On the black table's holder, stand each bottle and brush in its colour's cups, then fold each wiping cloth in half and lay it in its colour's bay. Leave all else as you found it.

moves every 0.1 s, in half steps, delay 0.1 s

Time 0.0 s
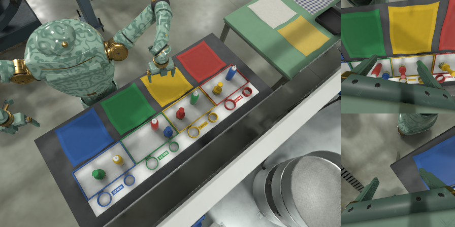C568 R327746321500600500594500533110e265674353 L496724385501600500594499533110e493675457

hold
B500502505
B501508518
B501516536
L505502503 B501523552
B500528563
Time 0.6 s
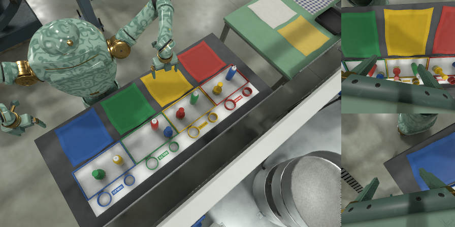C568 R343747319501600500591500542110e278674346 L505724398501600500591499542110e496675470

B500530567
R499498502 B501530566
B501527560
B501521549
B500514533
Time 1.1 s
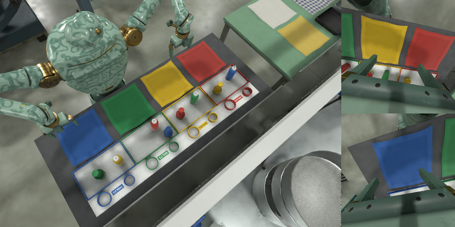C568 R383746321500600500579500561110e312674333 L523725435500600500580500561110e497675502

hold
hold
hold
hold
hold
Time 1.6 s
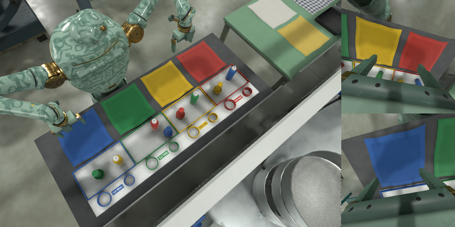C568 R386746322500600500578500563110e316674332 L523724438500600500578500563110e497675506

hold
R500500500501502498500
R505498503503506495500
R512496505505512490500e494504502
R519496509508520485500e491504505
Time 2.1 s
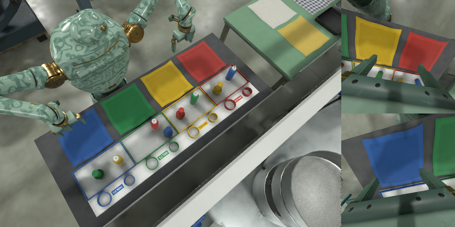C568 R387746322504600502581496559110e315675332 L523724439500600500578500563110e497675506

R528494510510528478500e485510507
R534488511515534473500e479516506
R543482510519540467500e477518507
R551474510526548463500e475522507
R559466509534554459500e473528506
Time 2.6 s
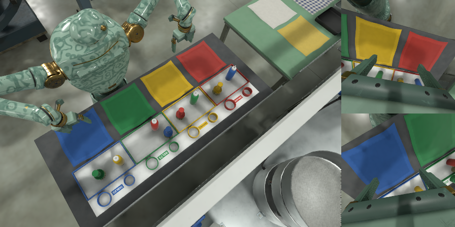C568 R397742325531594511590467527110e310678334 L523724439500600500578500563110e497675506

R564454504539560455500e471534507
R566440497546566451500e469536507
R566424489557568447500e468542505
R564410477567570444500e471546502
R558400464576572442500e473548502
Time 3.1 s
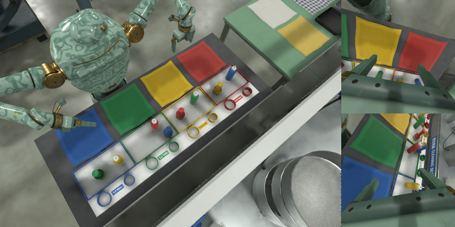C568 R414726323576563517563437454110e303687335 L523724439500600500578500563110e497675506

R548392450589572440500e477554499
R534386433598568437500e478554496
R519390417606564435500e485556492
R502398403613560433500e490560488
R487412393619552431500
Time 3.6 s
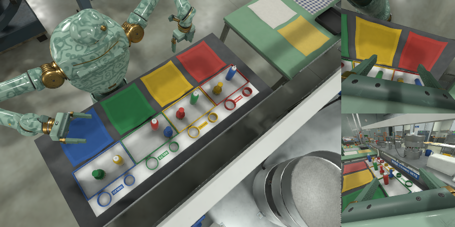C568 R421698305600506492493496400110e299701334 L523724439500600500578500563110e497675506

R476432386623546430500
R469460384625542429500
R466488385627538429500
R466514393625534431500
R471540404622532434500
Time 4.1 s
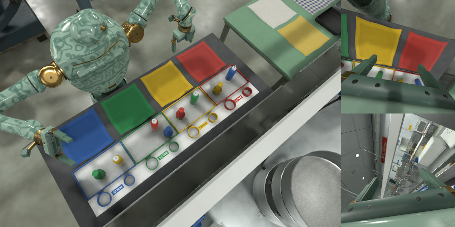C568 R414690275583483447495593463110e301714328 L523724438500600500578500563110e497675506

R478562419619532437500e528540469
R487578437614532441500e534532467
R496588457605532448500e534524469
R504592478599532456500e536520468
R509594495593532464500e540516467
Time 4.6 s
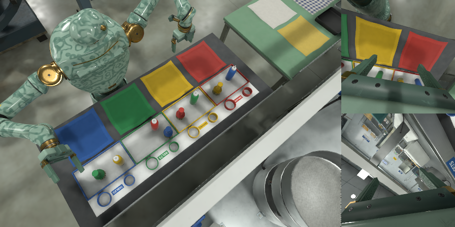C568 R411710261562515423545574550110e310722320 L523724438500600500578500563110e497675506

R512592507587532470500e543510468
R513586515581532478500e543502470
R512576526573532484500e544496472
R512566532564532491500e542494473
R510556534555530496500e541492475
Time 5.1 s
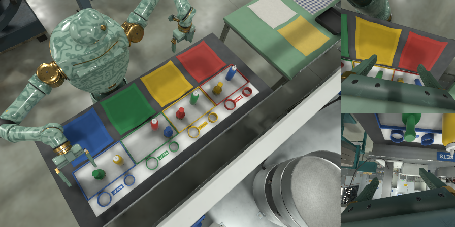C568 R414732265547556432572520566110e320722313 L523724439500600500578500563110e497675506

R507544536546528499500e534490480
R502534535539524503500e530488483
R499526532531522505500e527488486
R499518525525518505500e524488489
R498514521518516505500e520488492
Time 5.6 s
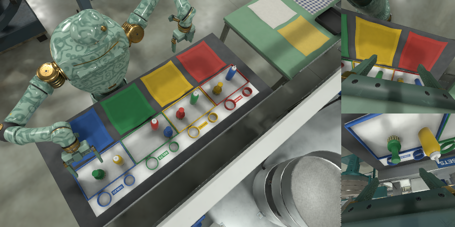C568 R415740273533577445585502553110e328719309 L524724439500600500578499563110e497675506

R497510518514512504500
R497506511509508503500
R498502507505504503500
R499500502502502501500
hold
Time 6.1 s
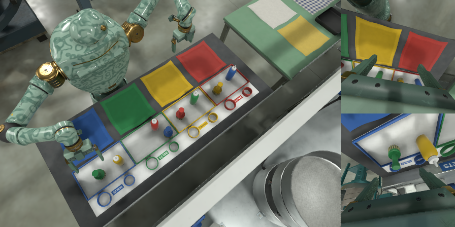C568 R415742276527582449588500547110e331718308 L523724438500600500578500563110e497675506

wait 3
L500500500
L504506501496498501500
L508514500492496502500e512528511
R501498502 L514522498490494503500e521544515
L517530493489492503500e527556515
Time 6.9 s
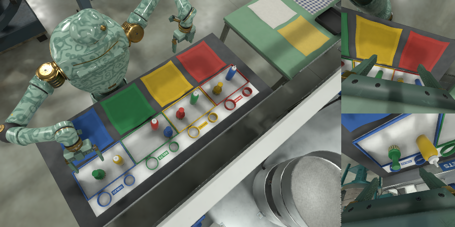C568 R415742276527582449588500547110e331718308 L525726438499600497577503564110e500680507

L519538486485490505500e533570513
L517546474483490505500e540582507
L515550460481492508500e549594496
R500500500 L510554443481496508500e554598480
L504554424481498506500e557598462
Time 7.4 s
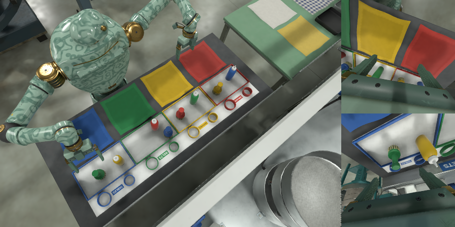C568 R415742276527582449588500547110e331718308 L529738431495598482571516568110e511702507

L494550404482502503500e560596442
L483540386484506501500e562588423
L470530373483508499500e557576404
L459514362484512494500e552554388
L445504360486516489500e546538374
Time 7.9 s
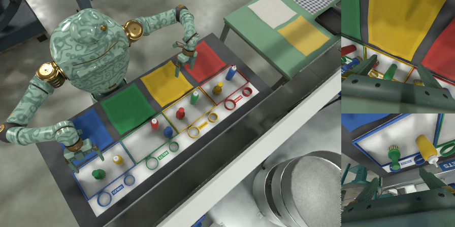C568 R415742276527582449588500547110e331718308 L526749403492594468574528562110e526723485

L433490359487518485500e536518362
L422478365486518481500e524498363
L415470377485518477500e511482369
L413468390484516475500e501470377
L415468404486516475500e490460384
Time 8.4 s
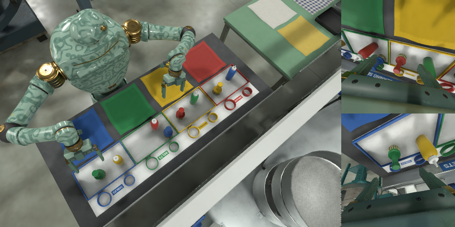C568 R415742276527582449588500547110e331718308 L507745368501591458586520546110e532722450

L420468420486516475500e484456398
L426468434486514475500e481458416
L435474451489512478500e479460431
L447478464490510482500e480466448
L461484474492506486500e482472461
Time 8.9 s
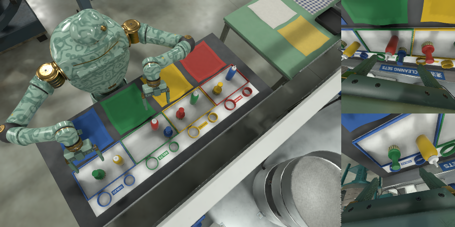C568 R415742276527582449588500547110e331718308 L488738350514585449594504534110e527711428

L475490485495504491500e489482476
L488494493
hold
hold
hold
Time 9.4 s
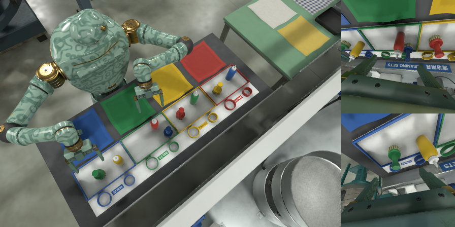C568 R415742276527582449588500547110e331718308 L484736347518582446595500531110e525708425

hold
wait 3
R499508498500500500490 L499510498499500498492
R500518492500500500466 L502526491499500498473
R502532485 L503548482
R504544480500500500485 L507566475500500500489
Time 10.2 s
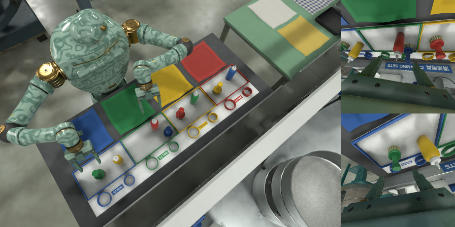C568 R415746274527582449588500547076e331720308 L484741345518582446595499531083e525712424

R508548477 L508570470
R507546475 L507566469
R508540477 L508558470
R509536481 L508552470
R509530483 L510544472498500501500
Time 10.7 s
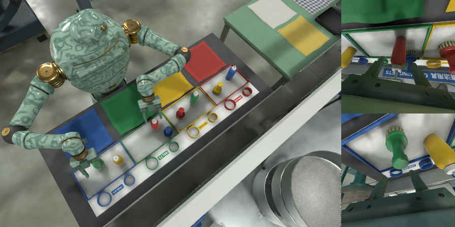C568 R417757268527582450588500547061e333725308 L486758337518582446595499531072e523724421

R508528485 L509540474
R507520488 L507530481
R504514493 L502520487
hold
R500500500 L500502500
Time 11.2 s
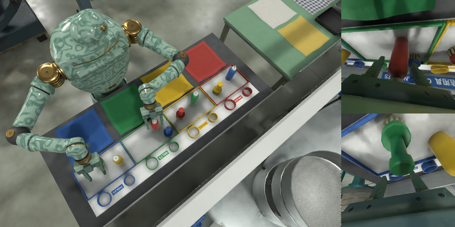C568 R419763265527582450588500547061e334727307 L488765332518582446595500531072e522730419

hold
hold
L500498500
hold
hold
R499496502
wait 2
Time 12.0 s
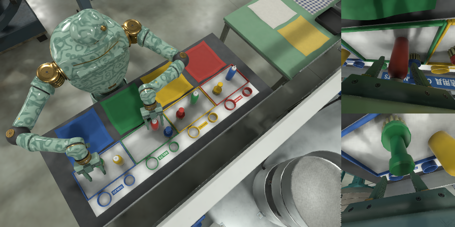C568 R419762265527582450588500547061e334727307 L488765332518582445595500531072e522730419

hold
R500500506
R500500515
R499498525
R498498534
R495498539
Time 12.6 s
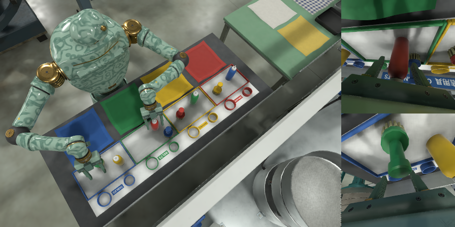C568 R419762269527582449588500547061e333727308 L488765332518582445595500531072e522730419

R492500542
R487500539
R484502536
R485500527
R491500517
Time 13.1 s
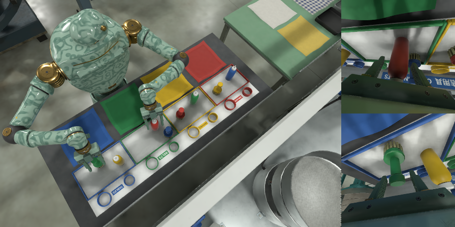C568 R416763278527582449588500547061e329726309 L488765332518582445595500531072e522730419

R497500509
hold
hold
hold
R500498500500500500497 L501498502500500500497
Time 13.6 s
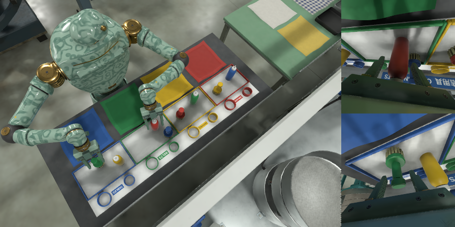C568 R415763280527582449588500547061e329726309 L488765332518582445595500531072e522730419

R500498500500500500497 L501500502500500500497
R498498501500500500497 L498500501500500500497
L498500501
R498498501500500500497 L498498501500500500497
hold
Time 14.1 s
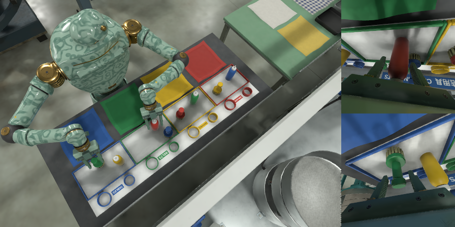C568 R415763280527582450588500547052e329726309 L488765332518582445595500531063e522730419

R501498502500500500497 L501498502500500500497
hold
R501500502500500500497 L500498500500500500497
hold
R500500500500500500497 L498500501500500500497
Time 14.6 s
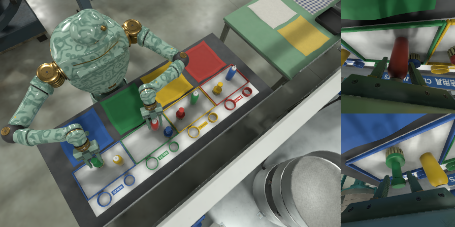C568 R415763280527582450588500547046e329726309 L488765332518582446595500531057e522730419

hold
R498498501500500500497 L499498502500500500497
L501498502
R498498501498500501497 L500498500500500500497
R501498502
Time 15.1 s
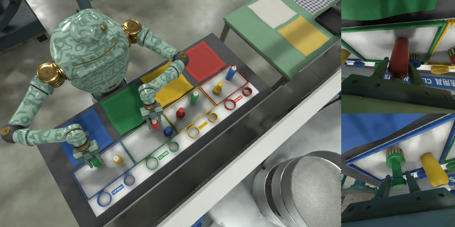C568 R415763280526582449588500547037e329726309 L488765332518582446595500531048e522730419

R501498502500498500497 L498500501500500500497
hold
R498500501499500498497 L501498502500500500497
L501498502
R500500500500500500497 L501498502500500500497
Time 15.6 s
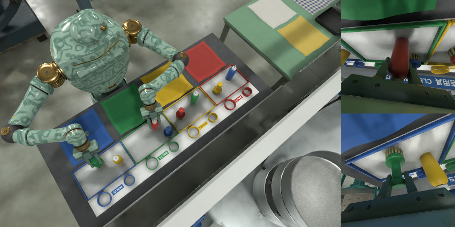C568 R415762280527582449588500547031e328726309 L488765332518582446595500531043e522730419

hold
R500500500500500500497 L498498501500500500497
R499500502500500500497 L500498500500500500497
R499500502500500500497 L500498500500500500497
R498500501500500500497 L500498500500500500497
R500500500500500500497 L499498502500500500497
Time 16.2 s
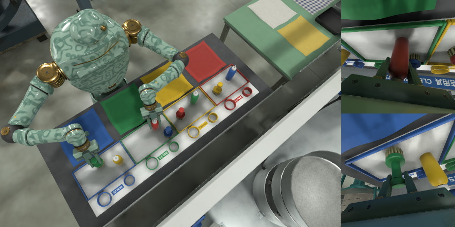C568 R415762280527582449588500547031e328726309 L488765332518582446595500531042e522730419

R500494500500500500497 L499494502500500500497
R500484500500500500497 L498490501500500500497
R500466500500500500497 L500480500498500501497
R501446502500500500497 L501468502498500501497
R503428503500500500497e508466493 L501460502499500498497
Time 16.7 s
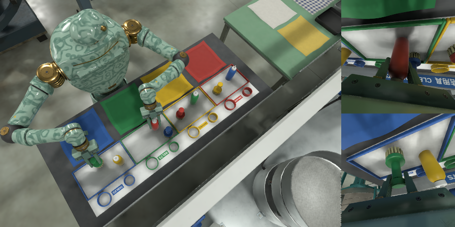C568 R415756280527582450588500547031e329724309 L488762332517582445595500531042e522728419

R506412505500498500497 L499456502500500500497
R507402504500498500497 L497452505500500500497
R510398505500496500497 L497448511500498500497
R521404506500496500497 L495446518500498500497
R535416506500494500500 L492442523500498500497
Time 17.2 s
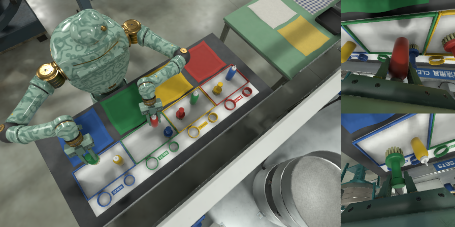C568 R418732281529582451587500550031e335713307 L488749334518582446595500532042e523719419

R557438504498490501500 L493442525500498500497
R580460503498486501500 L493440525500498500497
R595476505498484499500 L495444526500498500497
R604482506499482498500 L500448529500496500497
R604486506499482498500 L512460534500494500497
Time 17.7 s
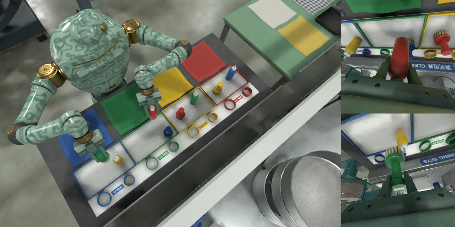C568 R439722282534582454580500560031e355708303 L487735341519582446594500534042e524708422

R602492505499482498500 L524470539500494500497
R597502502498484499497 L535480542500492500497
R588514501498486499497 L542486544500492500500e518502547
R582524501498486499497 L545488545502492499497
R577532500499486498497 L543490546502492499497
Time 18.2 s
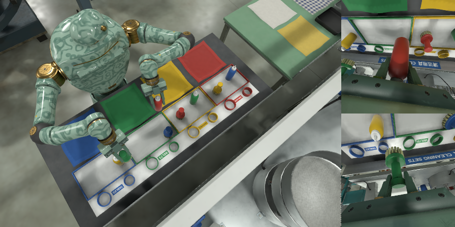C568 R463724282540582459571500570031e376709305 L496730351523582448592500540042e528706433

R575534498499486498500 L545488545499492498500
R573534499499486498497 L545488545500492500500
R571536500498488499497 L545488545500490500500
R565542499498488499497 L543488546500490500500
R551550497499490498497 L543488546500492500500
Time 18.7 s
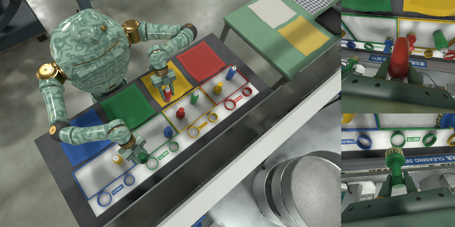C568 R482733282544582464562500578031e391715310 L507728363527582449588500547042e531705448

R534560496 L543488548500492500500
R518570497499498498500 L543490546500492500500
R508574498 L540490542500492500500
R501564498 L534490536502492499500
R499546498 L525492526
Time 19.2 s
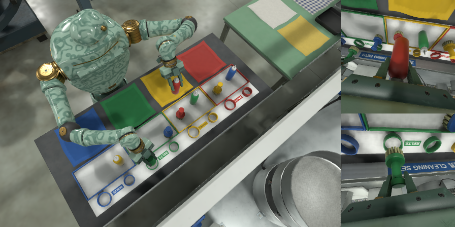C568 R487751282546582466560500580031e393725311 L518725374530582451585500553042e531706461

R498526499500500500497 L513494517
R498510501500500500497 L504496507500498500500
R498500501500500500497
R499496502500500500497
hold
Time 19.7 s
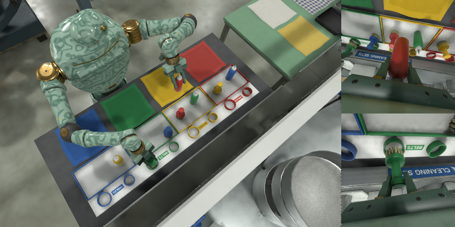C568 R487754281546582466560500580031e393727311 L520725376531582452584500555042e531706463

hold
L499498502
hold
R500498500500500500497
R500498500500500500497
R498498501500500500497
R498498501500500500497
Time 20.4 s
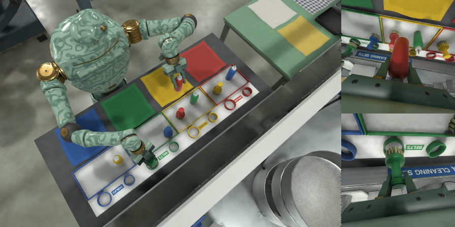C568 R487754281546582466560500580031e393726311 L520725376531582452584500555042e531707463

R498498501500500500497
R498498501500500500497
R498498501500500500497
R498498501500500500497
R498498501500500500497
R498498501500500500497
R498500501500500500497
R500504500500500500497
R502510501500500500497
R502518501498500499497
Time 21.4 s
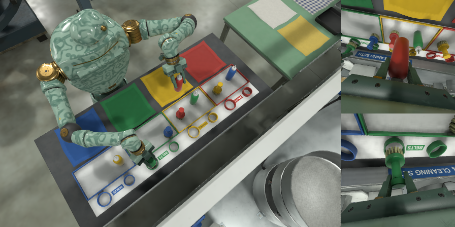C568 R487755281546582466560500580031e393727311 L520725376531582452584500555042e531707463

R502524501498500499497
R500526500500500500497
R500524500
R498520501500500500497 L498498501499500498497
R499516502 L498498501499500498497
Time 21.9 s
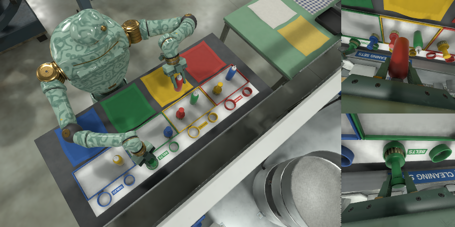C568 R488762281546582465560500580031e393731312 L520725376531582452584500555042e531706463

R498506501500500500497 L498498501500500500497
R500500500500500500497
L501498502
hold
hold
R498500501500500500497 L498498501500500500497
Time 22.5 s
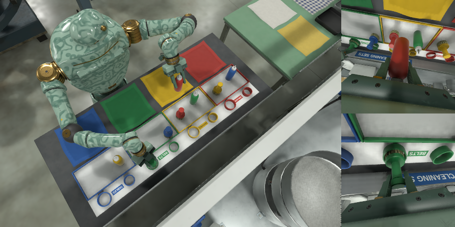C568 R488763281546582466560500580031e393731312 L520725376531582452584500555042e531707463

R498500501500500500497 L498498501500500500497
L498498501500500500497
L498498501500500500497
R501500502500500500529 L500498500500500500497
L501498502500500500497
L499498502500500500497
R498498501 L499498502500500500497
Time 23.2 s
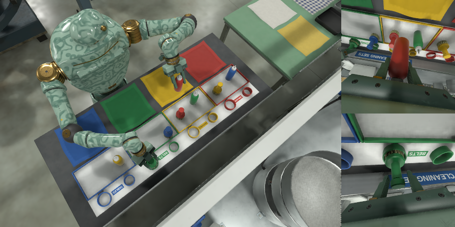C568 R488763281546582466560500580060e393731312 L520725376531582452584500555042e531707463

R498496501 L498498501499500498497
R495488504 L498498501500500500497
R490476509 L498498501500500500497
R482460516
R479448527500498500500
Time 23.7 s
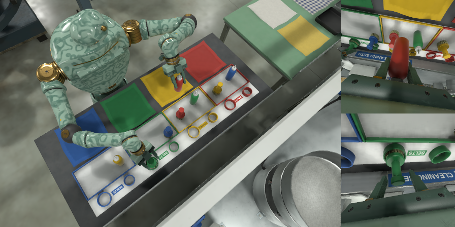C568 R486759283546582466560500580060e391730311 L520725376531582452584500555042e531706463

R482444543500494500500 L499498502500500500497
R491446561500490500500 L499498502500500500497
R507458577500486500500
R521470590501484502500 L498498501500500500497
R533484597501484502500 L500498500500500500497
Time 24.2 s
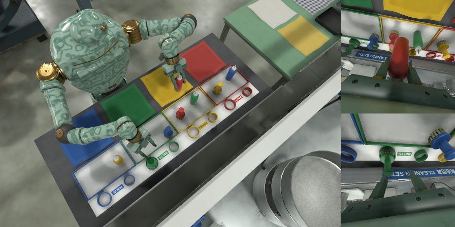C568 R485747299549582470553500585060e390725310 L520725376531582452584500555042e531706463

R539492597500484500500
R543498594502486499500
R543502589502486499500 L498498501498500501497
R544512577500486500500 L498498501498500501497
R543518560500488500500 L499498502
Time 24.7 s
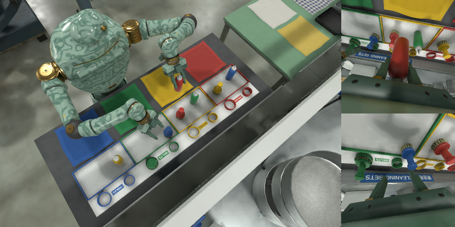C568 R497747322552582476541500591060e402724316 L520725376531582452584501555042e531707463

R533520540500492500500
R521516523 L498498501500500500497
R509508510 L498498501500500500497
L498498501500500500497
hold
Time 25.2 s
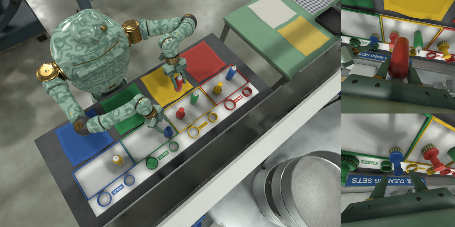C568 R502751328553582478538500593060e406726319 L520725376531582452584501555042e531707463

R498498501500498500500 L498498501499500498497
L499498502499500498497
L499498502500500500497
hold
R501500502
R504508499
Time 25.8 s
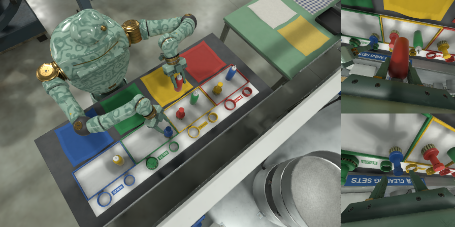C568 R502751328553582479537500593060e406726319 L520725376531582452584500555042e531707464

R510516497
R515526495 L500498500500500500497
R520532492 L500498500500500500497
R524536491 L498498501
R522536491 L498498501500500500497
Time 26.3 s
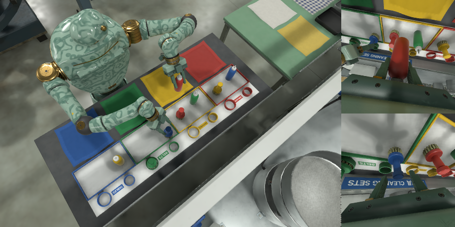C568 R506757326553582479537500593060e409729322 L520725376531582452584500555042e531707463

R517528495 L498498501500500500497
R513520494 L499498502500500500497
R506510498 L499498502500500500497
L498498501500500500497
R498498501 L498498501500500500497
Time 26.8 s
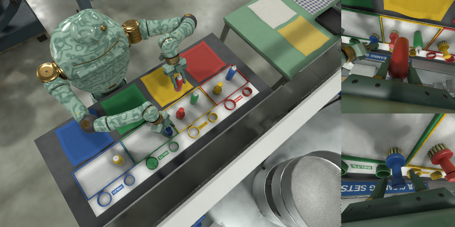C568 R510763325553582479537500593060e411732324 L520725376531582452584500555042e531707463

L498498501499500498497
L499498502499500498497
L499498502500500500497
L498498501500500500497
R500498500500500500497
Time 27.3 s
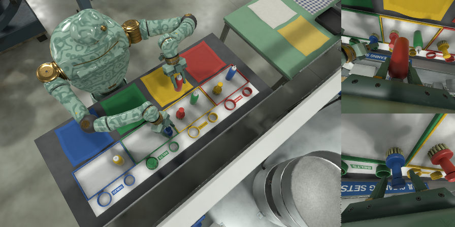C568 R509763325553582479537500593060e411732324 L520725376531582452584500555042e531707463

hold
R499498502500500500497
L501498502500500500497
R498498501499500498497 L499498502500500500497
hold
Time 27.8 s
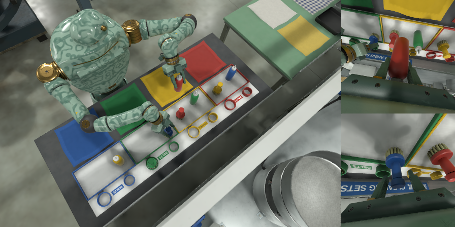C568 R509763325553582479537500593051e410732324 L520725376532582452584500555042e531707463

R500500500500500500497 L498496501500500500497
L500496500500500500497
R499498502500500500497 L500498500500500500497
hold
R498498501500500500497 L498498501500500500497
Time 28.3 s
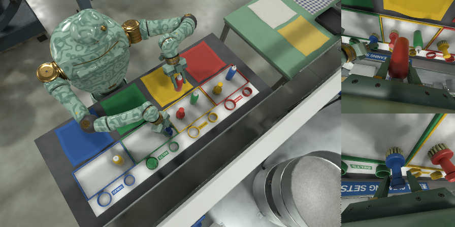C568 R510763325553582479537500593045e410732324 L520725376531582452584500555042e531707463

L498498501500500500497
R500498500500500500497 L499498502500500500497
L499498502500500500497
R498498501500500500497 L499498502500500500497
L498498501500500500497
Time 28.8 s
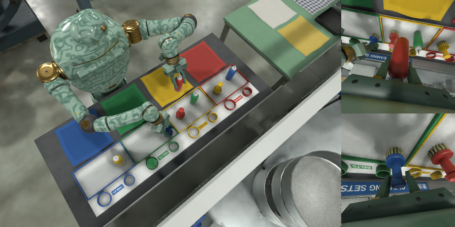C568 R510763325553582479537500593036e411732324 L520725376531582452584500555042e531707463

R498500501500500500497 L498498501500500500497
L498498501500500500497
R501498502500500500497 L498498501500500500497
L498498501500500500497
R498498501500500500497 L499498502500500500497
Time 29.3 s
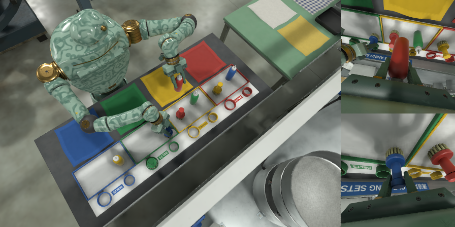C568 R510763325553582479537500593031e411732324 L520725376531582452584500555042e531707463

L499498502500500500497
R498498501500500500497 L498496501500500500497
R501498502500500500497 L498498501500500500497
R501498502500500500497 L498498501499500498497
R498498501499500498497 L499498502499500498497
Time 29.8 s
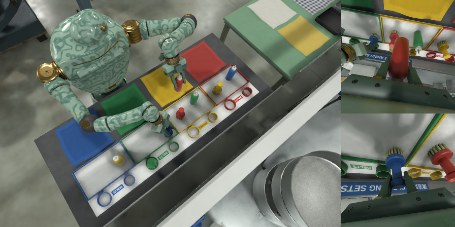C568 R510763325553582479537500593031e411732324 L520725376531582452584500555042e531707463

R498498501499500498497 L499498502500500500497
R498498501500500500497 L498498501500500500497
R499498502500500500497
R498498501500500500497
R498496501500500500497
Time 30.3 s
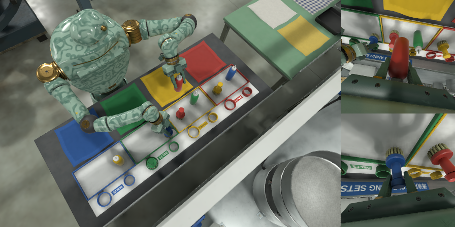C568 R510763325553582479537500593031e410732324 L520725376532582452584500555042e531706463

R500488500500500500497 L499498502500500500497
R500476500500500500497 L501498502500500500497
R498456499500502500497 L501498502500500500497
R493438498500502500497 L498496501500500500497
R483424493500502500497 L498496501500500500497
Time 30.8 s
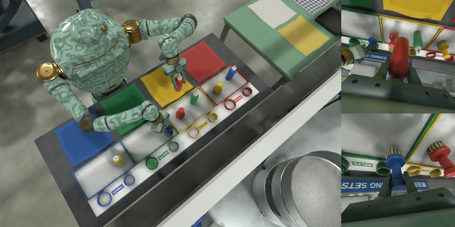C568 R509757324553582479538500593031e411727323 L520725376531582452584500555042e531706463

R473418485500504500497e487448483 L498498501500500500497
R462410478500506500497 L498498501500500500497
R452410473500508500500
R443420465500510500497
R436434454500514500497 L498498501500500500497
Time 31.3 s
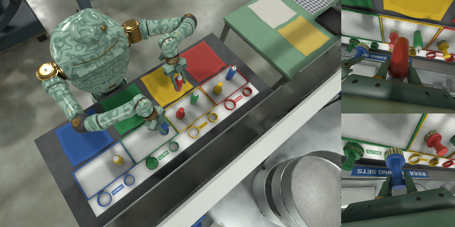C568 R500735319552582476542500591031e405715318 L520725376531582452584500555042e531706463

R429452444501516502497 L498498501500500500497
R423466438501518502500 L499498502500500500497
R417474433500518500500 L499498502500500500497
R415476432500518500500 L498498501500500500497
R414478430501520502500 L498498501500500500497
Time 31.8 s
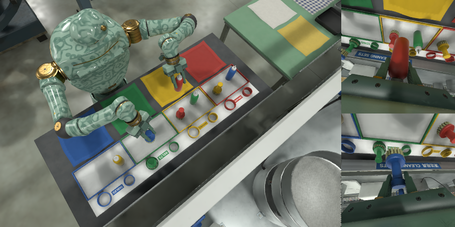C568 R481724304548582468555500584031e389710309 L520725376531582452584500555042e531706463

R417480427501520502500 L498498501500500500497
R421486424500520500497 L499498502500500500497
R424492420500520500500 L498498501500500500497
R427498417500520500500 L498498501499500498497
R430500414500520500500 L501498502499500498497
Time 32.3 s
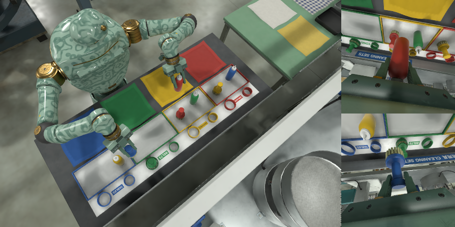C568 R461721284542582461569500573031e373709304 L520725376531582452584500555042e531706463

R432502412500522500500 L501498502500500500497
R432502414498522501500 L499498502500500500497
R435508417498520501497 L498498501
R441514422500518500497
R449524428500516500500 L500498500500500500497
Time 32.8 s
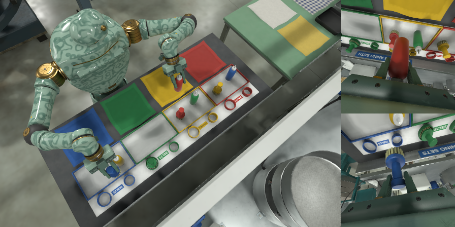C568 R444723261534582454581500559031e363711303 L520725376531582452584500554042e531706463

R455530434498514501500
R458536435498514501500 L499498502
R458538437500512500500 L499498502500500500497
R461540441500512500500 L499498502500500500497
R465544446498510501500 L498498501500500500497
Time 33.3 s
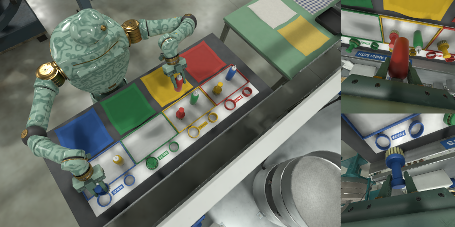C568 R433732244528582450587500549031e360716303 L520725376531582452584500554042e531706463

R475552457498508501500 L498498501500500500497
R483562472 L498498501500500500497
R493568485500502500500 L501498502500500500497
R498568494 L501498502500500500497
R502554499 L499498502500500500497
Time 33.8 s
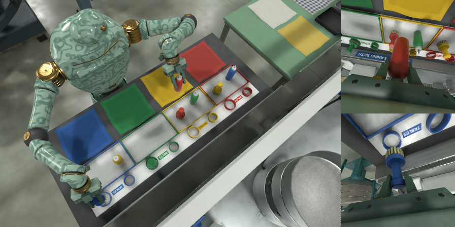C568 R429747235525582449590500544031e358724303 L520725376531582452584500554042e531706463

R500536500499500498497 L498498501500500500497
R500516500499500498497 L498498501500500500497
R499504502500500500497
R501498502500500500497 L499498502500500500497
R501496502500500500497 L499498502498500501497
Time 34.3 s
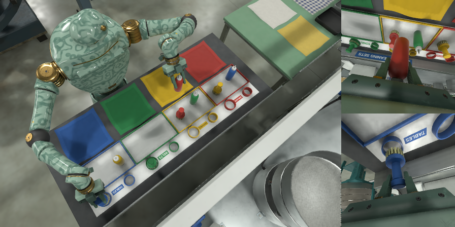C568 R429754235525582449590500544031e357726303 L520725376531582452584500554042e531706463

L499498502498500501497
hold
R498498501
L500498500500500500497
L500498500500500500497
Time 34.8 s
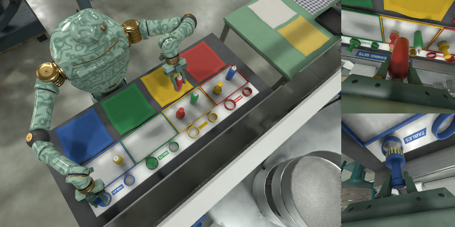C568 R429754235525582449590500544031e358726303 L520725376531582452584500554042e531707464

R499500502 L499498502500500500497
R497504503 L499498502500500500497
R494510502 L499496502499500498497
R494516502 L498498501499500498497
R494522502 L498498501500500500497
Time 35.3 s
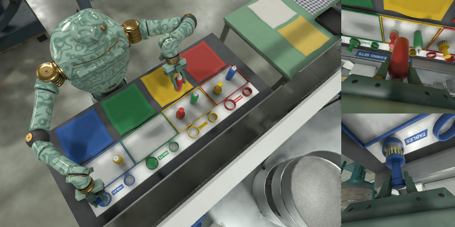C568 R428757235525582449590500544031e356727303 L520725376531582452584500554042e531707464

R494526502
R499528502500500500497
R501522502
R501514502500500500497
R498506501500500500497
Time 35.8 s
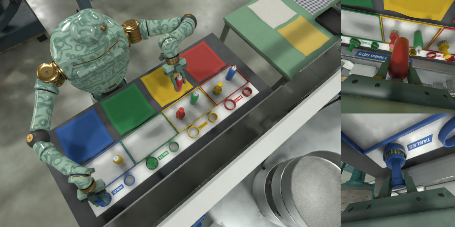C568 R428763235525582449590500544031e356730304 L520725376531582452584500554042e531707463

R498500501500500500497 L499498502500500500497
R498500501 L499498502500500500497
L498498501500500500497
L500498500500500500497
R498500501500500500497 L500498500500500500497
R498500501500500500497
R498500501500500500497 L498498501500500500497
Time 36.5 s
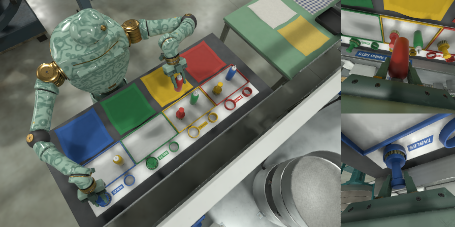C568 R428763235525582449590500544031e355730304 L520725376531582452584500554042e531707463

R500500500500500500497 L498498501500500500497
R500500500500500500528 L498498501500500500497
L499498502500500500497
L499498502499500498497
R499498502 L499498502499500498497
R499496502 L498498501500500500497
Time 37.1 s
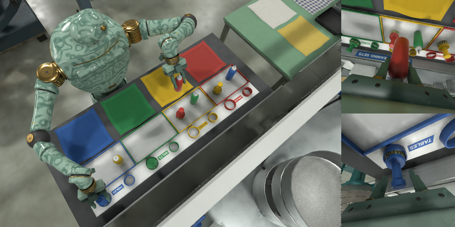C568 R428763235525582449590500544059e355730304 L520725376531582452584500554042e531707464

R496488507 L500498500
R493476512
R490458524
R486446536500500500504
R484440553500496500500 L499498502500500500497
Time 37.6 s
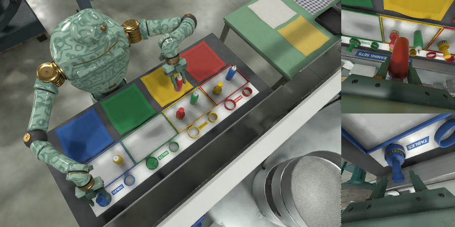C568 R426756239525582448590500544063e352728304 L520725376531582452584500554042e531707463

R482440566500492500505 L499498502500500500497
R482444580502490499500 L499498502500500500497
R485452590502488499500 L498498501500500500497
R493460596502486499500 L498498501500500500497
R500470598502486501500 L498498501500500500497
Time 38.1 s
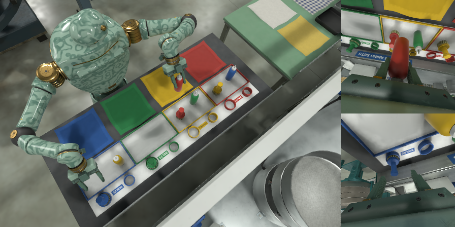C568 R422742260530581451585500552068e340723305 L520725376531582452584500554042e531706463

R510482602502486501500 L499498502499500498497
R518492603501488502503 L501498502499500498497
R527502596501488502500 L501498502500500500497
R534510586502488499500
R542522569502488499500 L498498501
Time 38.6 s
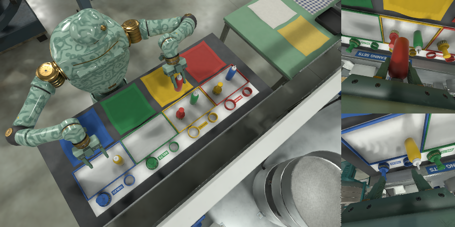C568 R427741284535582454579500561071e340721305 L520725376531582452584500554042e531707463

R544530549502490499500
R537526533502492499500
R527518519 L500498500500500500497
R514508511500498500500 L498498501500500500497
L498498501500500500497
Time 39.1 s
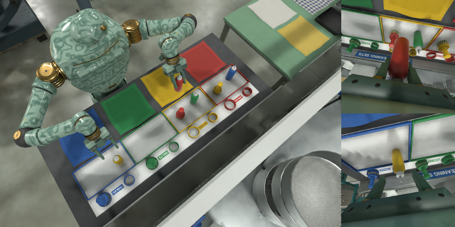C568 R436747292538582457576500565071e347723304 L520725376531582452584500554042e531706463

L499498502500500500497
L499498502500500500497
R498500501 L499498502500500500497
R503508495 L500498500500500500497
R507518489 L500498500500500500497
R512528486 L498498501500500500497
R515536481
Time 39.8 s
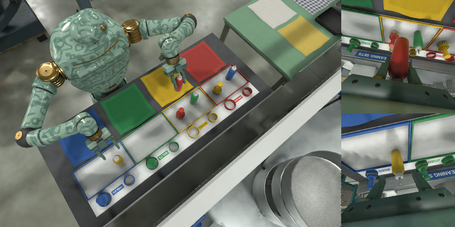C568 R437749291538582457576500565071e348725304 L520725376531582452584500554042e531706463

R518540478 L499498502500500500497
R518542478 L500498500500500500497
R518540478 L500498500500500500497
R516540478 L498498501499500498497
R514532483 L499498502499500498497
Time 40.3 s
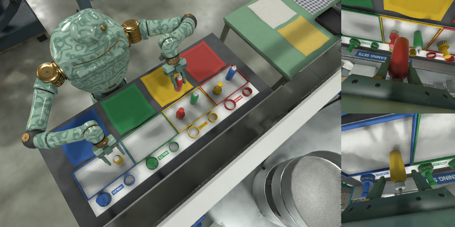C568 R442760285537582457576500565071e351732305 L520725376531582452584500555042e531706463

R511524488 L499498502500500500497
hold
hold
R498498501
hold
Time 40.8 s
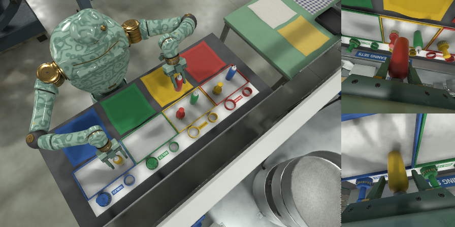C568 R444765283538582457576500565071e352734305 L520725376531582452584500555042e531706463

R500498500500500500497 L500498500500500500497
R500498500500500500497 L500498500500500500497
R499498502498500501497 L498498501500500500497
L499498502500500500497
R498498501500500500497 L499498502500500500497
R500498500 L499498502500500500497
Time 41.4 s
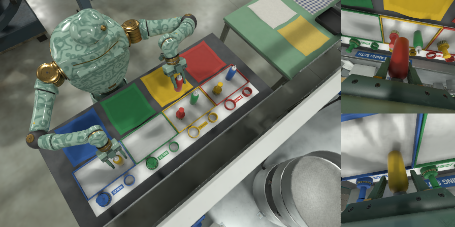C568 R444764283537582456576500565062e352734305 L520725376531582452584500555042e531706463

R500498500500500500497 L498498501500500500497
L498498501500500500497
R499500502500500500497 L498498501498500501497
L499498502498500501497
R500498500500500500497 L501498502
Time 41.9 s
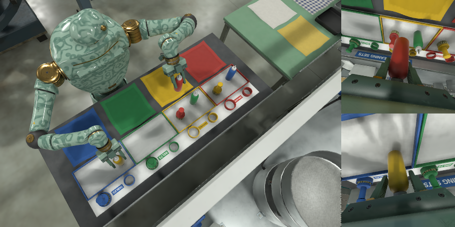C568 R444765283537582457576500565056e352734305 L520725376531582452584501555042e531706464

R500498500
R500498500500500500497 L500498500500500500497
L498498501499500498497
R498498501500500500497 L498498501499500498497
L499498502500500500497
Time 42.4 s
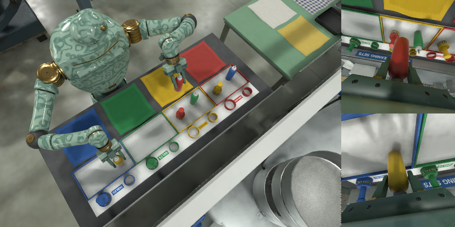C568 R444764283537582457576500565047e352734305 L520725376531582452584500554042e531707463

R499500502500500500497
hold
R500498500500500500497
R500498500
R500498500499500498497 L498498501500500500497
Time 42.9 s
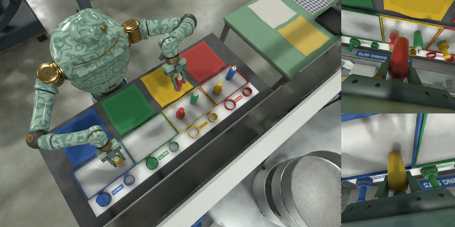C568 R444765283537582457576500565043e353734305 L520725376531582452584500555042e531707464

L498498501500500500497
R498498501500500500497 L498498501500500500497
R498498501500500500497 L500498500500500500497
R499498502500500500497 L501498502500500500497
R499498502500500500497 L499498502500500500497
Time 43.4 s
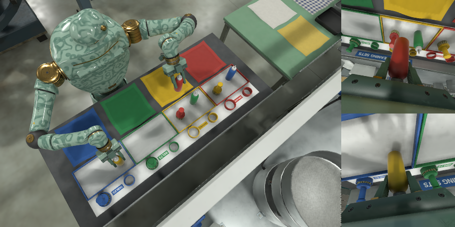C568 R444765283538582457576500565043e352734305 L520725376531582452584500555042e531706463

R500498500500500500497 L499498502500500500497
R500498500500500500497 L498498501500500500497
R498496501500500500497 L498498501500500500497
R499490502500500500497 L498498501499500498497
R498480501500500500497 L499498502499500498497
R501464502500500500497 L499498502500500500497
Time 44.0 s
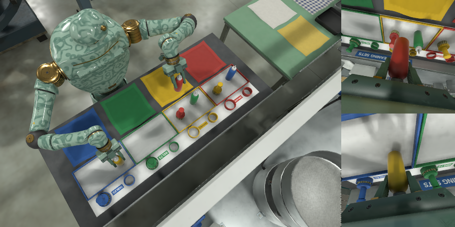C568 R444763283537582457576500565043e352733305 L520725376531582452584500555042e531706463

R501450502500500500497
R502438501500500500497
R506432500500500500497
R513424502500498500497
R518418503500498500497
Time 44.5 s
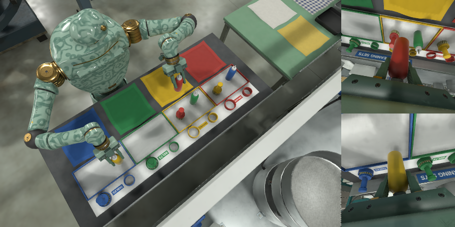C568 R445749283537582457575500566043e356725303 L520725376531582452584500555042e531706463

R524416503500498500497 L501498502500500500497
R526416505500498500497 L499498502500500500497
R534422509498496499497 L498498501500500500497
R536430510498494499500 L498498501500500500497
R530448510 L500498500500500500497
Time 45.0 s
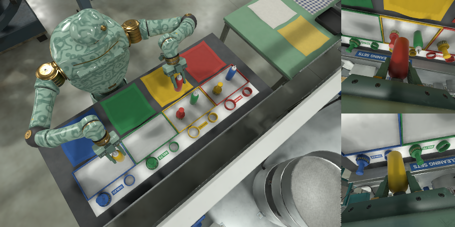C568 R452729284539582458573500568043e366713303 L520725376531582452584500555042e531706463

R521464508500496500500 L501498502500500500497
R510482505 L499498502500500500497
L497498503500500500497
L498498501500500500497
L498498501500500500497
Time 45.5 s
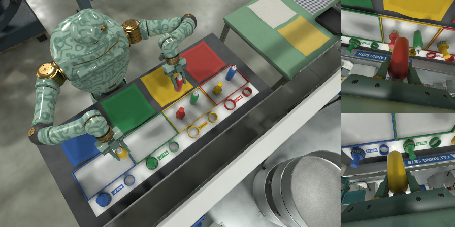C568 R456723285540582459572500570043e370710304 L520725376531582452584500555042e531706463

hold
B500504500
L499496502499500498497 B500510500
B500518500
L503498503500500500497 B500525500
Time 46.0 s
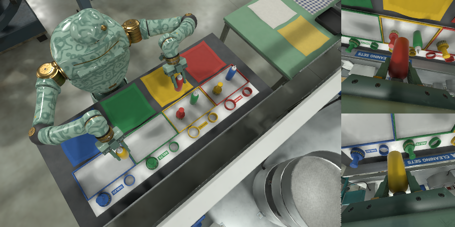C568 R458723286540582459572500570043e373710306 L522725377532582452584499555042e534706466

B500533499
B501539499
B501545500
B501551500
R501498502 B500556499
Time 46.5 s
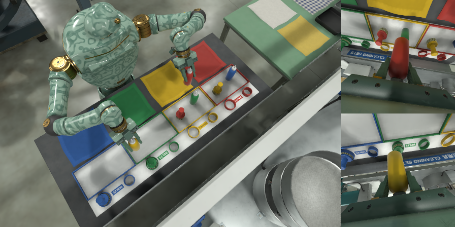C568 R473723298540582459572500570043e389710319 L537725389532582452584500555042e551706478

B500560499
B500563500
L499498502498500501497 B501566500
L501500502498500501497 B501567499
B501568499
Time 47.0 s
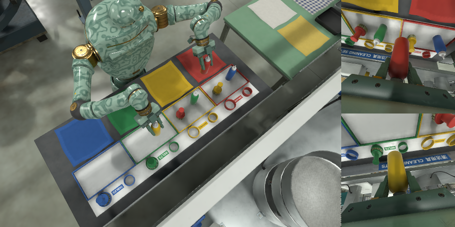C568 R499723318540582459572500569043e415710339 L563725409531582452584500554042e577706498

L498498501500500500497 B501568499
L498498501500500500497 B501567500
L499498502500500500497 B501565500
L498498501500500500497 B500562500
L498496501500500500497 B500558499
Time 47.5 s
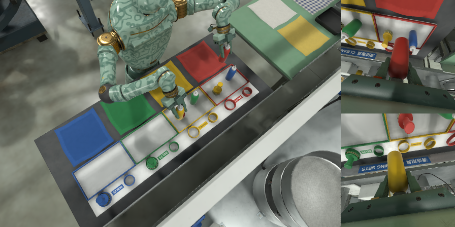C568 R526723339540582459572500569043e442710360 L591725430531582452584500554042e604707519

L496496501500500500497 B501553499
L496498501500500500497 B501549500
L498498501502500499497 B500543500
L498498501499500498497 B500537500
L496496501499500498497 B500530500
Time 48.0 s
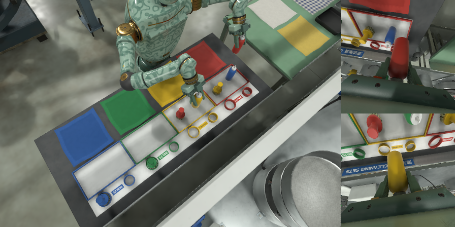C568 R546723355539582459572500569043e461710375 L611725445531582452584500554042e623706534

B500523500
B500515500
B501507500
hold
L498498499500500500497
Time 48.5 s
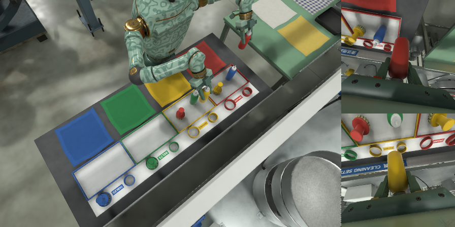C568 R553723360539582458572500569043e467710379 L618725451531582452584500554042e629706538

L498498501500500500497
hold
hold
hold
R507500496500502500500 L502498487500502500500
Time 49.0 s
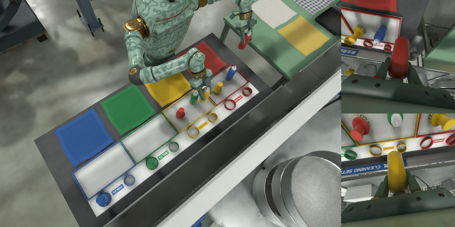C568 R553723360540582459572500569043e467710379 L618725450531582452584500554042e629706538

R517504493500506500500 L509498468500506500500
R531512484500510500500 L518502442500512500500
R544516479500514500500 L525502422500516500500
R551518474498516499500 L528502406498518501500
R552520472498516499500 L528502400498520499500
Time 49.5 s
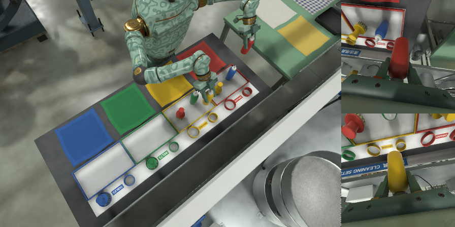C568 R560726356536582456578500563043e477711381 L622725437526583450589500546042e629709525

R545526476498516499500 L528506400498520499500
R538530480500514500500 L525512401498520499500
R529536485499510498500 L521522402498518499500
R522542489499508498500 L517532405498516499500
R516546491500506500500 L513542412498514501500
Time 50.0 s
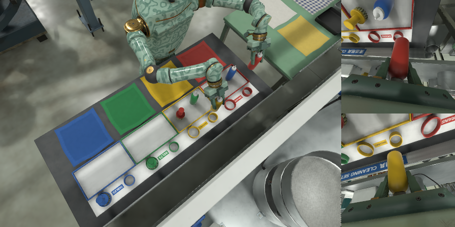C568 R571735350531582452585500553043e487714384 L629730411517582446595500530042e625714504

R514546492500506500500 L512550423498512501500
R511548495 L509560441498508499500
R505548496498502499500 L506566458
R502546499 L503568474
R500542500 L502566485500502500500
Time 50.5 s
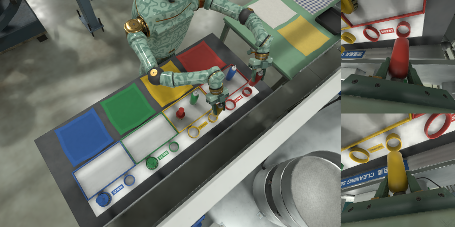C568 R574748348529582450587500550043e489721385 L632745394513582444597500523042e620723494

R500534500 L500552494
R498522501 L500534500
R499508502 L499516502
hold
hold
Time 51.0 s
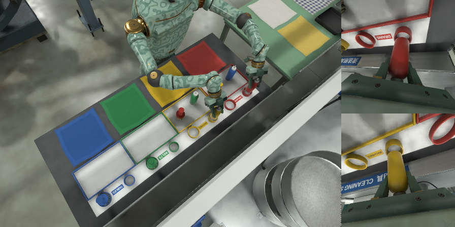C568 R574755348529582450587500550043e488724385 L632755393512582444598500522042e620727494

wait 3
L499494502500500500497
L498494501500500500497
L498496501500500500497
L498498501500500500497
L499498502498500501497
L499498502498500499497
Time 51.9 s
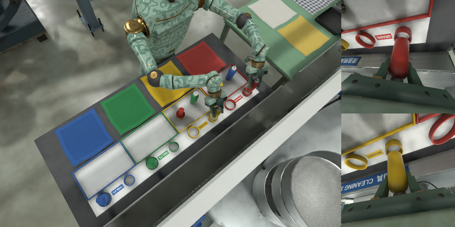C568 R574755348529582450587500550043e488724385 L632755393512582444598500522042e620727494

hold
L499498502500500500497
L498496501500500500497
hold
L498498501500500500497
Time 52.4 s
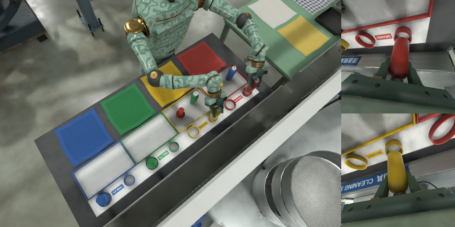C568 R574755348529582450587500550043e488724385 L632755393513582444598500522042e620727494

R501504502 L499504502500500500497
R501510504 L499510502
R499520504 L501518502
R499526504 L501524502
R499532502 L499528502
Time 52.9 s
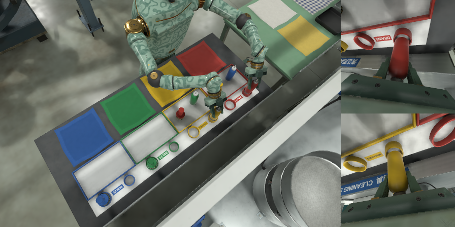C568 R575759348529582450587500550043e488726386 L632759393513582444598500522042e620729494

R499530502 L498528501
R499524502 L498524501
R499516502 L498516501
R498506501 L499506502
L499502502500498500497
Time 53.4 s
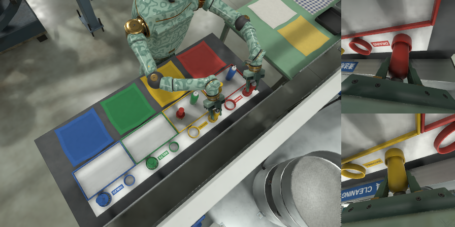C568 R575765348529582450587500550043e488730386 L632765393513582444598500522042e620732495

R498498501 L499498502500498500497
L499498502500500500497
hold
hold
hold
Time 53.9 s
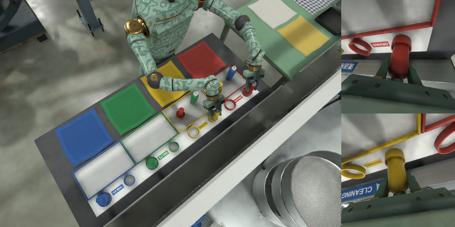C568 R575765348529582450587500550043e488730386 L632765393513582444597500522042e620733495

R501498502500500500528 L498498501500500500528
hold
hold
hold
R497494503 L499492502
R495484506 L498484507
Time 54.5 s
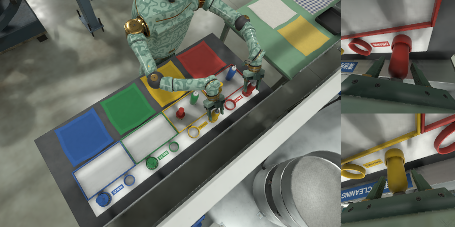C568 R575765349529582450587500550071e488729386 L632765393513582444597500522070e620732495

R491468513 L496468516
R489450520 L494450523
R485438525 L492436530
R480434531 L489432534
R474434537502496501500e478462488 L485434540502496499500
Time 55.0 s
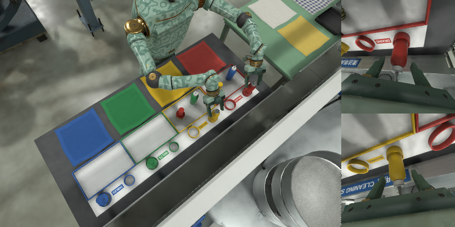C568 R572754353529582450587500550071e485724384 L631754398513582444597500522070e623727499

R463438544502492501500 L475438549502492499500
R450448550500488500500 L463446557500488500500
R440458558500484500500 L450456563500486500500e517464543
R433468562502484501500 L439470562501484502500
R430480565502484501500 L430480561502484501500
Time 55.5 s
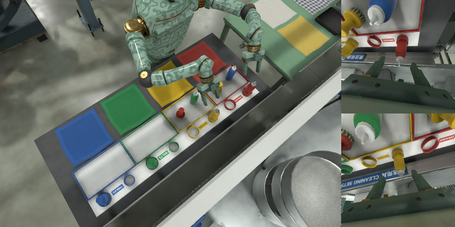C568 R560740365534581453581500558071e472717380 L622740411519581445595500531070e627719509

R432496564501486502500 L430496559502484501500
R434508559501488502500 L433508556502486499500
R441522553502490501500 L443522553500490500500
R449534545 L454532547501494502500
R460536535502496501500 L467534537
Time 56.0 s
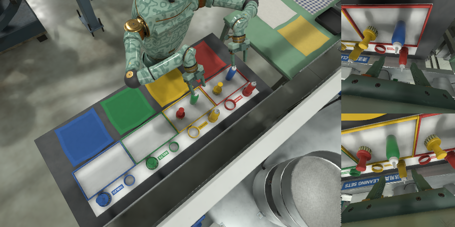C568 R544741380539582457574500567071e457717378 L606742426525581447591500542070e628716515

R474528525 L479528527502498501500
R486516515 L488518516
R493506506
L499500502500500500500
hold
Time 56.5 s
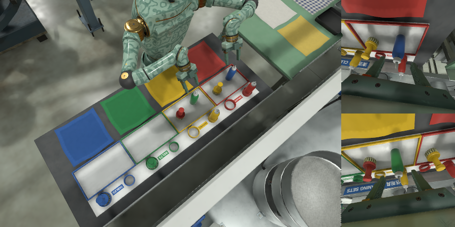C568 R539746384539582458573500568071e454719378 L602747430525582448590500544070e629717517

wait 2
L498500501
R500500500 L498500499
hold
L500500500
hold
R499500502
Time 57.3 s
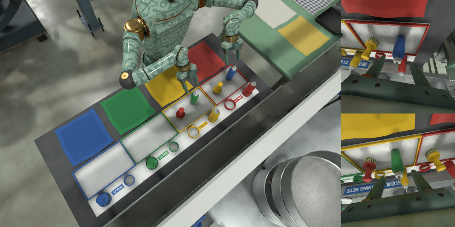C568 R539747384539582458573500568071e454719378 L602747430525582448590500544070e629717516

L500500500
R503508497 L503508495
R508518491 L505516490
R512530486 L507530483
R515536481 L510538478
R517540480 L511542476
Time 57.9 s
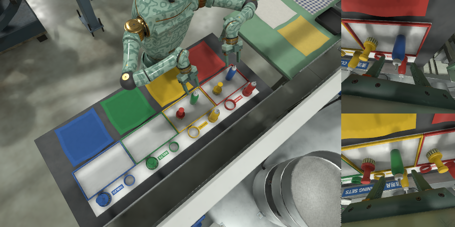C568 R541751382539582458574500568071e455723378 L603752427525582448590500544070e628721515

R517540480 L510542476
R517540480 L510542476
R517540480 L512540478
R514532485 L509532481
R509524489 L506524486
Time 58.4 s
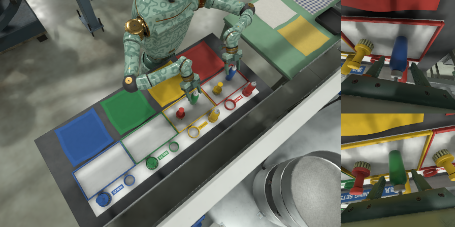C568 R546762376538582458574500568071e457731379 L606763421525582449590500544070e627728512

R505510494
L500502500
hold
hold
R498500501498498501497 L500500500500500500497
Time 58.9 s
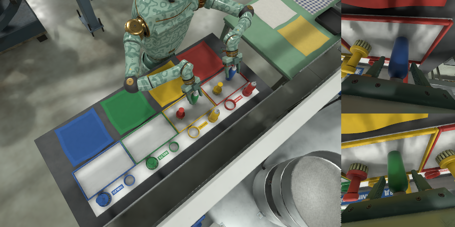C568 R547764375539582458574500568071e457732380 L607765420525582448590500543070e627729511

R498500501498498501497 L500500500500500500497
R499498502500500500497 L498498501500500500497
R501498502499502498497
R500498500499500498497 L499498502500500500497
R500500500500500500497
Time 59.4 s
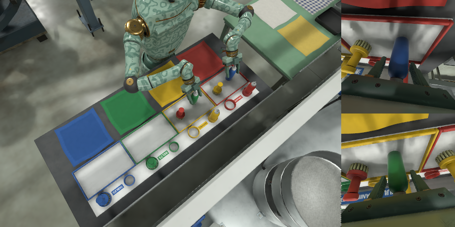C568 R547764376539582458573500568063e457732380 L607765420525582448590500543061e627729511

R498498501500500500497 L500498500500500500497
R499498502500500500497
R498498501500500500497 L500498500500500500497
R500498500500500500497
R500498500500500500497 L501500502500500500497
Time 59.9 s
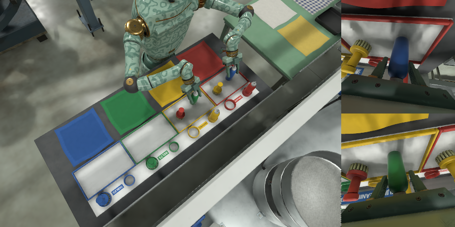C568 R547764375539582458573500568056e457732380 L607765419525582449590500543055e627729511

R501500502500500500497
R500500500500500500497 L498498501500500500497
R498500501500500500497 L498498501
R498498501500500500497 L498498501500500500497
R499498502500500500497
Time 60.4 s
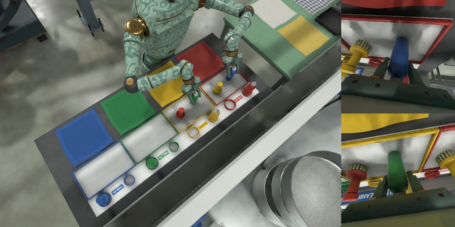C568 R547765375539582458573500568048e457732380 L607765419525582449590500543046e627729511

R501498502500500500497 L501498502499500498497
R500498500500500500497
R500498500500500500497 L500500500500500500497
R498498501500500500497 L498500501
L498500501500500500497
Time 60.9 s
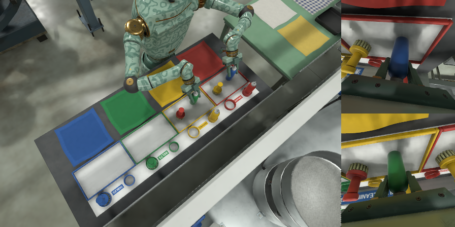C568 R547764375539582458573500568043e457732380 L607765420525582449590500543043e627729511

R498498501500500500497 L498500501500500500497
R501498502500500500497 L498500501500500500497
R501498502500500500497 L498500501500500500497
R500498500500500500497 L501500502500500500497
R498498501500500500497 L501500502500500500497
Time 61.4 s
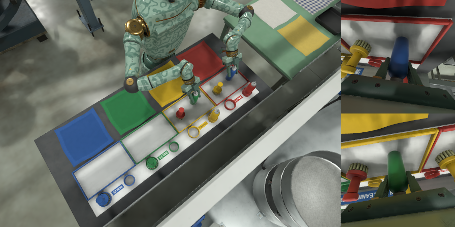C568 R547764375539582458573500568043e457732380 L607765420525582449590500543043e627729511

R498498501500500500497 L501500502500500500497
R501498502500500500497 L500498500500500500497
R501490502500500500497 L500496500500500500497
R501478502500500500497 L498490501500500500497
R498458501499500498497 L498480501498500501497
R498442499499500498497 L498472501498500501497
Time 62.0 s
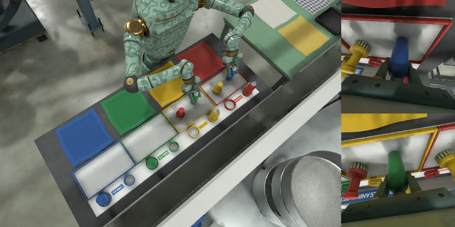C568 R547762375539582458573500568043e457730379 L607764420525582449590500543043e627728511

R494430495500502500497 L501470502500500500497
R493422490501504502497 L499468502500500500497
R488414481500506500497 L498468501500500500497
R482412474500506500497 L499468502500500500497
R473422460500508500497 L501468502500500500497
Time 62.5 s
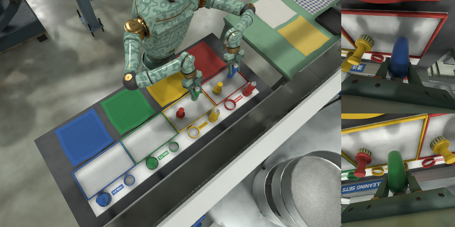C568 R545743372538582457575500566043e457717378 L607757420525582448590500543043e627724511

R467438447498510501497 L501466504500500500497
R462460430498512501497e475494501 L504462505500498500497
R457476419500512500497 L505458509500498500497
R453486414500512500500 L505458511499498498497
R453488412498512499500 L506458513499498498497
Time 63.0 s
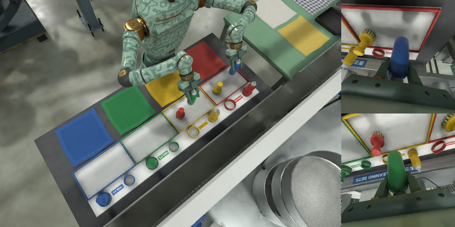C568 R536731355533582454581500559043e451715378 L608747421525582449590500544043e628718511

R455494411498512499500 L507456510500498500500
R457500411500514500500 L507456510500498500497
R461508411500512500500 L507456510500498500500
R463516411498512501500 L508458514500498500500
R463522411498512501500 L511462517500498500497
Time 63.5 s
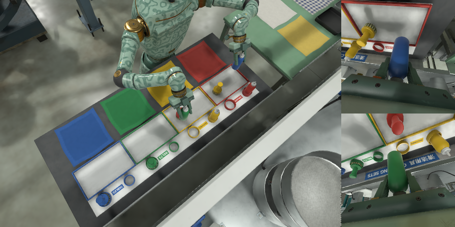C568 R525732332528582451587500550043e447717379 L610737423527582449589500546043e628712513

R465524412498512501500 L515466521500498500500
R469528417498510499500 L520470523500498500500
R476532426498510499500 L525474526500498500500
R482544439498508501500 L528478529500496500500
R488552452498506501500 L526478530
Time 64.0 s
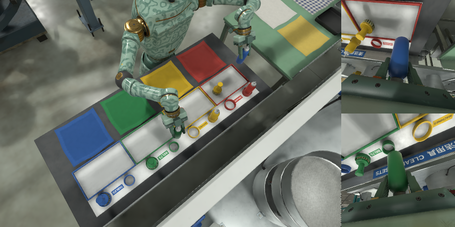C568 R517740310524582448591500541043e451721379 L615729429527582450588500548043e629708519

R492556467 L523478529500498500500
R496556480 L523480527500498500500
R500548492 L519484521
R502532499 L511490516
R501514502500502500500 L504494507
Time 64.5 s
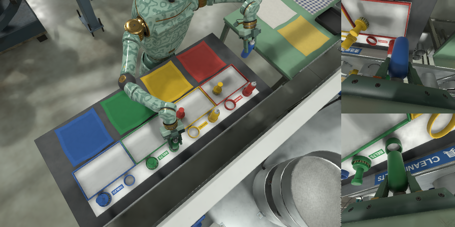C568 R516754303522582447592500539043e451726379 L621725435528582450587500549043e629707526

hold
R499498502500500500497
R501498502500500500497
L499498502500500500497
L499498502500500500497
L499498502500500500497
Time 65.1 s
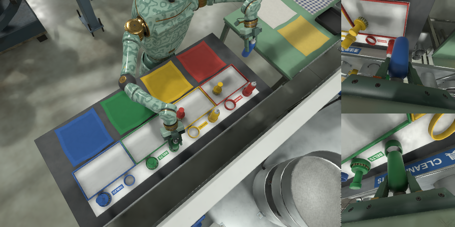C568 R516755303522582447592500539043e452727379 L621724436528582450587500549043e629707526

hold
L498498501500500500497
L498498501500500500497
R499500502 L499498502500500500497
R498506501 L499498502500500500497
R496516501 L501498502500500500497
R496524501
R498528501
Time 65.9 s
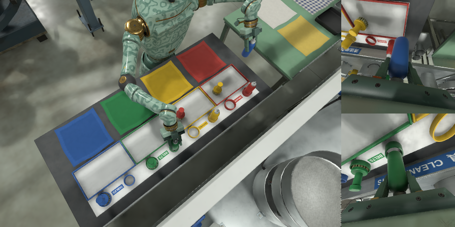C568 R516758303522582447592500539043e451728379 L621725436528582450587500549043e629707526

R500528500
R499526502
R499520502
R499512502
hold
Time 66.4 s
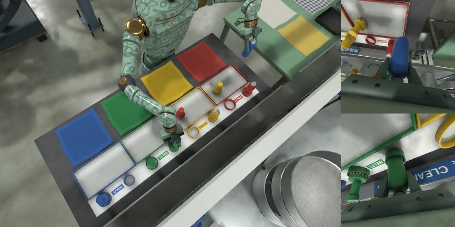C568 R516765303522582447592500538043e450731380 L621725436528582450587500549043e629707526

hold
L498498501499500498497
hold
hold
L499496502500500500497
hold
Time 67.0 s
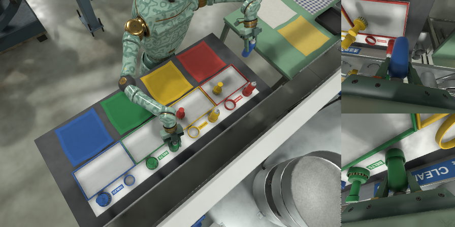C568 R516765303522582447592500538043e450731380 L621725436529582450587500550043e629707526

R498498501500500500497
R498498501500500500497
L499498502500500500497
R500500500500500500528
L498498501500500500497
L500498500500500500497
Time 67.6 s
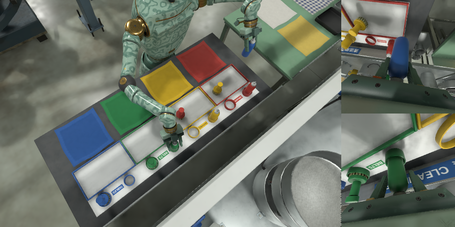C568 R516765303522582448592500538071e451731380 L621724436529582450587500550043e629707526

hold
R497492505 L499498502500500500497
R495484510
R493470517
R491456526 L498498501500500500497
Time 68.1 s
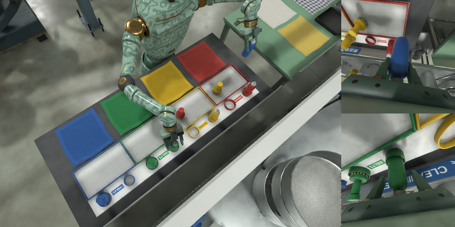C568 R515762305522582447592500539071e449730380 L621724436529582450587500550043e629707526

R490444536500498500500
R487440548500496500500
R489442560500494500500 L499498502498500501497
R494448571500492500500
R501458581502490499497
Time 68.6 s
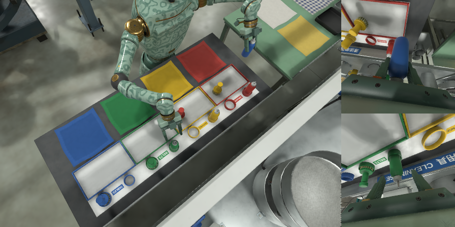C568 R512748318524582447591501542071e440726381 L621724436528582450587500550043e629707526

R509472587502490499500e468482505
R517484591502490499497
R522494594502490499500
R524500593502488499497
R522508587502490501500
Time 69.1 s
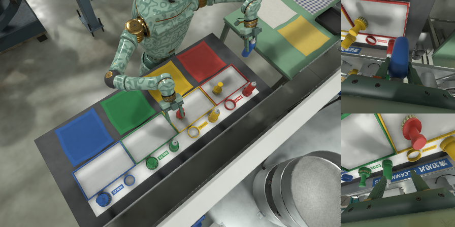C568 R517744341529581450586500550062e434723382 L621724436528582450587500550043e629707526

R521518577502490501500
R521526569502492499500
R516528554500494500500 L500498500500500500497
R511520538500496500500
R506512521502498499497
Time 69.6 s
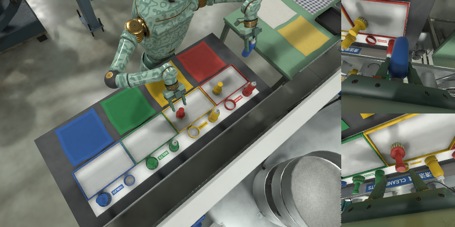C568 R521749356532582452583500555062e434725382 L621724436528582450587500550043e629707526

R503504510 L499498502
hold
L499498502500500500497
L498498501500500500497
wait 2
L501498502500500500497
hold
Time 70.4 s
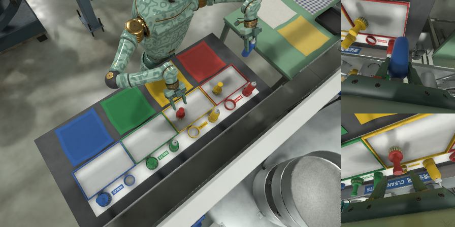C568 R521750357532582453583500555059e434725382 L621724436528582450587500550043e629707526

hold
R501508498
R504516493
R509528487
R511534482
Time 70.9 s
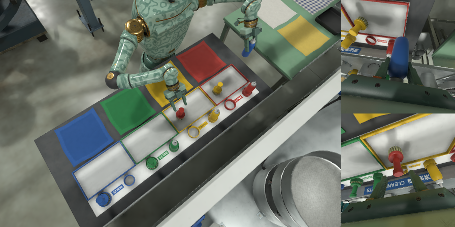C568 R523753356532582453583500555059e435726382 L621724436528582450587500550043e629707526

R513538480
R513536481
R511530486
R507522489498500501500 L498498501500500500497
R503510495 L498498501500500500497
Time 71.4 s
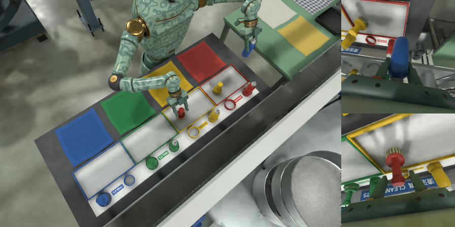C568 R526762351532582452583500555059e437731382 L621724436528582450587500550043e629707526

R500502500
L499498502500500500497
hold
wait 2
R500498500500500500497
R500498500500500500497
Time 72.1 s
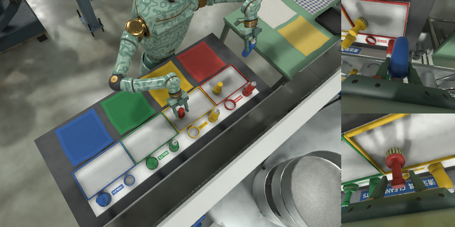C568 R526763351532582452583500555056e438731382 L621724436528582450587500550043e629707526

R498500501500500500497
R499500502
R499498502500500500497
hold
R500498500500500500497
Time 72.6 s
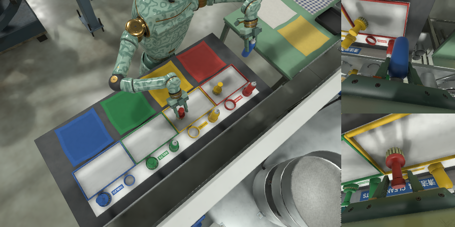C568 R526763351531582452583500555050e438731382 L621724436528582450587500550043e629707526

hold
R500500500500500500497
L499498502499500498497
R499498502500500500497 L498498501499500498497
L500498500500500500497
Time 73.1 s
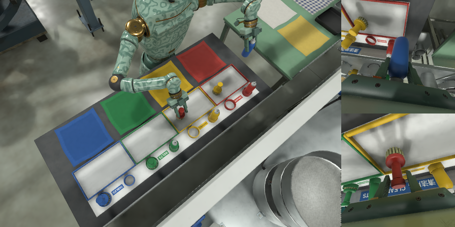C568 R526763351531582452583500555041e438731382 L621724436529582450587500550043e629707526

R498498501500500500497
L499498502500500500497
R500500500500500500497
L499496502500500500497
R499498502499500498497 L500498500500500500497
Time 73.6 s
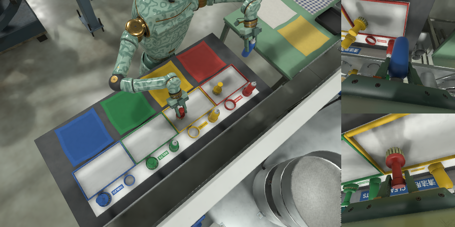C568 R526763351531582452583500555035e438731382 L621724436529582450587500550043e629707526

hold
R498498501500500500497 L498498501
hold
R500500500500500500497
R501500502500500500497 L499498502500500500497
R501500502500500500497
R501500502500500500497
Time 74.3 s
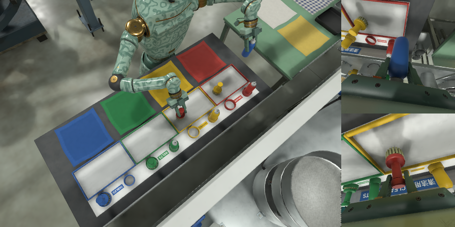C568 R526763351532582452583500555031e438731382 L621724436529582450587500550043e629707526

R498500501500500500497 L500498500500500500497
R498500501500500500497
R498500501500500500497
R500494500500500500497
R500484500500500500497
R501466502500498500497 L499498502
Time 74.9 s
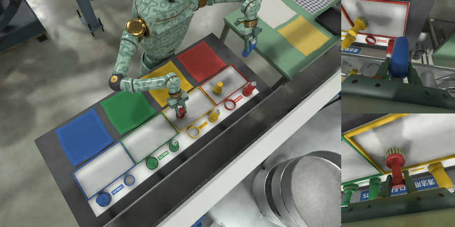C568 R526762351532582452583500555031e438731382 L621724436528582450587500550043e629707525

R501448502500498500497 L499498502500500500497
R508434506500498500497 L499498502500500500497
R520428513500496500497 L498498501500500500497
R537426520500492500497 L499498502500500500497
R552426528500488500497 L499498502500500500497
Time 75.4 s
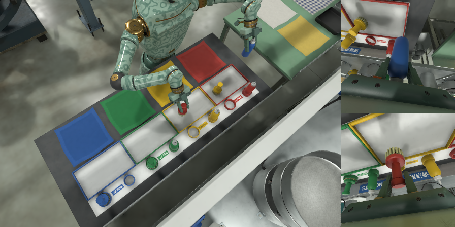C568 R530746353534582454581500559031e443724380 L621724436528582450587500550043e629707525

R567432534500486500497 L501498502500500500497
R576446538498484501497 L500498500500500500497
R585462539498484501497 L498498501500500500497
R594474541500484500497
R598482542499484498497 L499498502500500500497
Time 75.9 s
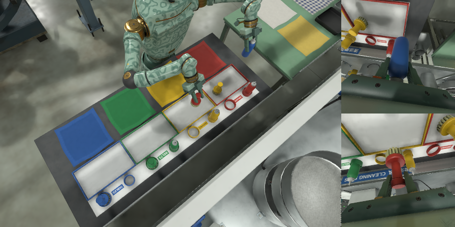C568 R550733363539582459572500569031e463717378 L621724436529582451587500550043e629707525

R598484542499484498497 L501498502500500500497
R596488536499484498500 L501498502500500500497
R597494531499484498500
R599506523499484498500 L498498501
R602516513499484498500
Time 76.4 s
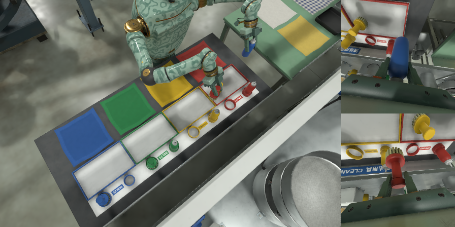C568 R576732371545582465562500579031e486715384 L621724436529582451587500550043e629707525

R600524506499484498500
R596528500498486499500 L499498502498500501497
R585536499498488499500 L499498502498500501497
R570548498498490499500 L499498502500500500497
R549558496 L498498501500500500497
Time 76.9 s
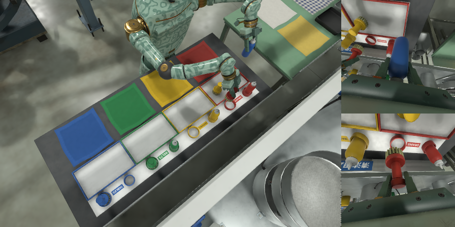C568 R600741372548583471552500586031e505718395 L621724436528582450587500550043e629707526

R530564495499496498500
R516558497
R506546498
R500526500
R498510499
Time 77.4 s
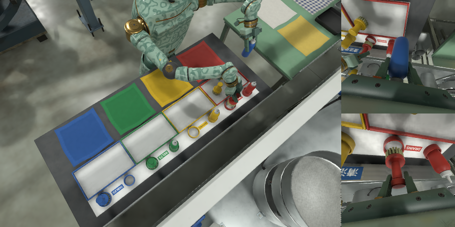C568 R605754372549582471550500586031e508725398 L621725436528582450587500550043e629707526

hold
hold
hold
R499504502
R499510504
R501518504
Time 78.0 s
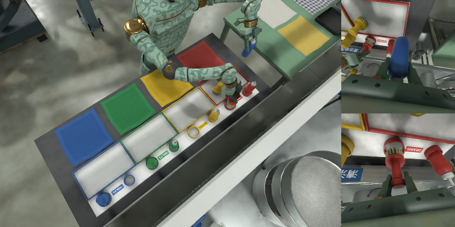C568 R605755372549582471550500586031e507726398 L621724436528582450587500550043e629707526

R501522502
R501526502
R499526502
R499522502
R498514501
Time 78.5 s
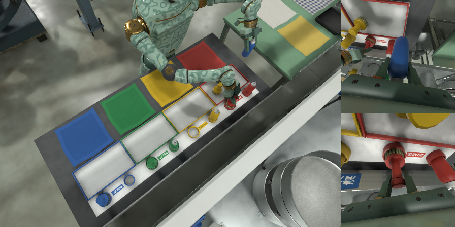C568 R605762372549582471550500586031e507729398 L621725436528582450587500550043e629707526

R498506501
hold
hold
R498500501500500500528
hold
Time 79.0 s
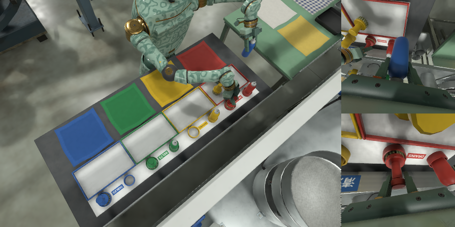C568 R605763372549582471550500586046e507730398 L621724436528582450587500550043e629707526

hold
hold
R497494503
R493486504
R486472508
R479456515
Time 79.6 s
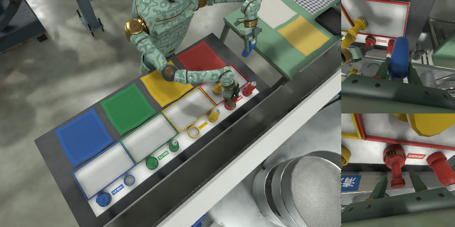C568 R604762372549582471550500586059e506729397 L621725436528582450587500550043e629707526

R469448522
R461450530
R454458543500502500500e465484473
R448466555
R444476563501504502500
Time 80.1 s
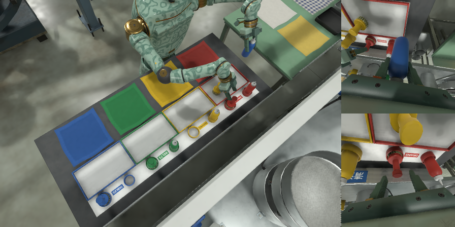C568 R595750380550582470551500586059e497726390 L621725436528582450587501550043e629707526

R442486565
R446498564502502501500
R453510560502502501500
R464516548
R476518532
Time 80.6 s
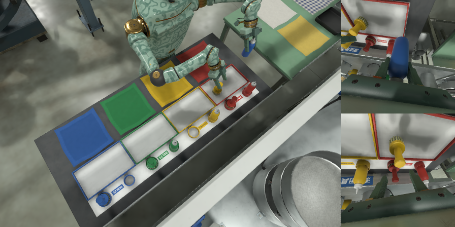C568 R581748396549582469553500585059e490725386 L621724436528582450587500550043e629707526

R487514519
hold
R499500502500500500500
hold
hold
R504506499
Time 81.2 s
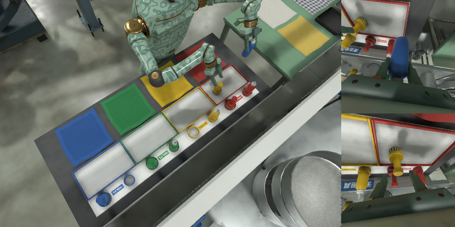C568 R579751399549582470553500585059e490726386 L621724436528582450587500550043e629707526

R509514495
R514526492
R517532489
R519536488
R519534488
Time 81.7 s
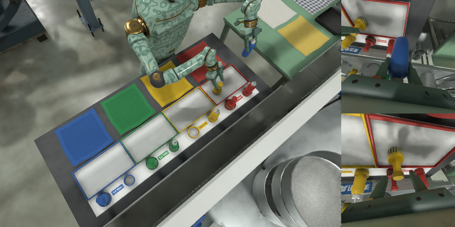C568 R583758396548582470553500585059e491731388 L621724436528582450587500550043e629707526

R516530491
R510520493
R505510496
hold
hold
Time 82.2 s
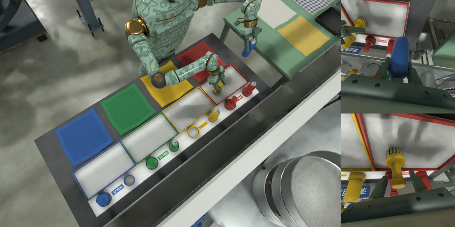C568 R586763395548582470553500585059e493734389 L621724436528582450587500550043e629707526

hold
R498498501500500500497
hold
R500498500500500500497
hold
R501498502500500500497
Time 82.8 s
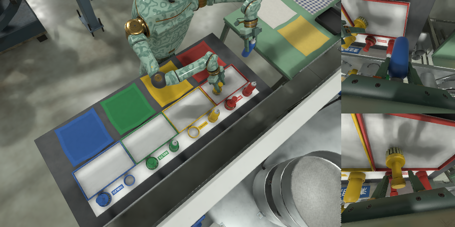C568 R586763394548582470553500585053e493734389 L621724436528582450587500550043e629707526

R499498502
R499498502500500500497
R498498501
R498498501499500498497
hold
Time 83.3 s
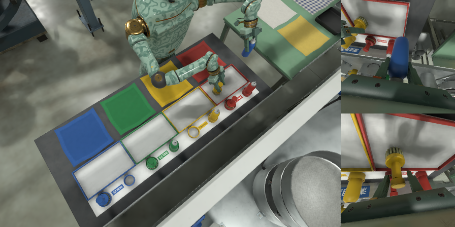C568 R586763395548582470553500585044e492734389 L621724436528582450587500550043e629707526

R498498501500500500497
hold
R501498502500500500497
hold
R500500500500500500497
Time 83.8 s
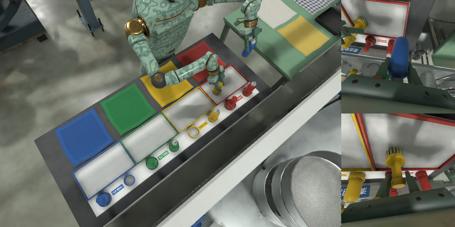C568 R586762395549582470553500585038e493734389 L621724436528582450587500550043e629707526

R498500501
R498498501500500500497
hold
R500498500498500501497
hold
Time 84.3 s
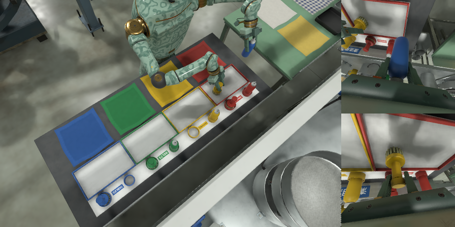C568 R586762395549582470553500585030e493734389 L621724436528582450587500550043e629707526

R499500502500500500497
hold
R498500501500500500497
R500500500500500500497
R500500500500500500497
R498500501500500500497
R498500501500500500497
R500494500500500500497
R500484500500500500497
R498468501500500500497
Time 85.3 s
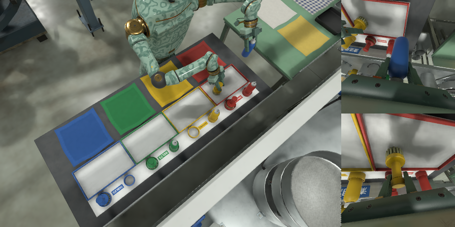C568 R586762395548582470553500585029e493733389 L621725436528582450587500550043e629707526

R496454499500500500497 L499496502499500498497
R484444490500502500497
R470446478500506500497
R453454462500510500497
R436466448500512500497
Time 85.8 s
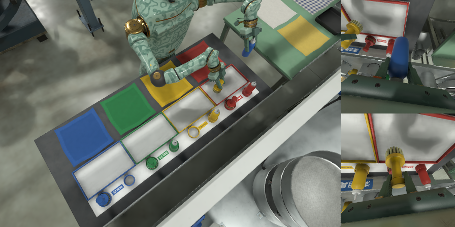C568 R582750391548582468555500583029e489726386 L621724436529582450587500550043e629707526

R427476436500514500497 L498498501
R424486433500516500497
R423492431500516500497
R423496431500516500497
R423496431500516500497
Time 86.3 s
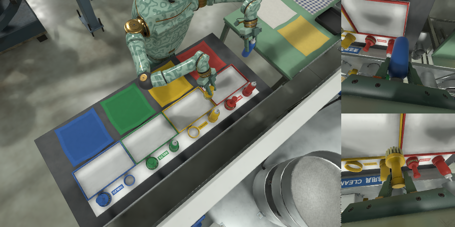C568 R563746374544582462566500575029e470724380 L621724436529582450587500550043e629707526

R425496431501516502497
R431496429501516502497
R440498424500516500497
R454502416500514500497
R471504409498512501497
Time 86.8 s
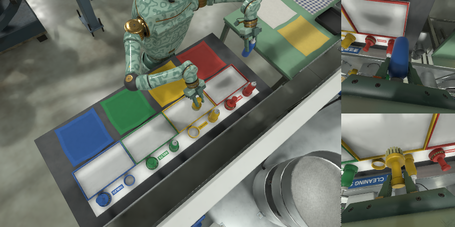C568 R546745355538582457576500565029e456724378 L621724436529582450587500550043e629707526

R484508405498512501500 L500498500500500500497
R493512406498512501500 L500498500500500500497
R499518415498510501497 L499498502500500500497
R508526429498506499497 L499498502500500500497
R514528450498504499497 L499498502500500500497
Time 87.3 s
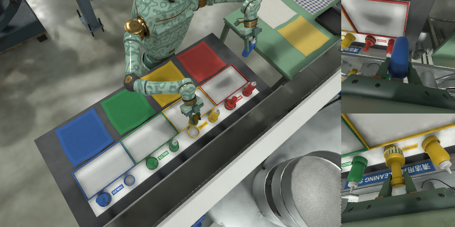C568 R543749331533582454582500558029e460727379 L621724436529582450587500550043e629707526

R514524471498502501497 L498498501500500500497
R511514486498500501497
R505504496499500498497
R500500500499500498497 L499498502500500500497
R501498502500500500497
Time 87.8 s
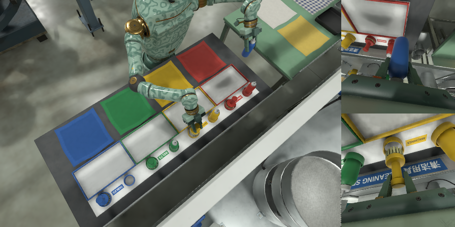C568 R545754325532582453582500557029e464728379 L621724436529582450587500550043e629707525

R501498502500500500497
R501496502500500500497
R498500501500500500497
R498504501500500500497
R500512500500500500497
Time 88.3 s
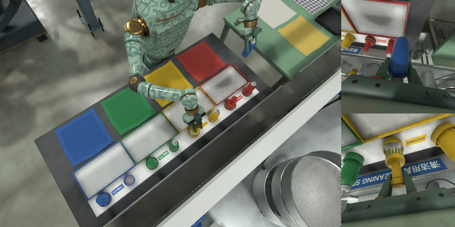C568 R545754325532582453582500557029e464728379 L621724436529582450587500550043e629707526

R500520500499500498497
R499526502500500500497
R497526503500500500497
R499522502500500500497
R498518501498500501497
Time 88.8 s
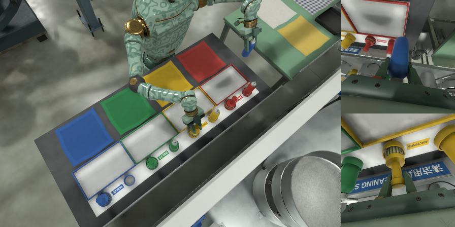C568 R545760325533582453582500557029e463731380 L621724436529582450587500550043e629707526

R500510500500500500497
R500502500500500500497
R501498502500500500497
R499498502500500500497
R499498502500500500497
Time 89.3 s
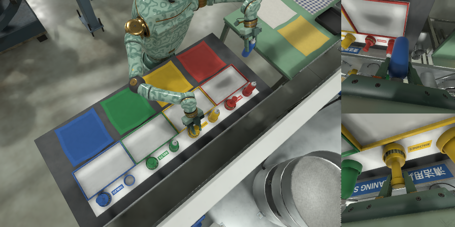C568 R546763325532582453582500557029e463732380 L621724436529582450587500550043e629707526

R498498501500500500530
hold
hold
hold
R497492503
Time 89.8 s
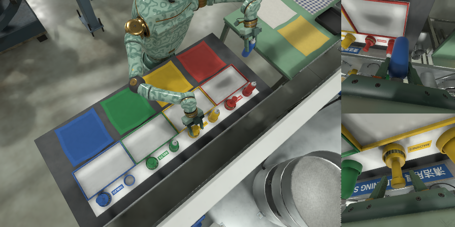C568 R546763325532582453582500557059e463732380 L621724436529582450587500550043e629707526

R494484508
R489468518
R483452528500498500500
R475442543499492504500
R470444559500486508500
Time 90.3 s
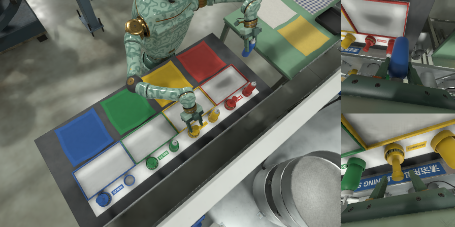C568 R542754331533582453581501559059e459729379 L621724436529582450587500550043e629707526

R466450575502482512500
R463456586503476516500
R466464589503472518500
R473476585503468518500
R482490580503468518500
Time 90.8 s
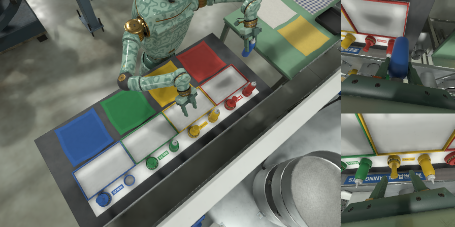C568 R534743352531586461565510575059e450722379 L621724436529582450587500550043e629707526

R489500576505466515500
R493506575505466515497
R495508573505466515500 L498498501500500500497
R497508572505466515500
R497510572507464515500 L501498502500500500497
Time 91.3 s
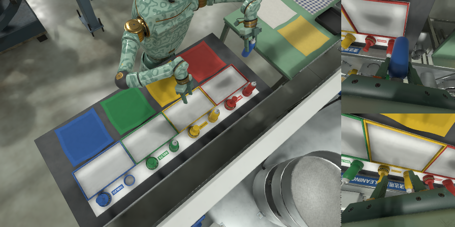C568 R532745370529591472539515591056e449720379 L621724436529582450587500550043e629707525

R497508572505464515500 L501498502500500500497
R495508573505466515500
R495508573504466513500
R494508571504466513500 L498498501500500500497
R494506571504466513497
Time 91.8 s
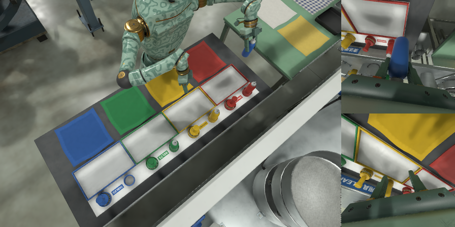C568 R531747389524596484506515599056e452718378 L621724436529582450587500550043e629707525

R494506571505468515500
R494508571505468515500 L499498502500500500497
R494508571505466515500
R494508571504466513500e538500501 L499498502500500500497
R493506569504466513500
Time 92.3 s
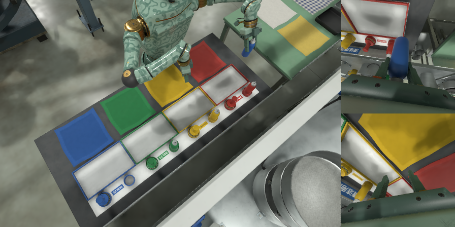C568 R529749407515599492475511596053e460715378 L621724436529582451587500550043e629707525

R493506569504466513497
R493506569505466515500
R493506567505468515500 L500498500500500500497
R492506565504470513500 L500498500500500500497
R493506554503474510500 L498498501500500500497
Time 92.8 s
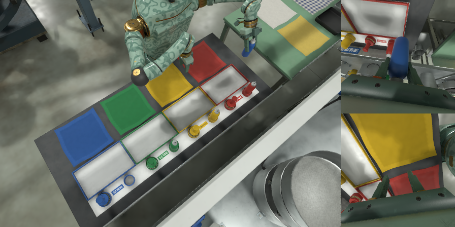C568 R528751424504600498447503585050e472712380 L621724436529582451587500550043e629707525

R496504541504480507500
R497502524504488505500 L498496501500502500497
L498496501500502500497
hold
hold
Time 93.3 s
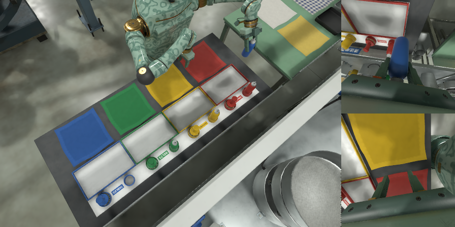C568 R527752430500600501439499579050e476712381 L621724436528582450587500549043e629707525

B500499500
B500495500
B500490500
B500484500
L498498501 B500478500
B499472500
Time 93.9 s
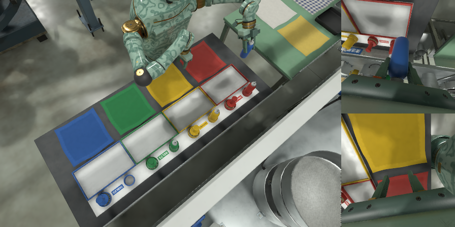C568 R522752426500600500439499579050e471712377 L616724432528582450587500549043e624707522

B499467500
B499462500
B500457500
B499452500
B499448501
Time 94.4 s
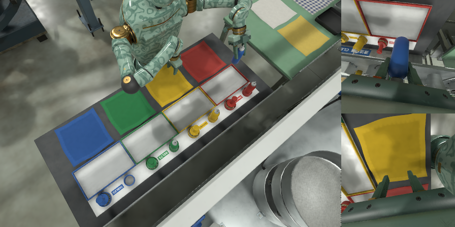C568 R506752414500600501439499579050e455712365 L600724420528582450587500549043e608707509

B499444501
B499441500
B499438500
B499435500
B499431500
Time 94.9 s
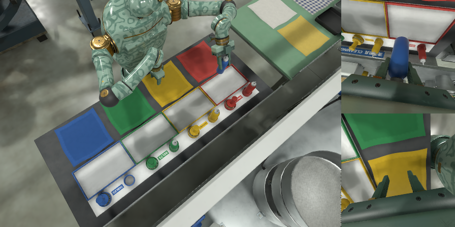C568 R481752395500600500439499579050e430712346 L575724401528582450587500550043e583707491

B499429500
B499428500
L498498501 B499427500
B499426500
B499425501
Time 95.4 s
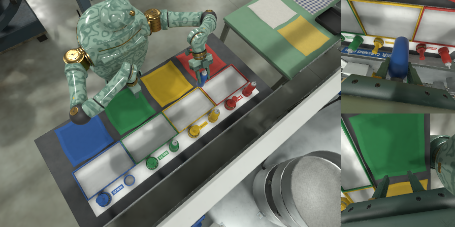C568 R451752372500600501439499579050e400712323 L545724378528582450587500550043e553707468

B499425500
B499426500
B499427500
L499498502500498500497 B499428501
L499498502500500500497 B499430500
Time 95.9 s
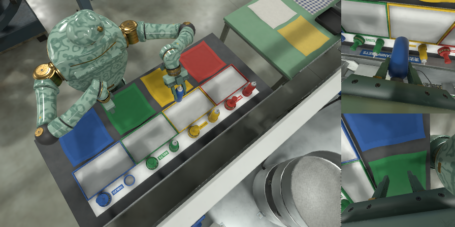C568 R420752349500600501438499579050e369712300 L515724355529582451587500550043e522707445

L498498501499500498497 B499433500
B499435500
B499438500
B499442500
B499445500
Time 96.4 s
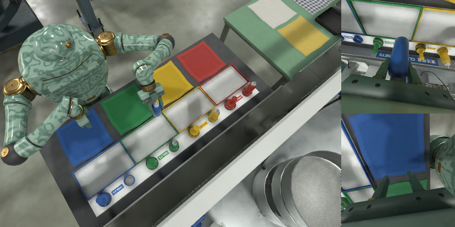C568 R394752329500600501439499579050e343712280 L488724335529582451587499550043e496707425

B499449501
B499454500
B499459500
B499464500
B500469500
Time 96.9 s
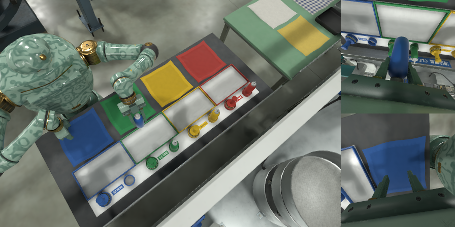C568 R375752315500600501438499579050e324712266 L469724321529582451586499550043e477707411

B500474500
B500479500
B499485500
B500491500
hold
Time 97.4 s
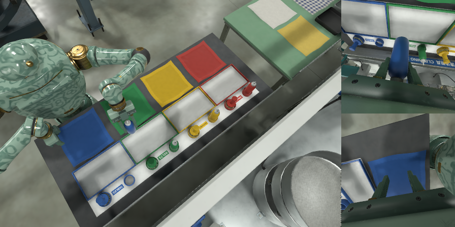C568 R367752309500600501438499579050e317712260 L461724315529582451586499550043e469707405

L501498502499500502497
hold
L499498502500500500500
hold
hold
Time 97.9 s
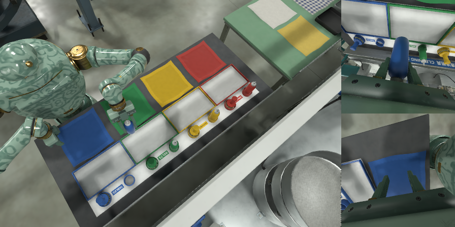C568 R367752309500600501438499579050e317712260 L462724315529582450586500550043e469707405

hold
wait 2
L497502489
L493508471500502500500
L490514447
L488518426500504500500
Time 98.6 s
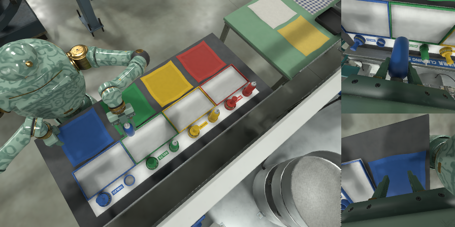C568 R368752309500600500438499579050e317712260 L461726309528582451587500549043e469708399

L487522414
L485526408498504501500
L484526407498504499500
L484526407498506499500
L485526408
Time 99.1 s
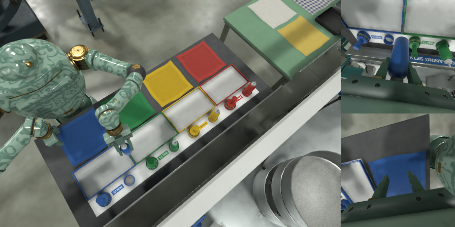C568 R368752309500600500438499579050e317712260 L457733285526582450589500546043e463711379

L486528412498504501500
L492532419500504500500
L499536427500504500500
L504542436498504499500
L506546444498504499500
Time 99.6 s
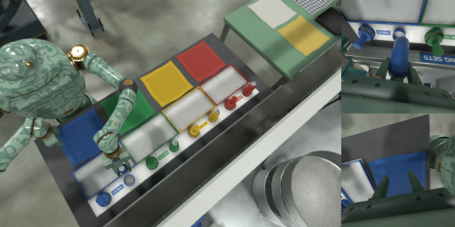C568 R367752308500600500438499579050e317712260 L456743265524582449590500543043e454717362

L506550457498504499500
L503550470
L502542485
L501530496500500500500
L500514500
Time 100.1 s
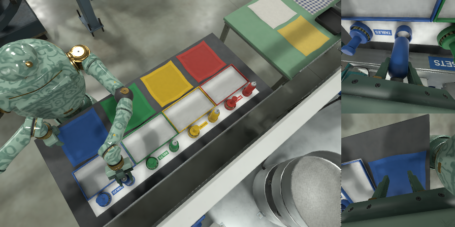C568 R368752308500600501438499579050e317712260 L457754258524582448591500541043e450723357

hold
hold
hold
L501502502
L502510501
L502520501
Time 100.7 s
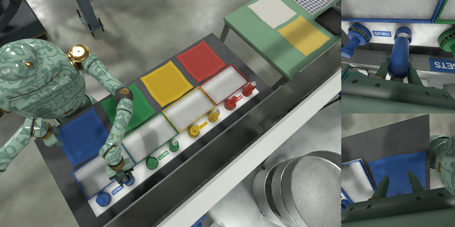C568 R367752309500600501438499579050e317712260 L458756258524582448591500541043e450724358

L502524499
L500528500
L498528501
L499524502
L499516502
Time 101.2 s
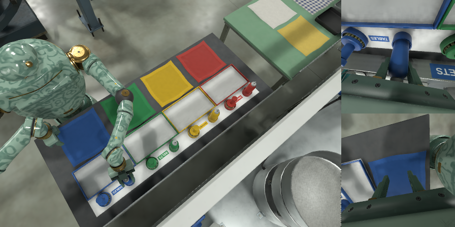C568 R367752308500600501438499579050e317712260 L458764257524582448591500541043e450728358

L499508502
hold
hold
L500498500500500500528
hold
hold
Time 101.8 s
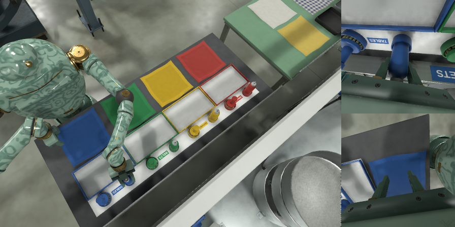C568 R367752309500600501438499579050e317712260 L458765257524582448591500541057e450728358

hold
L497494505
L497484509
L494468516
L490450524
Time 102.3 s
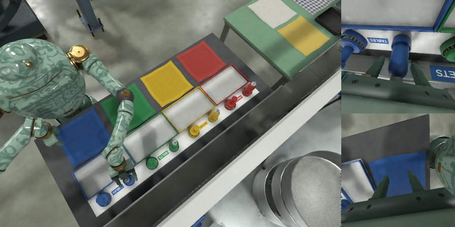C568 R367752309500600501438499579050e317712260 L458763259524582448591500541071e451727359

L485442534502502499500
L480440544506504498500
L473452556509510495500e525464528
L469462570516514491500
L463476580520520490500
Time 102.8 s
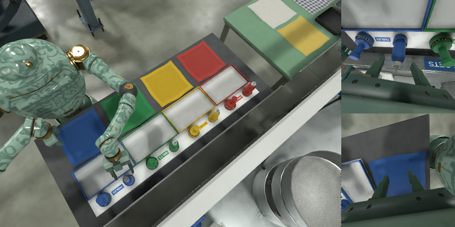C568 R367752308500600501438499579050e317712260 L453750269523583450593496537071e457719366

L461486580522522489500
L459496573522526491497
L460502562521528494500
L460510554520530496496
L460514548518532497500
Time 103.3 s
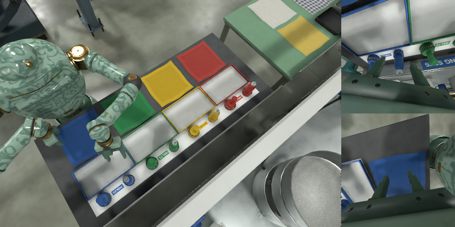C568 R367752309500600501438499579050e317712260 L443748287521589460598484514065e461715374

L459514544516534497500
L461514543516532497500
L461514545514532498496
L461514545514532498500
L461516545516532497500
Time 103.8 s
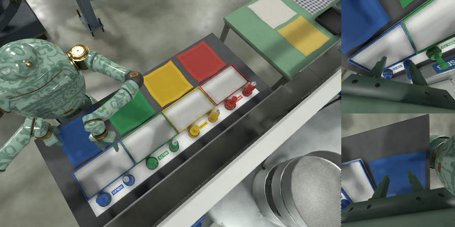C568 R367752309500600501438499579050e317712260 L432751299513594468597481483062e463715377

L461516543516532497500
L461514543516532497496
L463512544514532498500
R501504502 L463512544514532498500
R501514502 L461514545516530497500e499506496
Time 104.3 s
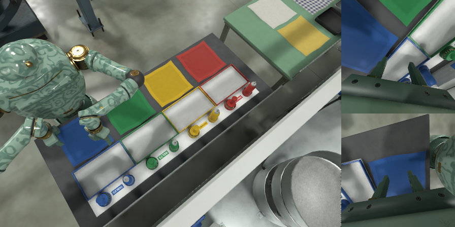C568 R367752309500600501438499579050e317712260 L423755310507597477587483454058e463715378

R502524501 L461514545516530497496
R502532499 L463514544516532497500
R502536501 L463514544514532498500
R504538501 L463516543514530498500
R504538501 L465522542513524500497
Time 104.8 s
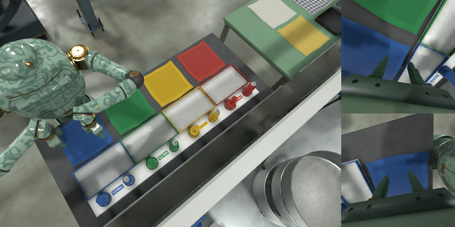C568 R368759309500600501438499579050e317719260 L413759322505599489570489430054e462715376

R504538501 L468530541513518502500
R502538501e501540504 L472540538511510503500
R504536501e501540504 L474544533507504504500
R502530501 L479540527506502505500
R502522501 L485530519506500505500
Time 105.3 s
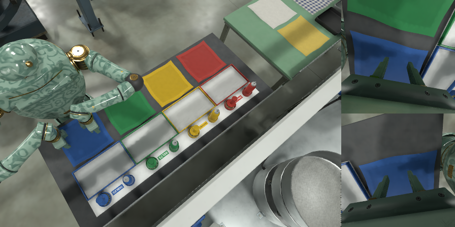C568 R370770309500600501439499579050e318728260 L405769331502600498562497421051e462721375

R501512502 L489516512
L493506506
hold
hold
hold
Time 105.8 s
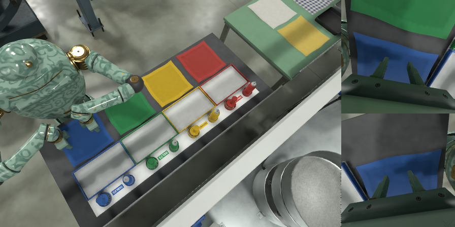C568 R370772309500600501439499579050e318729261 L403772333500600500562500421051e462723375

R500506500 L500506500
R500514500 L500514500
R500522500 L498522501
R498526501498500499500 L496528501
R499524502 L496526501e496528499
R501518502 L497520503501502498500e496524499
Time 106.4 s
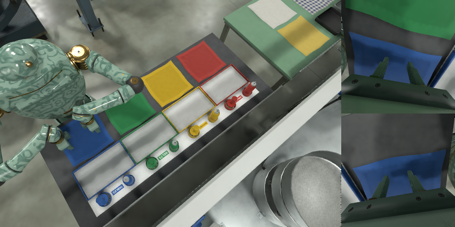C568 R370777309500600500438500579050e317734261 L403777333500600500562500421051e461728375

R500512500 L499514502e498514499
R500508500 L498510501500500500500
R498506501 L500506500
L500502500
R501502502
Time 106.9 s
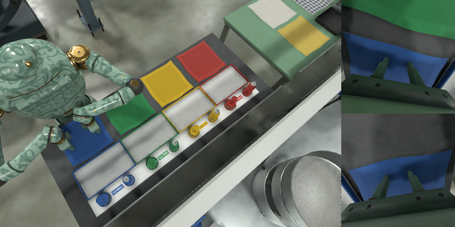C568 R370779309500600499439501579050e316736262 L403780333501600500561500421051e461730375

L500502500
hold
hold
R500502500500500500493 L500502500500500500493
hold
hold
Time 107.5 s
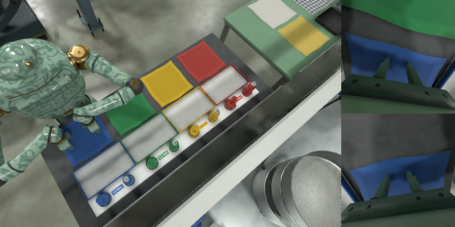C568 R370779309500600499439501579044e317736262 L403780333501600500561500421044e461730375

hold
R500502500500502500493 L500502500500500500493
hold
hold
R500502500500500500493 L500502500500500500493
hold
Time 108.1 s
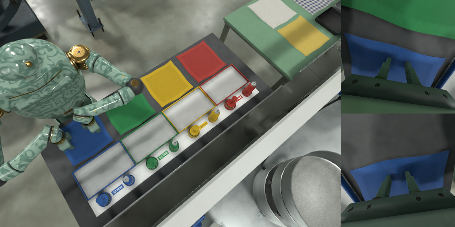C568 R370779309500600499439501579031e317736262 L403780333501600500561499421031e461730375

R498502501500500500493 L500502500500500500493
hold
hold
R500502500500500500493 L500502500500500500492
hold
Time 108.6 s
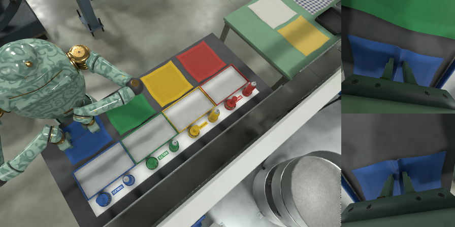C568 R370779309500600500439501579018e317736262 L403780333501600500561499421017e461730375

R500502500500500500492 L501502502500500500493
hold
R500502500500500500496 L499502502500500500496
hold
R500502500500500500497 L498502501500498500497
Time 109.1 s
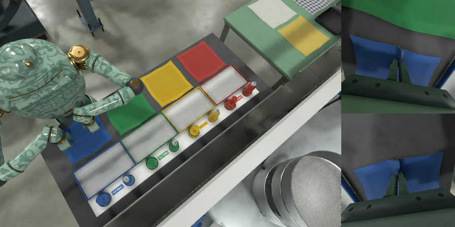C568 R370779309500600500439500579005e317736262 L403780333501600500561499421006e461730376

hold
hold
hold
R500496500 L501498502
R500490500 L501490502
R498482501 L498480501
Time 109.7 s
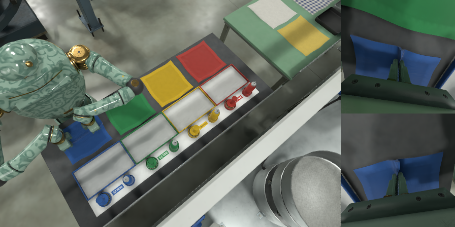C568 R370779309500600500439501579004e317735261 L403780333501600500561499421005e461729376

R499472502e503482497 L498470501
R498462501e505474496 L499462502
R500454500 L501456502
R500450500 L501450502
R500444500 L498446501
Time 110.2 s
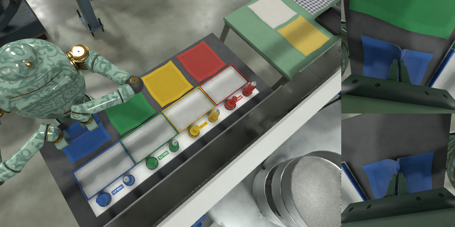C568 R370770309501600500439501579004e318727260 L403771333501600499562499421005e462721375

R500442500 L498442501
R500442500 L499442502
R500442500e502454501 L501440502e498458501
R502442499 L500442500500502500500
R506446492498500499500 L504446493499502498500
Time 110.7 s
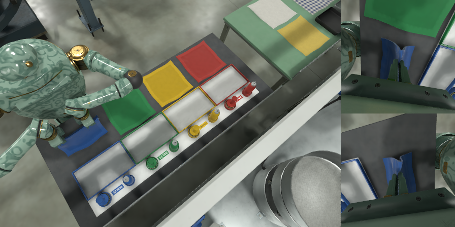C568 R370755308501600500439501579004e319713260 L403756333501600499562499421005e461709375

R512450484497500497500 L512452484497500497500
R521458471494500495500 L521458473494500495500
R532466459492502494500 L530466462492500494500
R538476451489502493500e505494503 L538476453489500493500
R540484446487500491500e506508500 L542484446489500491500
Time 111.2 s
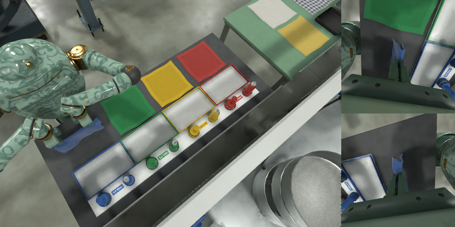C568 R376744301504600495439506579004e319706261 L408745327504600496561494421005e460702375

R543492443487500491500 L543492443487500491500
R547500440487500491500 L545498441486500489500
R548502438486500489500 L546502438486500489500
R546502438486500489500 L546502438486500489500e494532481
R546502438486500489500 L546502438487500491500
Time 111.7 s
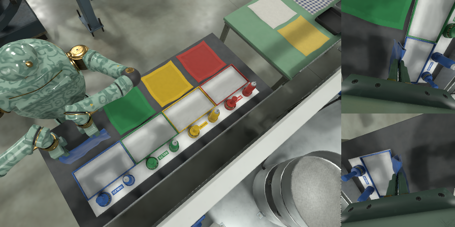C568 R387743286511598485440519578004e321711261 L420744311512598486560481422005e460707372

R546502438486500489500e518538505 L546504438487500491500
R546502438486500489500e521542506 L548502438486500489500
R546502438486500489500 L546502438486500489500
R548502438486500489500 L546502438486500489500
R549502439486500489500 L546502438487500491500
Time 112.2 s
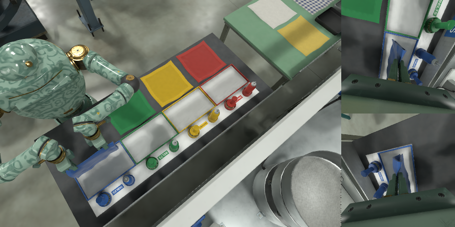C568 R400744270519595475442531575004e327720263 L432744295519595476558469425005e457714367

R545502443486500489500 L545502441487500491500
R542500446487500491500e528538517 L540502446487500491500
R532500459489500493500 L532502459489500493500
R521500473 L521500473492500494500
R511498486494500495500 L509498487
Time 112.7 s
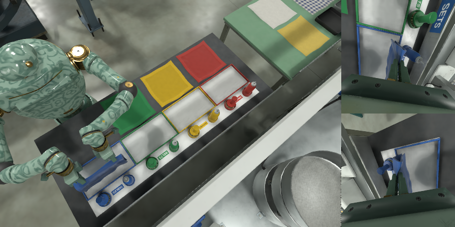C568 R410744257525591467444541572004e333727266 L443745282525591468556459428005e454720363

hold
hold
hold
hold
hold
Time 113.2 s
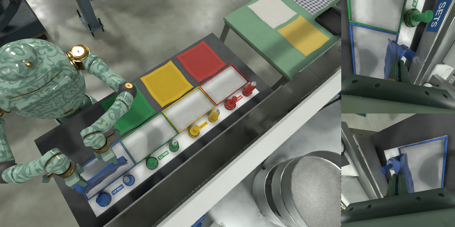C568 R411744256526590466445543572004e333727266 L444745281526591466555458428005e454720363

hold
hold
hold
hold
hold
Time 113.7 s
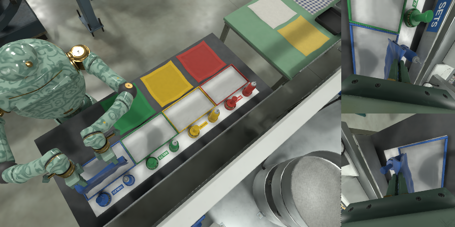C568 R411744256526590466445543572004e333727266 L444745281526591467555458428005e454720363

hold
hold
hold
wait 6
R502504499 L501504498499500498500
R503510495 L505510494
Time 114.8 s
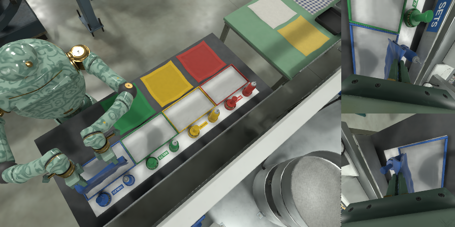C568 R411744256526590466445543572004e333728267 L444745281526591466555457428005e454720362

R506518492497498497500 L507518489497500497500
R509524489494498495500 L509524489494500495500
R505528494494500495500 L507528494493500496500
R499528502493500496500 L501528502493500496500
R491526511492500494500 L491526513492500494500
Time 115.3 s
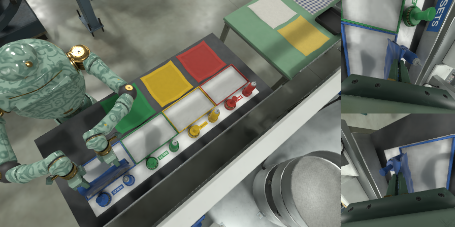C568 R413750254528589464446546570004e332734267 L445751279528589463554454430005e454726363

R485526519491500492500 L485524519491500492500
R482526522491500492500 L482524524491500492500
R480528525492500494500 L482526524492500494500
R481528527492500494500 L483528526492500494500
R481528527492500494500 L481528527491500492500e506532521
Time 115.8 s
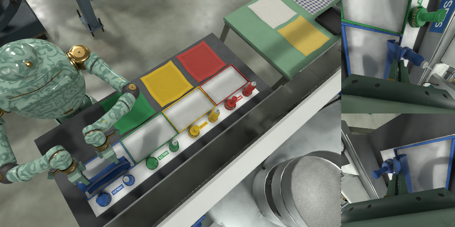C568 R409758259534584457449555566004e326742266 L441758284533584457551446433005e457732369

R480528525492500494500 L481528527491500492500
R482530524492500494500 L482530524492500494500
R482528522492500494500e481534508 L484528522492500494500
R482528522492500494500 L484528522492500494500
R484528522492500494500 L484528522494498493500
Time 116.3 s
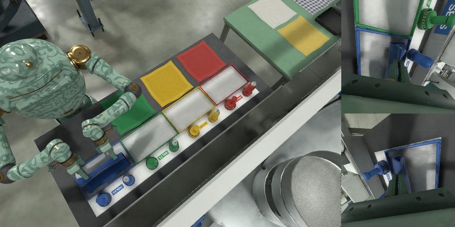C568 R404765265538579451452562562004e320750268 L437766290538578451547438438005e458739374

R484528522493500496500 L484528522494498495500
R484528522493500496500 L485526519494500495500
R485524519 L485524519494500495500
R487520519498500499500 L487520519
R488516516 L488516516
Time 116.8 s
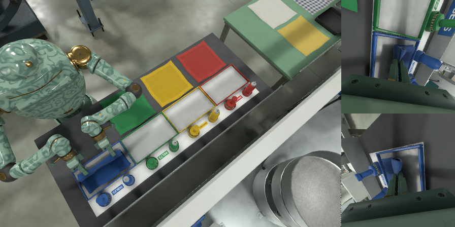C568 R400772270541574447454567559004e316755269 L433773295541574447545433441005e458744377

R489512514 L489512514
R492506509 L493508511
hold
R499500502
hold
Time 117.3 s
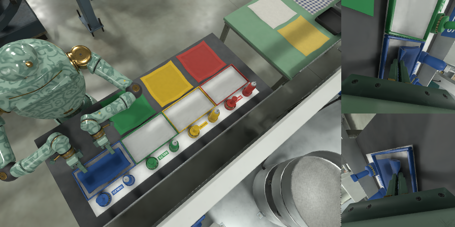C568 R398775272541574447454567559004e315757270 L431775297541574447545433441005e458746378

hold
R500498500499500498500
R500500500499500498512 L500498500500500500512
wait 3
R498498501
R497494503 L497496503
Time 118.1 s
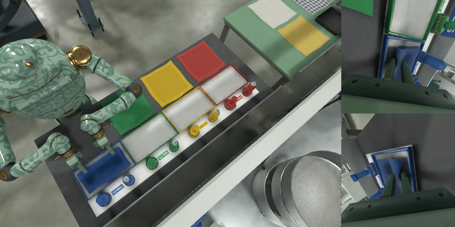C568 R398775272541574447455567559016e315757270 L431775297541574447545433441017e458746378

R495490506 L495490506
R493484511 L493484511
R489478514 L489478514
R488472516 L486474517
R487468519 L485468519
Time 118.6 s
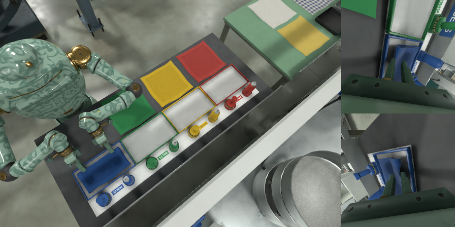C568 R396771275541574447455567558016e316755269 L429771300541574447546433441017e458744377

R484462522 L484462522499500498500
R481458527501500502504e513456481 L482456524500500500503
R478460530504500505500e512428471 L478460530505500503500
R474468533509502508508e509412468 L474468533511500507510
R469484536519502513500e507414473 L471484536517500514500
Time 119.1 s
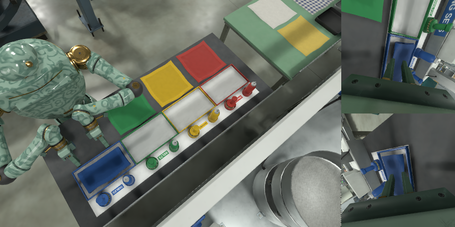C568 R391761282540576449453565560027e318742264 L424762307540577449547436439028e460735375

R466498541525500520509e502424479 L468498541524500518509
R467508543530500522500e502442487 L467506543529500521500
R465508544530502522508e502460491 L466508546530500522508
R463510544530502522500 L464510546530500522500
R464508546530500522505 L464508546530500522505
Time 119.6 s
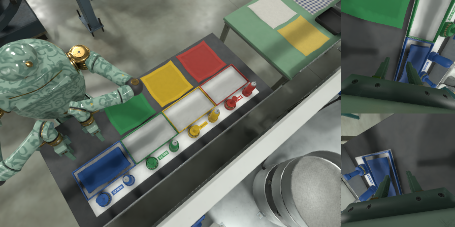C568 R382762293524592468444540573044e319729261 L415763318524592469556461427045e461726374

R464510548532500524500 L464510546530500522500
R463516551530500522500 L462516549530500522500e500502500
R461520551529500521500 L462520549530500522500e498512501
R462522549527500519500 L464522546527500519500
R470518538522500516500 L472518538519500515500
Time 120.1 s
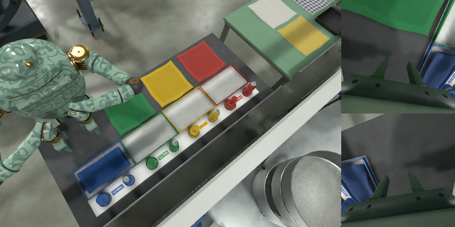C568 R373767305506600493439509579049e318728261 L406767330506600494561492421050e461726374

R479514527514500511500 L480512525514500511500
R489506514506500507500 L491506513
R495500506
R501498502500500500500
hold
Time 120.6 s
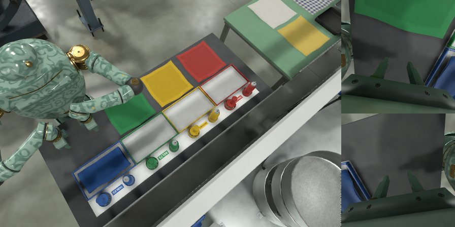C568 R370769309500600500439501579049e318729261 L403769333501600500561499421050e461727374

hold
B500506500
B500515500
B500527500
B500537501
B500547500
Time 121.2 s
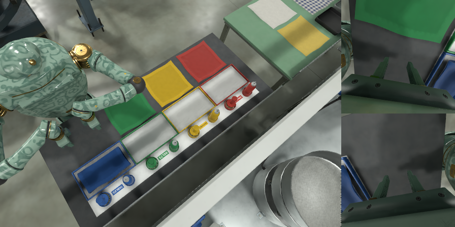C568 R376769313501600500439501579049e326729267 L409769338501600500561499421050e469727380

B500554500
B501559500
B501563501
B500565501
B500564501
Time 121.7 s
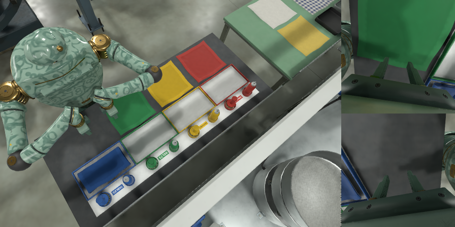C568 R400769331500600500439501579049e351729286 L433769356501600500561499421050e493727400

B500561500
B500556500
B500549500
B500541501
B500531501
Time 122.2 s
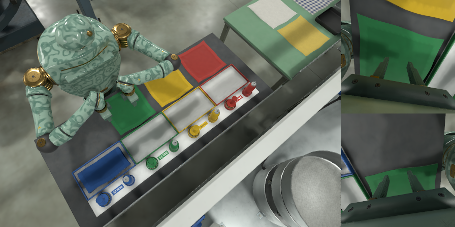C568 R423768350500600499439501579049e373729303 L456769374501600500561499421050e515727417

B500521500
hold
hold
hold
hold
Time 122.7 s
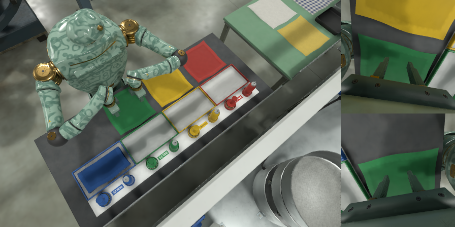C568 R428769354500600499439501579049e377729306 L461769379501600500561499421050e519727420

hold
hold
hold
R498506501 L498506501
R500514500 L500514500
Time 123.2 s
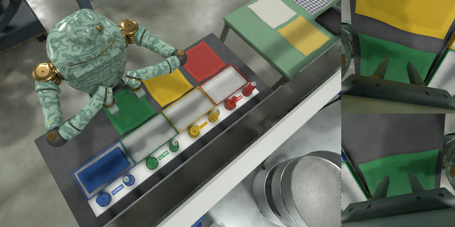C568 R428769354500600499439501579049e377729306 L462769379501600500561499421050e519727420

R498524501 L500524500
R498530499 L498530501
R498532499 L498534501
R500530500 L498532501
R500524500 L500524500
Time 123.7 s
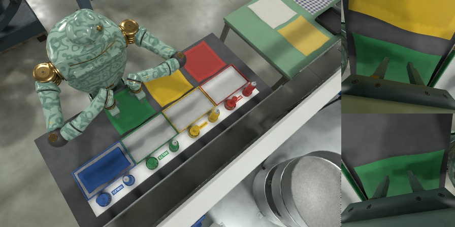C568 R428776354500600500439501579049e375736307 L461776379501600500561499421050e518734421

R500516500 L500514500
R498510501 L500508500
R498506501 L499506502
R500504500 L499506502
R500504500 L500504500
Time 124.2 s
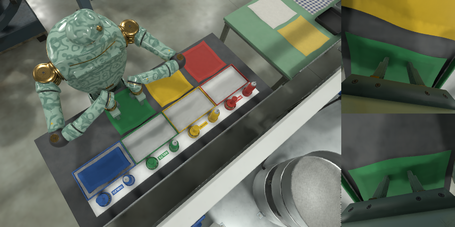C568 R428779354500600500439501579049e375738308 L461780379501600500561499421050e518736422

hold
hold
R500502500500502500494 L500502500500502500494
hold
R500502500500500500500 L500502500500500500500
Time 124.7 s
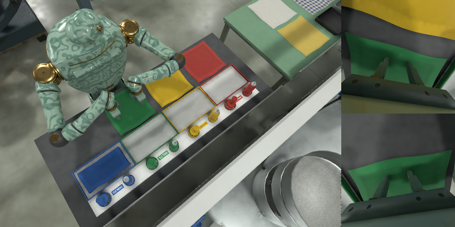C568 R428779354500600500439501579044e375738308 L461780379501600500561499421044e518736422

hold
R498502501500500500493 L500502500500500500493
hold
hold
hold
R500502500500500500493 L500502500500500500492
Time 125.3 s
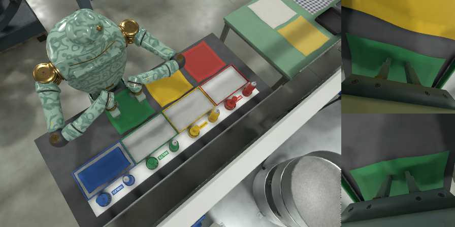C568 R428779354501600500439501579037e374738308 L461780379501600500561499421038e518736422

hold
hold
hold
R500502500500500500492 L498502501500500500493
hold
hold
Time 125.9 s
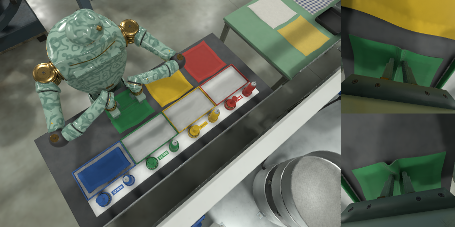C568 R428779354501600500439500579024e374738308 L461780379501600500561499421024e518736422

hold
R500502500500500500493 L501502502500500500493
hold
hold
hold
R498502501498500501493 L500502500500500500493
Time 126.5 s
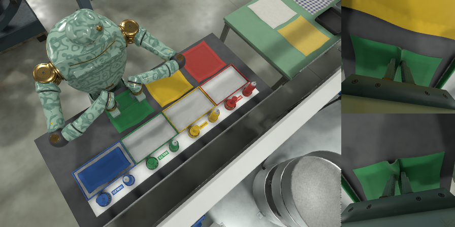C568 R428779354501600500439500579017e374738308 L461780379501600500561499421017e518736422

hold
R500502500500500500496 L500502500500500500496
hold
R500502500500500500497 L500502500500500500497
Re501510502
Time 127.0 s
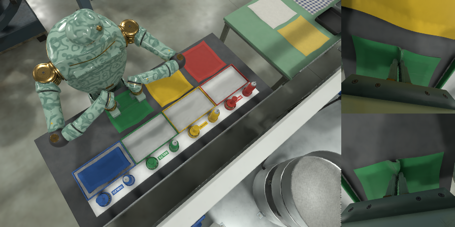C568 R428779354501600499439501579004e375738308 L461780379501600500561499421005e518736422

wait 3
R498502501
hold
hold
R498498501 L501496502
R498490501 L501490502
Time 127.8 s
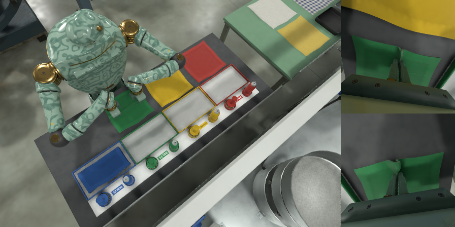C568 R428779354501600499439501579004e375739308 L461780379501600500561499421005e518736422

R498480501 L500480500e499488496
R500472500 L498472501e500480492
R500462500 L498462501e502470491
R500456500 L499456502e502462491
R500448500 L501448502
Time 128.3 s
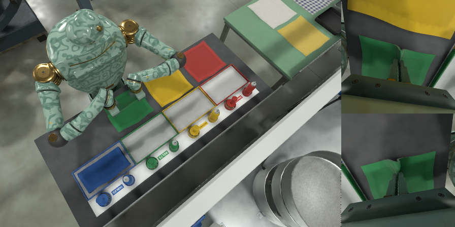C568 R428771354501600499439501579004e376731306 L461772378501600499561499421005e519730420

R500446500 L499446502
R500442500 L498442501
R500442500 L498442501
R500440500e504452499 L501442502
R502442499 L501442502
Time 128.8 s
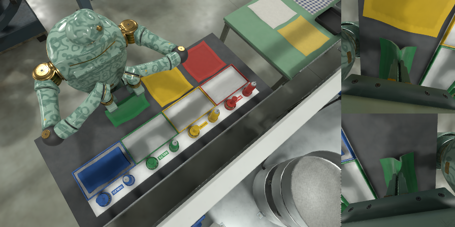C568 R428757353501600499439501579004e377718305 L461758379501600500561499421005e519716419

R506446492 L507444494499500498500e498458499
R512452484498500499500 L512450484497500497500
R522460470493500496500 L521460471494500495500
R530466460489500493500 L530466460491500492500
R536474452489500491500 L536476454489500491500
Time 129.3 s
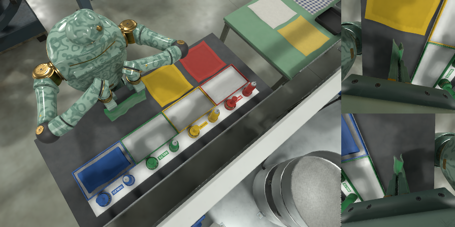C568 R433745348503600496439505579004e377708306 L466746373504600496561494421005e518707419

R540484446489500491500e504506501 L541484448489500491500
R545492443489500491500e511518501 L543492443487500491500
R547498440487500491500e511522501 L547498440487500491500
R546502438487500491500e513526502 L548502438487500491500
R546502438486500489500e513530502 L548502438486500489500
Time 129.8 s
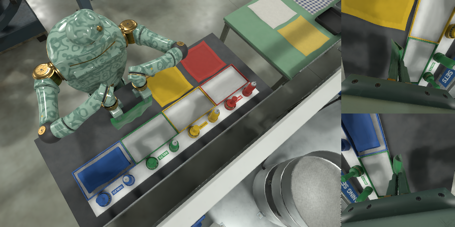C568 R444743333510599486440517578004e380712306 L477744358511598487560483422005e517710417

R546504438486500489500e516534504 L546504438486500489500
R546504438486500489500e516534506 L546502438486500489500
R548502438486500489500 L546502438487500491500
R548502438486500489500e519522507 L547502440486500489500e485542479
R546502438486500489500 L549504439486500489500e482546476
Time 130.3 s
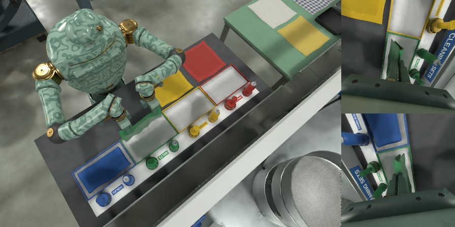C568 R457744317518595476442530576004e384719308 L489744342519595477558470424005e515719412

R547500440486500489500 L548502438486500489500
R545500443486500489500 L545502441487500491500
R543502448487500491500 L542502446487500491500
R534500459489500493500 L532502459489500493500
R521500473492500494500 L521500473494500493500
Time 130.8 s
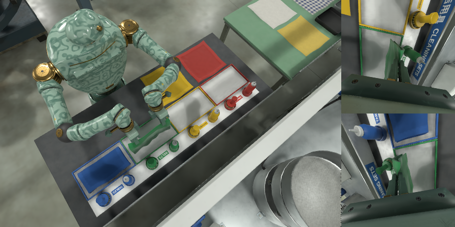C568 R468744302524591468444541572004e390726311 L501745328525591468555459427005e510727406

R511498486 L509498487
hold
L500498500498498499500
hold
hold
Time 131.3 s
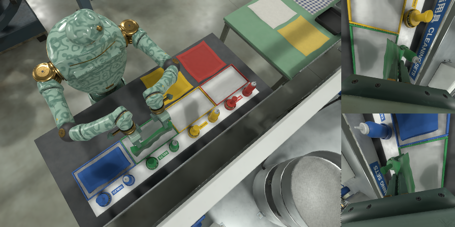C568 R469744301526590466445543572004e391727312 L502745326527590467555457428005e509728405

hold
hold
hold
hold
hold
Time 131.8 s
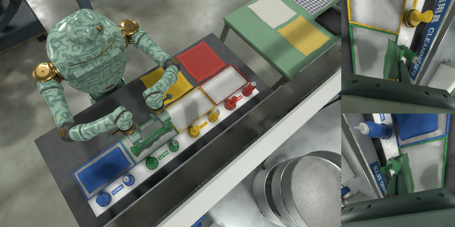C568 R469744301526590466445543572004e391727312 L502745326527590467555457428005e509728405

hold
hold
hold
hold
hold
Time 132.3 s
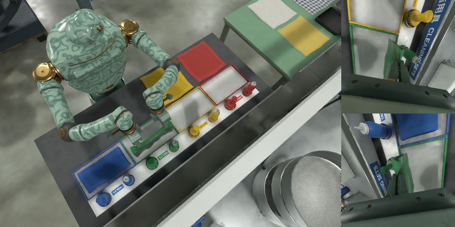C568 R469744301526590466445543572004e391727312 L502745326527590467555457428005e509728405

hold
hold
hold
hold
hold
hold
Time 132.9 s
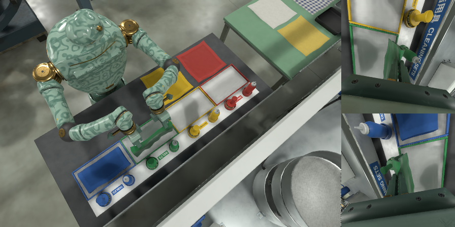C568 R469744301526590466445543572004e391727312 L502745326527590467555457428005e509728405

hold
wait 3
R500504500499500498500 L502504499
R503510497 L503510497498500499500
R506518492497500497500 L506518492497500497500
R509524489495500497500e502530508 L507524489495500497500
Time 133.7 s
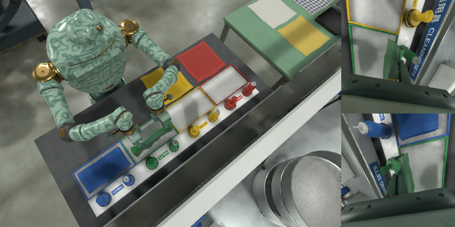C568 R470746300527590466445543572004e391729312 L503747325527590466555456429005e509730405

R505528494493500496500e498536507 L505528494494500495500e495536504
R499528502492500494500 L501530502492500494500
R491526511492500494500 L491528511491500492500
R485526519492500494500 L485524519491500492500
R482526524491500492500 L482524524492500494500
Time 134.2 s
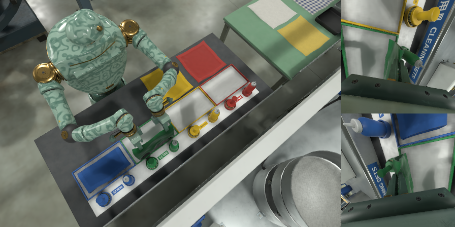C568 R470753300530587461447550569004e388737312 L502754325531586461552450431004e509738409

R481526527491500492500 L483526526492500494500
R480528525492500494500 L480528525492500494500
R480530525492500494500 L480528525491500492500
R480530525492500494500 L480530525492500494500
R480528525492500494500 L482528524492500494500
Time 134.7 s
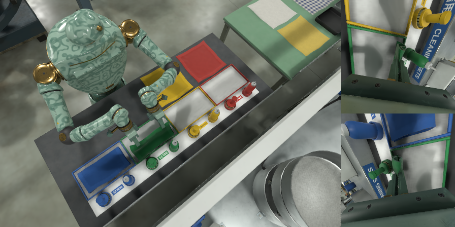C568 R465761306536581454451558565004e381745312 L497761332536581454549442435004e511746415

R482528524492500494500 L484528524492500494500
R484528522492500494500 L484528522492500494500
R484528522493500496500 L484530522494500493500
R484528522493500496500 L484528522494500493500
R485526521494500495500 L485526521494500495500
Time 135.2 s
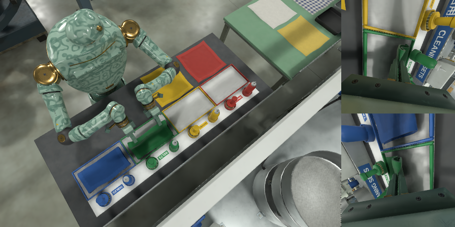C568 R460768312539576449453565561004e376751313 L493769337540576449546435439004e511753421

R485524519495500497500 L485524521495500497500
R484520517 L487520519
R486516517498500499500 L486516517
R491512513 L489510514499500498500
R494508508 L494508508
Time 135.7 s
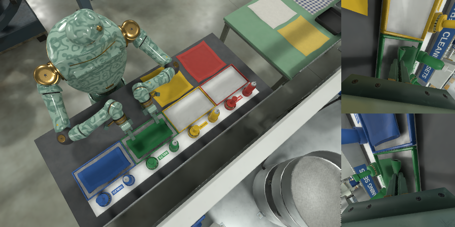C568 R457774317541574446455567558004e373755315 L490775342541574447545433441004e510757425

R497502503
L499500502
hold
hold
L500498500
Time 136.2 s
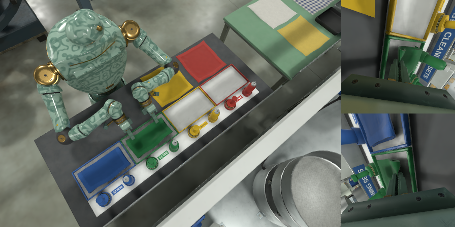C568 R456775317541574446455567558004e373756315 L489776343541574447544433441004e510757425

R499498502
hold
hold
hold
R500500500500500500512 L500498500500500500512
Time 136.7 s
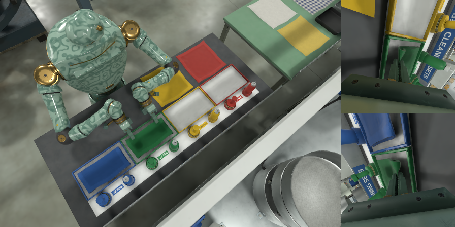C568 R456775317541574446455567558004e373756315 L489775343541574447544433441004e510757425

hold
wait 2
R498496501 L499498502
R497494503 L497494505
R493488506 L494490508
R491482513 L491484511
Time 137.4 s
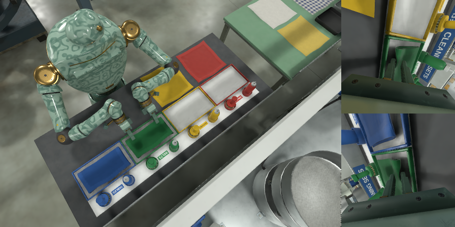C568 R456774317541574446455567558016e373755315 L489775343541574447544433441016e510757425

R490478516 L489478514
R489474518 L488472516
R485468519 L485468519
R482460522 L482460522
R480458525502500501504e511456482 L480456525500500500503
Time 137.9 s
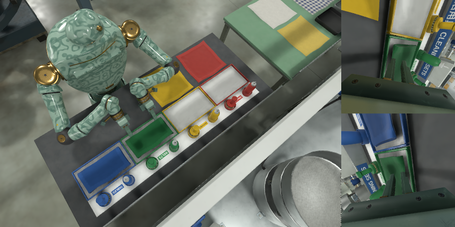C568 R453767322541574446455568558016e375752313 L486768347541574447545433441016e511754423

R478462530506500505500e510430472 L477460528505500503500e518448482
R474472533511500509507e510414470 L472470533511500509508e526426482
R470486538519502515500e507414473 L470486538519500515500e527416486
R466500541525502520509e502426480 L469500543527500519509e522422491
R465506544527500521500 L467508543529500521500
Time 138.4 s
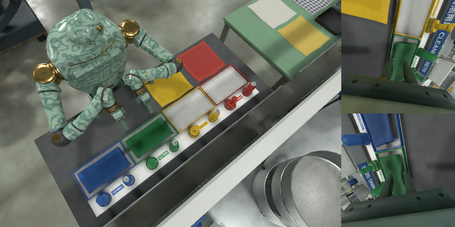C568 R447760330535581454450558564037e377733307 L479761355536581454549441435037e517737420

R463510544530500522508 L466510546530498522508
R463510544532502524500 L464510546530498524500
R466510546532502524505 L464510546532500524505
R465512550530500522500 L462512549532500524500e501488498
R461516551530500522500 L462516549530500522500
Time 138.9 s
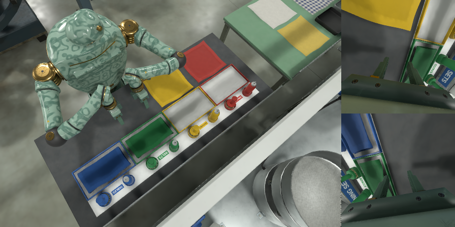C568 R438763342517596477442529576049e377726306 L470764367518596478558471424050e518729419

R461520551529500521500e498512501 L462520549527500521500
R464522546525500520500e499518502 L466522546525500520500
R472518538519500515500 L473518535519500515500
R481510527513500509500 L482510524513500509500
L491504511
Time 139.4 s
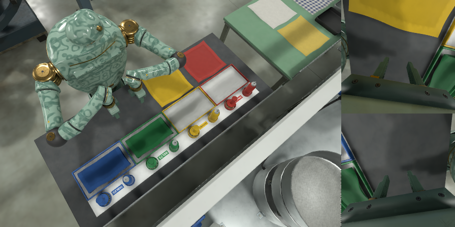C568 R429768353502600498439503579049e376729306 L462769378502600498561497421050e518731420

hold
R500500500 L498500501501500502500
hold
hold
L500498500 B500501500
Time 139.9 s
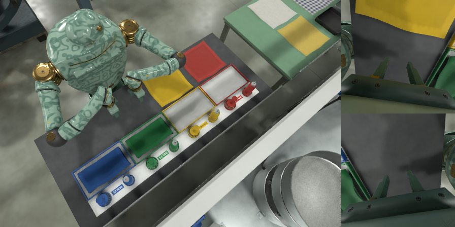C568 R428768354501600499439501579049e376729306 L461769379501600500561500421050e518731420

B500507500
B500517500
B500529500
B501540501
B501549501
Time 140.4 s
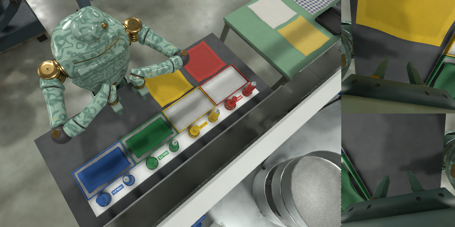C568 R437768360501600500439501579049e385729313 L470769385501600500561500421050e527731426

B501555500
B500560500
B500563500
B501565500
B501564500
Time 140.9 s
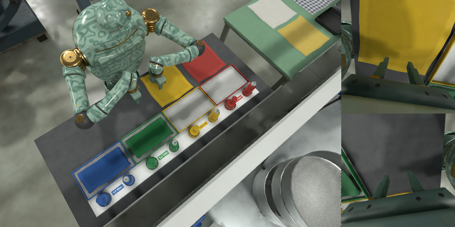C568 R462768380501600499439501579049e410729332 L495769405501600500561499421050e551731446

B501561501
B500555501
B500548500
B500539500
B501530500
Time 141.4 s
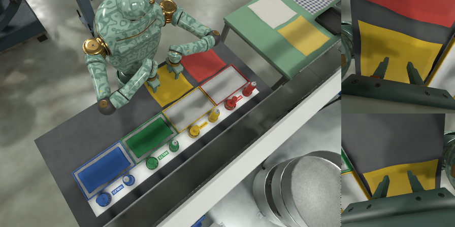C568 R483768397501600499439501579049e431729349 L516769422501600500561499421050e573731463

B500518501
B500508500
R496498499500500500500
hold
hold
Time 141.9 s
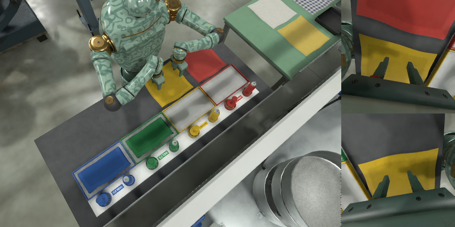C568 R487768399501600499439501579049e435729352 L520769424501600500561500421050e576731466

R501500502
hold
hold
hold
R498506501 L500506500
R498514501 L498514501
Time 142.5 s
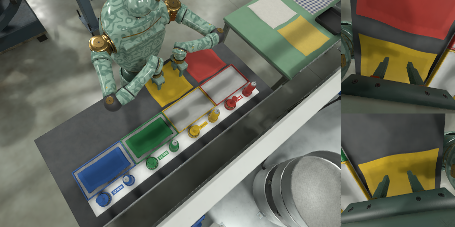C568 R487769399501600499439501579049e435730352 L520769424501600500561499421050e576731466

R498524501 L498524501
R499530498 L498530501
R498532499 L500534500
R498530499 L499532498
R498524501 L498524501
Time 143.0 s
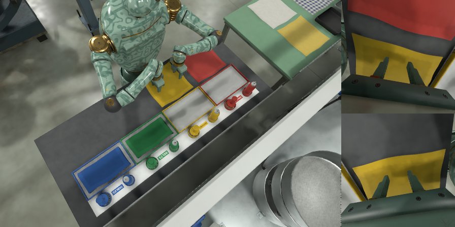C568 R487776399501600499439501579049e434736353 L520777424501600500561500421050e575738467

R500516500 L498514501
R500510500 L498510501
R500506500 L500508500
R498504501
R498504501 L500502500
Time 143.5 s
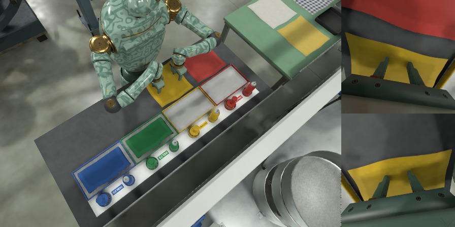C568 R487779399501600499439501579049e433739353 L520780424501600500561499421050e575740468

hold
hold
R500502500500500500494 L500502500500500500494
hold
hold
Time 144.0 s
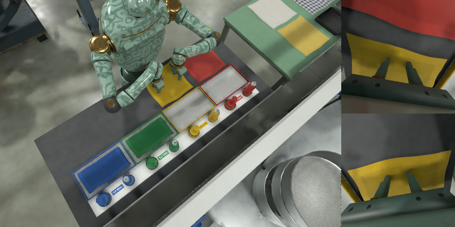C568 R487779399501600499439501579044e433739353 L520780424501600500561500421044e575740468

hold
R498502501500500500493 L499502502500500500493
hold
hold
R500502500500500500493 L500502500500500500493
hold
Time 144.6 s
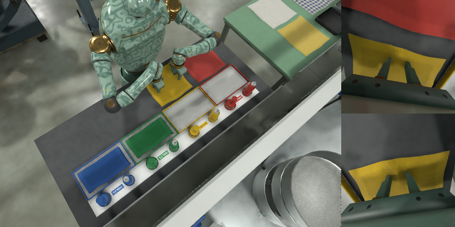C568 R487779399501600500439501579031e433739353 L520780424501600500561499421031e575740468

L500502500
R500502500498500501492 L500502500500500500493
hold
hold
hold
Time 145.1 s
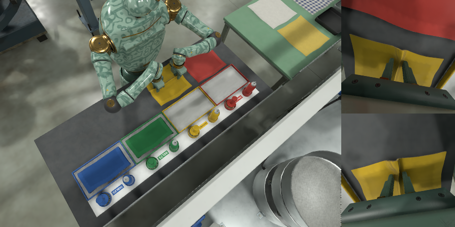C568 R487779399501600499439501579024e433739353 L520780424501600500561499421025e575740468

R500502500500500500493 L500502500500500500493
hold
hold
hold
R500502500500500500493 L500502500500500500492
hold
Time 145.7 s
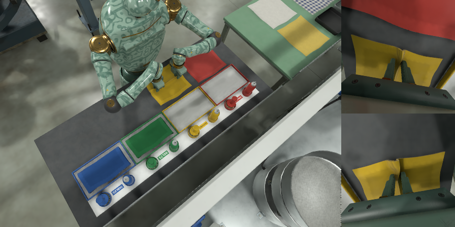C568 R487779399501600499439501579011e433739353 L520780424501600500561499421011e575740468

R500502500500500500496 L501502502500500500496
hold
R498502501500500500497 L501502502500500500497
Re499510502
hold
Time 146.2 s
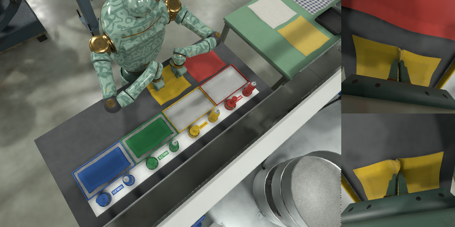C568 R487779399501600499439501579004e433739353 L520780424500600500561499421005e575740468

hold
hold
hold
R498496501 L500498500
R498490501 L500490500e498496494
R500482500 L501480502e500486494
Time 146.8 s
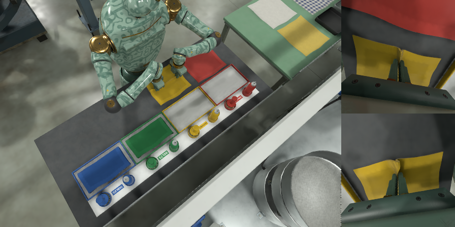C568 R487779399501600499439501579004e433739353 L520779424500600500561499421005e575740467

R501472502 L499470502e502476493
R501462502 L499462502
R498456501 L498456501
R499448498 L500450500
R499444498 L500446500
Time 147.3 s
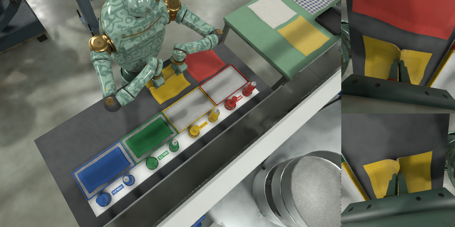C568 R487769399501600499439501579004e435729351 L520769424501600500561499421005e576731465

R500442500 L501442502
R500442500e506454498 L501440502e502450491
R502440499 L500440500e500452494
R503442497 L500444500e498450494
R506446492 L504446493499500498500e499452496
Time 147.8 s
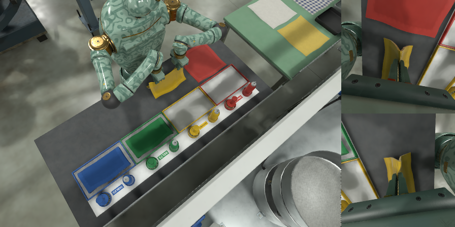C568 R487754398501600499439501579004e436716351 L520754424501600500561499421005e577717464

R512452484497500497500 L512450484497500497500e498460499
R522458470494500495500 L521458473494500495500
R530466460489500493500 L530466462491500492500
R536476452489500493500 L538476453489500491500e498476501
R540484446489500491500 L540484446489500491500
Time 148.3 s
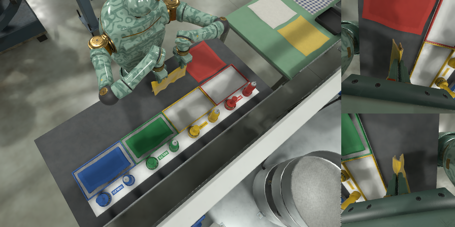C568 R493744390505600494439508579004e436709351 L526744416505600495561492421005e576709464

R545492443487500491500 L543492443487500491500
R547498440486500489500e507506502 L547498440487500491500
R547502440486500489500 L549502439487500491500
R546502438486500489500 L548504438486500489500
R546502438487500491500 L546504438486500489500
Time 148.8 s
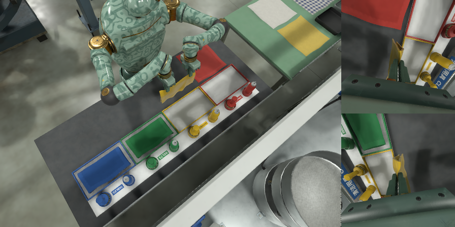C568 R505743375513598484440521577004e438712352 L538744400513598485560480423005e575713461

R548504438487500491500 L548502438486500489500e487538479
R548502438486500489500 L548502438486500489500
R546502438486500489500e521544508 L548504438486500489500
R546502438486500489500 L546502438486500489500
R547502440486500489500 L547502440486500489500
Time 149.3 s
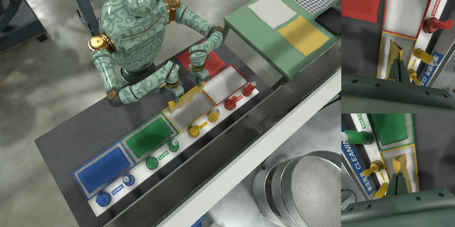C568 R518744359520595474442532575004e444720354 L551744384520595475558468425005e572722456

R547502442486500489500 L545502443487500491500
R542502446486500489500 L542502446487500491500
R534500459 L531502457489500493500
R521498473492500494500 L521500473492500494500e485522486
R511498488 L511498486
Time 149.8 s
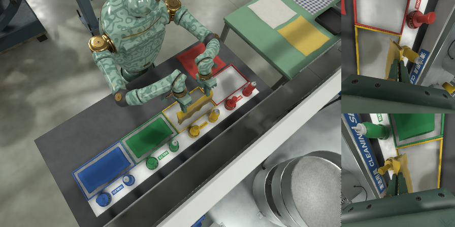C568 R528744346525591467444542572004e449726357 L560745372526591467555458428005e567728451

hold
hold
R498500501
hold
hold
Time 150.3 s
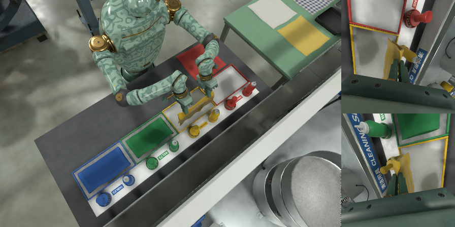C568 R528744346526590466445543571004e450727357 L561745371526590467555457428005e566729450

hold
hold
hold
hold
hold
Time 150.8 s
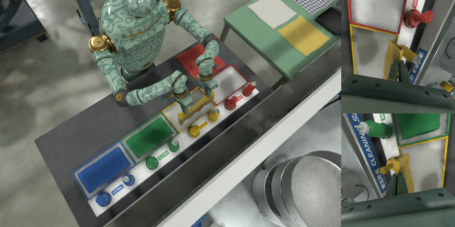C568 R528744346526590466445543571004e450727357 L561745371526591467555457428005e566729450

hold
hold
hold
hold
hold
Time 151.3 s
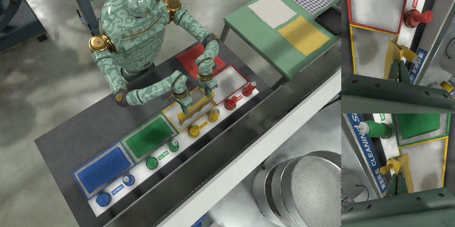C568 R528744346526590466445543571004e450727357 L561745371526591467555457428005e566729450

hold
hold
hold
hold
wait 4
R502502499499500498500 L502504499498500499500
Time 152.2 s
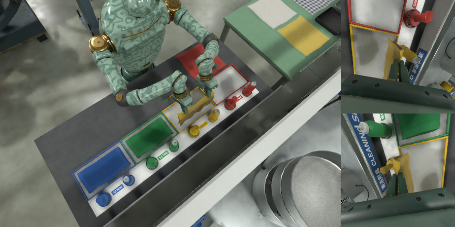C568 R528744346526590466445543571004e450727357 L561745371526591467555457428005e566729450

R503508495497500497500 L503510495497500497500
R508518491495500497500e502528506 L506518492497500497500
R507526489493500496500 L507524489494498495500
R505528494492500494500 L505528494492498494500
R497524503492500494500 L499526502492500494500
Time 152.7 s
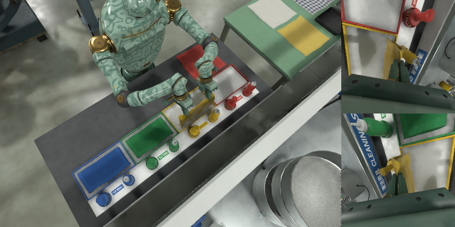C568 R530749344529588462446548569004e449733358 L562750369529588463554453430005e566734451

R488520516492500494500 L488520516492500494500
R482520524494500493500 L482520524492500494500
R479522527494500493500 L481522527492500494500
R478524525493500496500 L481524527492500494500
R481528527493500496500 L481526527494500493500
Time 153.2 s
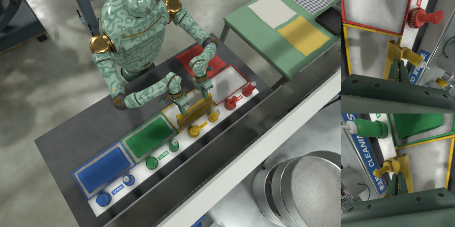C568 R525756349534584457449555566004e443739357 L558756374534584457551445434005e568742457

R480528525492500494500 L480528525494500493500
R480530525492500494500 L482530524492500494500
R482530522492500494500 L482532524492500494500
R484530524492500494500 L484530524494500493500
R484532522493500496500 L483530520494500493500
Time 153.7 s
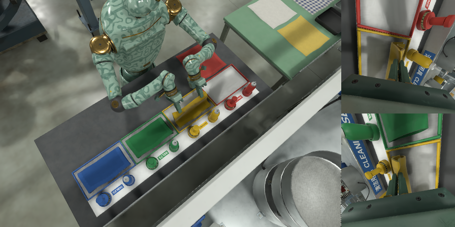C568 R521763355538578451452562562004e438747357 L554764381538579452548439437005e569749463

R485532519494500495500 L485532519494500495500
R485530519494500495500 L487530519493500496500e494534523
R485528519494500495500 L487528519493500496500e494532523
R485526519494500495500 L485526519494500495500
R486522517 L487522519
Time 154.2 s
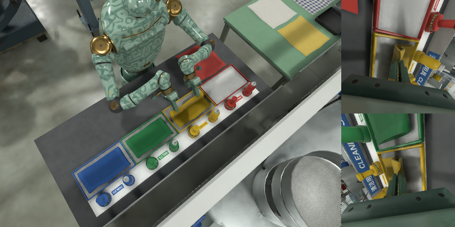C568 R517771360541574447455567559004e433753359 L550772385541575447546433441005e568756469

R488518516498500499500 L488518516
R491512513e494516508 L491512513499500498500
R494508508 L494508508
hold
R499500502
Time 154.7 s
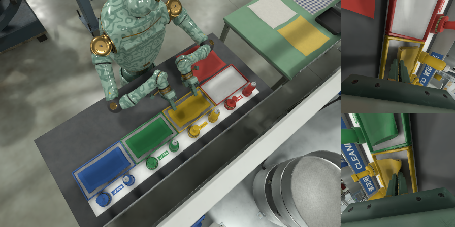C568 R515775362541574446455568558004e431756360 L548775388541574447545433441005e567758471

hold
hold
hold
R500498500500500500512 L498498501500500500512
hold
hold
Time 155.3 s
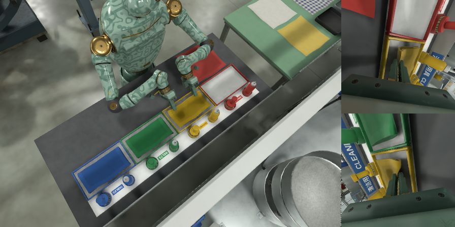C568 R515775362541574446455567558016e432756360 L548775388541574447545433441017e567758470

R498500501
hold
R497496503 L497496505
R495490506 L496492507
R493482511 L493484511
R490478516 L489478514
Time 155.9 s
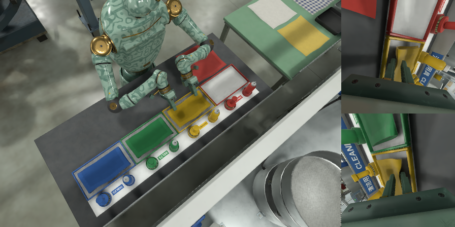C568 R514774363541574446455568558016e432756360 L547775389541574447545433441017e567758470

R488474516 L486472517
R487470519 L486468517
R484462522 L485462519
R480456525500500500504e511458482 L480456525500500500503
R477458528505500503500e510430472 L478458530503500503500e518452482
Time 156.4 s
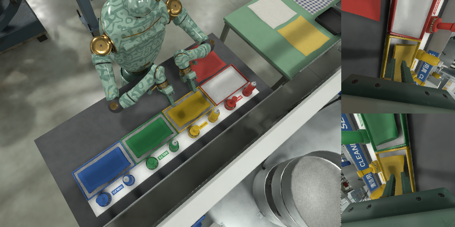C568 R511766368542574446455568558017e434751358 L544766393541574447545433441017e569754468

R474468533511500509507e509414468 L474466531509500508508e528428483
R469484536517500516500e507414473 L471484536519500513500e531414484
R466498539524502518509e502424480 L467498543524500518509e526418490
R465508542527502521500 L466506546529498521500
R465510544530500522509 L466510546530498522508
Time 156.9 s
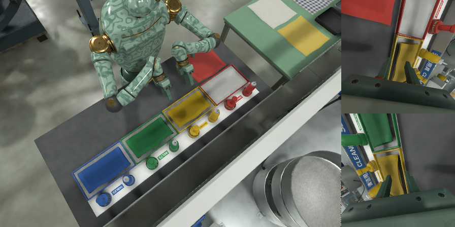C568 R504761377534584457449555566036e435732352 L536761402533584457551446434037e575736465

R466510546530500524500 L466510546532500524500
R464508546532502524505 L464510546530500524505
R462512549530500524500 L462512549530500524500
R461516551530500522500 L461516549530500522500e500496500
R461520551529500521500 L462518549529500521500e498506501
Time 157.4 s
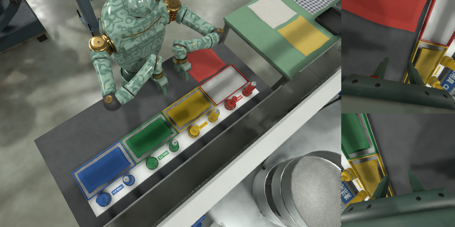C568 R494764389514597481440524576050e435726351 L527765414515597482560476423050e576730465

R462522549527500519500 L464522548527500519500
R470518538519500515500e499518502 L470518538522500516500
R479512527514500511500 L479512527514500512500
R490504516 L489506514
R495502506
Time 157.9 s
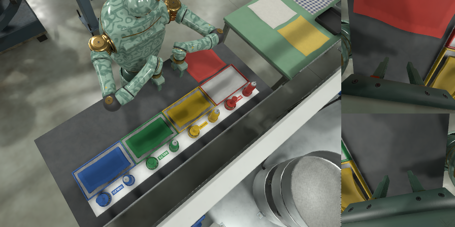C568 R487768399501600499439502579050e435729352 L520769424501600500561499421050e576732465

hold
hold
hold
B500506500
B500515500
B500527500
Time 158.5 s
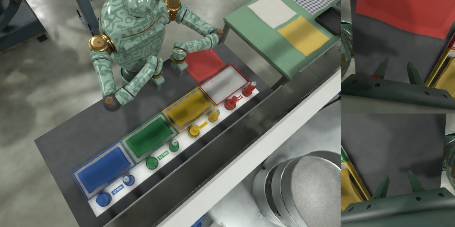C568 R487769399501600499439501579050e436730353 L520769425501600500561499421050e578732467

B500538500
B501547500
B501554500
B500559500
B500563500
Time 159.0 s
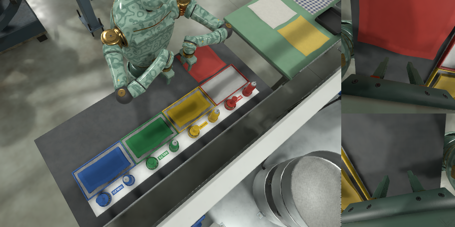C568 R506769413501600499438501579050e456730368 L539769439501600500561499421050e597732482

B500565501
B501564501
B501560500
B501555500
B500548500
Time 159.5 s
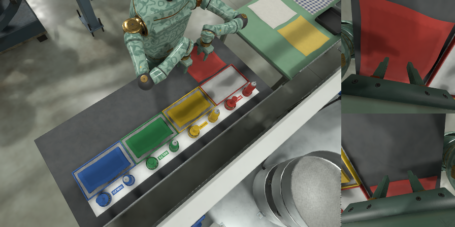C568 R531769434501600499438501579050e481730388 L564769459501600500561499421050e623732502

B500540500
B500530500
B500519500
hold
hold
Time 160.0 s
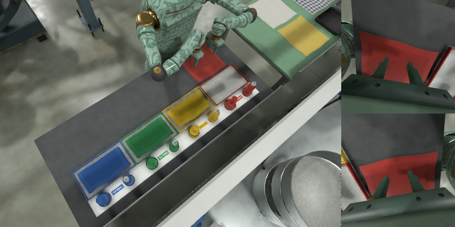C568 R544768444501600499438501579050e492730397 L577769469501600500561499421050e633732511

hold
hold
hold
hold
hold
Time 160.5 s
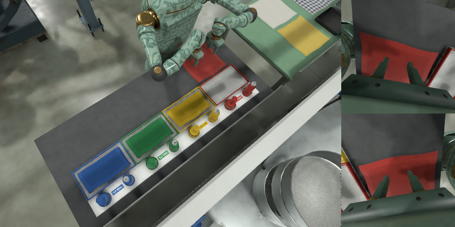C568 R544768444501600499438501579050e492730397 L577769469501600500561499421050e633732510

R500506500 L500506500
R501514502 L502514501
R502524501 L502524501
R504530501 L502530501
R504532501 L504532501
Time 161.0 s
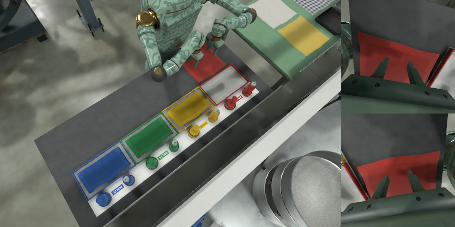C568 R544772444501600499438501579050e492734397 L577773469501600500561499421050e633736512

R502530501 L504530501
R502522501 L502524499
R501516502 L500516500
R500510500 L500510500
R498508501 L500506500
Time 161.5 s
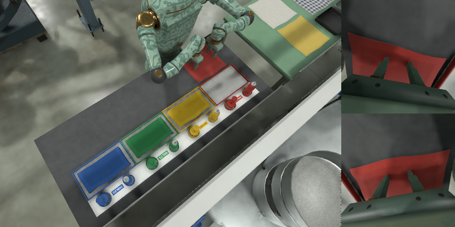C568 R545779444501600499438501579050e491738398 L578779469501600500561500421050e632741514

L498504501
R499504502 L499504502
hold
hold
R498502501500500500493 L498502501500500500494
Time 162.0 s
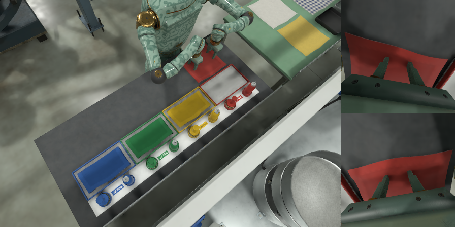C568 R545779444501600499439502579050e491739399 L578780469501600500561499421050e632742514

hold
R500502500 L500502500
hold
R500502500500500500493 L500502500500500500493
hold
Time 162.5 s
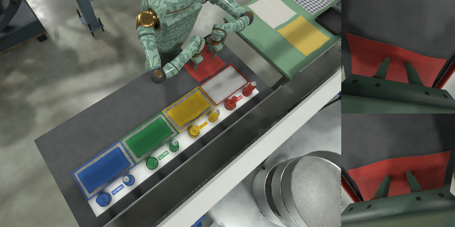C568 R545779444501600499439501579037e491739399 L578780469501600500561499421038e632742514

R500502500500500500493 L500502500500500500493
hold
R500502500500500500493 L500502500500500500492
hold
R500502500498500501492 L500502500500500500493
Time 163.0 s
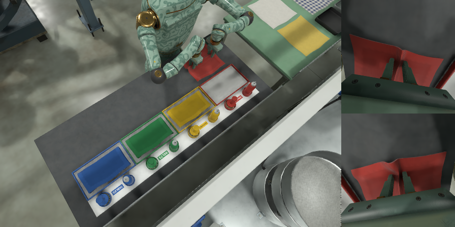C568 R545779444501600499439501579025e491739399 L578780469501600500561499421024e632742514

hold
hold
hold
R500502500500500500493 L501502502500500500493
hold
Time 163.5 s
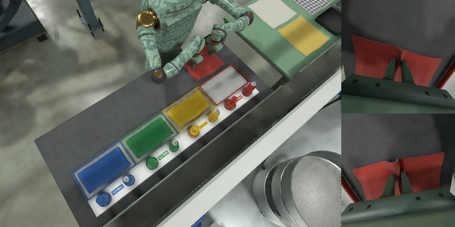C568 R545779444501600499438501579011e491739399 L578780469501600500561499421011e632742514

R500502500500500500496 L500502500500500500496
hold
R500502500500500500497 L501502502500500500497
hold
hold
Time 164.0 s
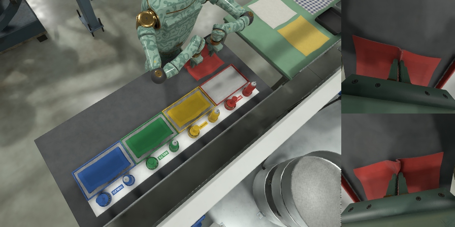C568 R545779444501600499438501579004e491739399 L578780469501600499561499421005e632742514

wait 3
R500498500e498506501 L498496501e497502497
R498490499e498500501 L498490501
R498480499 L498482501
R498470499 L498472501
R498462501 L498462501
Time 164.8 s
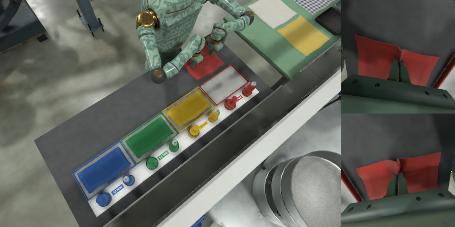C568 R545776444501600499438502579004e491736398 L578777469501600499561499421005e632739513

R500456500 L498456501
R500450500 L498450501
R499446498 L498444501e504452486
R499442498 L500442500e503452489
R499442498 L500442500e502448491
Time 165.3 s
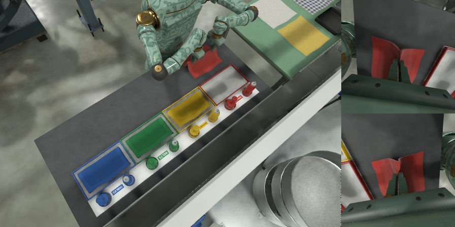C568 R545763443501600499438502579004e493724396 L578764469501600499562499421005e634727510

R502440499 L500440500e503446495
R502442499 L500442500e501448496
R506446492499500498500 L507446494499500498500
R512450484497500497500 L512450486497500497500
R522458470494500495500 L521458473494500495500e499454504
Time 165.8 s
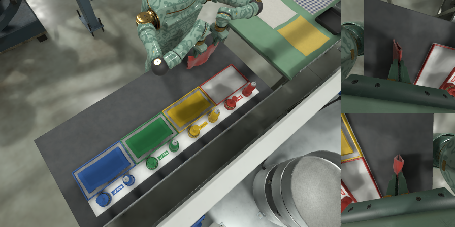C568 R546749442502600498438503579004e493711396 L579749467502600499562498421005e634714509

R530466460490500495500e502486501 L530466462492500494500
R538476451489500493500 L538476451489500493500
R542484446489500491500 L540484446487500491500
R543492443486500489500e502498501 L543492443486500489500
R545498441486500489500e504504501 L547498440486500489500
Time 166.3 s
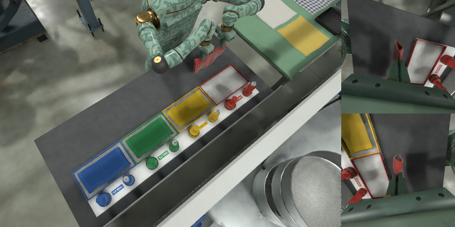C568 R556743429508599490439513578004e494710397 L589743455508599490561487422005e633710509

R546500438486500489500 L549502439489500491500
R548502438487500491500 L548504438489500491500
R548502438486500489500 L546502438486500489500e491536484
R547504440486500489500 L547502440486500489500e488540481
R546502438486500489500 L547502440486500489500
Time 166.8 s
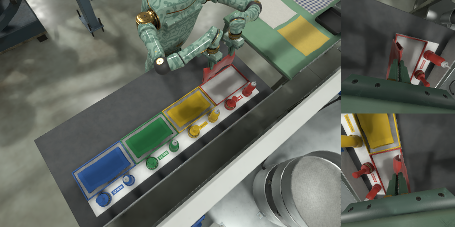C568 R569743413516597480440526576004e498715397 L601744439516597481560475424005e631718504

R548502438486500489500e524540510 L548504438486500489500
R548502438486500489500e527542513 L548502438486500489500
R547502440486500489500e527542515 L546502438486500489500
R545502441486500489500 L545502441487500491500
R542502446487500491500 L540502446487500491500
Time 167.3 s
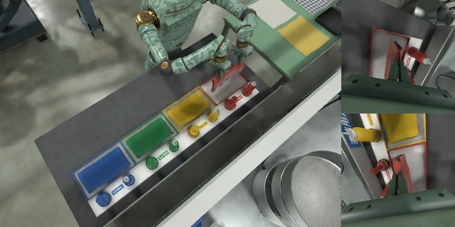C568 R581744397523593470443538573004e504724401 L614745423523593471557463426005e626727498

R534502459489500493500 L532502459489500493500
R521500473492500494500 L521500473492500494500
R511498488 L509498487
hold
L500500500
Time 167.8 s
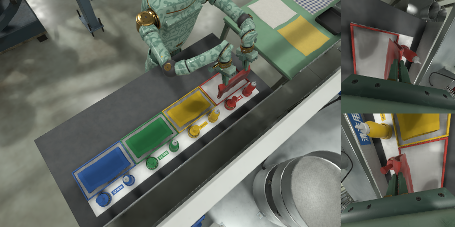C568 R586744391526590466444543571004e508727403 L619745416526591467555458428005e623730495

hold
hold
hold
hold
hold
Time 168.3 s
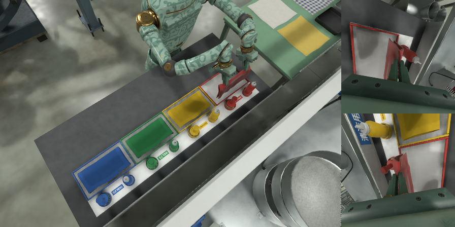C568 R586744391527590466444543571004e508727403 L619745416526591467555458428005e623730495

hold
hold
hold
hold
hold
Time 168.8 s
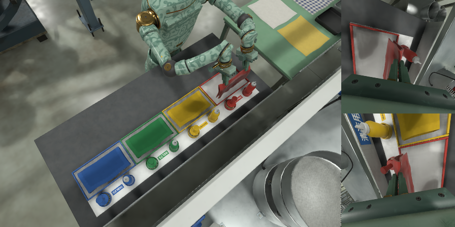C568 R586744391527590466444543571004e508727403 L619745416526591467555458428005e623730495

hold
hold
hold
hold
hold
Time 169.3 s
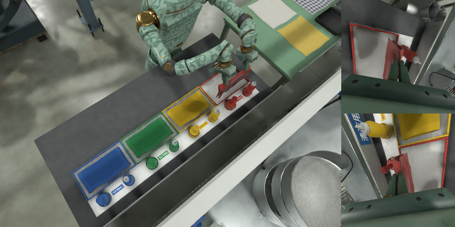C568 R586744391527590466444543571004e508727403 L619745416526591467555458428005e623730495

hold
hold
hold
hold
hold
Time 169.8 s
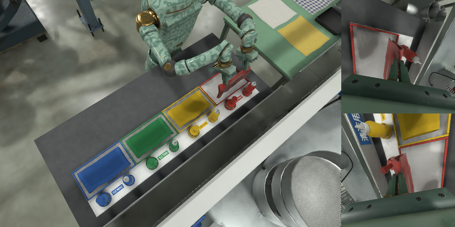C568 R586744391527590466444543571004e508727403 L619745416526591467555458428005e623730495

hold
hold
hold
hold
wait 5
R501504498499500498500 L500502500498500499500
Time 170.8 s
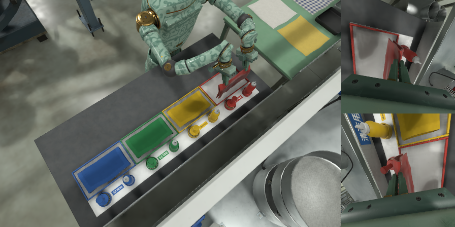C568 R586744391527590466444543571004e508727403 L619745416526591467555458428005e623730495

R503510495497500497500 L503508495497500497500
R505518490494500495500 L508518491494500495500
R509524489493500496500 L509526489494500495500
R505526494493500496500 L505528494494500493500e495536506
R497524503492500494500 L497524503492500494500
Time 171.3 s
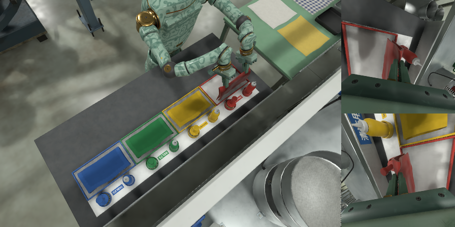C568 R588749389529588462446548569004e507732403 L620750414529588463554453430005e622736496

R488520514492500494500e481534499 L488520514492500494500
R482520524494500493500 L482518524492500494500
R479522529494500493500 L479522527492500494500
R479524527492500494500 L481524527492500494500
R480526525492500494500 L480528525494500493500
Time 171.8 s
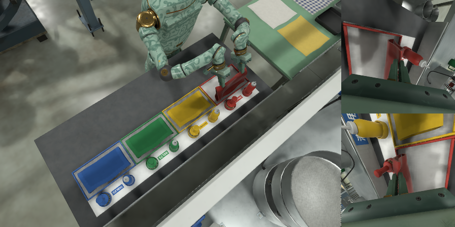C568 R584755394534583456449555566004e501740403 L616756419533584457551445434005e624744502

R480530525493500496500 L483530526494498493500
R482530524493500496500 L480530525492500494500
R482530524492500494500 L482530524492500494500
R482532522492500494500 L484530522493500496500
R484532522494500493500 L484532522494500495500
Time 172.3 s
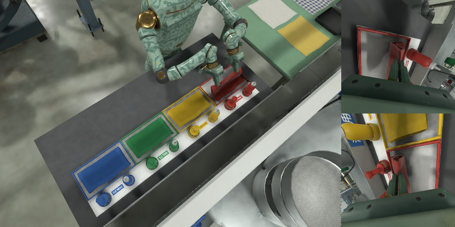C568 R579763400538578451452562562004e495747403 L611764425537579451548439438005e624751508

R485530521494500495500 L485530519494500493500
R485530519493500496500 L485530519494500493500
R484528517493500496500 L487530519494500495500
R487526519494500495500 L487526519494500495500
R487522519 L487522519
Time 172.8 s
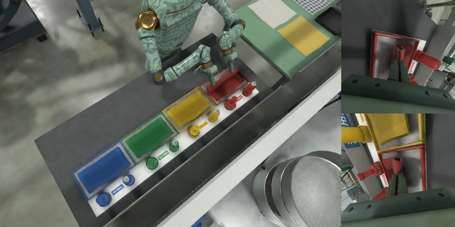C568 R575771405541574447454567558004e491754405 L608772430541575447545433441005e624758514

R488518516 L488518516
R491512511 L491512511
R494508508 L494508508
hold
L499500502
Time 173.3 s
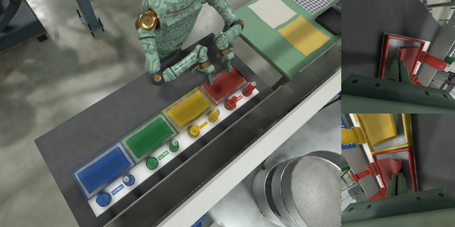C568 R573775407541574446454568558004e489756406 L606775433541574447545433441005e623760516

R498498501
hold
R498500501499500498512 L500498500498500501512
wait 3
R501498502 L499498502
R499494502 L497496503
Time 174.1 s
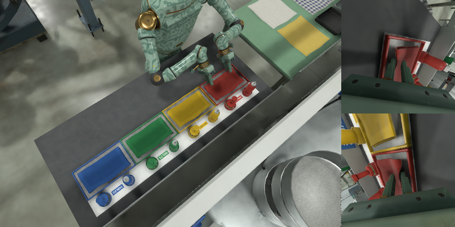C568 R573775407542573446455568558016e489756406 L606775433541574447545433442017e623760517

R495490506 L495492506
R492484509 L492484509
R491480513 L489480514
R490476516 L488476516
R486474517 L488472516
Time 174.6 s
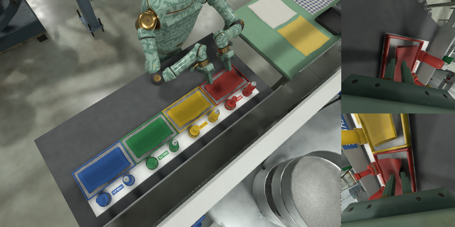C568 R572771409542573446455568558016e490755405 L604772435541574446545433442017e624759516

R485466519 L486466517e496496487
R484460522501500502505 L483460520502500499505e499488484
R478456525501500504500e512446478 L481454527e520454482
R473452527506500505517e507408462 L479450534505500503517e543412483
R461454529511502509500e498380457 L480454544513500509500e553380490
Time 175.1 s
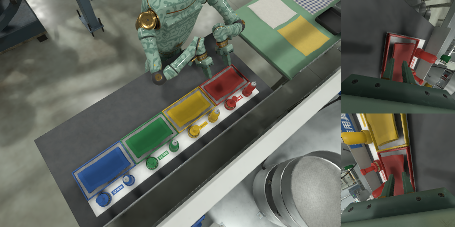C568 R567762415541574447454567558035e492744401 L600762440541574447545433441035e628750512

R451458531519502515522e490382466 L481458554519498515522e550368500
R443458534525502520500 L481458562525498520500e539380511
R441460534527500521522 L480460566527500521522e528400517
R441460534530500522500 L481460568529500521500e521416521
R441460534530500522519 L481460568530500522519
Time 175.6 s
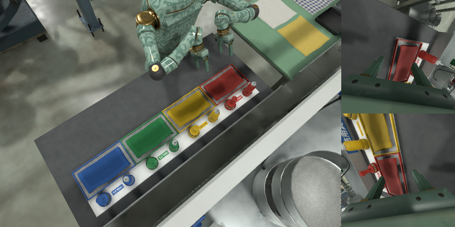C568 R554751423530587461446549568082e488719395 L595752455530588462553452431083e637722515

R441458534527500521500 L480460565527500521500
R445462533525502520508 L482462560525500520508
R459470525521502515500 L487470546519500515500
R474480518516500510500 L491480532514498511500
R486490510 L494490516508498506500
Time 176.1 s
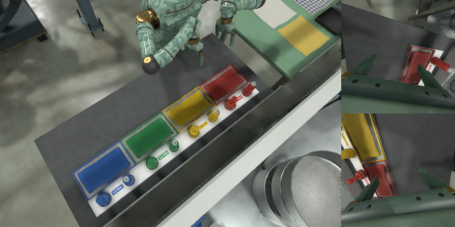C568 R541742430515597481440525576110e481707394 L591743469515597481559475423110e639709521

R495496504
hold
hold
hold
hold
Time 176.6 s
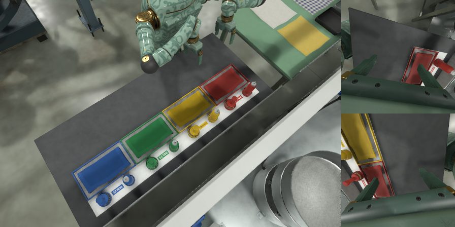C568 R540742431514597483440522577110e481707394 L591742470514598483560478423110e639709521

hold
hold
hold
hold
hold
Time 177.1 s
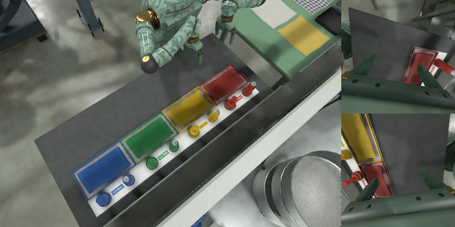C568 R540742431514597483440522577110e481707394 L591742470514598483560478423110e639709521

done
